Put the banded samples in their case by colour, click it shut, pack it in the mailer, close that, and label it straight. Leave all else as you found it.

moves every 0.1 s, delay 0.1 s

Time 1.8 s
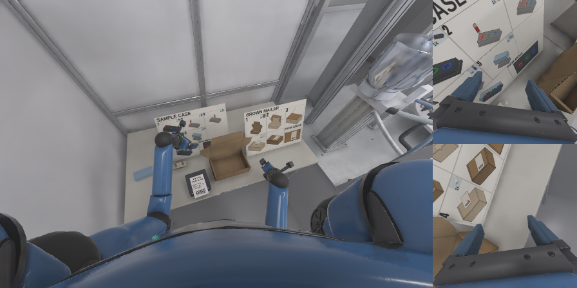C557 R571692335518576563570535438094e539649222 L459670367528579554579513441094e440651260

hold
R500491510503507508500 L499487505503500500500
R499477526507517519500 L497467513508499500500
R499468536509523526500 L496460516510499500500
R498465539510524529500 L497466514508499500500
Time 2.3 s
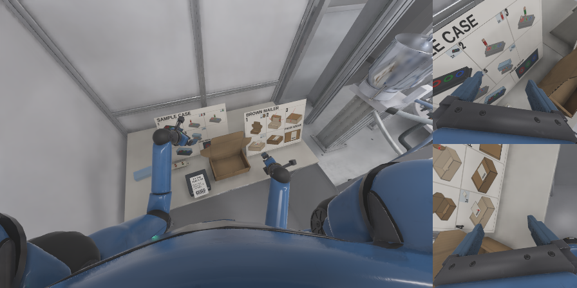C557 R571684345514574566543556429094e542652230 L458659372527574562580518443094e440650264

R498465540509523530500 L498478509505500500500
R499465539508523531500 L499491503
R499464539507523532500 L500497500501500500500
R498463539506522532500
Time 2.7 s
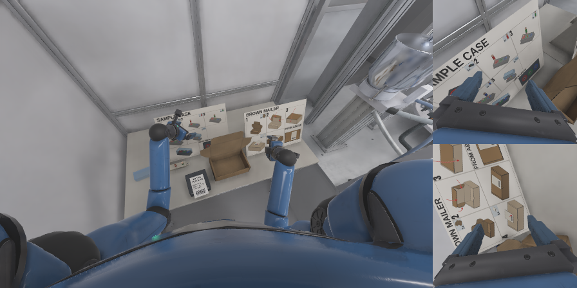C557 R571668363505568573486573433094e547654248 L457653374527571565580521444094e440650265

R498462540504521532500
R498463540503520533500
R498463540502520534500
R498462540501520534500
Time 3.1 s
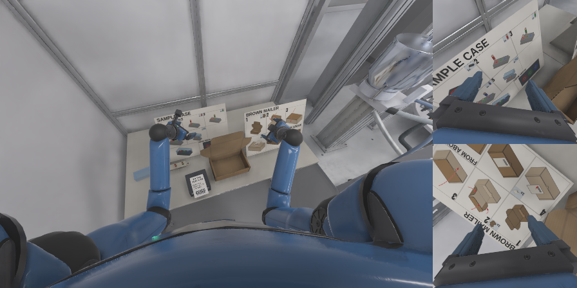C557 R570651381495564577433555450094e553652268 L457653374527571565580521444094e440650265

R498461539500519534500 L500500500
R498462538498519534500
R498465536497517532500
R498469532497515528500
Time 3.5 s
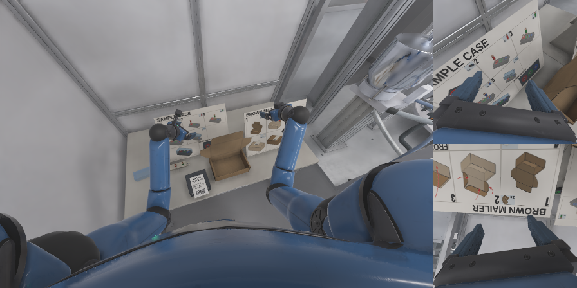C557 R569635398485560578404511473094e559644289 L457653374527571565580521444094e440650265

R499474526497512524500
R499479520497509519500
R500487512497506512500
R500494504
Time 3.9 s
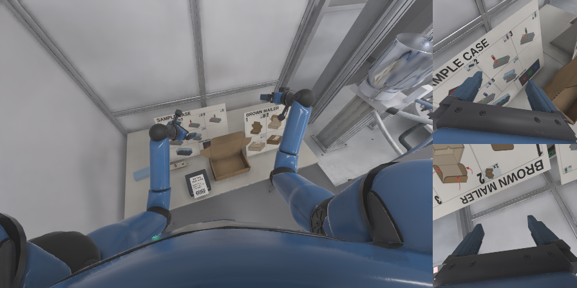C557 R569626407479559578402481488094e562638299 L457653374527571565580521444094e440650265

hold
R499499499501500500500
hold
R500500500
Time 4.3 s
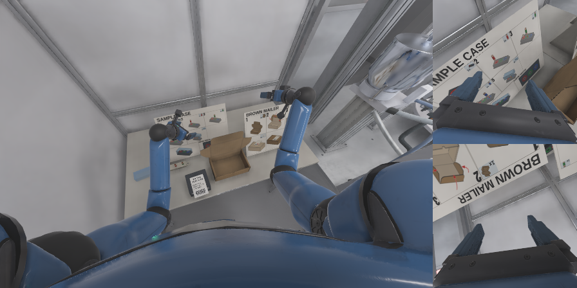C557 R569626408479558578403481489094e562638299 L457653374527571565580521444094e440650265

B501497504
B504489515
B507479529
B511470543
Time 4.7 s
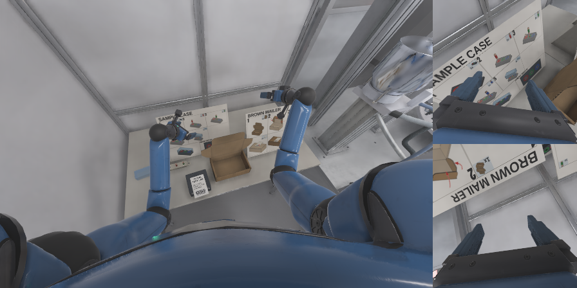C557 R569625408479558579402481488094e564638300 L458653374528570565580521444094e442650266

B514462554
B517456562
B518453567
B519452570
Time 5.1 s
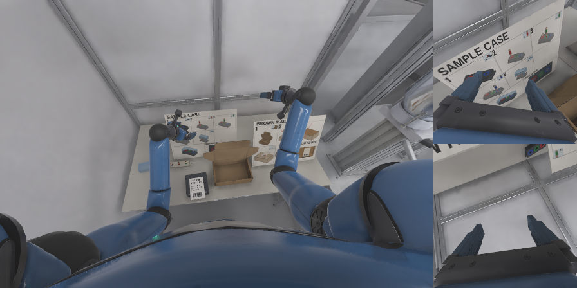C557 R569626408479558579403481489094e562638299 L457653374527571565580521444094e440650265

B519453570
B518456565
B515461557
B512468547
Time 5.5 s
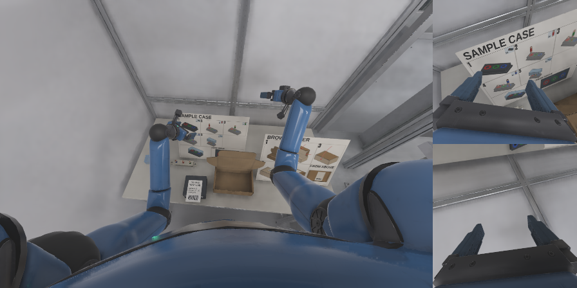C557 R569626407479558578403481489094e562638299 L457653373527571565580521444094e440650265

B509477534
B505487519
hold
hold
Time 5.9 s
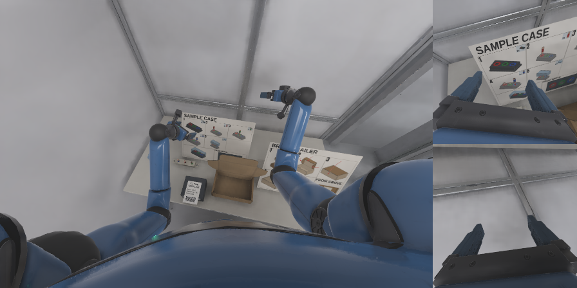C557 R569626407479559578403480489094e561637298 L457653373527571565580521444094e439650264

hold
hold
hold
hold
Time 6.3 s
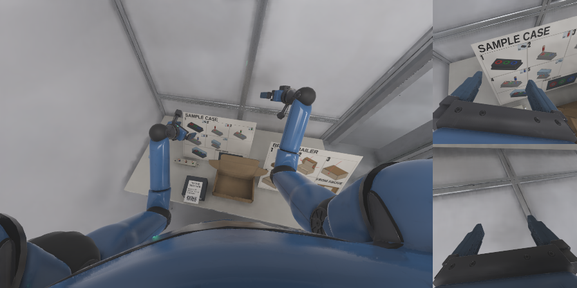C557 R569626408479558579403481489094e563638299 L457653374527571565580521444094e441650266

hold
hold
hold
hold
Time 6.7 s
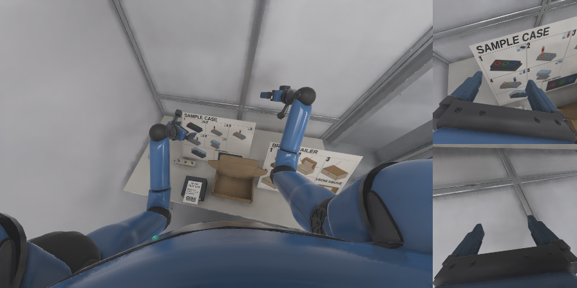C557 R569626408479558578403481489094e562638299 L457653374527571565580521444094e440650265

R483504496492506514460
R467509493485511528460
R462510492481513532460
R461509491479513531500
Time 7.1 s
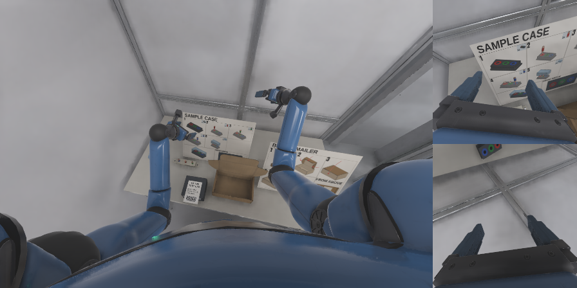C557 R557629405469563571415449508092e560637300 L457653374527571565580521444094e440650265

R461508490477513529460
R462509490476514528460
R463509490474514527469
R464509490472513525500
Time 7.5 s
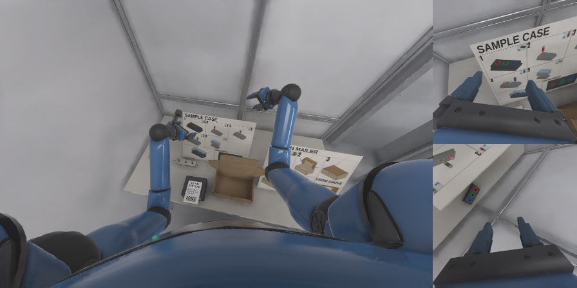C557 R540633401453569555449428547050e557636303 L457653374527571565580521444094e440650265

R465508490470513523500
R466508490469513521500
R467508490467512518500
R468508490466512516500
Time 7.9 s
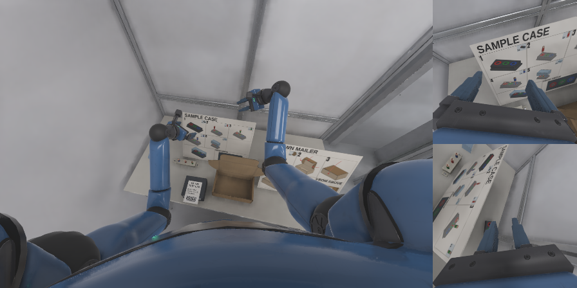C557 R525637397438572531483449584032e553632308 L457653374527571565580521444094e440650265

R469508490465511513500
R470509491463511510500
R473509492463510507500
R475509492464510505500
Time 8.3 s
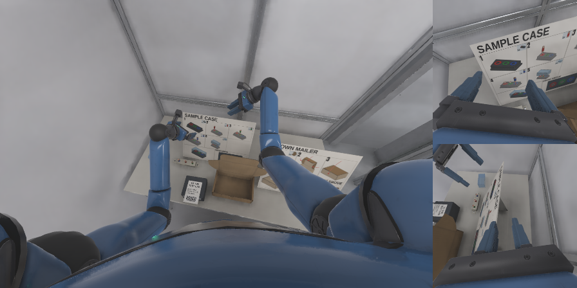C557 R511641393429570502504501600032e550625316 L457653374527571565580521444094e440650265

R479509493468509502500
R483508494473507500500
R487506496478505499500
R491504497484504498500
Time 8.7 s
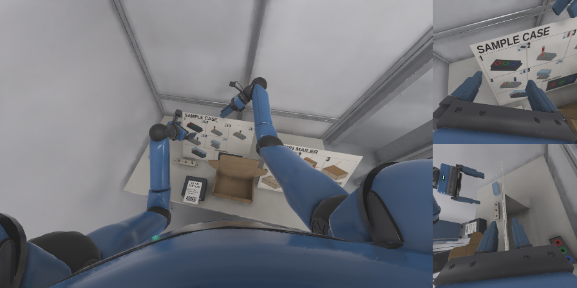C557 R503645391427565481515543589032e547616323 L457653374527571565580521444094e440650265

R496502498491503498500
hold
R500500500
hold
hold
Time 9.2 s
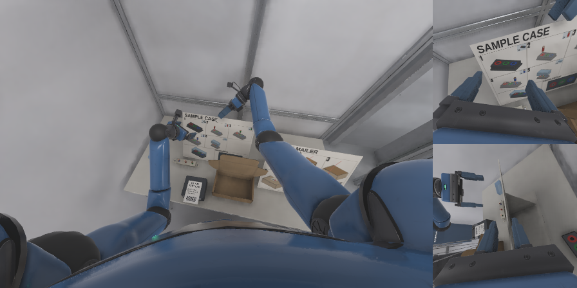C557 R502646391427565477518550585032e546614324 L457653374527571565580521444094e440650265

R494508498
R489516496
R487518495
R488515496
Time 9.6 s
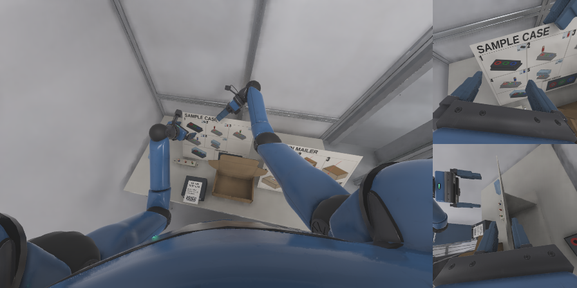C557 R498651389427565477518550585032e544616323 L457653374527571565580521444094e440650265

R492509497
hold
hold
hold
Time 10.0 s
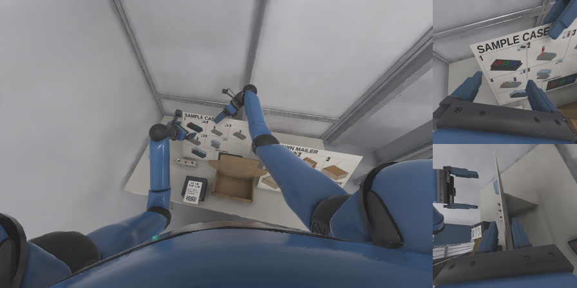C557 R496654389427565477518550585032e543617322 L457653374527571565580521444094e440650265

hold
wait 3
R501499499500500500468
hold
hold
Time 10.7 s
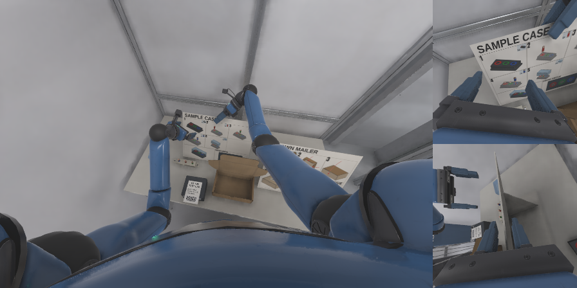C557 R496654389427565477518550585032e543617322 L457653374527571565580521444094e440650265

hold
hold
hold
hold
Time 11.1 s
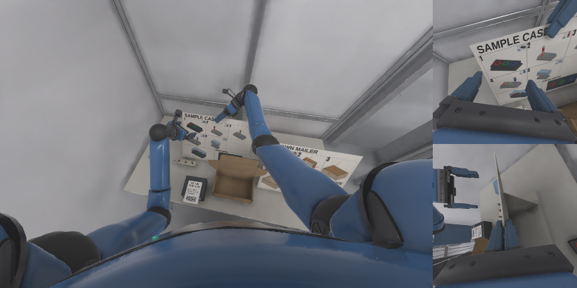C557 R496654389427565477518550585007e543617322 L457653374527571565580521444094e440650265

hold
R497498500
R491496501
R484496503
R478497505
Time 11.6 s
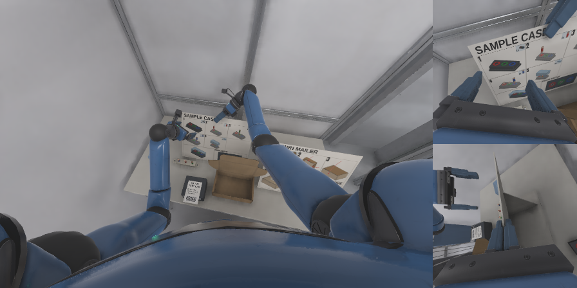C557 R494653389427565478518550585007e541616323 L457653374527571565580521444094e440650265

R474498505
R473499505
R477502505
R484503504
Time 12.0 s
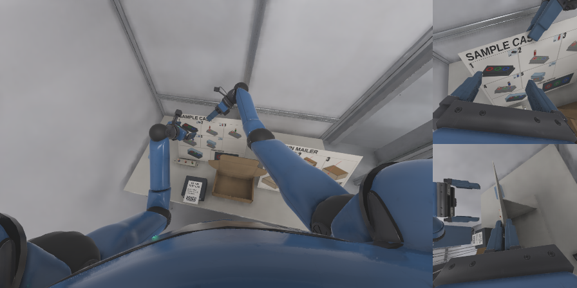C557 R483652392427565477518550585007e536609327 L457653374527571565580521444094e440650265

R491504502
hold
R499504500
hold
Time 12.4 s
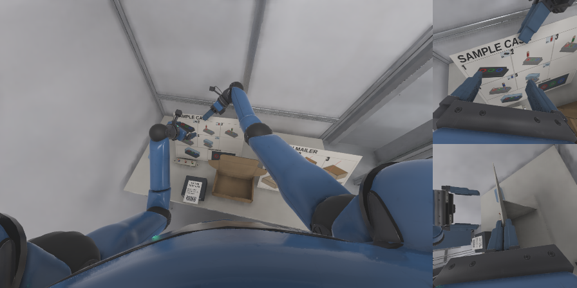C557 R479652393427564477518550585007e534607328 L457653374527571565580521444094e440650266

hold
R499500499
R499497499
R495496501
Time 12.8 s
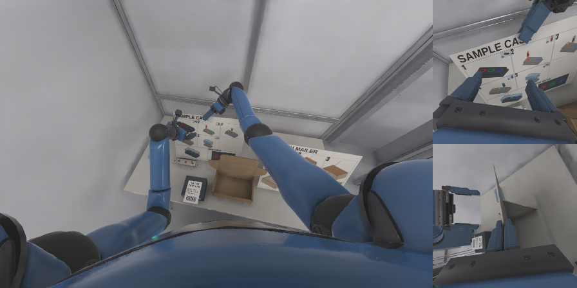C557 R479652392427564477518550585007e535609327 L457653374527571565580521444094e440650265

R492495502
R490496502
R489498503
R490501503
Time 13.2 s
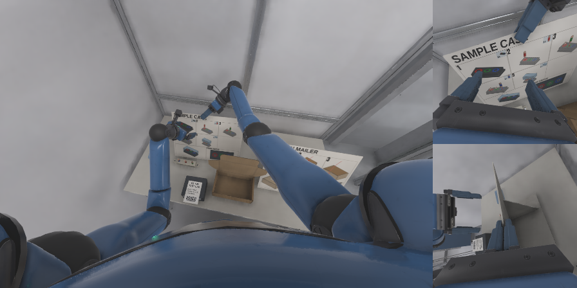C557 R476651393427565477518550585007e532604329 L457653374527571565580521444094e440650265

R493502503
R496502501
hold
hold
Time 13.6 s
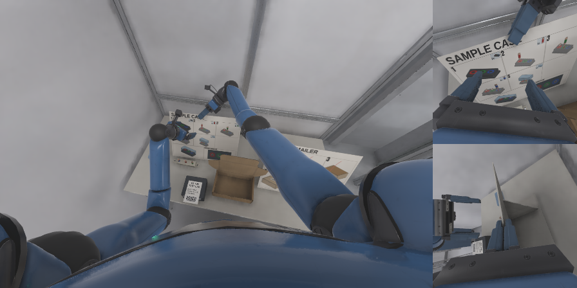C557 R473652394427564477518550585007e531601330 L457653374527571565580521444094e440650265

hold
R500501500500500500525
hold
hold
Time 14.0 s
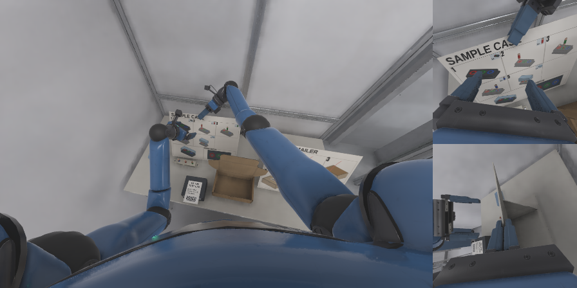C557 R473652394427564477518550585007e531600331 L457653374527571565580521444094e440650265

R500499500
hold
hold
hold
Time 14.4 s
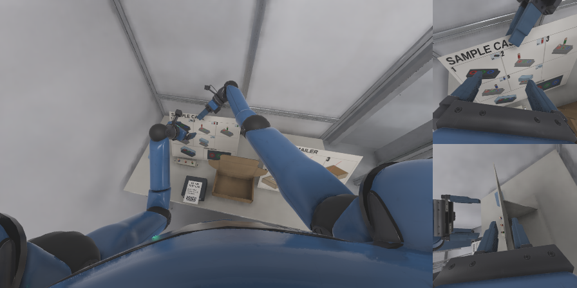C557 R473652395427564477518550585032e531600331 L457653374527571565580521444094e440650265

hold
R505494501
R514482504
R515473505501500500500
R507470503503500499500
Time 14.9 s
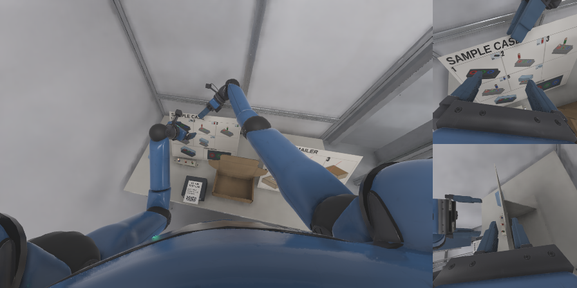C557 R477647396427565478518550585032e533602330 L457653374527571565580521444094e440650265

R496472498
R486474493499500501500
R485482492497500501500
R492492496
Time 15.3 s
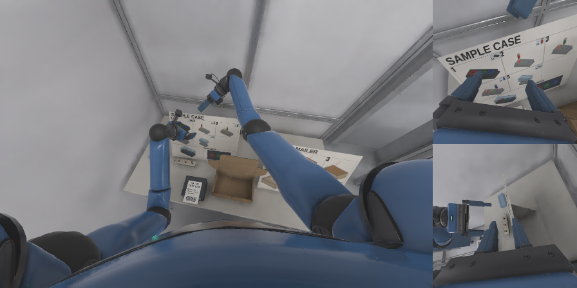C557 R474635395427565479518549585032e531604329 L457653374527571565580521444094e440650265

hold
hold
hold
hold
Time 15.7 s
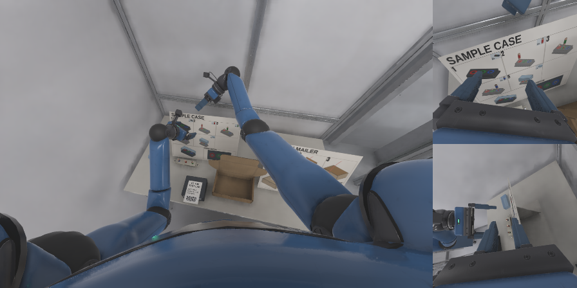C557 R473634394427565478518550585032e531603329 L457653374527571565580521444094e440650265

B500500501
B503498509
B507495523
B512493539
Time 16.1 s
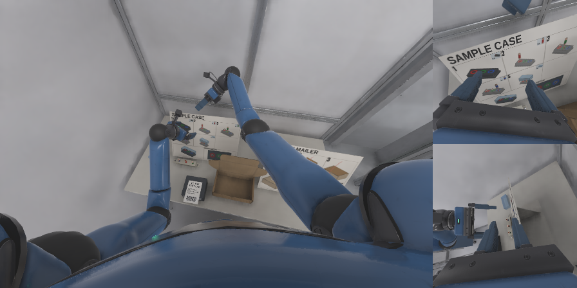C557 R473634394427565478518549585032e530604331 L457653374527571565580521444094e440650266

B516491552
B520490561
B521489565
B520489565
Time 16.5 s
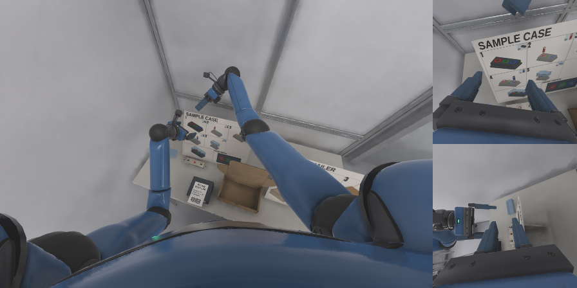C557 R473634394427565478518550585032e529604331 L457653374527571565580521444094e439650265

B518490560
B516492551
B512494538
B506496523
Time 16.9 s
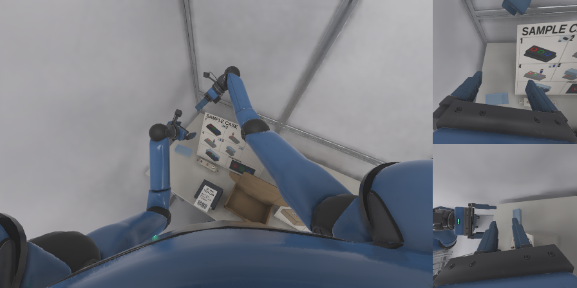C557 R473634394427565478518550585032e530603330 L457653373527571565580521444094e440650265

hold
hold
hold
hold
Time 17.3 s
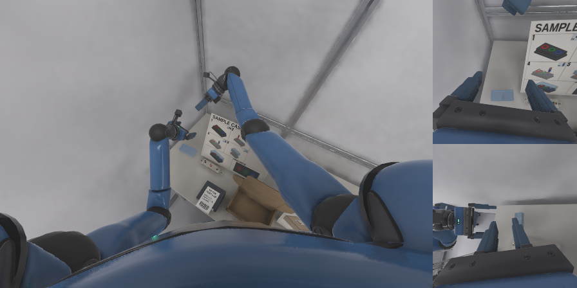C557 R473634394427565478518550585032e531603329 L457653374527571565580521444094e440650265

hold
hold
R523507506500504498536
R547513511500507497500
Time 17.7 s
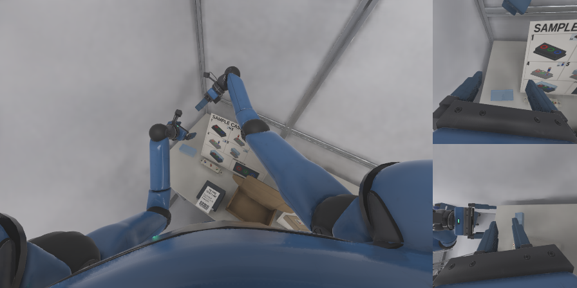C557 R474634394427565478519550585032e533605328 L457653374527571565580521444094e441650265

R558515511500508496500
R559516510501508495500
R558518508502508494500
R557519506504507493500
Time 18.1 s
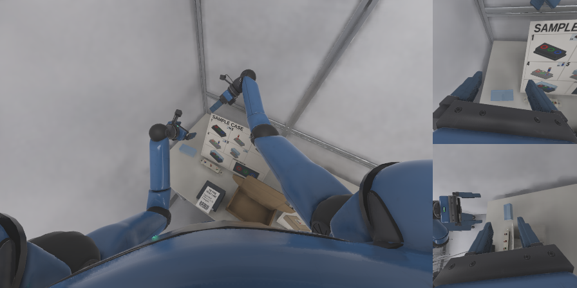C557 R499642399430570488533547582067e545611326 L457653374527571565580521444094e440650265

R556520503507505492500
R555522498509503492500
R555523493510502492500
R555523490510501492500
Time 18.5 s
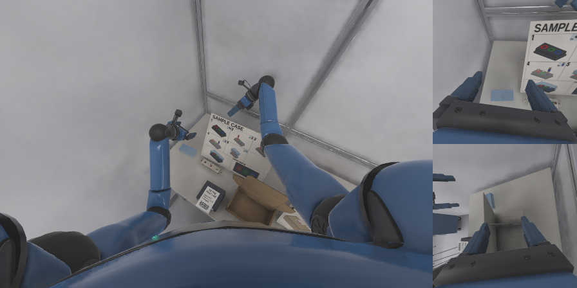C557 R525651399438578501544533584068e555621318 L457653374527571565580521444094e440650265

R554524486509499493500
R553526484508498494500
R551527483508498494500
R549527482507497495500
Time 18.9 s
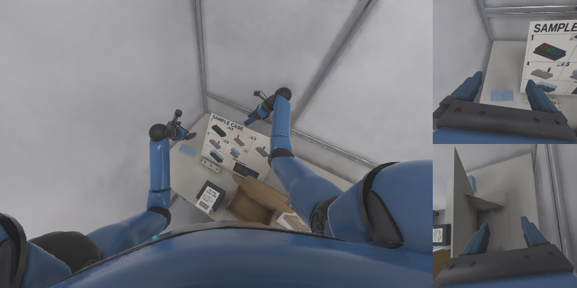C557 R549663393446583512545517588068e562631308 L457653374527571565580521444094e440650265

R547529480506497496500
R546532480506497495500
R544536481505497494500
R541539481503496494500
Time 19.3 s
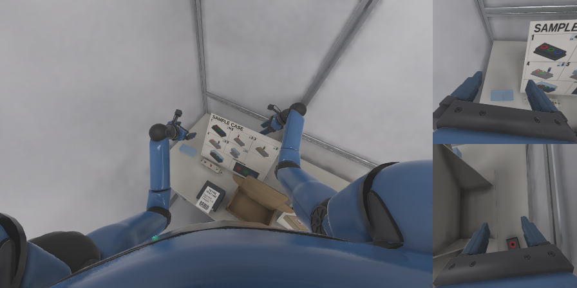C557 R570676383452586518542505591068e568636299 L457653374527571565580521444094e440650265

R535539483501496493500
R529536485500496494500
R522529488499496495500
R516521491499497496500
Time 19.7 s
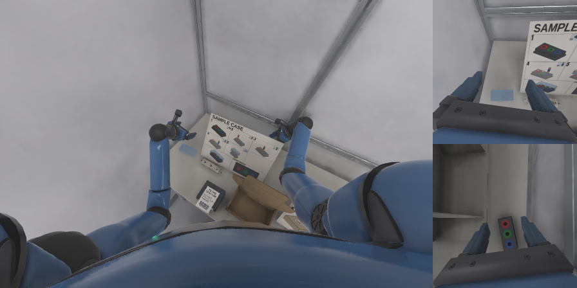C557 R584693376458589516536500593068e572637296 L457653374527571565580521444094e440650265

R509511495
R503503499499500499500
hold
hold
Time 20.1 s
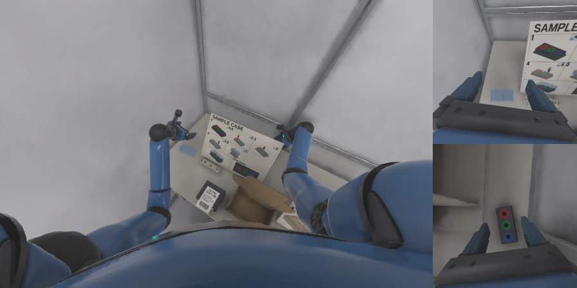C557 R588697374460591514534500594068e573636296 L457653374527571565580521444094e440650265

R499500499
hold
R500501500
R499509499
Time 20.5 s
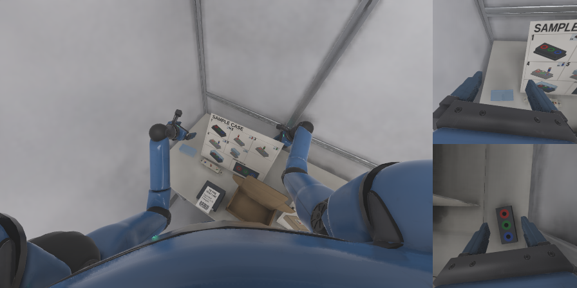C557 R588698374460591514534500594068e573637296 L457653374527571565580521444094e440650265

R497517499
R496520500
R497519501
R497518500
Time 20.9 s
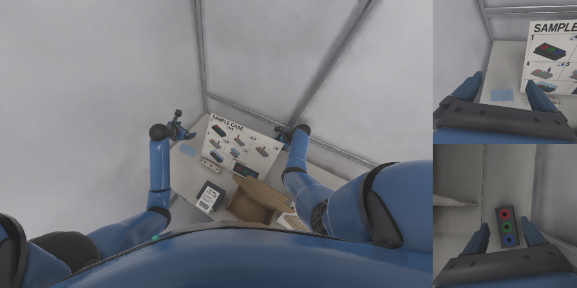C557 R586705374460591514534501594068e573636297 L457653374527571565580521444094e440650265

R497516500
R498510501
hold
hold
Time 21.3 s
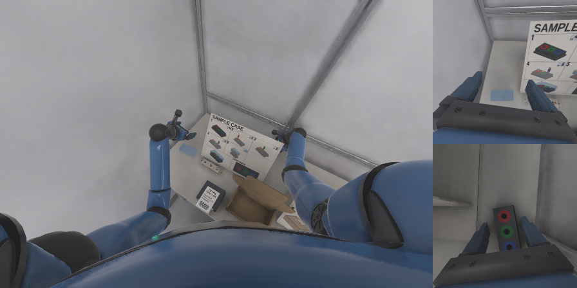C557 R585711374460591514534501594068e573635298 L457653374527571565580521444094e440650265

hold
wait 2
R500500500500499500460
R500500500500499500460
R500500500500500500460
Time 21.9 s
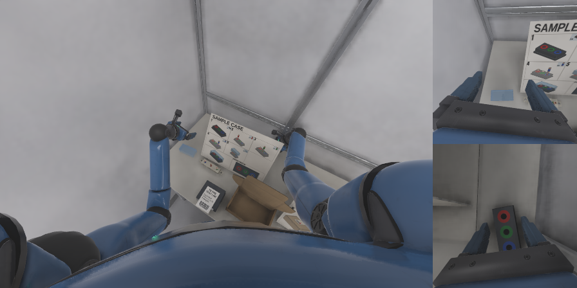C557 R585711375460591514533500594068e573635299 L457653374527571565580521444094e440650265

R500500499
R500500499500500500460
R500499500500500500460
R500500500500500500490
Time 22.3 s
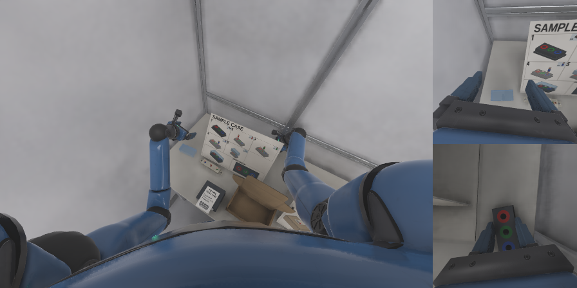C557 R585711374460591514533500594043e573635299 L457653374527571565580521444094e440650265

R500500500500500500490
R500500500500500500490
hold
R500493500 L500486504503500500500
R500481500 L500463512509500500500
R498467501501500499500 L500449516512500500500
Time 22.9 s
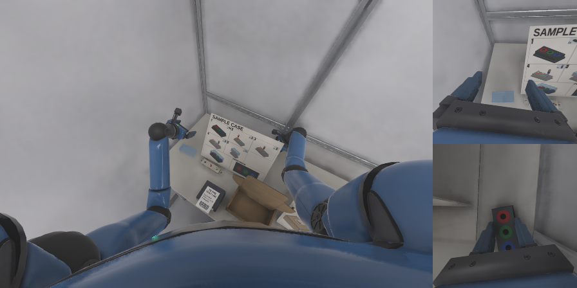C557 R585707374460591514534500594043e572636297 L457645376527566570580525445094e440649268

R495456504501498498500 L500448515511500500500
R490450508501497495500 L499455512510500500500
R485447512501496491500 L499465510508500500500
R480449514501496487500 L499479507505500500500
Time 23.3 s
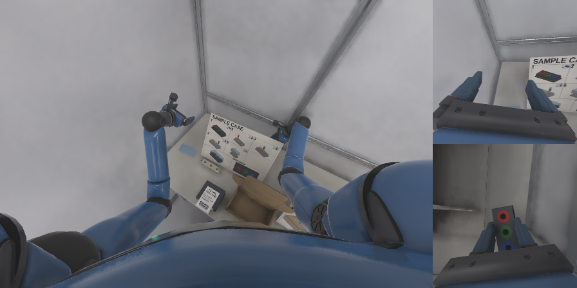C557 R581686378468594514530496595043e568638297 L457626382527555579580532450094e440646276

R475451517502497484500 L500491503
R471454518503498481500
R469457517503500478500
R466459516504503478500
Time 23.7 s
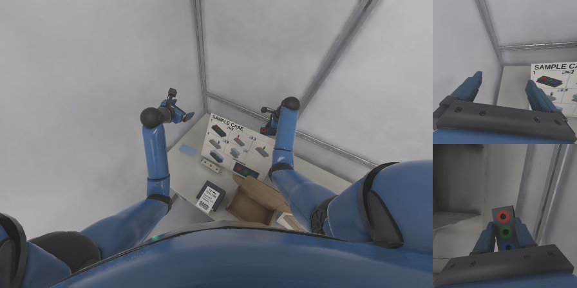C557 R570665386496598517525484596043e557636302 L457623383527554580580533450094e440645277

R463461515506504478500
R461462513507505479500
R459463510509506480500
R456465505510506482500
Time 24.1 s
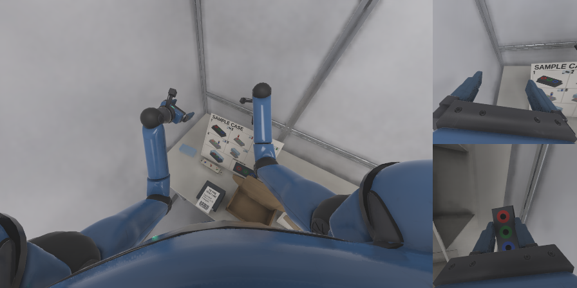C557 R552649392529592526524467591043e542633307 L457623383527554580580533450094e440645276

R453468500511505485500
R451473494512504489500
R450479487513502494500
R449487481515498500500 L500499499
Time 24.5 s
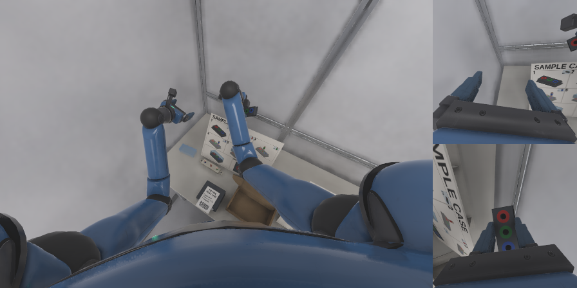C557 R530636390546579540522447582043e527633303 L457624383527554580580533450094e441645276

R449496476516492507500
R450505471516487512500
R452514468513484516500
R454521467509482517500
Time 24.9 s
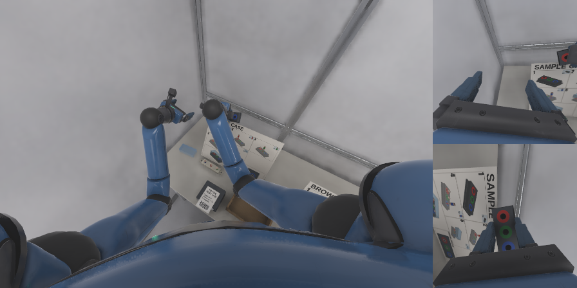C557 R508638378525573564519432570043e526644286 L457623383527554580580533450094e441645277

R456526466505482517500
R459531465501483517500
R461535465497484516500
R462538465494486515500
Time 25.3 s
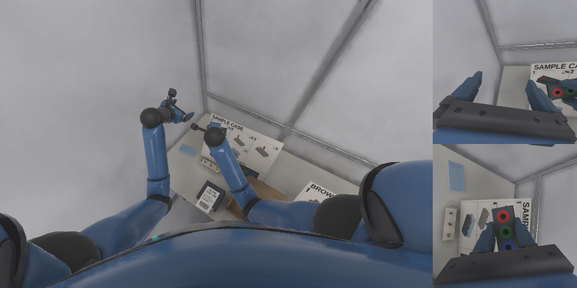C557 R489651363489572568518434573043e534651268 L457623383527554580580533450094e440645277

R465540465491488514500
R467542466488490512500
R469545467485492511500
R471548468482494510500
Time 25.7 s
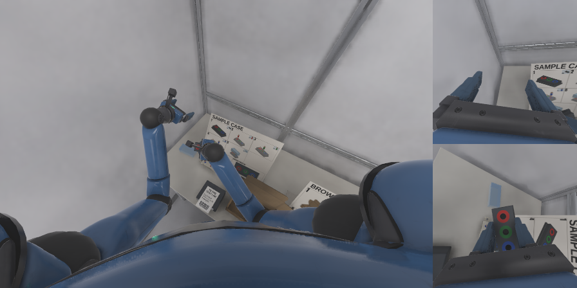C557 R473669348466578552517450585043e539653259 L457623383527554580580533450094e440645277

R474549470479496508500
R478549473478498505500
R481547477478500503500
R486541482481501501500
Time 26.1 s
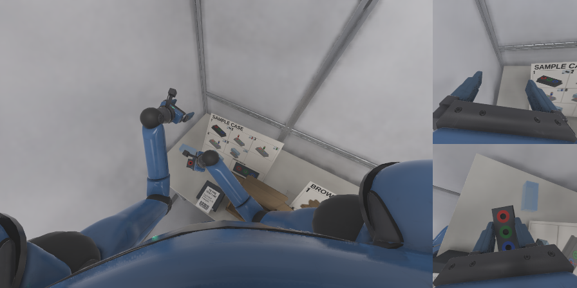C557 R463691336457587525518481597043e538653260 L457623383527554580580533450094e440645277

R492531487485502500500
R496523492489502499500
R498518495492502498500
R499515496495501499500
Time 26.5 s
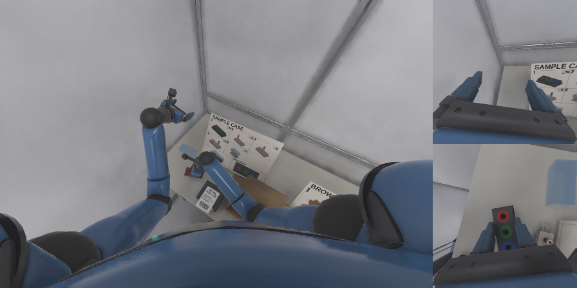C557 R460703332459591510521499598043e535652264 L457623383527554580580533450094e440645277

R500514498498500500500
R501515500
R500514500
R500510500
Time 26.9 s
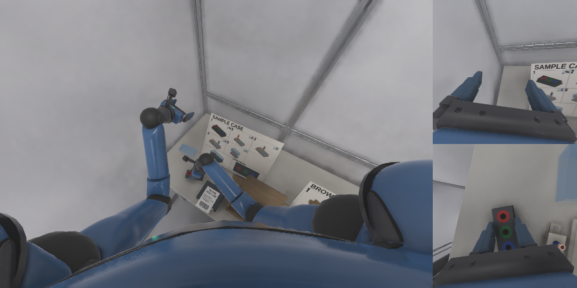C557 R460709331459591508521501598043e534652265 L457623383527554580580533450094e440645277

R500505500
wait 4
R500500499
hold
hold
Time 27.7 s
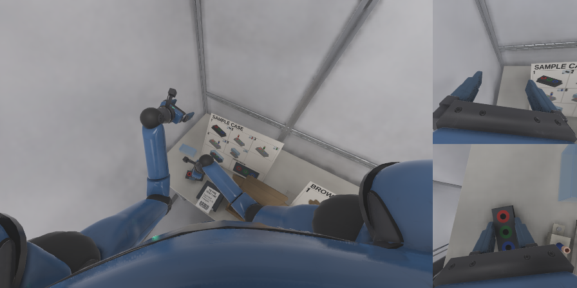C557 R460711331459591508521500598043e534652265 L457623383527554580580533450094e440645277

R500500499500500500520
hold
hold
hold
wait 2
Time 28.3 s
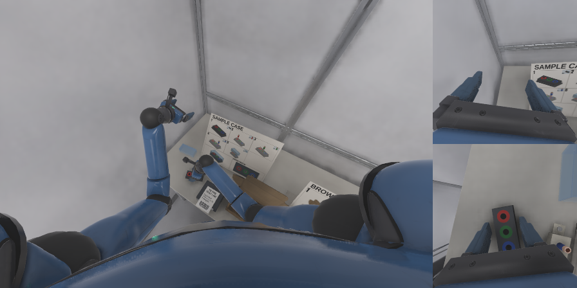C557 R460711331459591508521500598063e534652265 L457623383527554580580533450094e440645277

R501492500
R502478500
R498467503501499501500
R489462509503498502500
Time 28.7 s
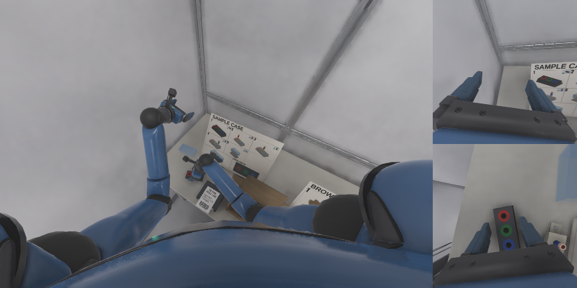C557 R460704331459591509521500598063e535652264 L457623383527554580580533450094e440645277

R477462516505497503500
R464465522507497506500
R458470525508497507500
R461474523507498507500
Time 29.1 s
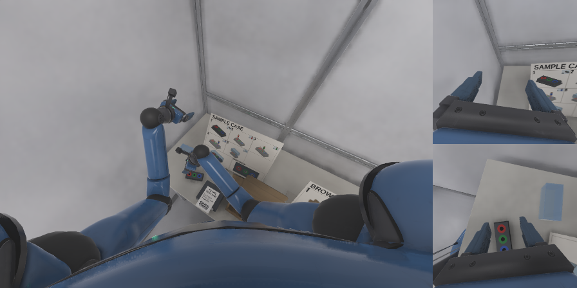C557 R448688340452587515517493598063e527649272 L457623383527554580580533450094e440645277

R468478519505499506500
R476483514504499505500
R485489509503500504500
hold
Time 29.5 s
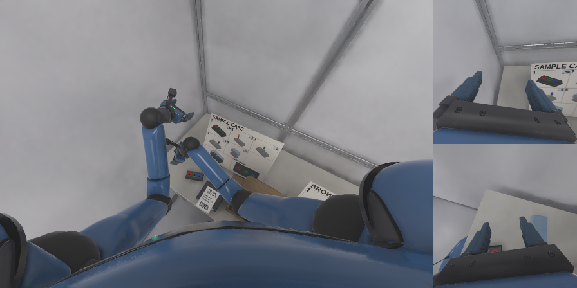C557 R435680347445581520516487598063e521645278 L457623383527554580580533450094e441645277

R499499501
R500500500
hold
B499501496
B495503485
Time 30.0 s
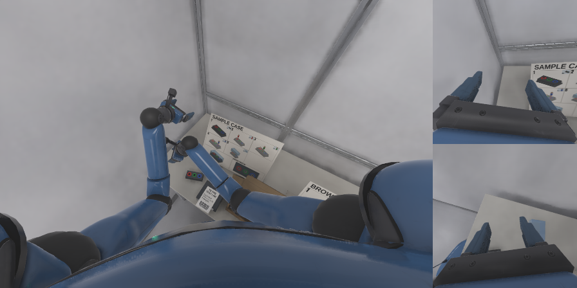C557 R435679348444580521516486598063e521645278 L457623383527554580580533450094e441645277

B490506469
B487509454
B484511443
B482512436
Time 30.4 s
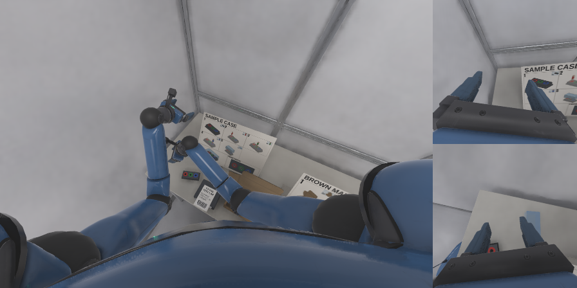C557 R435680348444581521516486598063e521645276 L457624383527554580580533450094e441645276

B481513434
B482512437
B484511444
B488508456
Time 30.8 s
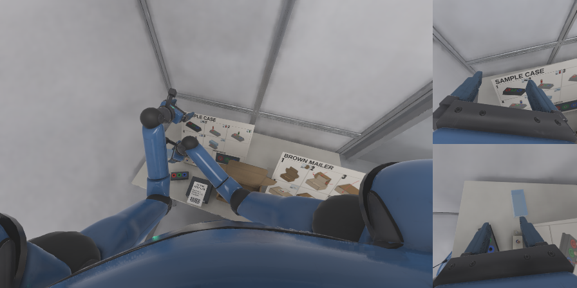C557 R435679348444580521516486598063e521645277 L457623383527554580580533450094e441645277

B492505471
B497502487
hold
hold
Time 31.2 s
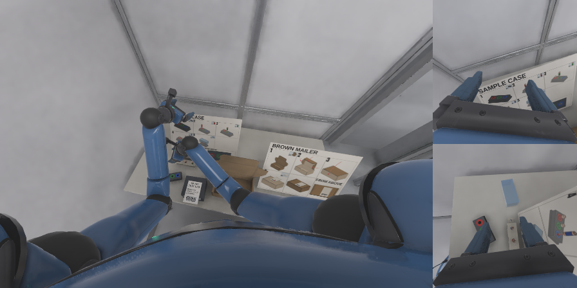C557 R434679348444580521516486598063e520645278 L457623383527554580580533450094e440645277

hold
hold
hold
hold
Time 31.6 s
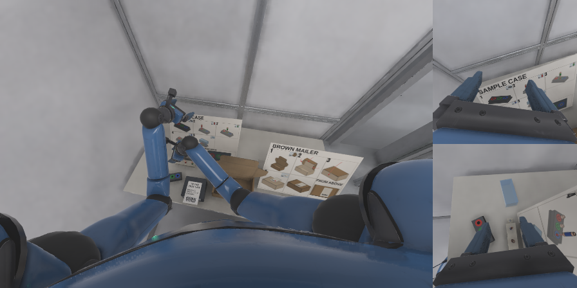C557 R435680348444580521516486598063e521645278 L457623383527554580580533450094e440645276

hold
hold
R514485515505500503470 L500480504504500500500
R528469529510501506500 L500460507509500500500
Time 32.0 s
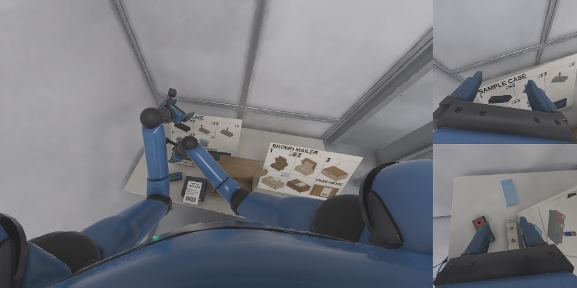C557 R435679349444580521516485598063e522646278 L457623383527553580580534450094e441645278

R534464534512501507500 L501457507509500500500
R535464535512500507500 L502461506508500500500
R535464536510500506500 L501468505507500500500
R534465537509500504500 L499477504505500500500
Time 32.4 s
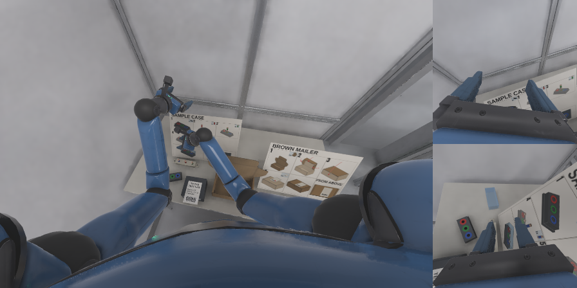C557 R451663364436569535519470593032e529647280 L457604386528542586580540455094e440641285

R533467537508500503500 L499488503503500500500
R532469538505498502500 L499496501
R532472540500496500500
R532478540493495498500
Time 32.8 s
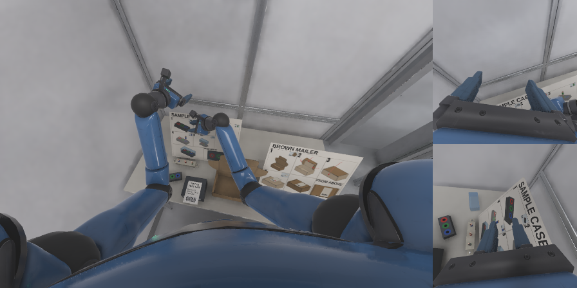C557 R466648381433563540518462591033e532642292 L457600387528539588580541457094e441640286

R527489534482494499500
R522498526473495501500
R519502517469497502500
R515503509468499502500
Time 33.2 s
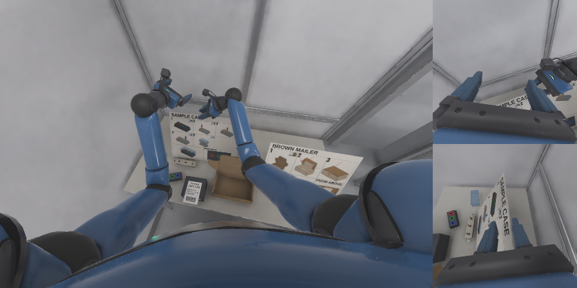C557 R477645394430570513511492599033e534625314 L457600387528539588580541457094e440640286

R512503503470500501500
R509502499474501500500
R507502497478502500500
R505502497482503499500
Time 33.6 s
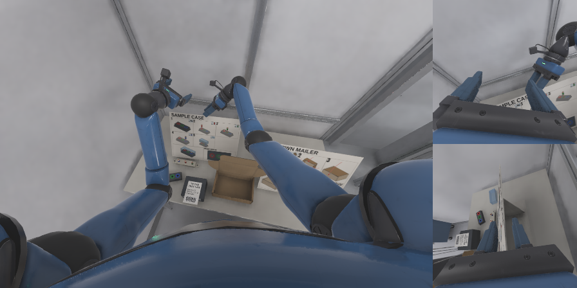C557 R482646395428567483511535593033e536608327 L457600387528539588580541457094e440640286

R504501498486503499500
R502500499493501499500
hold
hold
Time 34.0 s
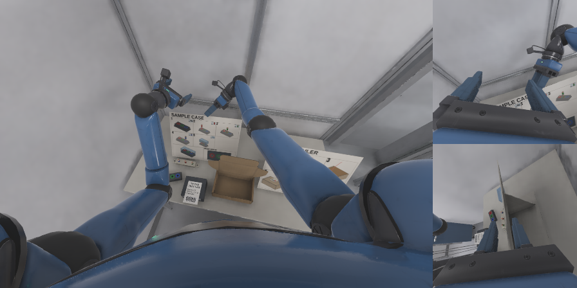C557 R484646395428564474514550585033e536600331 L457600387528539588580541457094e441640286

hold
hold
R494508496
R487516493
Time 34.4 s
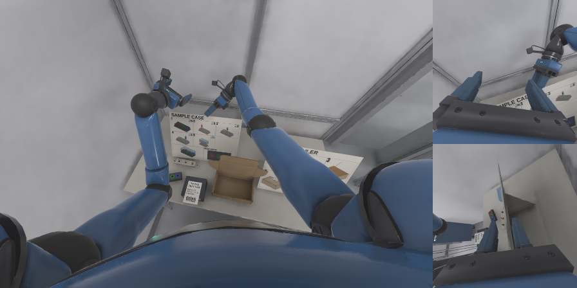C557 R483647394428564474514550586033e536601331 L457600387528539588580541457094e440640286

R485518493
R487515495
R493509497
R498503499
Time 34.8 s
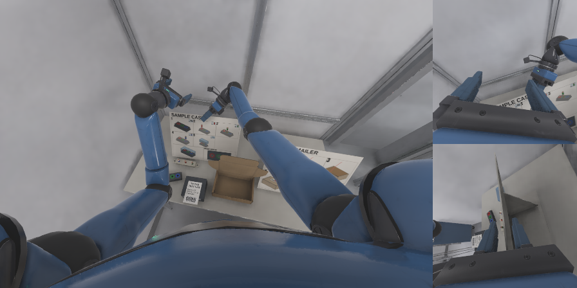C557 R477654392428564474513550585033e533603330 L457600387528539588580541457094e441640286

R500500500500500500500
hold
hold
hold
R500500500500500500468
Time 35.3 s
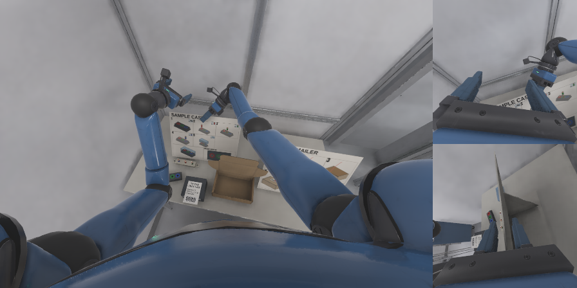C557 R477654392428564474513550585033e533602330 L457600387528539588580541457094e440640286

hold
hold
hold
hold
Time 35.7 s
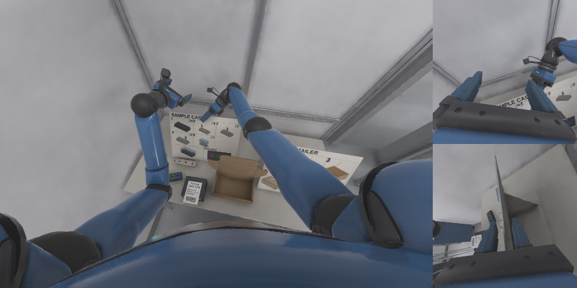C557 R477654392428564474513550585021e533602330 L457600387528539588580541457094e441640286

hold
hold
hold
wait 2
R501499499
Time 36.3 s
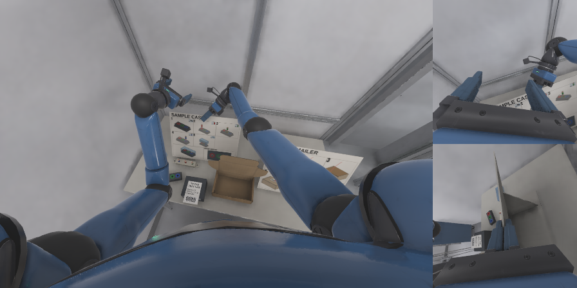C557 R477654392428564474514550585007e533602330 L457600387528539588580541457094e441640286

R506497498500500500500
R513496497500501500500
R521496495500502500500
R527498493499502501500
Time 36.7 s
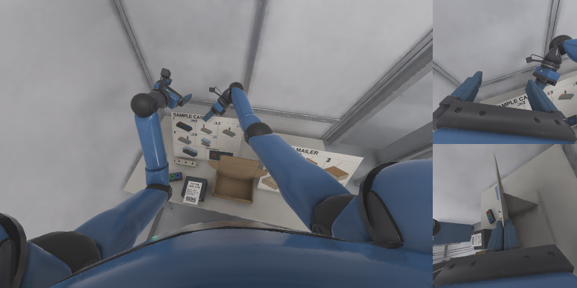C557 R483653391428565475515549586007e536610326 L457600387528539588580541457094e441640286

R530498493499502501500
R529498494500503500500
R522500495
R514503496499501501500
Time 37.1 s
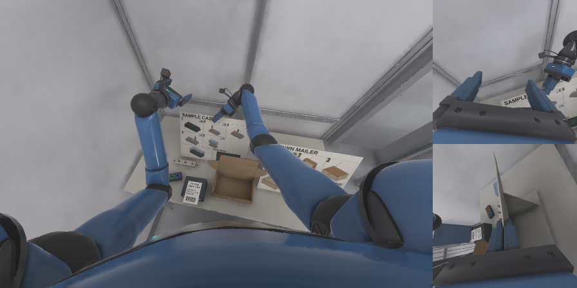C557 R495653388427565478519549585007e542618321 L457600387528539588580541457094e440640286

R506502498
hold
hold
hold
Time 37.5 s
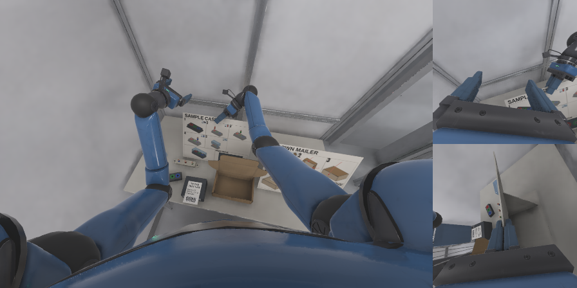C557 R496654388427564478519550584007e543618321 L457600387528539588580541457094e441640286

R500500499500500500525 L500499499500500500460
L500499499500500500460
L500499499500500500460
hold
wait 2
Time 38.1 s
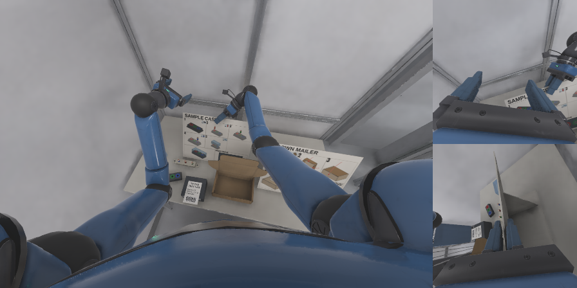C557 R496654388427564478519550584028e543618321 L457600387528539588580541457094e441640286

L500500500500500500460
L500500500500500500460
L500500500500500500463
hold
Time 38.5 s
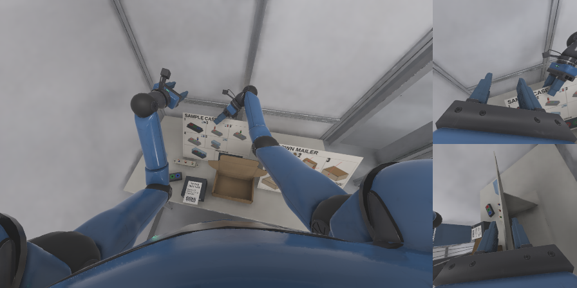C557 R496654388427564478519550584032e543618321 L457600387528539588580541457040e440640286

hold
hold
R501497500 L500503498
R509488503 L498522492497502501500
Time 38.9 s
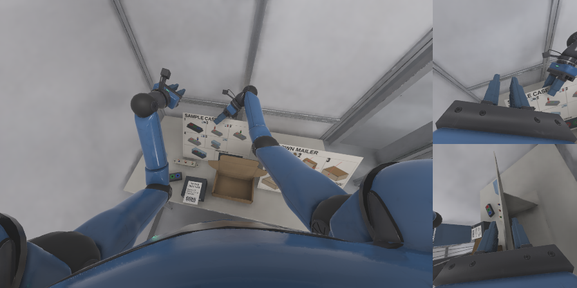C557 R496654388427564478519550584032e543618321 L457600387528539588580541457024e440640286

R517476506501500500500 L496542486494504501500
R519467510507501500500 L496551483493504500500
R517460514513501500500 L495553481493504500500
R511452515517500500500 L495554481492504500500
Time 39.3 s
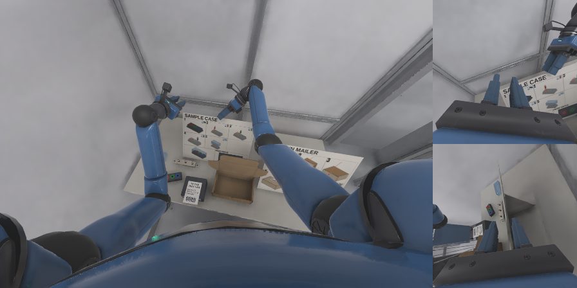C557 R503643391427566483519544588032e547617322 L456619381532547583577538449024e439647272

R506445516520500500500 L494554481492504499500
R503443513521501501500 L494553481492504498500
R501442510522501501500 L495554481491503498500
R500440506522501501500 L495553482491503498500
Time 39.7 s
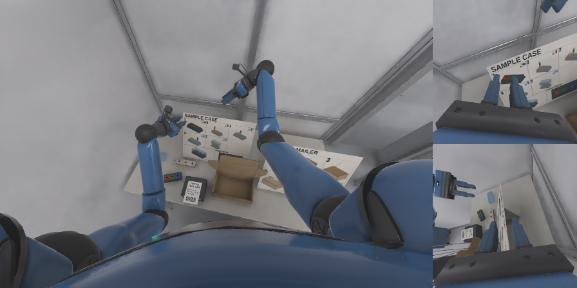C557 R506618398427568505520515597032e548615324 L453643373537556574574530440024e438651259

R500439503523501502500 L495553481491502498500
R501440499523501503500 L495553480491502497500
R502440497523502503500 L494553481491501497500
R502444496522503503500 L495553481491501497500
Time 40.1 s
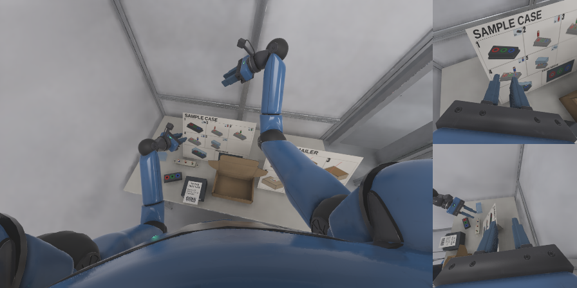C557 R507591399426560530522480595032e549613325 L451667364542564565573518434024e438653250

R503450495519503502500 L495552481492501496500
R503460495515503502500 L495548482492500496500
R502471496511503502500 L495542484493499497500
R501485498506501501500 L496533488494500498500
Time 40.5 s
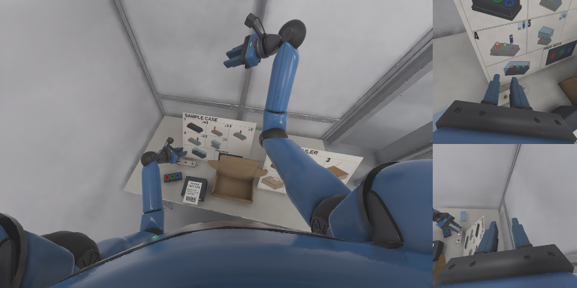C557 R508571397426548548528456586032e550611327 L449689356546569556574505433024e438654245

L497525491495500498500
L499514495
hold
hold
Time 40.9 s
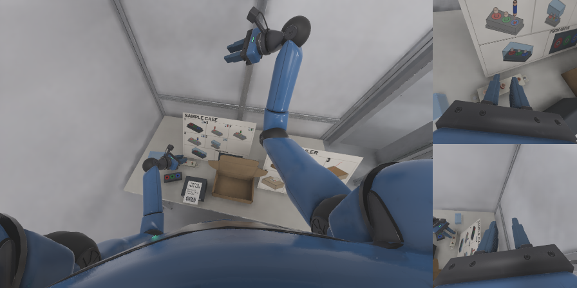C557 R508569396426546550528454584032e550611326 L447698353548570552574500432024e438654244

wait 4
L500499500
hold
hold
hold
L501508501
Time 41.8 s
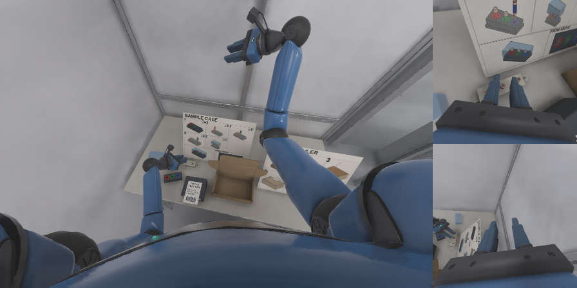C557 R508569396426546550528454584032e550611327 L448698353548571552574500432024e438654245

L502516502
L503518503
L502516503
L501510501
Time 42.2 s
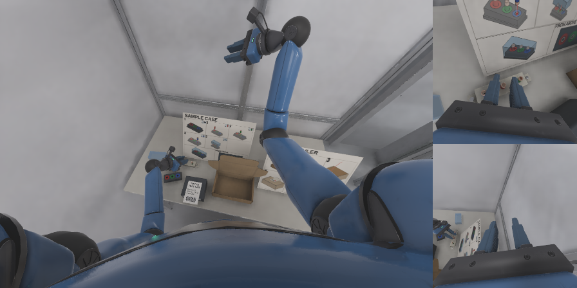C557 R508569396426546550528454584032e550611327 L449705354548571552574500432024e438654246

L500503500
hold
hold
L500500500500500500494
L500500500
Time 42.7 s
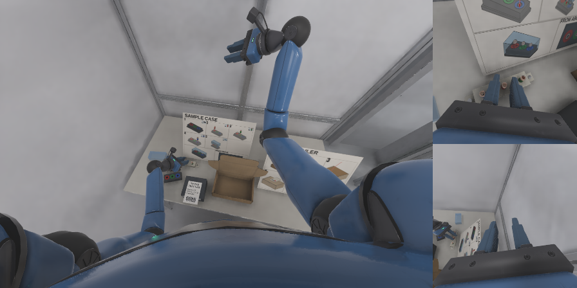C557 R508569396426546550528454584032e550611327 L449707354548571552574500432024e438654246

hold
hold
hold
L500499499500500500494
hold
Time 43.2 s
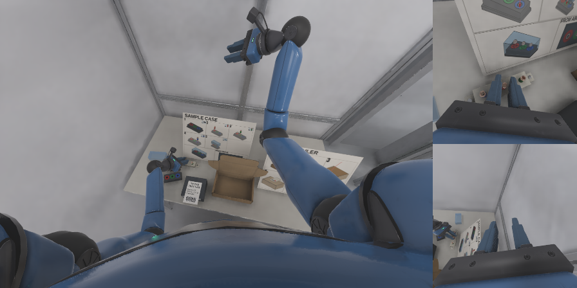C557 R508569396426546550528454584032e550611327 L449706354548571552574500432013e438654246

L500500500500500500496
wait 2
L500500500500500500497
hold
L500494500
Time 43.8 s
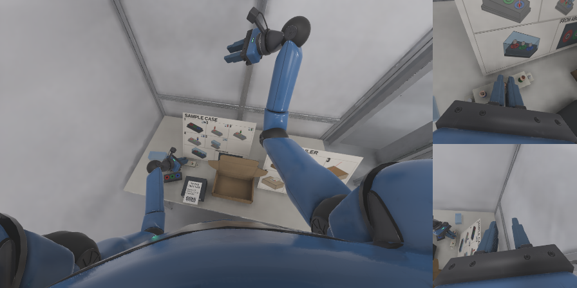C557 R508569396426546550528454584032e550611327 L449706354548571552574500432010e438654246

L500483499
L494477492500503503500
L482477481499508508500
L473482471496510511500
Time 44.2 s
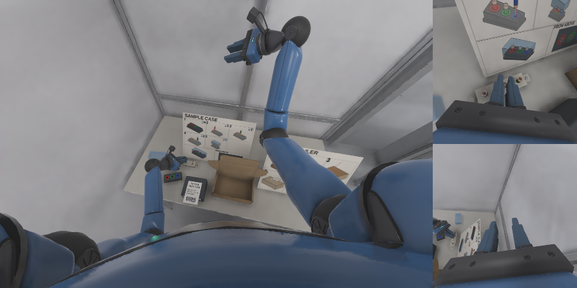C557 R508569396426546550528454584032e550611326 L446699351547572551571503430010e438654244

L466491464493510512500
L465498464491509511500
L469502468490507509500
L476506474490506507500
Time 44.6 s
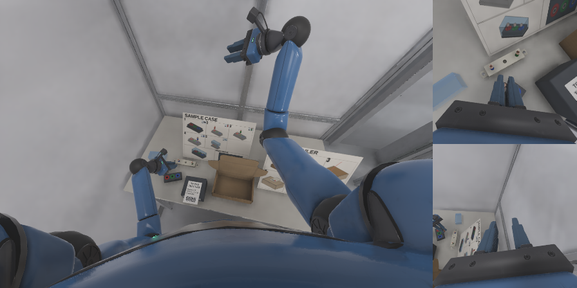C557 R508569396426546550528454584032e550611327 L432695337540584536560506420010e438654242

L484509481491505505500
L490512488493504504500
L495514494496503502500
L498512497
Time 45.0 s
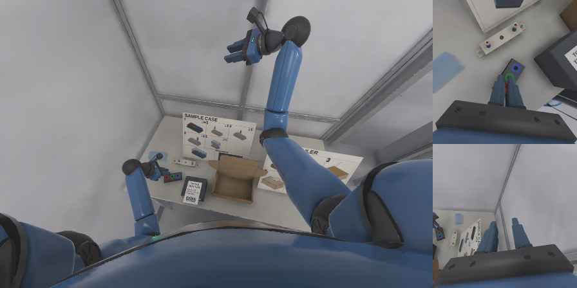C557 R508569396426546550528454584032e550611326 L425700330536590524554501416010e437654243

L500506499499500500500
hold
hold
hold
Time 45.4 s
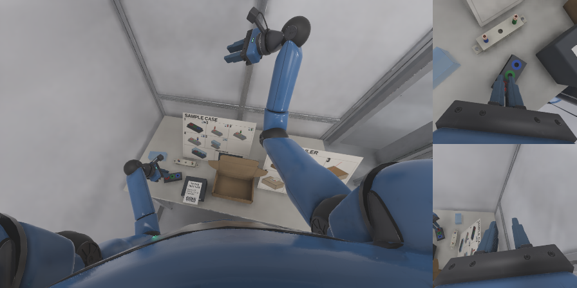C557 R508569396426546550528454584032e550611327 L425702329536591523554500416010e437654244

L500502499
L500504498
L500504499
L500503500
L501501500501500499500
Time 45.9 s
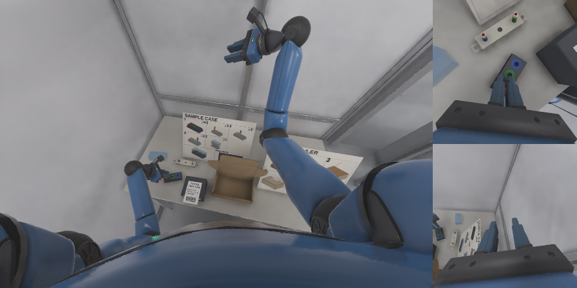C557 R508569396426546550528454584032e550611327 L425704329536591523554500416010e437654243

L502501500503500496500
L501500500505500492500
L498500499507500489500
L497501498509500487500
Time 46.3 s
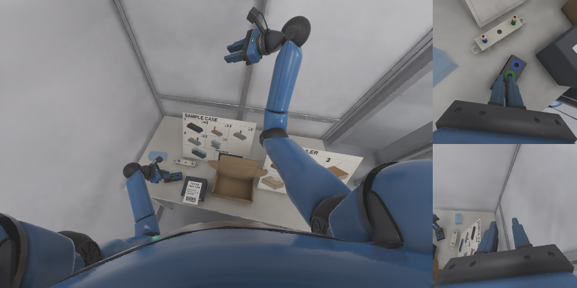C557 R508569396426546550528454584032e550611326 L425704329544586528554500416010e437654242

L497502498509500487500
L497504498507500489500
L497506498505500492500
L499504499503500496500
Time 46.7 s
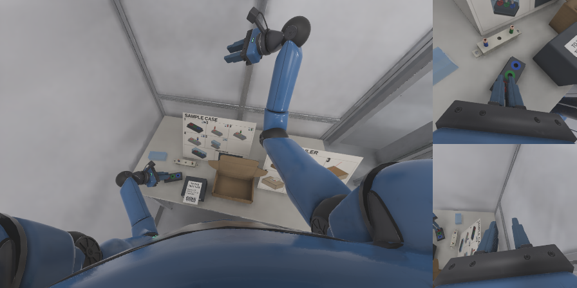C557 R508569396426546550528454584032e550611327 L424706328558572537554500416010e436654243

hold
L500500500
hold
L500500500500500500514
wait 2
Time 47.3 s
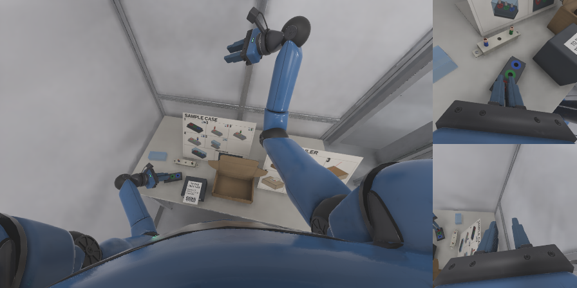C557 R508569396426546550528454584032e550611327 L424706328560570538554500416010e436654243

hold
L500497499
L499485499500500501500
L500474500501500502500
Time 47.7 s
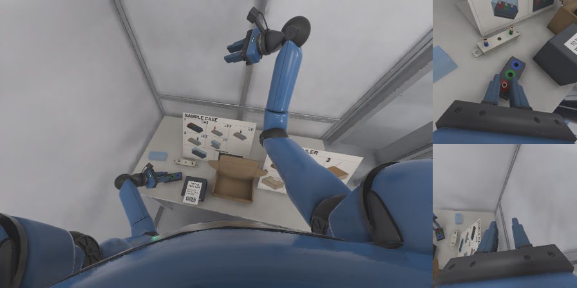C557 R508569396426546550528454584032e550611326 L424705328560571538554500416024e437654242

L515474510503502503500
L532480522504504502500
L542487528504505500500
L545492530503505498500
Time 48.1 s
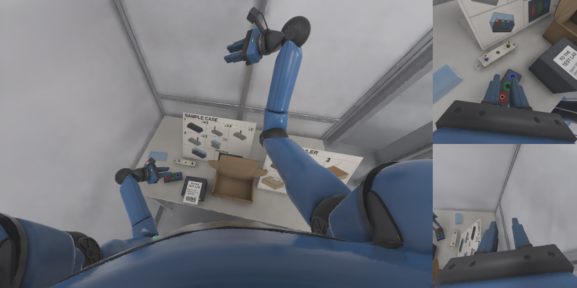C557 R508569396426546550528454584032e550611327 L433695335559571539550506414024e438654243

L545496530502505497500
L543500528500504496500
L536506522497503497500
L527511516496503499500
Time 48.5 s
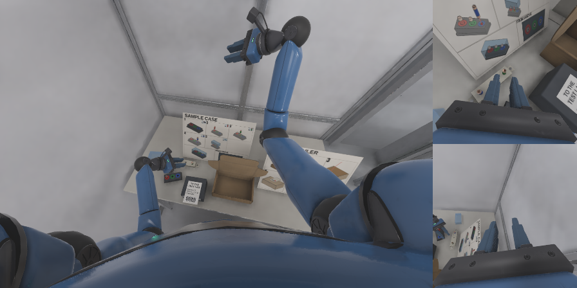C557 R508569396426546550528454584032e550611326 L452694346564568535544504411024e437653250

L517516510496502501500
L509519505497500501500
L505521503
L503520502
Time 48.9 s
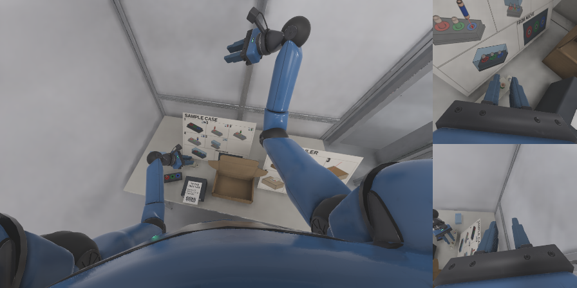C557 R508569396426546550528454584032e550611326 L459702350564570530543500409024e437652255

L502512501
L501504500
hold
hold
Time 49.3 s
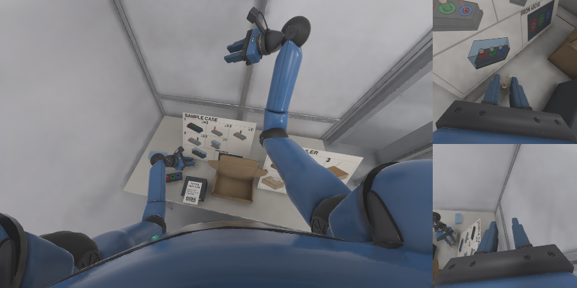C557 R508569396426546550528454584032e550611326 L460707351564570530543500410024e437652256

hold
L500500500500500500494
hold
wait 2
L500499500500500500494
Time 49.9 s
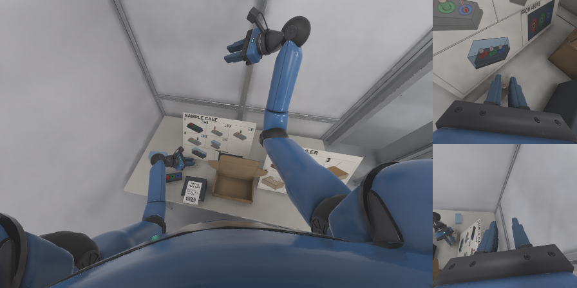C557 R508569396426546550528454584032e550611326 L460707351564570530543500410018e437652256

hold
L500500499500500500496
L500500499
L500500500500500500497
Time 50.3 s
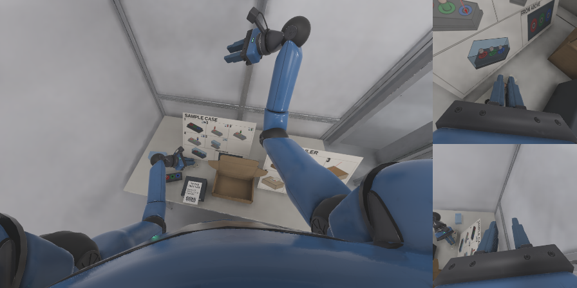C557 R508569396426546550528454584032e550611327 L460706351564570530543500410010e437652256

L500500500
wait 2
L500494499
L500483499
L492477494500498503500
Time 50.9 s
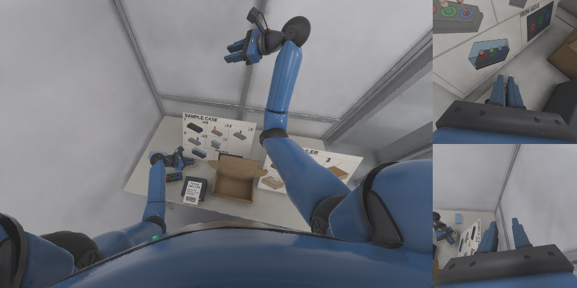C557 R508569396426546550528454584032e550611326 L460703351564570530543500410010e437652255

L480477486500495507500
L469482477498493509500
L461489471494491511500
L460497471492490512500
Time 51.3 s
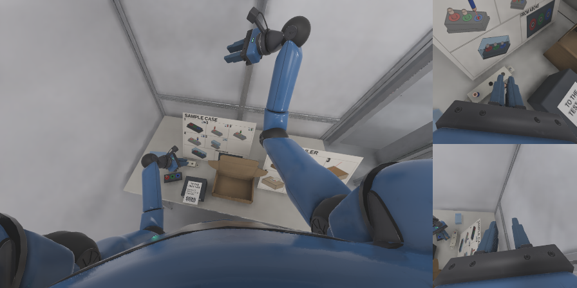C557 R508569396426546550528454584032e550611327 L447695342551580533552503414010e438654245

L465502474491490511500
L473506479492491508500
L481509485493493506500
L488512491494495504500
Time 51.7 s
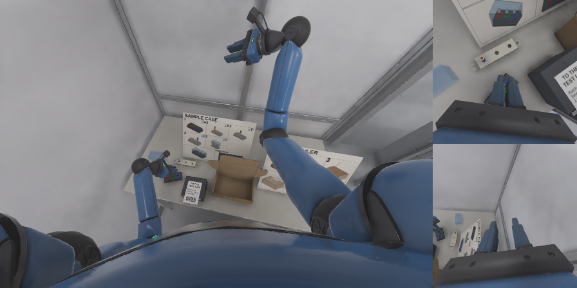C557 R508569396426546550528454584032e550611327 L435697332535589530562501422010e439654240

L494514496497497502500
L498512498499499501500
L500506499
L500501500
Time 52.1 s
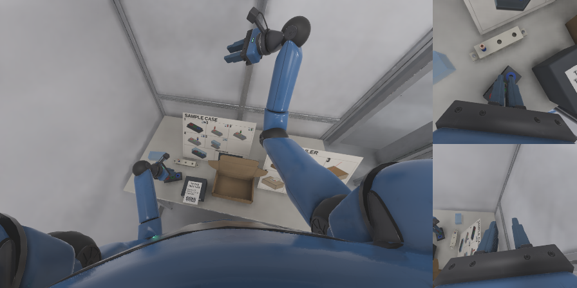C557 R508569396426546550528454584032e550611327 L433702331533590528565500424010e439654239

hold
hold
L500502499
L499504498
L499504498
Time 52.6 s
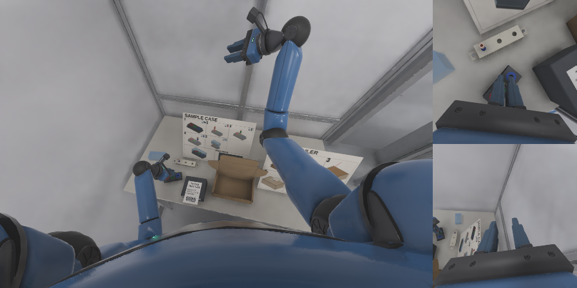C557 R508569396426546550528454584032e550611326 L433703331533590528564500424010e439654239

L500503499
L501502501501500499500
L502501501503500497500
L501500499506500493500
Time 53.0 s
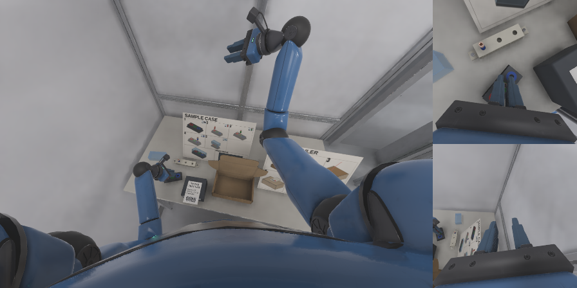C557 R508569396426546550528454584032e550611326 L433704331535589530565500424010e440654238

L499500498509500489500
L497501498510500488500
L496502498510500489500
L497504497508500491500
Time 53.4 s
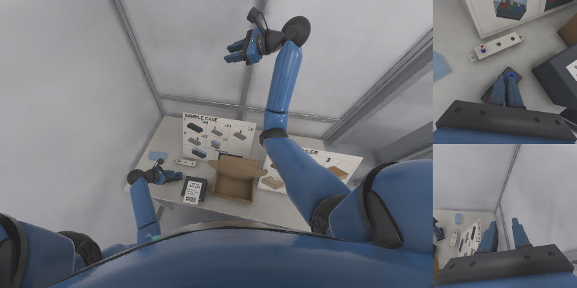C557 R508569396426546550528454584032e550611327 L432705331549577541564500423010e441654236

L498506498506500493500
L499504499504500496500
hold
hold
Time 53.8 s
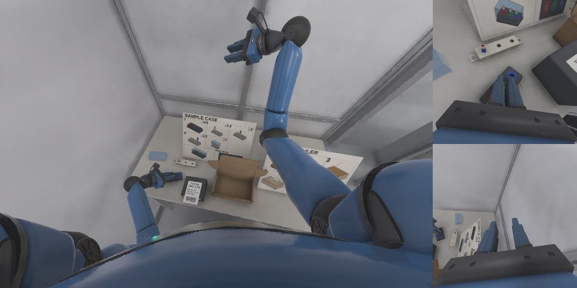C557 R508569396426546550528454584032e550611327 L432706330554570546564500424010e441654235

hold
L500500500500500500514
hold
hold
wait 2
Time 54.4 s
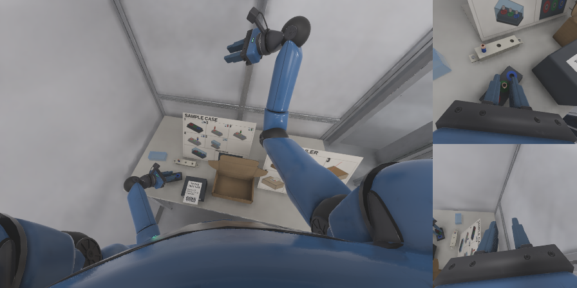C557 R508569396426546550528454584032e550611327 L432706330554570546564500423024e441654235

hold
L499492499
L497479499500499500500
L498474509501498500500
L503477528502496500500
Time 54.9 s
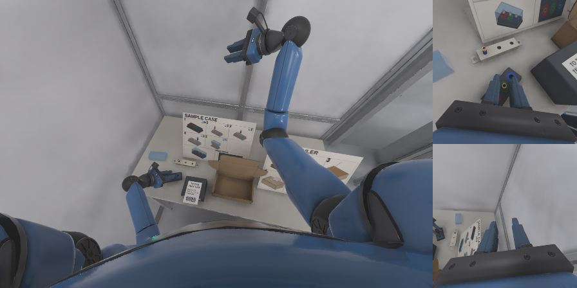C557 R508569396426546550528454584032e550611327 L431701330554570547565501424024e441654236

L508484541503495500500
L509492545503494499500
L509500540501494499500
L507506531498496500500
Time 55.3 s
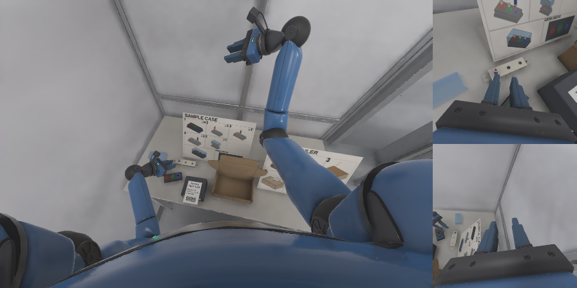C557 R508569396426546550528454584032e550611327 L434695348550568553571503430024e437654245

L505512520497497500500
L504517511497498500500
L504520505
L503521503
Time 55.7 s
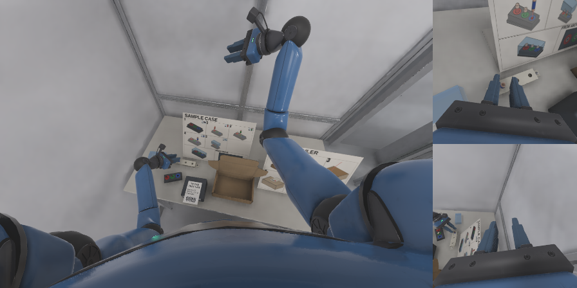C557 R508569396426546550528454584032e550611326 L437701356548570552574500432024e435653250

L502516502
L501507501
L500501500
hold
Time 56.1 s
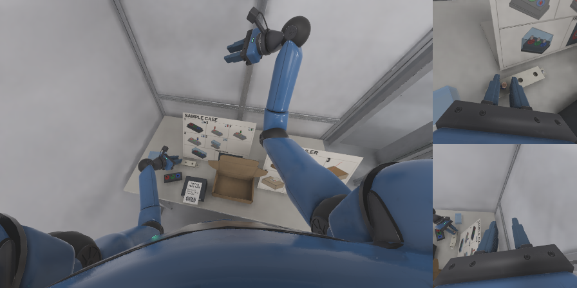C557 R508569396426546550528454584032e550611326 L438707357548570552574500432024e435653251

hold
L500500500500500501494
L500500500
hold
hold
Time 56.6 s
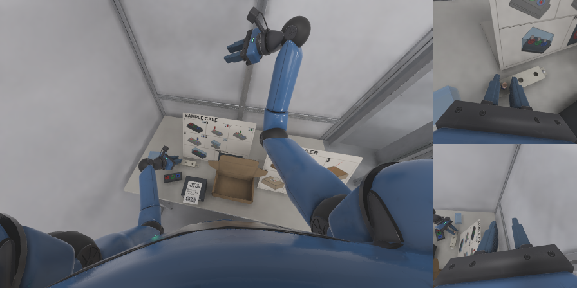C557 R508569396426546550528454584032e550611327 L438707357548571552574500432024e435653251

hold
L500499499500500500494
hold
L500500500500500500496
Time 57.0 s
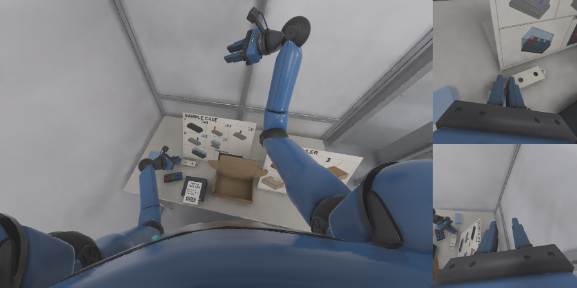C557 R508569396426546550528454584032e550611327 L438707356548571552574500432012e435653251

hold
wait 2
L500500500500500500497
L500494500
L500483499500499500500
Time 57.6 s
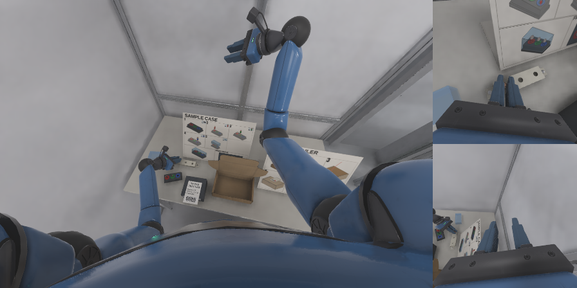C557 R508569396426546550528454584032e550611327 L438706357548571552574500432010e435653251

L501477490498498502500
L504479475494496506500
R500499499 L506485464490495509500
L506492459488496509500
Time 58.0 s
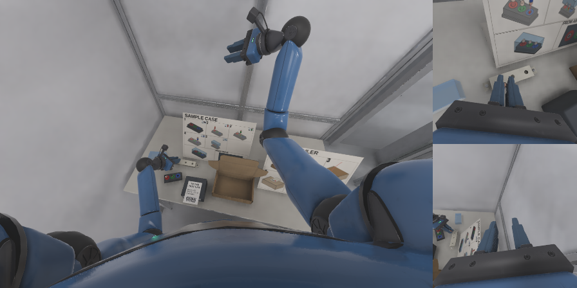C557 R508569396426546550528454584032e550611326 L439697347539579548577501436010e439654242

L505500462487496507500
L503507471488495507500
L501511482491496506500
L500514491495498504500
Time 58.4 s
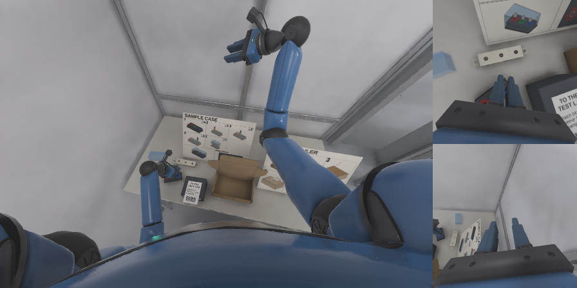C557 R508569396426546550528454584032e550611327 L440699334526589536581500442010e440654235

L500512497497499501500
L500506499
L500501500500500500500
hold
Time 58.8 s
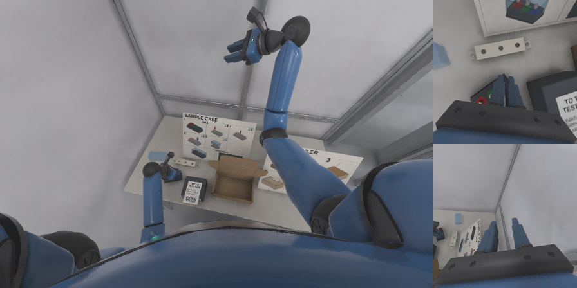C557 R508569396426546550528454584032e550611327 L440702333525591534582499443010e440654235

hold
L500503500
L501506500
L501505500502500499500
L501502501504500498500
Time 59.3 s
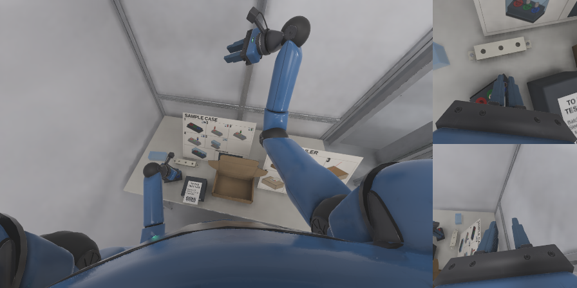C557 R508569396426546550528454584032e550611327 L440704333525590535582499442010e441654234

L500500499508500495500
L499500498511500492500
L498501497513500491500
L498502497513500491500
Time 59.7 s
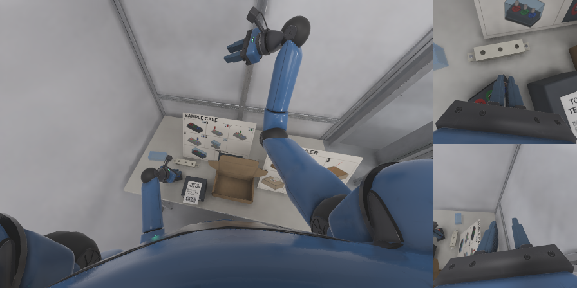C557 R508569396426546550528454584032e550611327 L440704333533582546582499442010e443653228

L498504497511500493500
L498506497508500495500
L499504498505500497500
hold
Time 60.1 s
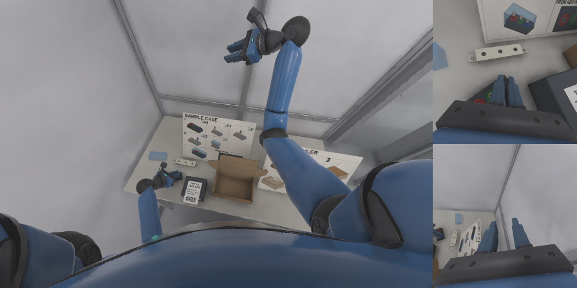C557 R508569396426546550528454584032e550611327 L439706332541571557582499442010e445653225

hold
hold
L500500500500500500514
hold
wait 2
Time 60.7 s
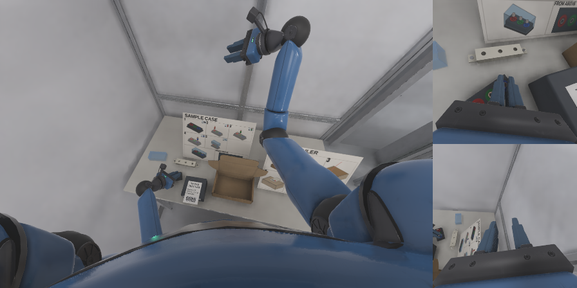C557 R508569396426546550528454584032e550611327 L439706332541570558582500442020e445653225

L500499500
hold
L499493499500501502500
L497482497501504504500
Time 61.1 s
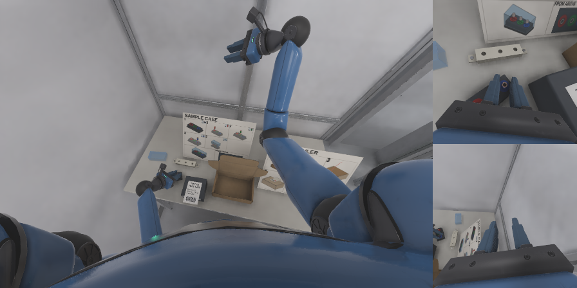C557 R508569396426546550528454584032e550611327 L439705331541571558581501442024e445653224

L496479497504511511500
L495486499508520520500
L494493502510526526500
L493496505509528528500
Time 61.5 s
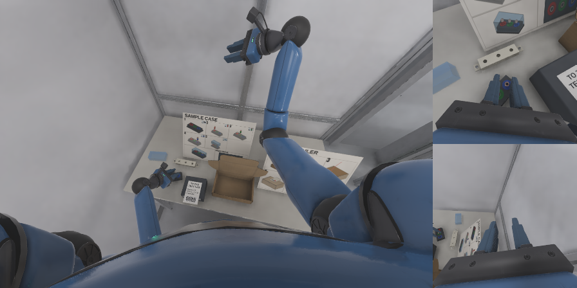C557 R508569396426546550528454584032e550611327 L437699331537575555558528424024e445653225

L491497507508528528500
L491498507508529527500
L490499508507530527500
L490499509505530527500
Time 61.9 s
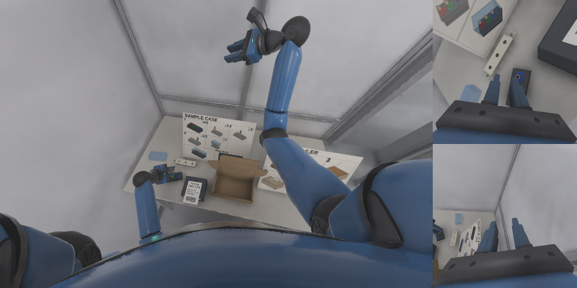C557 R508569396426546550528454584032e550611327 L433698334527582551503552415024e443654229

L489499510504530527500
L488500510504530526500
L488500511502531526500
L488501511501531526500
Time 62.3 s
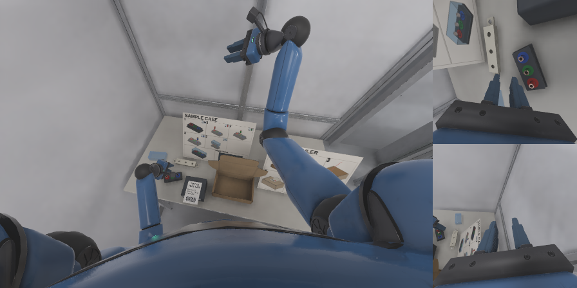C557 R508569396426546550528454584032e550611327 L428698339515588546444545430024e440654236

L488501511500531525500
L487500511498532525500
L486500512497532525500
L486501513495532524500
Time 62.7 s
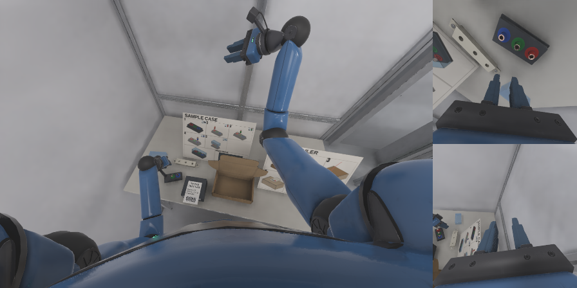C557 R508569396426546550528454584032e550611327 L422698345501591540406515468024e439654244

L486501512493532524500
L487500512492533523500
L486500512491533522500
L486500512489532521500
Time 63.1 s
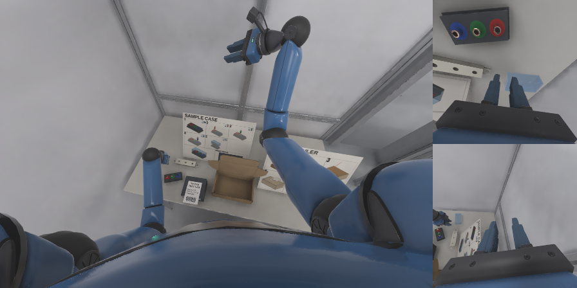C557 R508569396426546550528454584032e550611327 L416699350486594533404480519024e437653253

L486500512487532521500
L486500512486532520500
L486500513484532519500
L486499513482532518500
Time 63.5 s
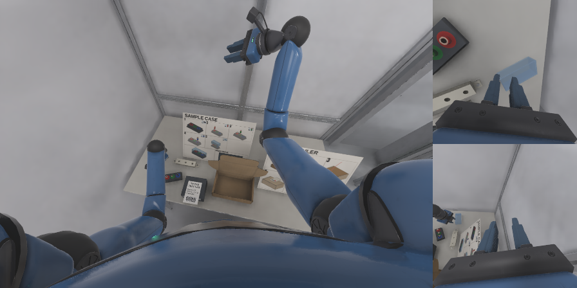C557 R508569396426546550528454584032e550611327 L409699356471593523435463567024e437650264

L486499512480532516500
L487499511479531515500
L488499510480528513500
L489498509481524511500
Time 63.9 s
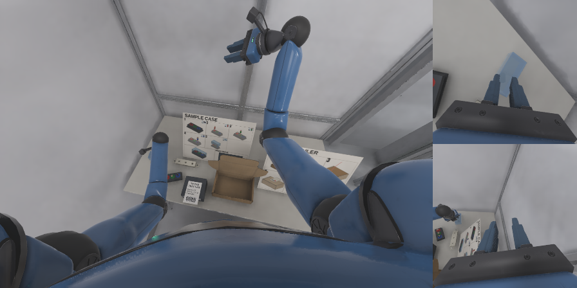C557 R508569396426546550528454584032e550611326 L403699361458590511482480596024e436646275

L491498507484520508500
L493499505487516506500
L496499503491510504500
hold
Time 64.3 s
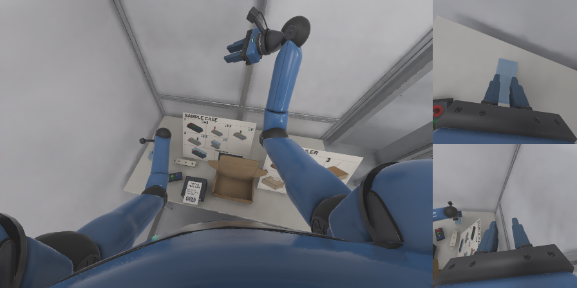C557 R508569396426546550528454584032e550611326 L400699364450587504507500600024e436642282

L500499500499501500500
hold
hold
hold
L500500500501500500540
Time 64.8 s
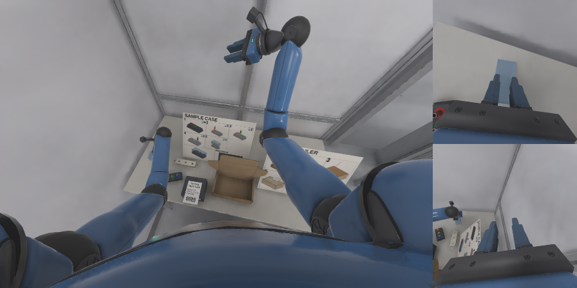C557 R508569396426546550528454584032e550611327 L400698364450587504508501600024e436642283

L500500500501500500540
L500500499500500500540
L500500499500500500540
L500500500500500500540
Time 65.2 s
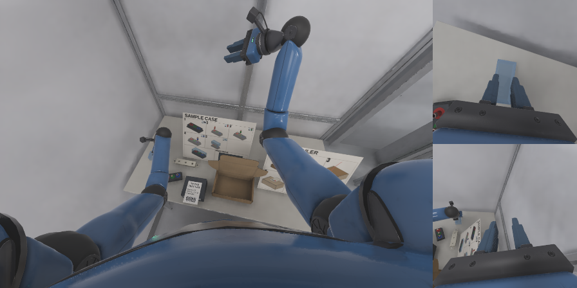C557 R508569396426546550528454584032e550611327 L400699364450587504508500600042e436642282

L500500500500500500530
hold
hold
hold
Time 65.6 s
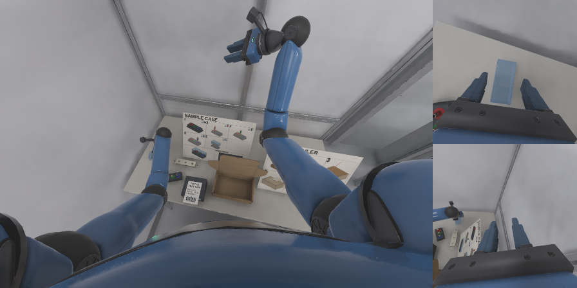C557 R508569396426546550528454584032e550611327 L400699364450587504508500600072e436642282

hold
L499504500
L497513500
L496518500
L497518500500501500500
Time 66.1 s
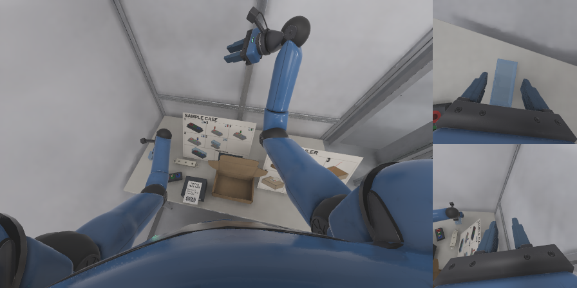C557 R508569396426546550528454584032e550611327 L399704364450587504508500600072e436642283

L497518500
L497518500
L497513500
L499506500
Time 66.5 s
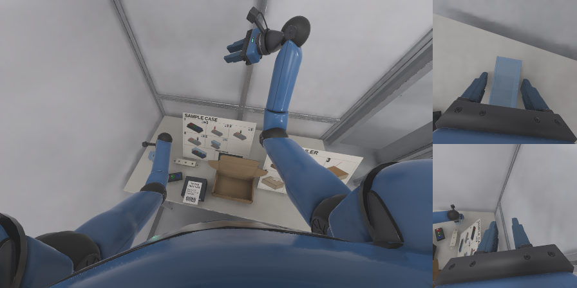C557 R508569396426546550528454584032e550611327 L398711364450587504509500600072e435641284

hold
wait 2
L500499499500500500494
hold
hold
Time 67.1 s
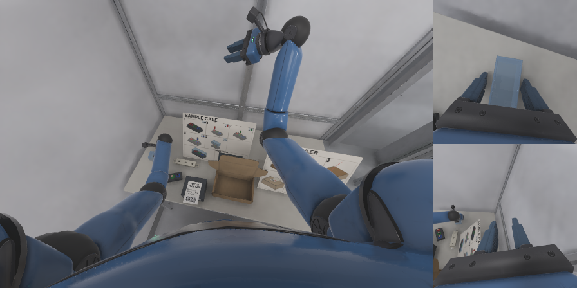C557 R508569396426546550528454584032e550611327 L398711364450587504509500600072e435641284

L500500500
L500500500500500500494
hold
L500500500500500500494
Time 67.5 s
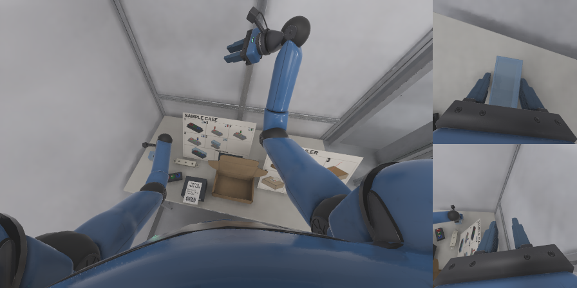C557 R508569396426546550528454584032e550611327 L398711364450587504509500600060e435641284

hold
L500500500500500500494
hold
hold
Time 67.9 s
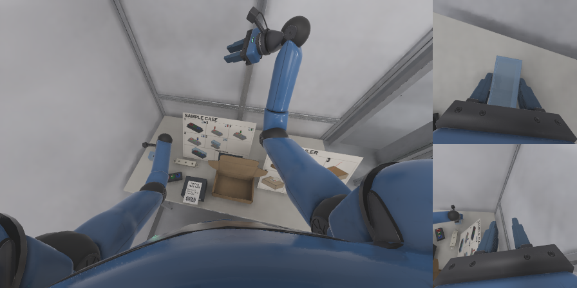C557 R508569396426546550528454584032e550611327 L398711364450587504509500600053e435641285

hold
L500500499500500500494
hold
L500492500
L500479500
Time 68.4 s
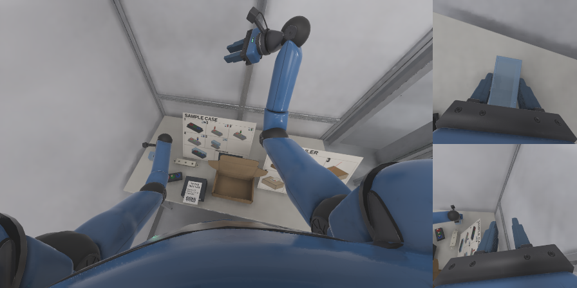C557 R508569396426546550528454584032e550611326 L398710364450587504509500600052e435641284

L500465500
L500453500
L499448500
L499450500
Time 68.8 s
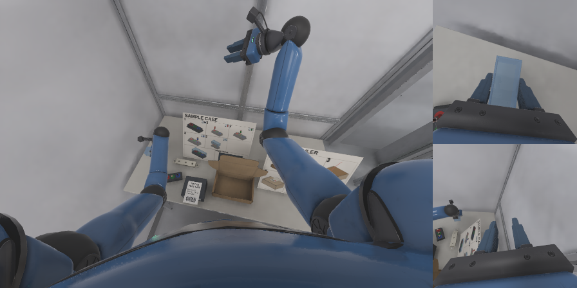C557 R508569396426546550528454584032e550611327 L398691364451587505509500600052e435642282

L500459500
L500468500
L500479500
hold
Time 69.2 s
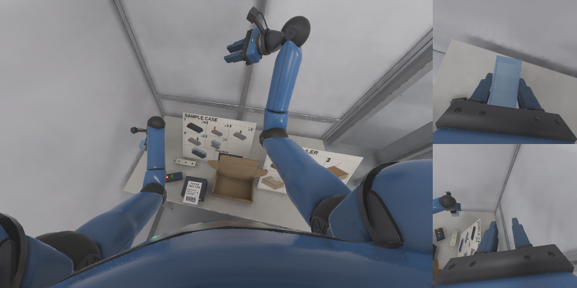C557 R508569396426546550528454584032e550611327 L398677364451587505509500600052e435641284

L499498500
hold
hold
B497500497
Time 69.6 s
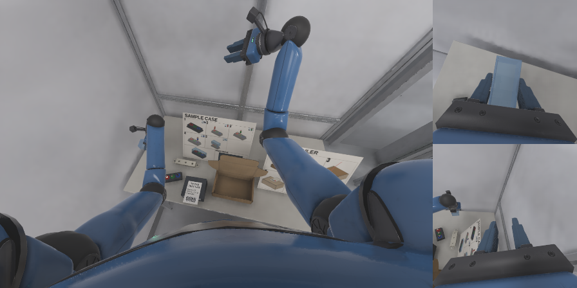C557 R508569396426546550528454584032e550611327 L398676364450587504509500600052e435641284

B487499489
L501499499 B473497477
B461496466
B451496458
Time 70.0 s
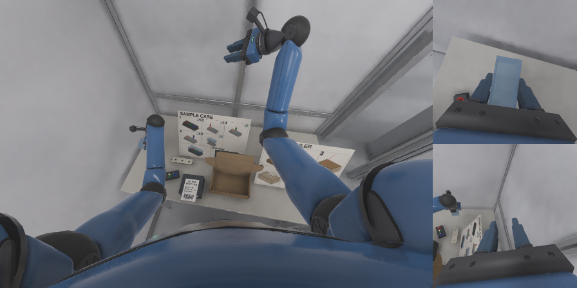C557 R508570396427546550528454584032e551610324 L398678363451587504509501600052e436641281

B443496452
B441495449
B442496449
B446497453
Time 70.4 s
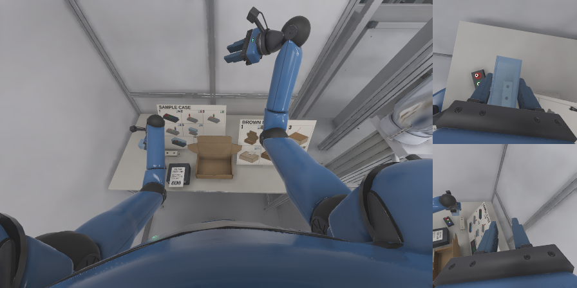C557 R508568397426545550528453584032e548611328 L397676365450587505509500600052e434641285

B454497460
B464497468
B477497479
B490498490
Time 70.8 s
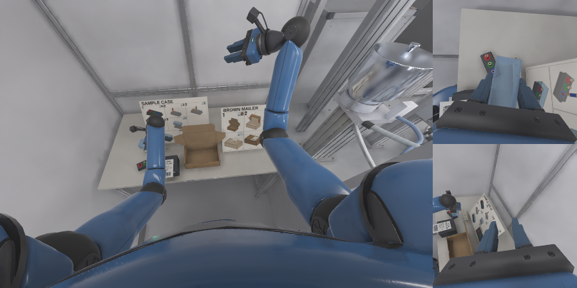C556 R508568397426545550528453584032e549611329 L398676365450587505509500600052e435641286

hold
hold
hold
hold
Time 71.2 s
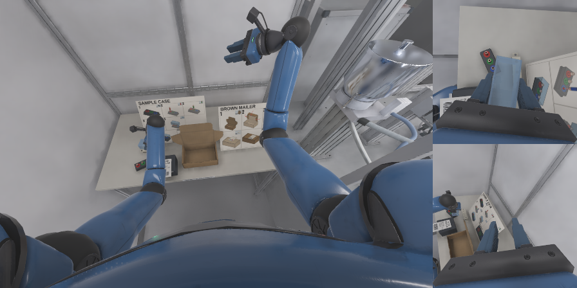C557 R508569396426546550528454584032e550611325 L398677364451587504509500600052e436641282

hold
hold
hold
hold
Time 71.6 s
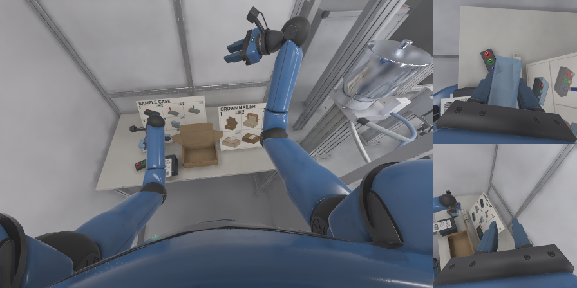C557 R508568397426546550528453584032e549611328 L398676365450587505509500600052e435641285

hold
L479511503501486500500
L460519503503473501500
L455522503503471501500
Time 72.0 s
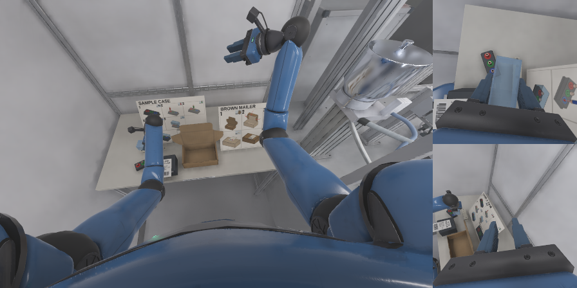C557 R508569396426546550528454584032e549611326 L389681365450586496488498599052e431637289

L459523503502473501500
L470521502500477500500
L482519501498482498500
L492517500498490498500
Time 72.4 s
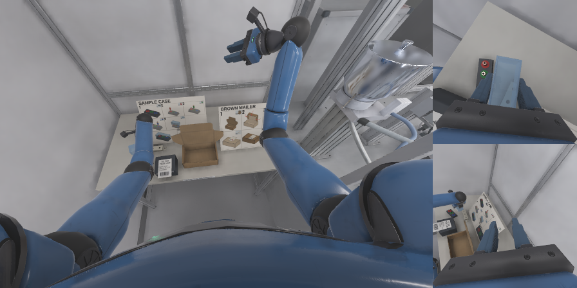C557 R508569396426546550528454584032e550611326 L376691366455586478454499589052e423623304

L498514499499496499500
L500508499
hold
hold
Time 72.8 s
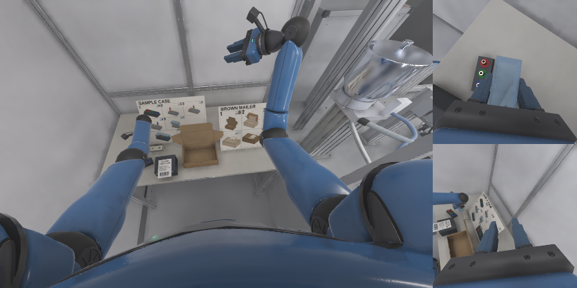C557 R508569396426546550528454584032e550611327 L375695366456586475451500587052e420617308

hold
hold
L503502489501499502500
L506503478502498504500
L507503472503498505500
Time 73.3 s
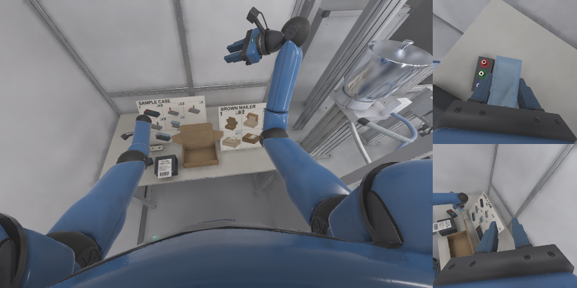C557 R508569396426546550528454584032e550611326 L376696363455586476450498587052e423627300

L508503471503499505500
L508506471502500504500
L505510480502502503500
L503513489503503502500
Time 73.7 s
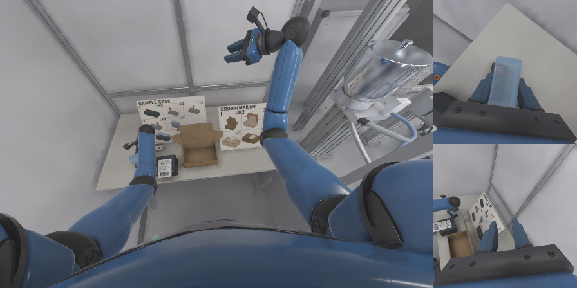C557 R508569396426546550528454584032e550611327 L379698352450584480450491586052e428640286

L502516496
L501517499
L500513500
L499508500
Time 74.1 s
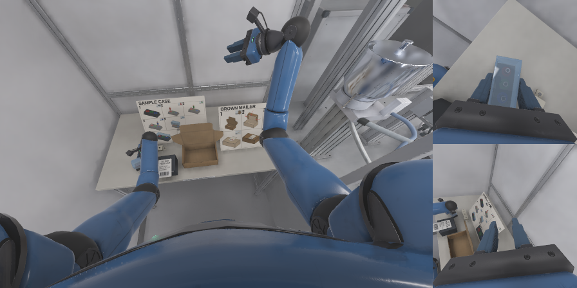C557 R508569396426546550528454584032e550611326 L379705350448584482452489587053e429641284

L497504500
L495501501
L496501501498500496500
L497503501496500493500
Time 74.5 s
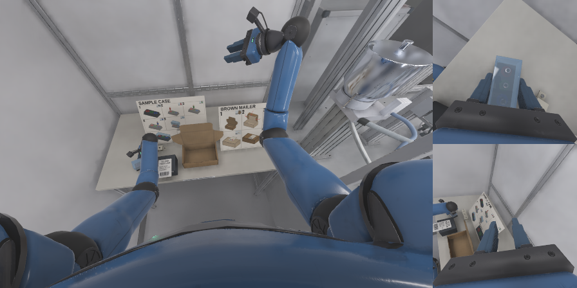C557 R508569396426546550528454584032e550611327 L378706350449584482452489587053e427639286

L498506501495500494500
L500507501495500496500
L501506500497500498500
L500506499499500499504
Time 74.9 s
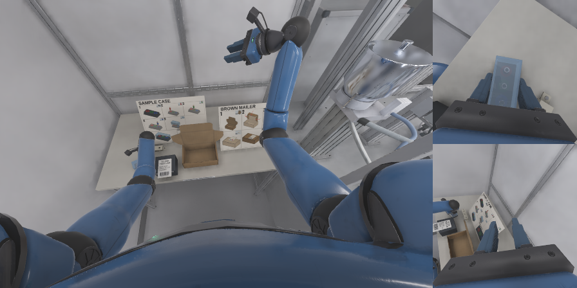C557 R508569396426546550528454584032e550611326 L377709350456586476452500588054e425635291

L500507499
L500509499
L500510499
hold
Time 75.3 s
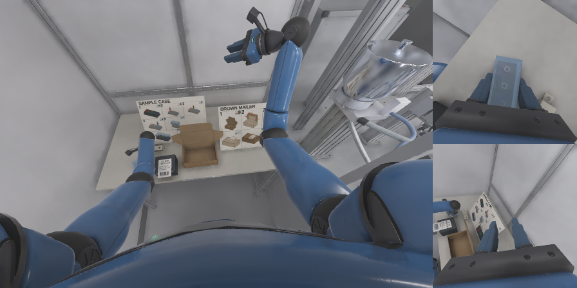C557 R508569397426545550528454584032e549611328 L377710352456587476452500588054e423634294

hold
hold
hold
hold
L500505499
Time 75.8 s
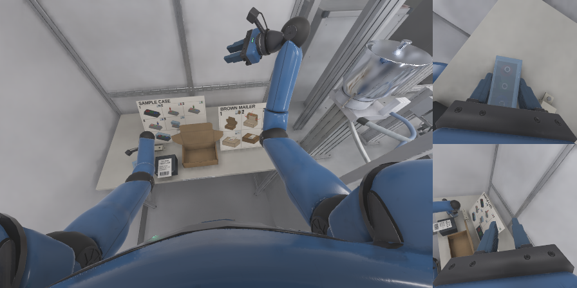C557 R508569397426545550528454584032e549611328 L377710352456587476452500588054e423634294

L500500499
L500494500
L500488500
L501483499
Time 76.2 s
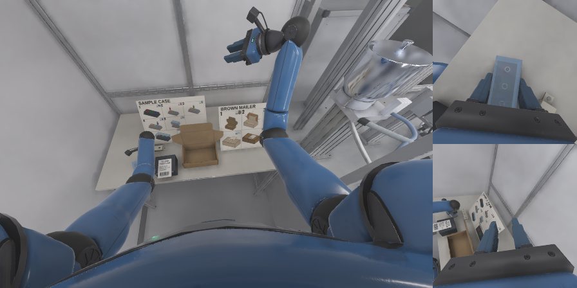C557 R508569396426546550528454584032e550611326 L378709350456587475452501588054e425635290

L501484498
L501490499
hold
hold
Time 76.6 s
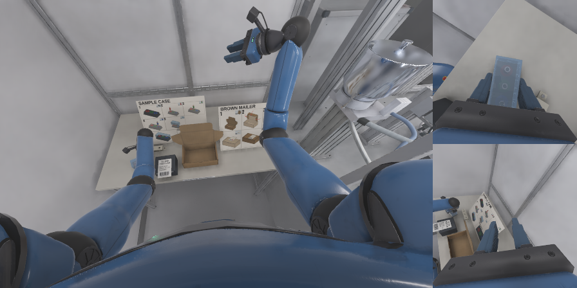C557 R508569396426546550528454584032e549611327 L377703351456587476452500588054e425636290

L499499501
hold
hold
hold
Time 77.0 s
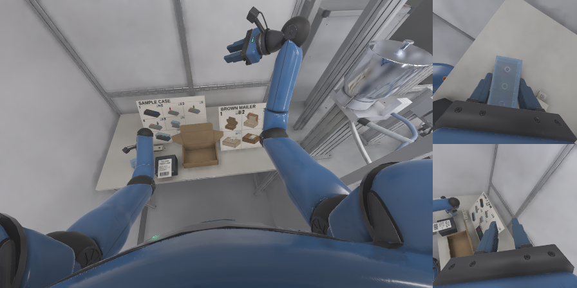C557 R508569396426546550528454584032e550611326 L377703350456587475452501588054e425636289

hold
L501500499
hold
hold
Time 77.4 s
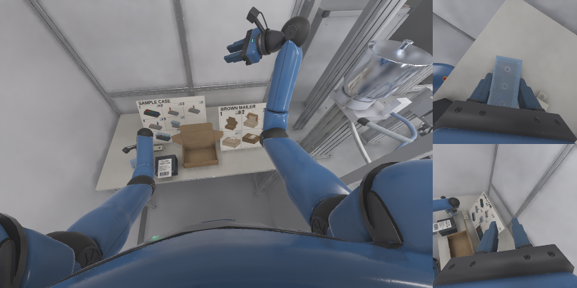C557 R508569396426546550528454584032e550611327 L378704350456587475452500588054e425636289

hold
hold
L509489502512492500500
L518480504524483501500
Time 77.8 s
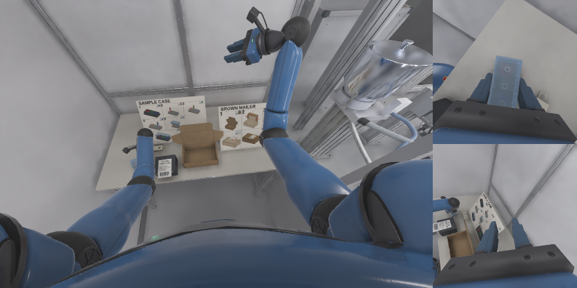C557 R508569396426546550528454584032e550611326 L379702351457588480447494585054e426639286

L524475504528479499500
L528472505530477496500
L531470505530476493500
L533471505528475490500
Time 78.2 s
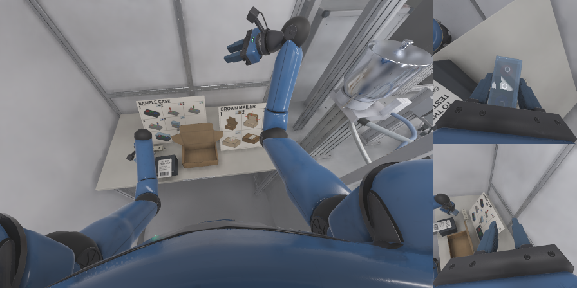C557 R508569396426546550528454584032e550611327 L391690353465593508422466552054e431647272

L536474506526474486500
L538478506523473483500
L540483506519473480500
L542488506516472477500
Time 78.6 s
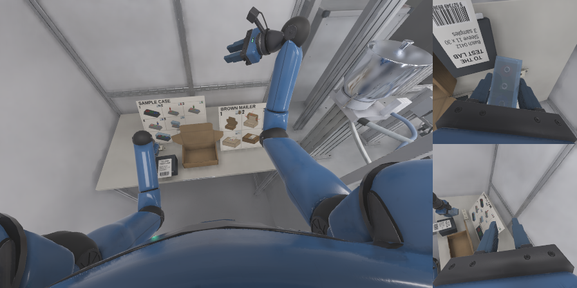C557 R508569396426546550528454584032e550611326 L408680355480593530402478504054e435650263

L544493505512472475500
L544497505508472474500
L545501506504471474500
L544505506500471473500
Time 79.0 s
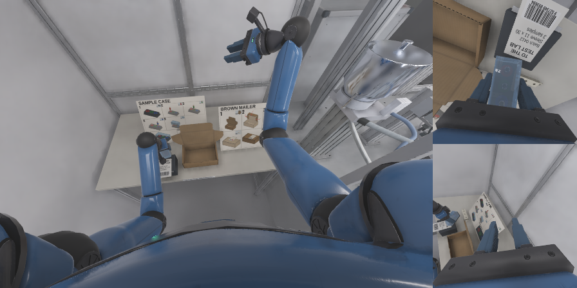C557 R508569396426546550528454584032e550611327 L427678357501593538410517460054e437651261

L544508506495471473500
L543509506491472473500
L541510505488472475500
L540510505485473476500
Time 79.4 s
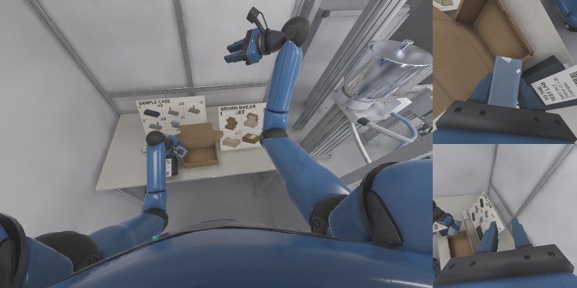C557 R508569396426546550528454584032e550611326 L446682360522592531448538424054e438650265

L538511505482474478500
L537510506479475480500
L532508505480478483500
L526507504481481486500
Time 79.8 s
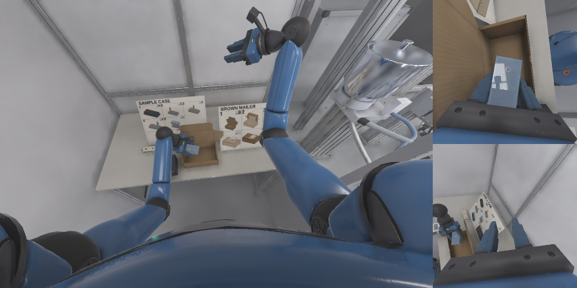C557 R508569396426546550528454584032e550611326 L462687362541590516491521403054e439647274

L521506502484485489500
L516503501487489492500
L509501501492493496500
hold
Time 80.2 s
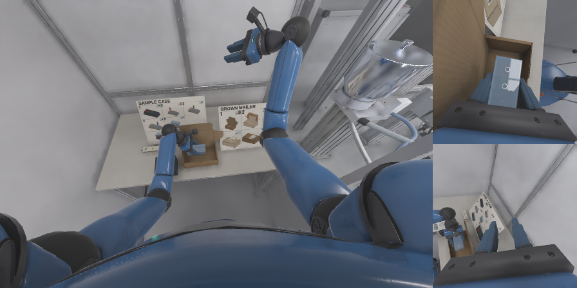C557 R508569396426546550528454584032e550611326 L469689362550587506510501401054e440644279

hold
L500499499
hold
L500503500
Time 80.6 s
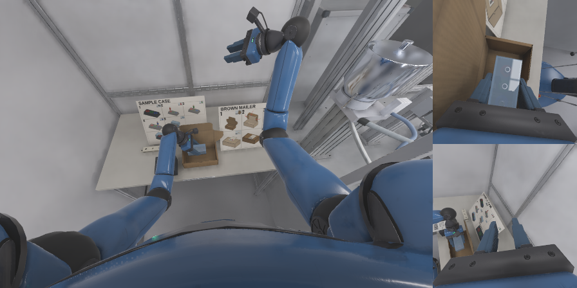C557 R508569396426546550528454584032e550611327 L470689362549587506511500401054e440644279

L500514500
L500524500
L500529499
L500529499
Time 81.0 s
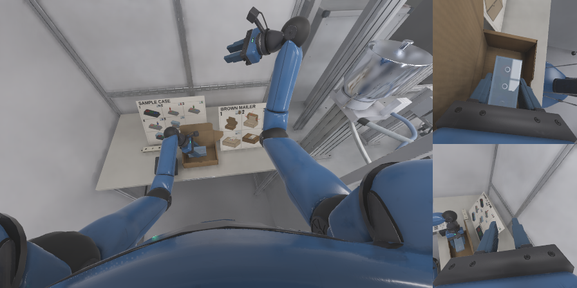C557 R508569396426546550528454584032e550611326 L470699362550587505510500401054e440644279

L500525499
L500519500
L500513500
L500509499
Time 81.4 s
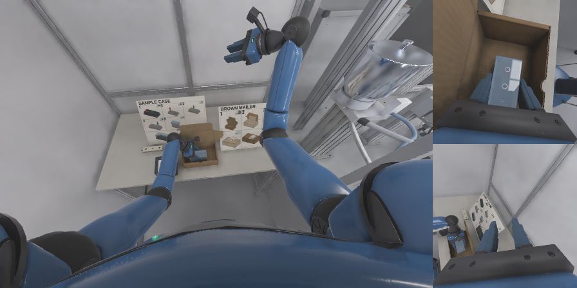C557 R508569396426546550528454584032e550611326 L470708362550587506510500401054e440643280

hold
hold
R500499499500500500487 L500500500500500499512
hold
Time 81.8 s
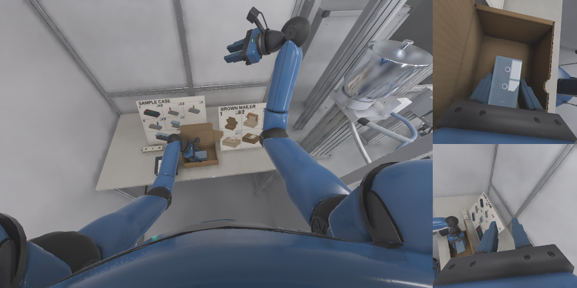C557 R508569396426546550528454584032e550611327 L470709362550586506510500401054e440643281

hold
R500500500
hold
hold
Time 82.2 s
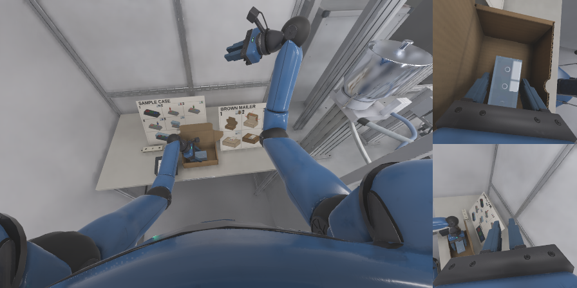C557 R508569396426546550528454584019e550611326 L470709362550586505510500401066e440643281

R500500500
R501514498509494493500 L499489500
R503534496520487483500 L497475500
R505546496526482478500 L497467499
R505548495527480477500 L497466498
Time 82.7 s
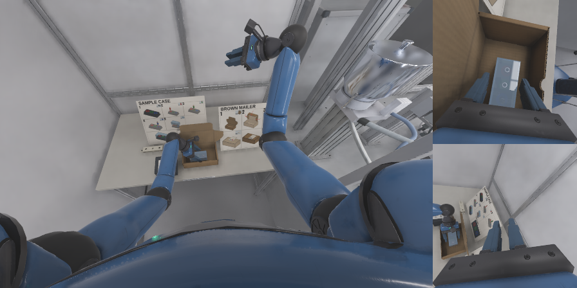C557 R509579395428548550508435575019e550619321 L469702362550586506511501401066e440644279

R505548495527480477500 L496470499505504501500
R504549495526479477500 L495474500514510501500
R504550495525477477500 L493478499522516502500
R504550495524476477500 L490482498527521504500
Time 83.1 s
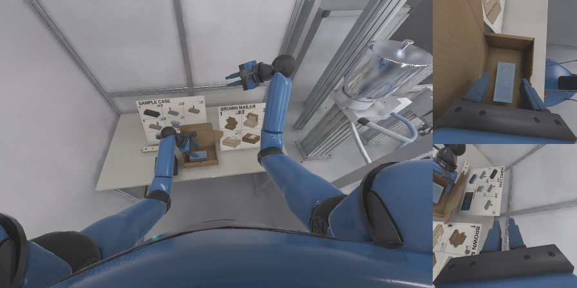C557 R511601393431554547461417539019e549629311 L467689362550586513500515401066e439647273

R504550495524476478500 L486485496529524507500
R504551495523474478500 L483486495529524510500
R504551495522473479500 L482487494528524512500
R503551496521472480500 L480489494526525514500
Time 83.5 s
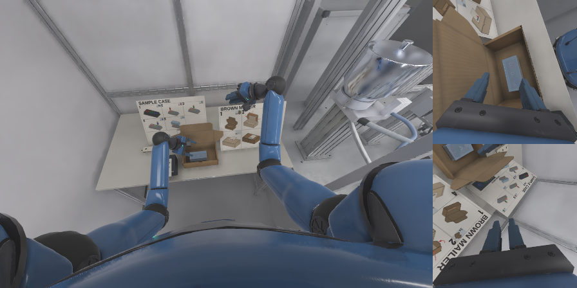C557 R512624392433562541429431489019e549636303 L460682361548581533463553424066e438651262

R503551496520470481500 L478491495524526515500
R503551496519468482500 L477492496523527516500
R503552496518467484500 L476494498521528516500
R502552496517466486500 L476496499520529517500
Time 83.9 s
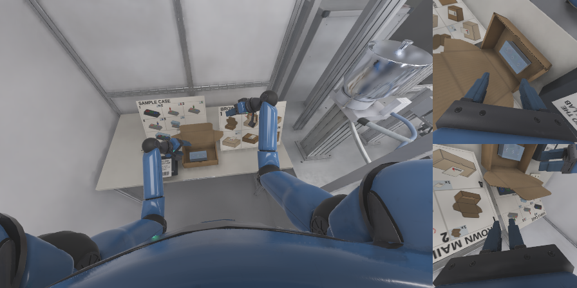C557 R514647390435570529431462438019e549639300 L450678359546577543427561469066e436652257

R502552495516465487500 L477499502519530517500
R502551495515464489500 L477501504517531517500
R502547496512466492500 L478502508516531517500
R502543496509468495500 L479504510515532516500
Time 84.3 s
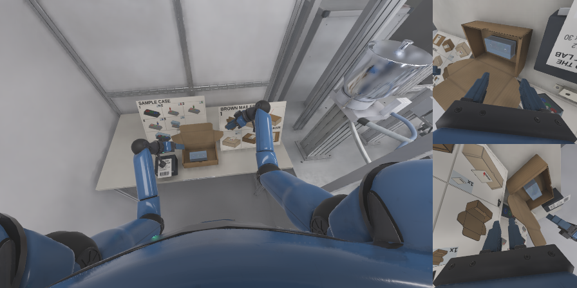C557 R514670388437577511471490405019e549636303 L440678360547577544412541523066e433651261

R502535496507473497500 L479506512514533515500
R502528496505479498500 L480507514513534513500
R502517498503487499500 L481508516512535511500
R501506499501495500500 L481509516510536510500
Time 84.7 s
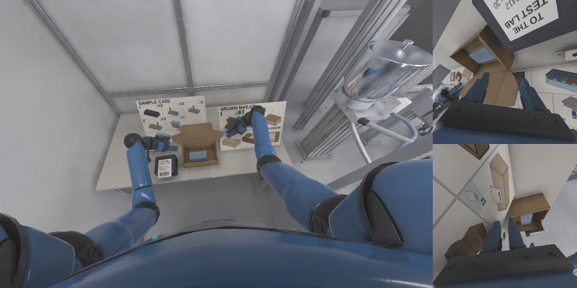C557 R515685386438579494508499400019e549631310 L431681366552578534431514571066e426646274

L482509516508534507500
R500501500500500499500 L485508515506530504500
L488506513503525501500
L490505511501521499500
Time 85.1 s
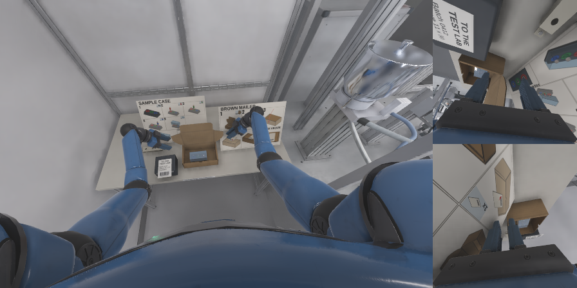C557 R515686386439579493511500401019e549630311 L424685373559579516473501596066e418633292

L493503506501513499500
hold
L500501499500501501500
hold
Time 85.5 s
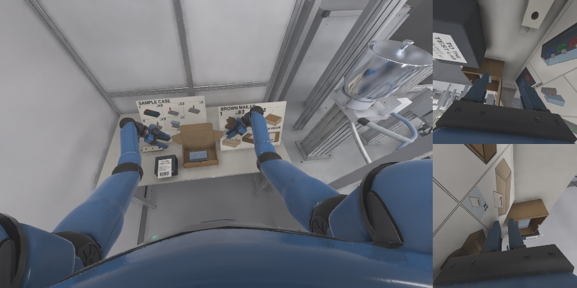C557 R515686386439579493511500401019e549630310 L421686375562578507489500599066e415626299

hold
hold
hold
hold
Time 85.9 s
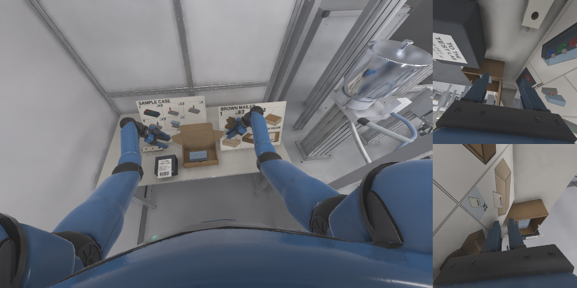C557 R515686386439579493511500401019e549630310 L421686375561579506490500599066e415626299

R491499497 L509499499500499500494
R482498494 L518498499
R480498494 L521499500
R481499496 L521499502
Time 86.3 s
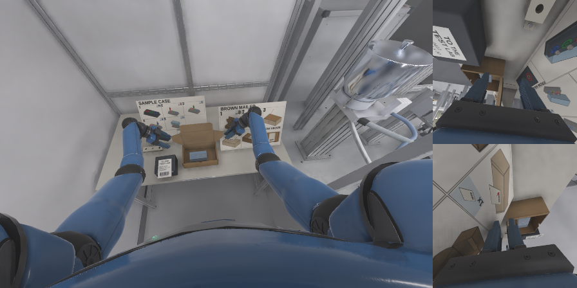C557 R510686384439579493511500401019e546632308 L426686375561579507489500599066e419629297

R480500498 L521499502
R482500498 L519499502500501500494
R489499498 L511500501
L504500500500500500494
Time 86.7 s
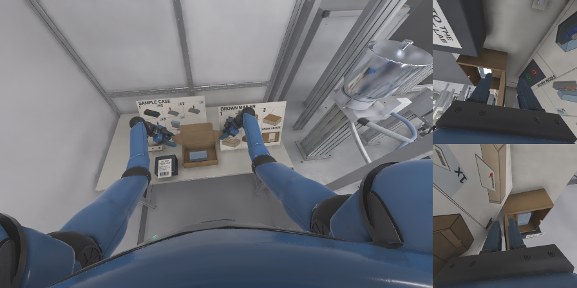C557 R502685383439579493511500401019e543632308 L435685376561579506490500599054e422630296

hold
L500499500500500500494
R500500500
L500500500500500500494
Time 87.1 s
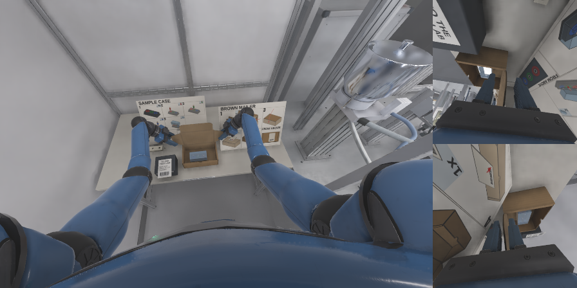C557 R502685383439579493511500401019e543632308 L435685376561579506489500599042e422630296

L499501500
L499501500500500500494
hold
L500499500500500500494
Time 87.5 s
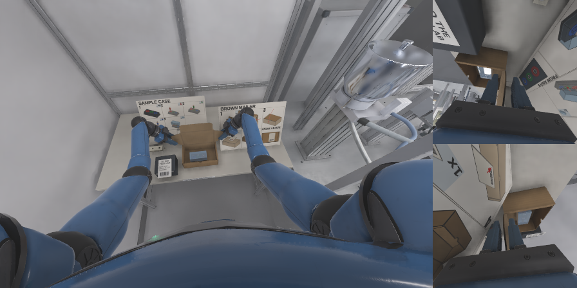C557 R502686383439579493511500401019e543632308 L435686376561579506489500599030e422630296

hold
hold
R500500500500500500481 L500500499500500500476
hold
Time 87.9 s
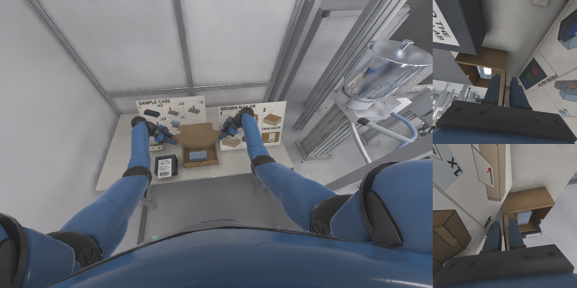C557 R502685383439579493511500401019e543632308 L435686376561579506489500599017e422630297

hold
R500499499
hold
hold
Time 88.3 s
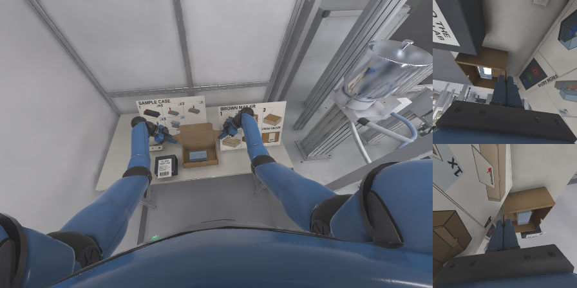C557 R502686383439579493511500401006e543632308 L435686376561579506489500599006e422630296

hold
hold
R500500498500506500500 L501500498500493500500
R500500494500518500500 L502499494500482499500
R500500490500526500500 L504499490501475499500
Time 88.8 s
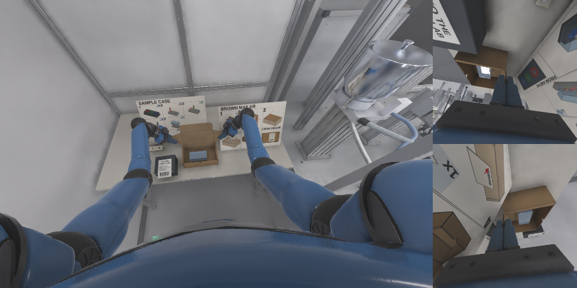C557 R502686382439579501498500400006e543637301 L435686375560579514477501597006e424635290

R499499489500528500500 L505499489501472499500
R497499490500528500500 L506499491500472500500
R496501491500528500500 L506500493500472500500
R495501492500528500500 L507500494500472500500
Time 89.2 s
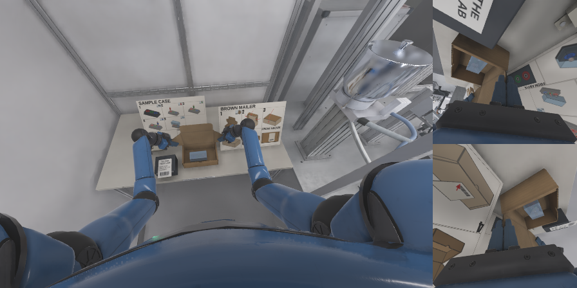C557 R501685379444579527456500410006e543647284 L437685372549579538438500578006e430647273

R494501493500528500500 L508500494500472500500
R493500493500528500500 L509500495500472500500
R492500493500527500500 L509499495500472499500
R492500494500527500500 L510499496500472499500
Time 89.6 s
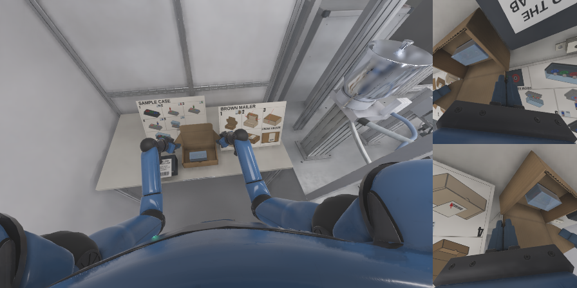C557 R499685375461579548422500437006e541651271 L440686369528579555410500545006e436652259

R492500495500528500500 L510499498500473500500
R491500496500528500500 L510499499500473500500
R490500497500527500500 L510500500501472499500
R491501497502524501500 L509500500503476499500
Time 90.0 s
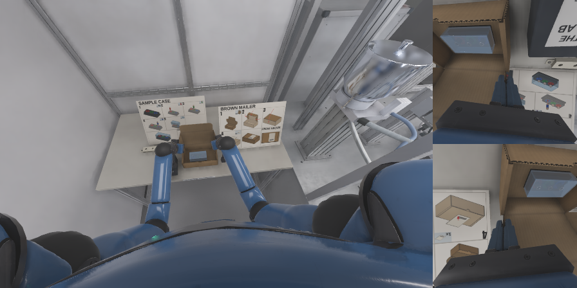C557 R495685373485579560403501475006e538652267 L444686368502579561400500503006e440653253

R493502497505518502500 L508501498506482500500
R496503496509511502500 L505503496509489500500
R499505494513505502500 L503504495514496501500
R500506493516501502500 L502505494516499502500
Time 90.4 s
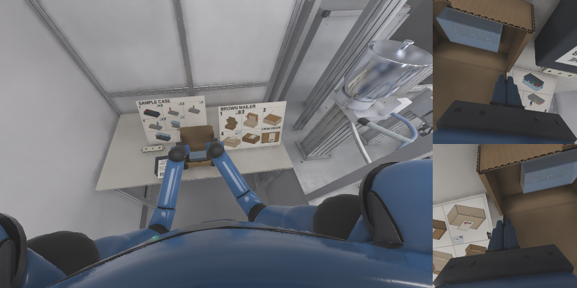C557 R494687372496570572400500495006e539653262 L446687366489569571401501484006e441654246

R501507493516500502500 L502506494516500502500
R501508495516500502500 L501507494516500502500
R501508496517500502500 L500507495516500502500
R501508496516500502500 L500507496516500502500
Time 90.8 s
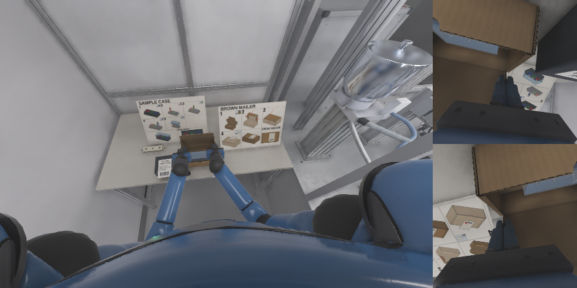C557 R494690370494549587400498495006e544654254 L446690364487549586401503484006e439654236

R501508496515500502500 L500507496515500503500
R500507496513500501500 L501506497512500502500
R500505497507499500500 L502503498506500501500
L501500499502500500500
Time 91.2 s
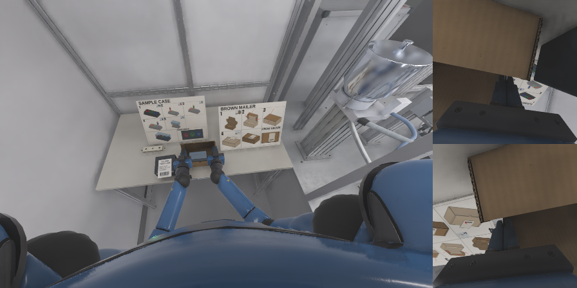C557 R494692368493533594400497494006e545654251 L446692363486533594401503484006e439654232

L501499500
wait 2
R499500500500500500540
R499500500500500500540
R499500500500500500540
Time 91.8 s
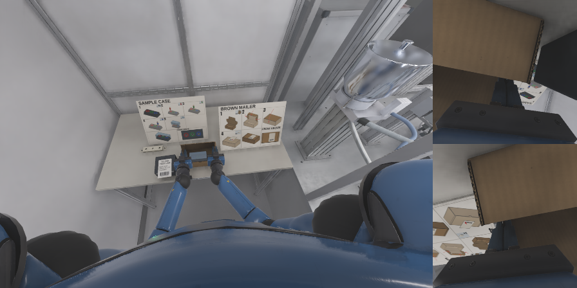C557 R494692368493533594400497494006e545654251 L447693363486532594401504484006e439654232

R500500500500500500540
R500500500500500500540
R500500500500500500528
hold
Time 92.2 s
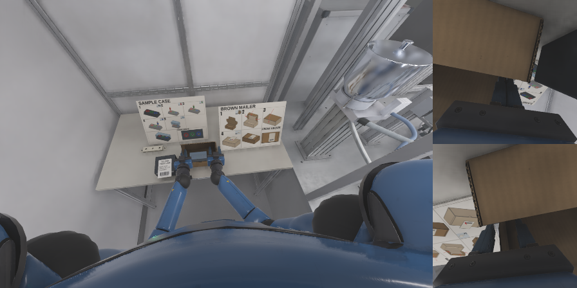C557 R494692368493533594400497494046e545654251 L447692363487533594401503485006e439654232

hold
hold
hold
hold
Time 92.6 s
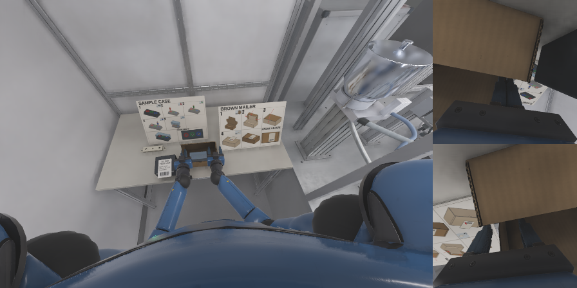C557 R494692368493533594400497494058e545654251 L447692363487533593401503485006e439654232

hold
R501498496
R502494484
R502490474499500499500
R503486471496500496500
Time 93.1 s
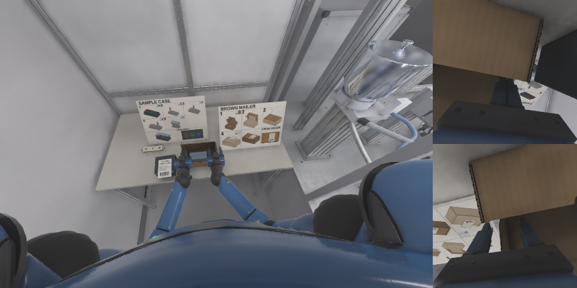C557 R494691363493533594400497494058e549654247 L447693363487533593401503485006e439654232

R503481474492500493500
R502472483488497490500
R499463490484493487500
R496457495484487486500
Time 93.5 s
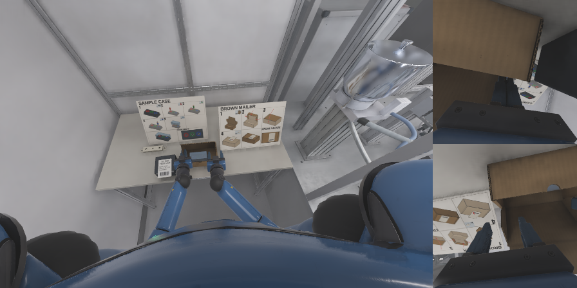C557 R495680354495547588401508490058e552654244 L447692363487533594401503485006e439654232

R492451499486481488500
R486450507488476492500
R478453516489470495500
R471464524490466496500
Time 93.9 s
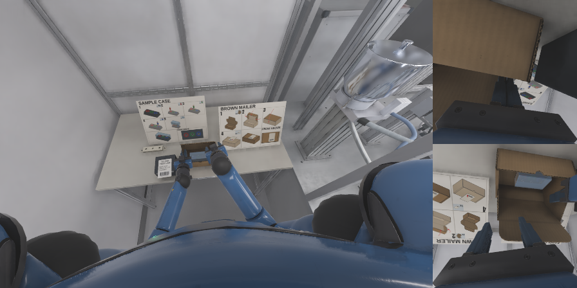C557 R490659355478566572411517457058e543654256 L447692363487533594401503485006e439654232

R466479530490463497500
R467494529489462497500
R472503524489462496500
R479508516488463496500
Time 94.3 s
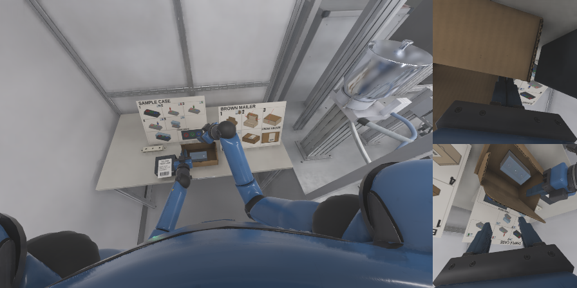C557 R476653366450577538450510414058e532646284 L447693363487533593401503485006e439654232

R485510507487466498500
R490509501487471499500
R494506497488477500500
R497505493491484500500
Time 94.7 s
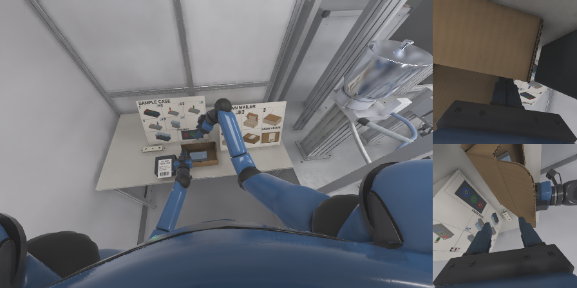C557 R470657369443582495497493400058e528634303 L447693363487533593401503485006e439654232

R501507489494490500500
R502510485496495500500
R502513481
R502517481
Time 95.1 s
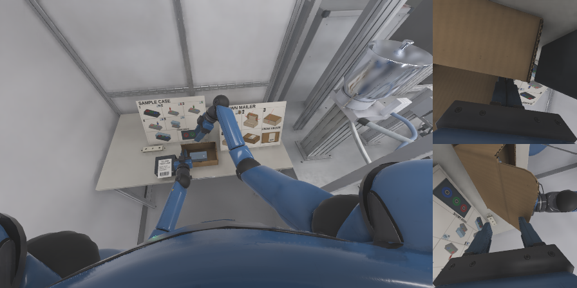C557 R470660364444581481511484402058e528635302 L447692363487533594401503485006e439654232

R502522485
R501526491
R500528497
R500528503
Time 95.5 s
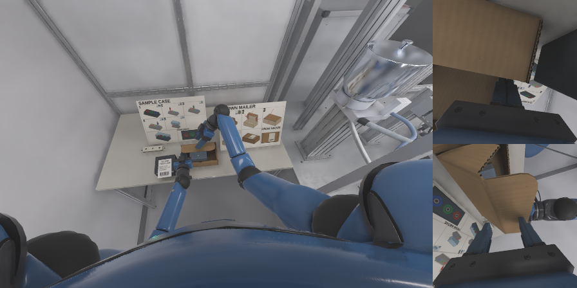C557 R470669360444580481511484402058e530638297 L447692363487532594401503485006e439654232

R499526509
R499521509501500499500
hold
hold
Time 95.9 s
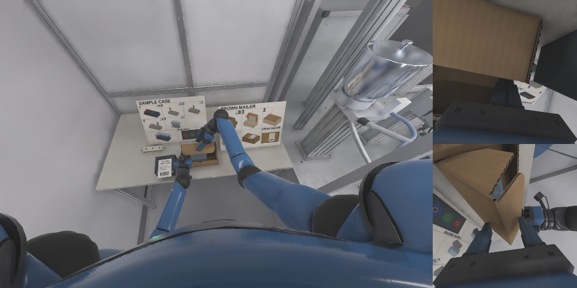C557 R470677362444580480512484402059e529637299 L447693363486533594401503485006e439654232

R500505500500501499497
R500504500500501499496
R500504500500500499509
L500499500500500500516
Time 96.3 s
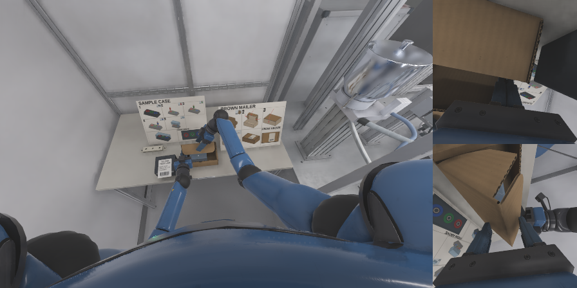C557 R470677363444581480511484402059e529637299 L447693363486532594401503485006e439654232

hold
hold
hold
hold
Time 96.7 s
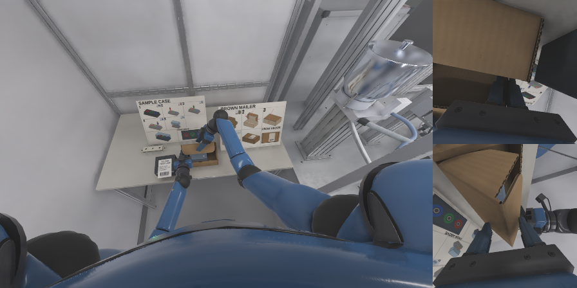C557 R470678363444581480511484402059e529637299 L447692363487532594401504485022e439654232

L502497490
L504492475
L504489466
L502488464
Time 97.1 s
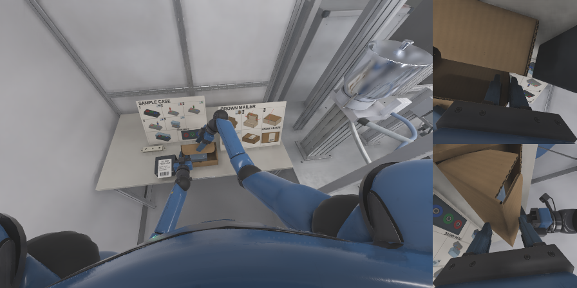C557 R470678362444581480511484402059e529637299 L448690356487533594401504485022e436653223

L496488464
L490488464
L490491475
L495496490
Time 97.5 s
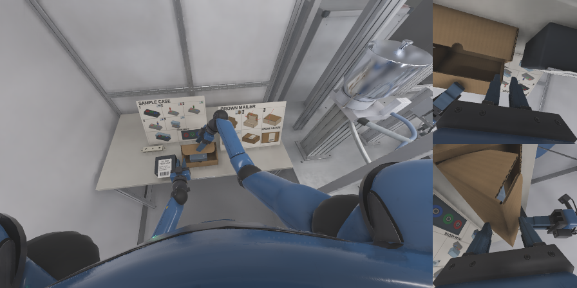C557 R470678363445581480511484402059e529637299 L445685340487533593401504485022e432649209

hold
hold
hold
hold
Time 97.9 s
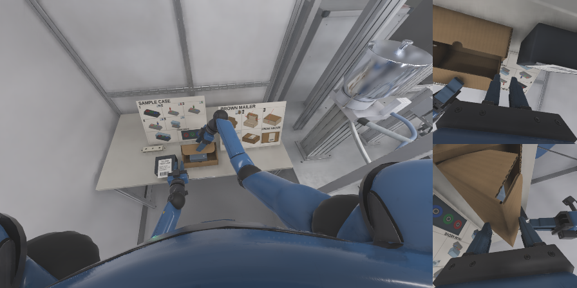C557 R470678362445581480511484402059e529637299 L444684339487532594401504485022e432649209

R500504498504501500490
R501506496508501501490
R501507494509500501490
R501508493509500501490 L501500500
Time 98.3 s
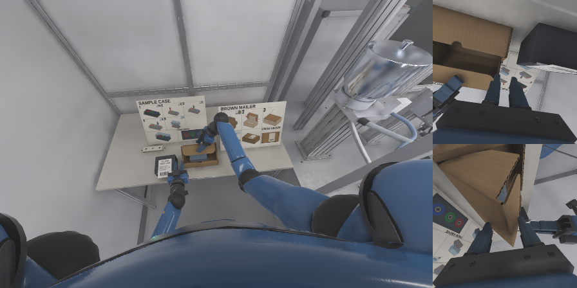C557 R470679361444582488511493401050e531641294 L444684339487532594401504485022e432649209

R501509493510500501490
R501510493511500501500 L500500500
R500512492512500501500
R501515492513500502500
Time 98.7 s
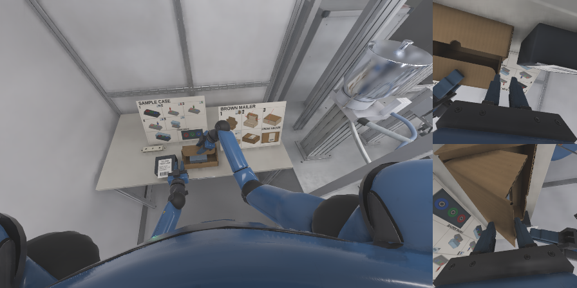C557 R470683358442581503511512401042e533646283 L444684339486532594401503485022e432649209

R501516493514500502500
R501516494514500501500
R500517495514500501500
R500516496512500501500
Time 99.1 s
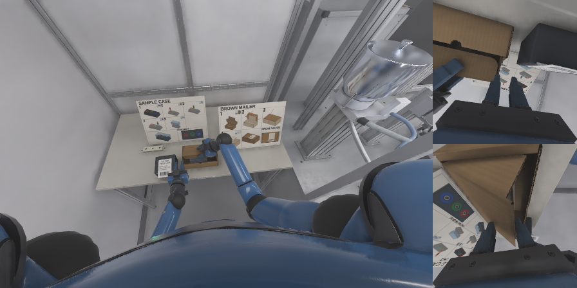C557 R470688356440577522511535407042e538651271 L444684339486532594401503485022e432649209

R500511497507500500500
hold
R500504500
hold
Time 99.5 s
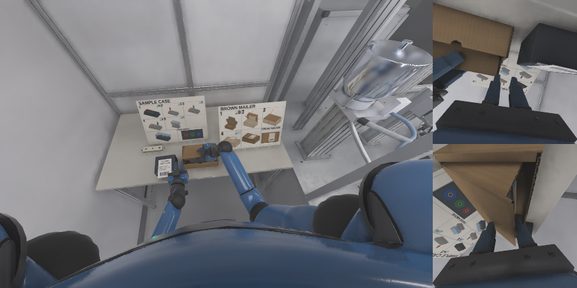C557 R470690355439574528510542410042e539652266 L444684339486532594401503485022e432649209

R500503499498500500532
R501504494496501499500
R502506488494501499500
R502510487492500499500
R502514488490500498500
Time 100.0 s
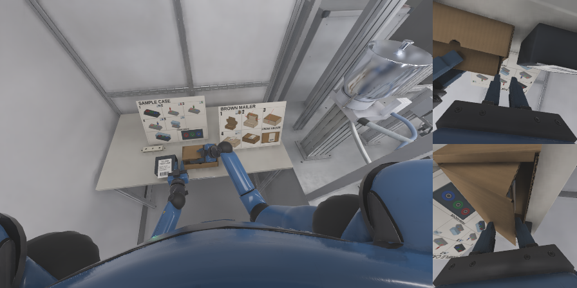C557 R471691352439575525509538408050e540652265 L445684339486532594401503485022e432649209

R501513494491500498500
R501515497491500498500
R500514499493500499500
R500511500
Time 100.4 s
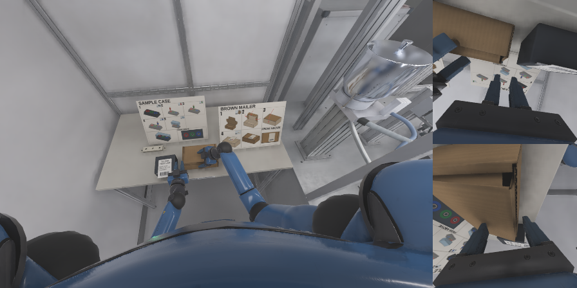C557 R471697349441579515510526404074e539652268 L444684339486532594401503485022e432649209

hold
R501504499
R500504499498500499500
hold
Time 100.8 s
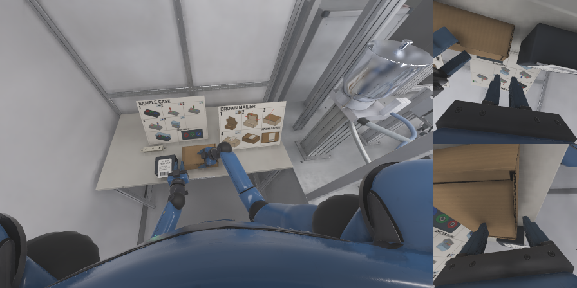C557 R471698350440579515510526404075e539652268 L444684339486532594401503485022e432649209

hold
R501493497
R501481495
R499471498
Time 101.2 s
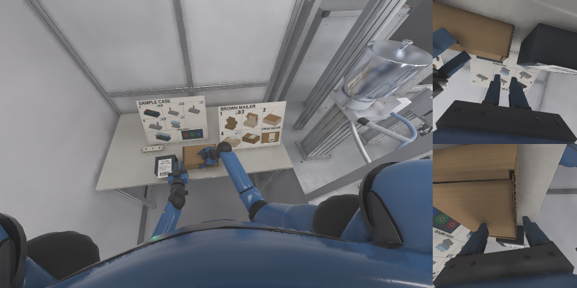C557 R471696348441579514511525404074e539652267 L445684339486532594401503485022e432649209

R499469500
R499471503
R499476505501500501500
R499486504
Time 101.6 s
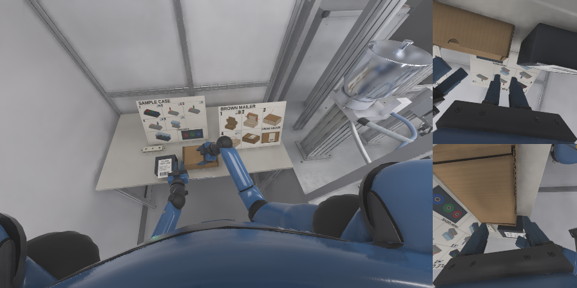C557 R471683349441580514510524404074e538651270 L445684339486532594401503485022e432649209

hold
hold
hold
B496498503
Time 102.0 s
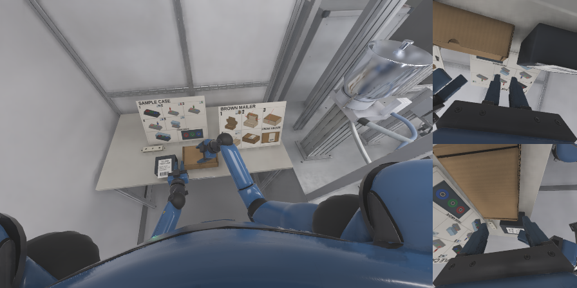C557 R471681349440579514510525404074e538651270 L445684339486532594401503485022e432649209

B487493511
B475487522
R502497496 B465482531
B460479535
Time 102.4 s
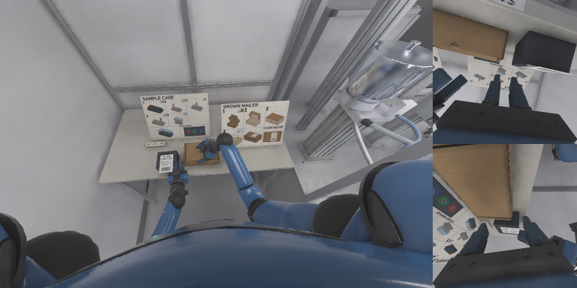C557 R471681349441579514510525404074e539651268 L445685338487533593401504484022e433649206

B461479535
B467483529
B478489520
hold
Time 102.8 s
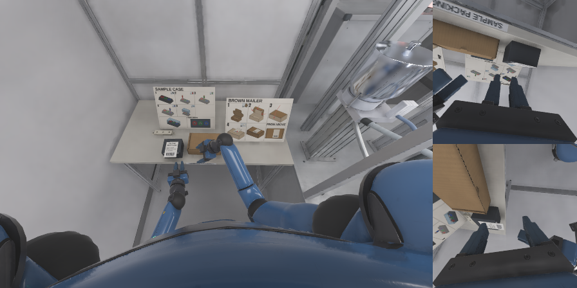C556 R470680351440579515510526404074e536651273 L444683340486532594401503485022e430649211

hold
hold
hold
hold
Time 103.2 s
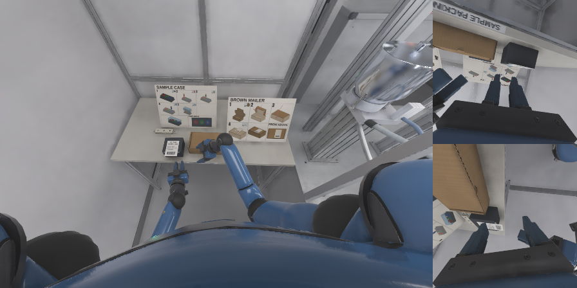C557 R471681349441579514510525404074e539651268 L445685338487533593401504485022e433649207

hold
hold
hold
hold
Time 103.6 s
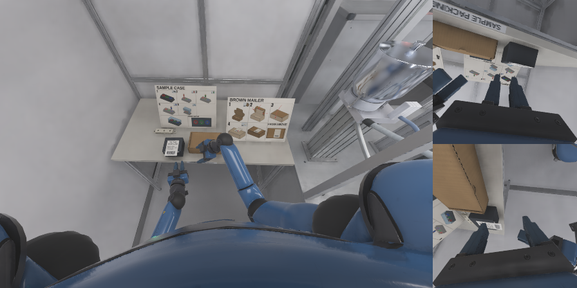C557 R471680350440579515510525404074e537651271 L444684339486532594401503485022e431649209

hold
L493505504499508516508
L488509507499515532500
L486509507501516536500
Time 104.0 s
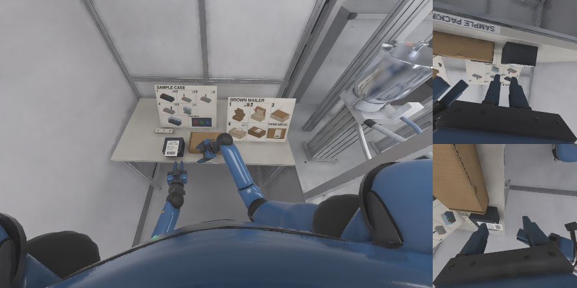C557 R471681349440579514510525404074e538651270 L442687341490530595402480496025e435649209

L486509508502515534500
L489507507501510525500
L494504504501505514500
L497502501501503508500
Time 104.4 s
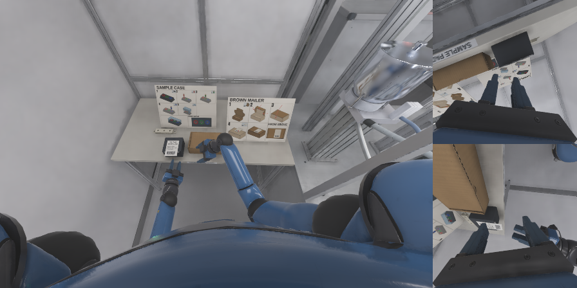C557 R471681349440579514510525404074e538651270 L437690344495525597417444510030e440650211

L497501501501502507500
L497501501501502507500
L497501501501502507500
L497502502500502507500
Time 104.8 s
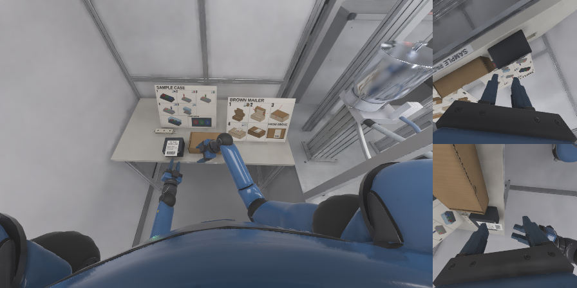C557 R471681349440579514510525404074e538651270 L436690344496523597424436512030e441650212

L497502503500502507500
L497501502501502507500
L497501501502502507500
L497502501502502508500
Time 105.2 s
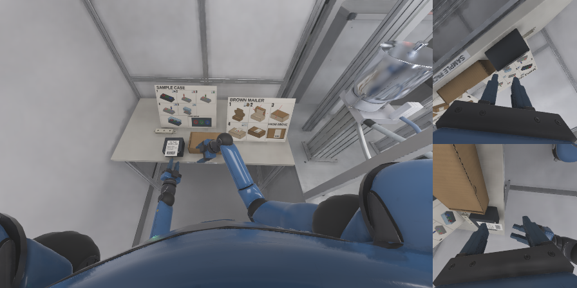C557 R471681349440579514510525404074e538651270 L435691345497521598432428514030e442651213

L494504503504503515500
L490505506505505524500
L487506507506506530500
L487506507507506531500
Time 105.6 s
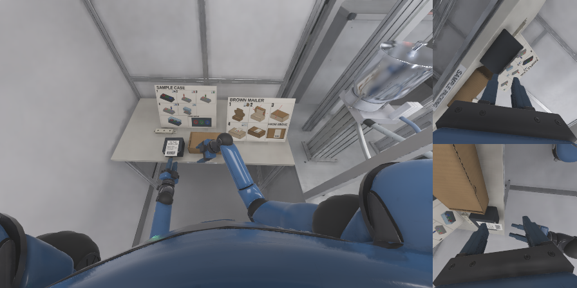C557 R471681349440579514510525404074e538651270 L431693348499514599460409512030e443652218

L488506506507504530500
L489505505506502525500
L492503504504501519500
L496501502502501510500
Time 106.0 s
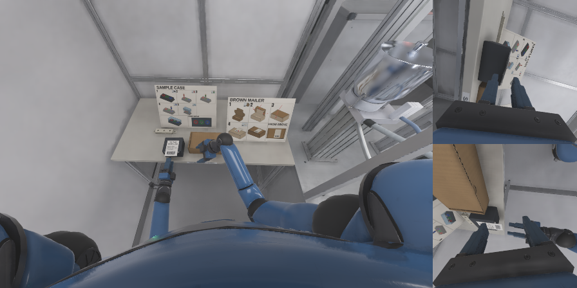C557 R471681349440579514510525404074e538651270 L426696350500504600497400504030e443653224

hold
hold
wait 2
L501500509
L501500519
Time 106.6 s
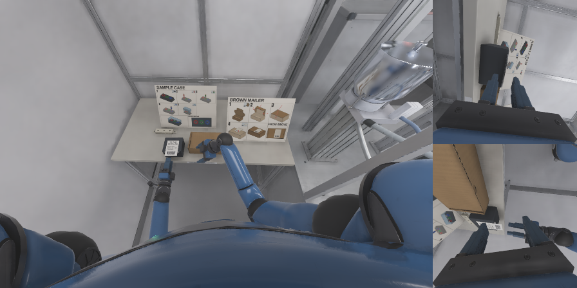C557 R471681349440579514510525404074e538651270 L426696351500503600500400503030e443653226

L500500523
L500501521
L500500512
hold
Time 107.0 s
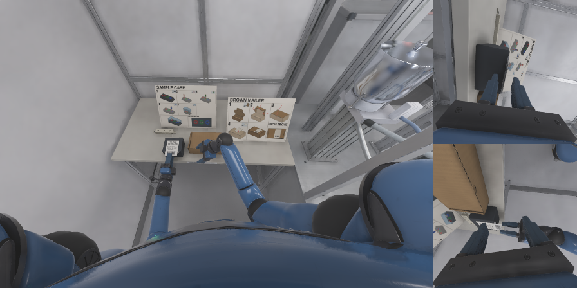C557 R471681349440579514510525404074e538651270 L426696360500503600500400503030e441654233

L500500499
hold
hold
hold
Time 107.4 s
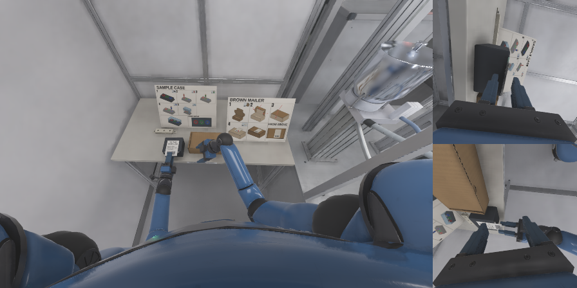C557 R471681350440579514510525404074e538651270 L426696360501503600500400503030e441654234

R500500500500500500460 L500500501500500500470
R500500500500500500460
R500500500500500500460
hold
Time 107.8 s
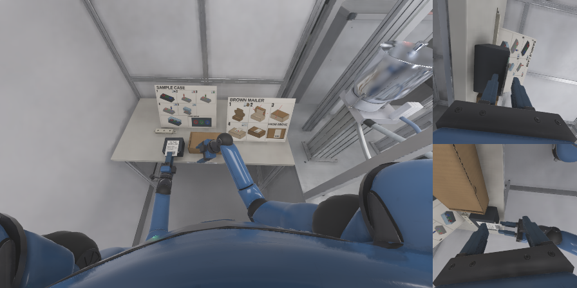C557 R471681349440579514510525404074e538651270 L426696360500503600500400503028e441654234

hold
R500499500500500500460
R500500500500500500468
R500500500
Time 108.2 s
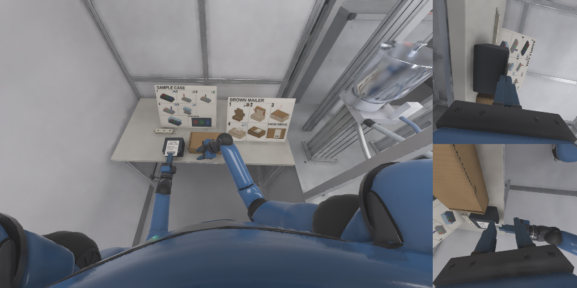C557 R471681350440579514510525404024e538651270 L426696360501503600500400503000e441654234

hold
hold
hold
hold
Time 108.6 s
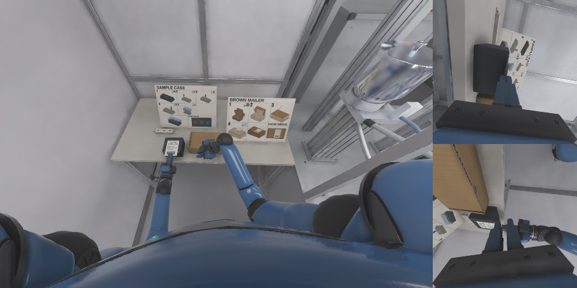C557 R471681349440579514510525404014e538651270 L426696360501503600500400503000e441654234

R501500503500502500500 L500499500
R506498521497511502500 L500489499
R511497539494521504500 L500477500
R513496548494525505500 L501472499
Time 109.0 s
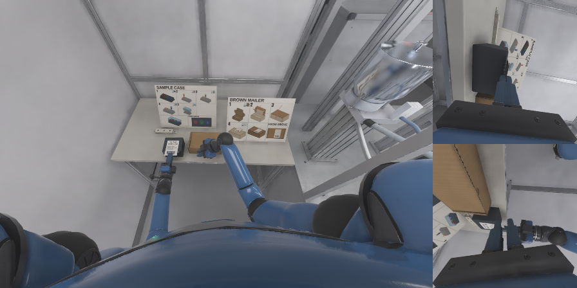C557 R473680356441578519498522403014e537650273 L426692360501503600500400503000e441654231

R514496550494526506500 L502470498
R515495550495527507500 L508470491499499501500
R515495548495526507500 L516470484498499502500
R514495541496522507500 L528477479497502502500
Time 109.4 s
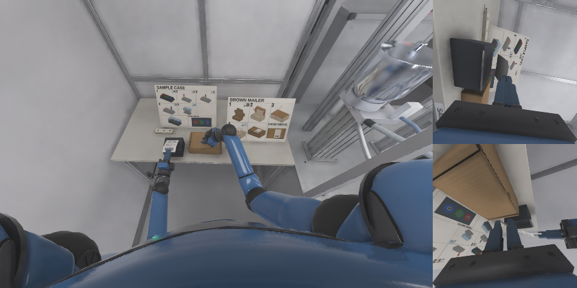C557 R479679377444575535458511410014e536647283 L429679357499505600501400505000e442653221

R512496535497518507500 L537484476497504501500
R508497524498513505500 L533492483497504500500
R505498513499507502500 L524498494498503499500
R503499507500504501500 L517501500499503499500
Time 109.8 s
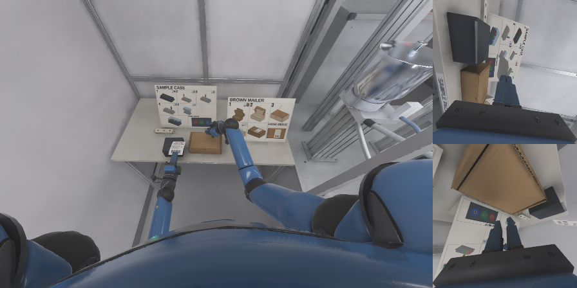C557 R484677391447572545438502422014e536644289 L442674349504510599502400509000e439650213

R501499507500503501500 L516503501499503499500
R501499506500503501500 L517503501499502500500
R502499505500503501500 L517503500499502500500
R503499505500503501500 L517503499499502499500
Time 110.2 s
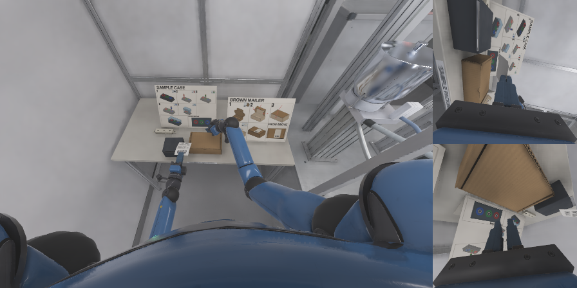C557 R485677394448571547434501425014e536644289 L450675349507512599502401511000e437651213

R502499504500502501500 L527507505499503499500
R501499502500501501500 L542512516500503499500
R500500501 L548515526501502498500
L546515533501502497500
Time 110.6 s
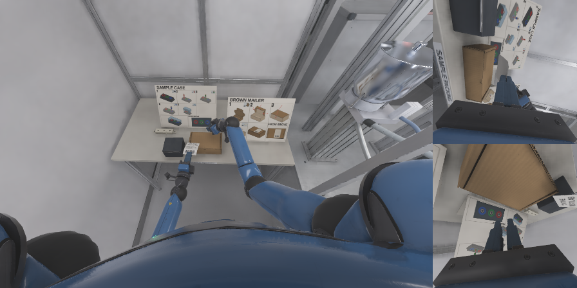C557 R486677395448571548432500427014e536644290 L465679354511512599501401512000e435653225

L539512538501500497500
L530508540502497497500
L521506537502496499500
L513505531502496503500
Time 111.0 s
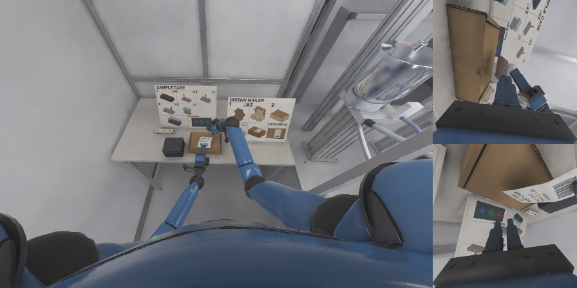C557 R485677395448571548432500427014e536644290 L480683370509508599496400509000e444654245

L506503519501498504500
L501501507
L499500501
L500500499500500500500
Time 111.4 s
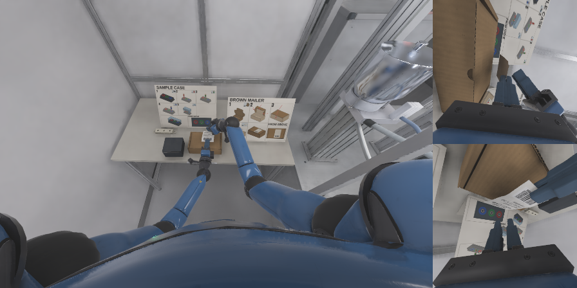C557 R485677395448571548432500427014e536644290 L483684377506507600500400507000e446653251

hold
L500500500
hold
R499505501 L500504499
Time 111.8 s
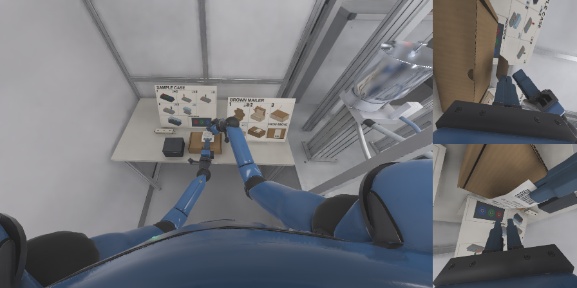C557 R485677395448571548432500427014e536644290 L483684378506507600500400507000e447653252

R496513503 L501510498
R495518504 L501513497
R495519504 L500512498
R496519504 L500512499
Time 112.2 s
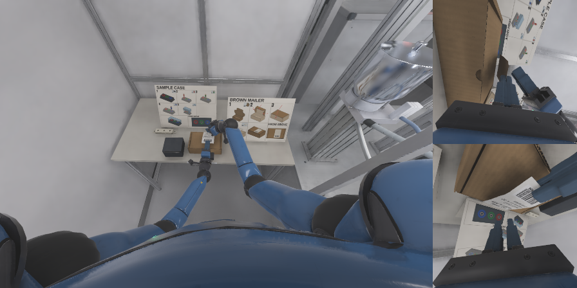C557 R484683397448571548432500427014e535643292 L483689377506507600500400507000e447652253

R496519503 L500513499
R498517502 L500509499
R499514501 L500504500
R500511500 L500500500500499500500
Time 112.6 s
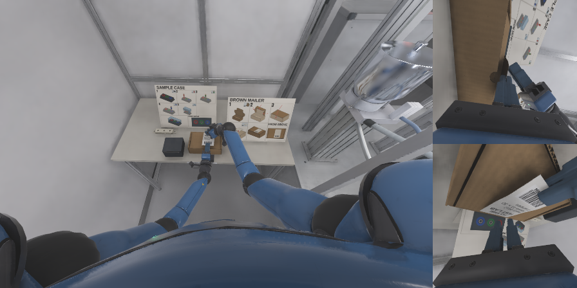C557 R482691398448571548432500427014e534642293 L483693376506507600500400507000e448652254

R501511499
R501508499
hold
hold
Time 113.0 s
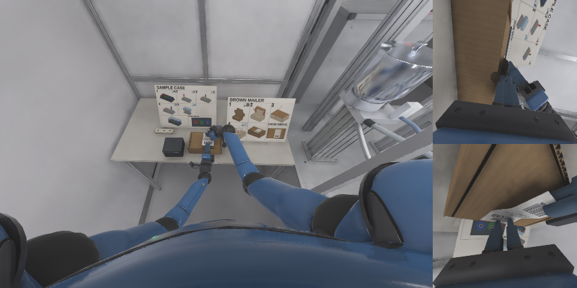C557 R482694398448570549432500427014e534642294 L483693377505507600500400507000e448652255

L500500500500500500513
hold
hold
hold
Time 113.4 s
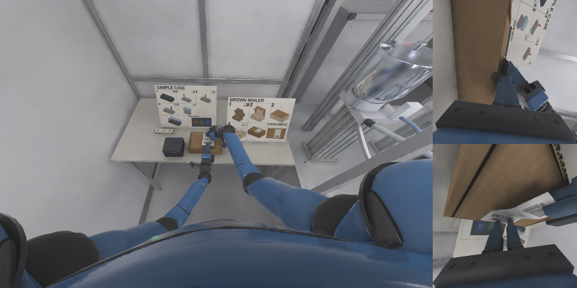C557 R482694398448570549432500427014e534642294 L483693377505507600500400507001e448652255

hold
hold
L499500500
L499499498
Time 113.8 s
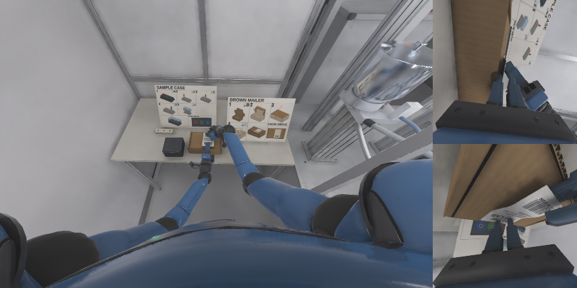C557 R482694398448570549432501427014e534642294 L483693377505507600500400507013e448652255

L499497495
L500497488
L498498481
L492496479
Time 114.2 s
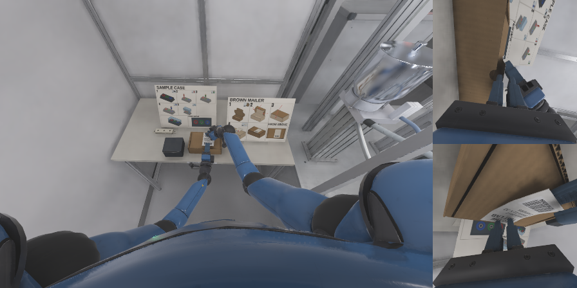C557 R482694398448570549432500427014e534642294 L483692373505507600500400507013e446653249

R500502499 L486495479
R499497495 L480494480
R499493489 L479494482
R499494480 L487495489
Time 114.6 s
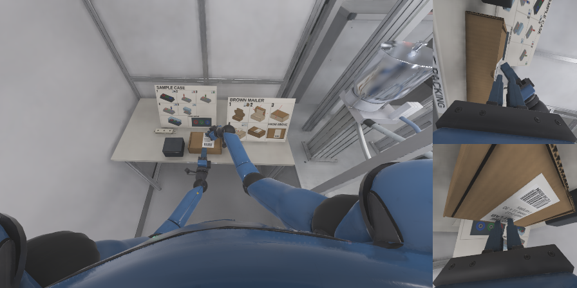C557 R482693396448570548432500427014e535643291 L476690363505507600500400507013e440654237

R499500475
R499507483
R500511494
R500508500 L500501501
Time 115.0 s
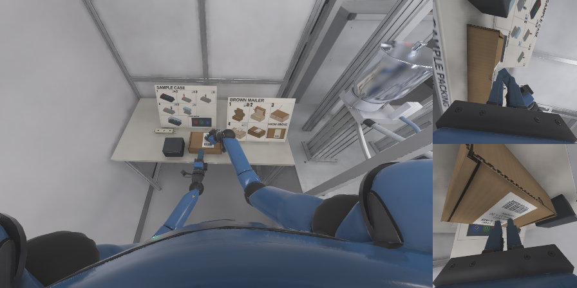C557 R482694389448570548432500427014e536646285 L474689362505507600500400507013e439654237

R500503500
R500497496
R500492490
R499493481
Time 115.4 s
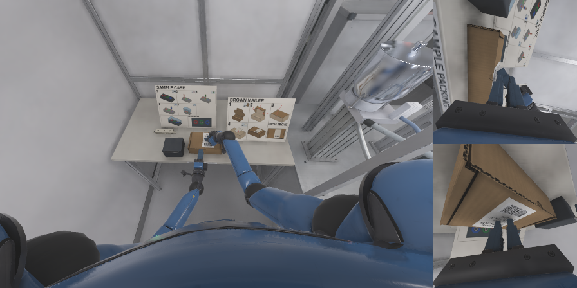C557 R482694387448571548432500427014e537647282 L474689361505507600500400507013e439654236

R499499474 L500499499
R499507481
R499511493
R500508500
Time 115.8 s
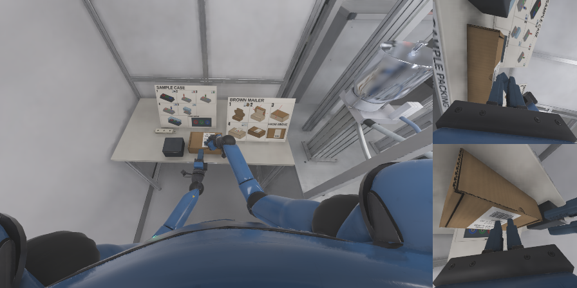C557 R481695379448570548432500427014e538650276 L474689362505507600500400507013e439654237

R500505501
hold
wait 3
L500501502
L499501502
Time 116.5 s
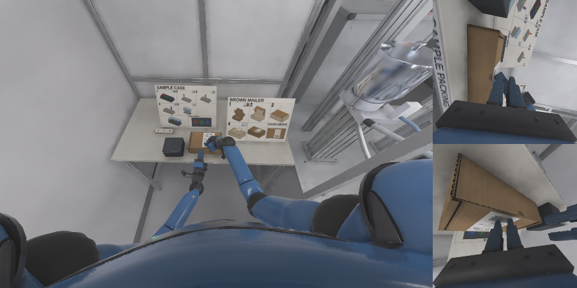C557 R481695379448570549432500427014e538650276 L474689362505507600500400507013e439654237

hold
hold
R500502501499500499540 L499500499500500500540
R500492501499500499540 L495500485500500500540
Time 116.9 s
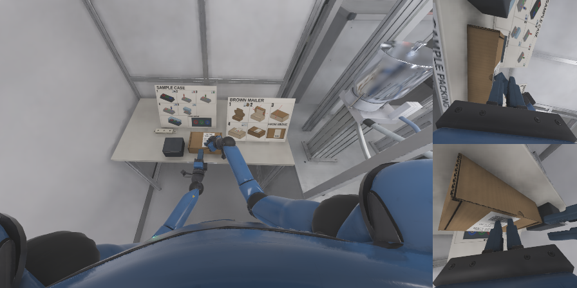C557 R481695379448570549432501427014e538650276 L473689362505507600500400507013e439654237

R500478502499501500540 L491500470500500500540
R502463506502502502540 L490500466500500500540
R505457511504503504527 L492499468500500500537
R509455519506504504500 L493499474
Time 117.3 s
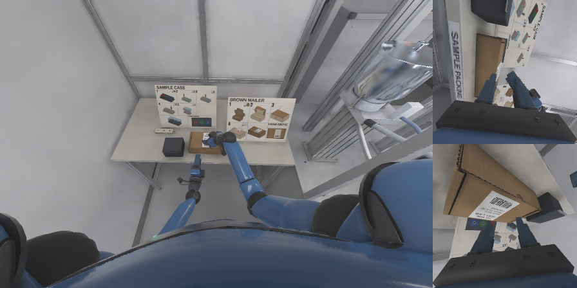C557 R482681382448568552430500429061e538649276 L469689348505507600500400507052e433653224

R511454527508506503500 L495500482
R513455531509507503500 L498501491
R515455533509507503500
R515455532509507502500
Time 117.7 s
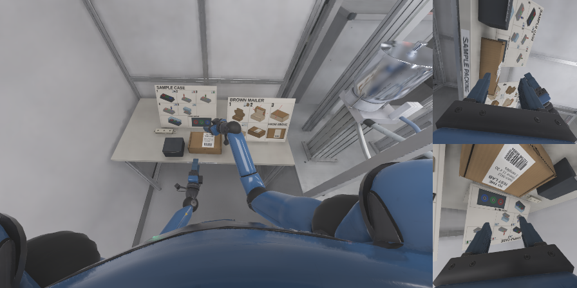C557 R488661394451558565423506436061e538647282 L468690342505507600500400507060e430652220

R515456531510508502500
R514460527509507502500
R513465523508506502500
R510473519506505501500
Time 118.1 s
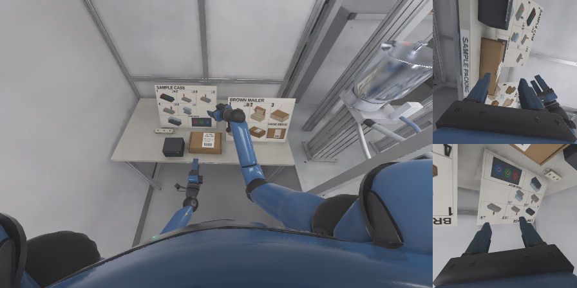C557 R495643407457547577417512446061e537644289 L468689343505507600500400507060e430652220

R507480514504504501500
R504489507502502501500
hold
hold
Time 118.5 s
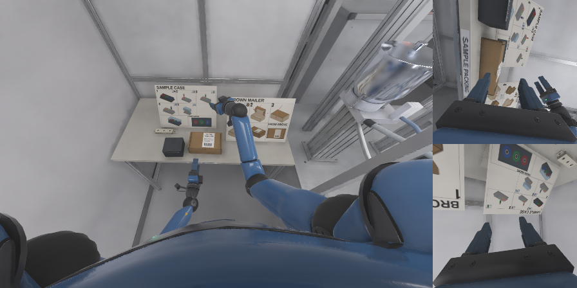C557 R497637411459544580415513449061e537643292 L468690343505507600500400507060e430652220

hold
hold
hold
L500499499
hold
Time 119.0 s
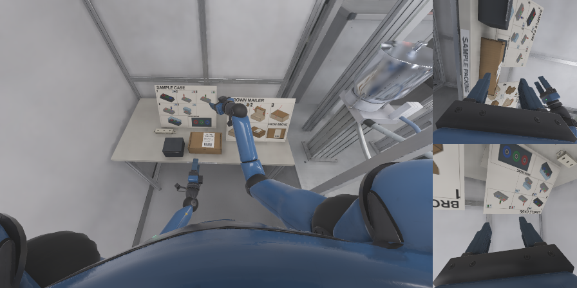C557 R497638411459544580415513449061e537643292 L468689342505507600500400507060e430652220

hold
hold
hold
hold
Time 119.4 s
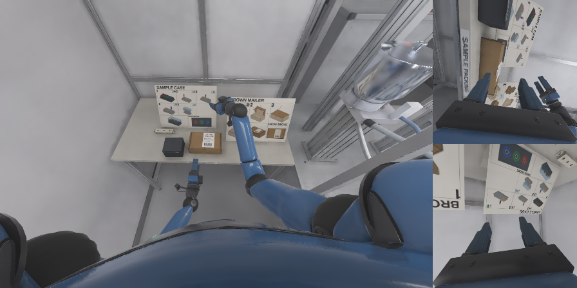C557 R497638411459544580415513449061e537643292 L468689342505507600500400507060e430652220

hold
hold
hold
hold
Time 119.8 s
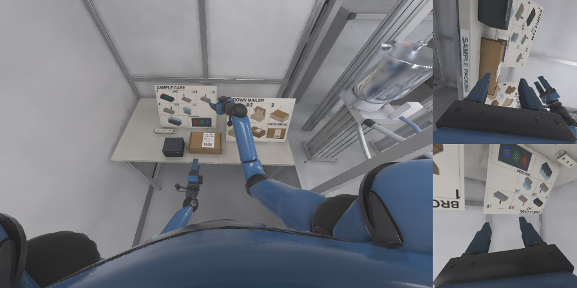C557 R497638411459544580415513449061e537643292 L468689342505507600500400507060e430652220

done
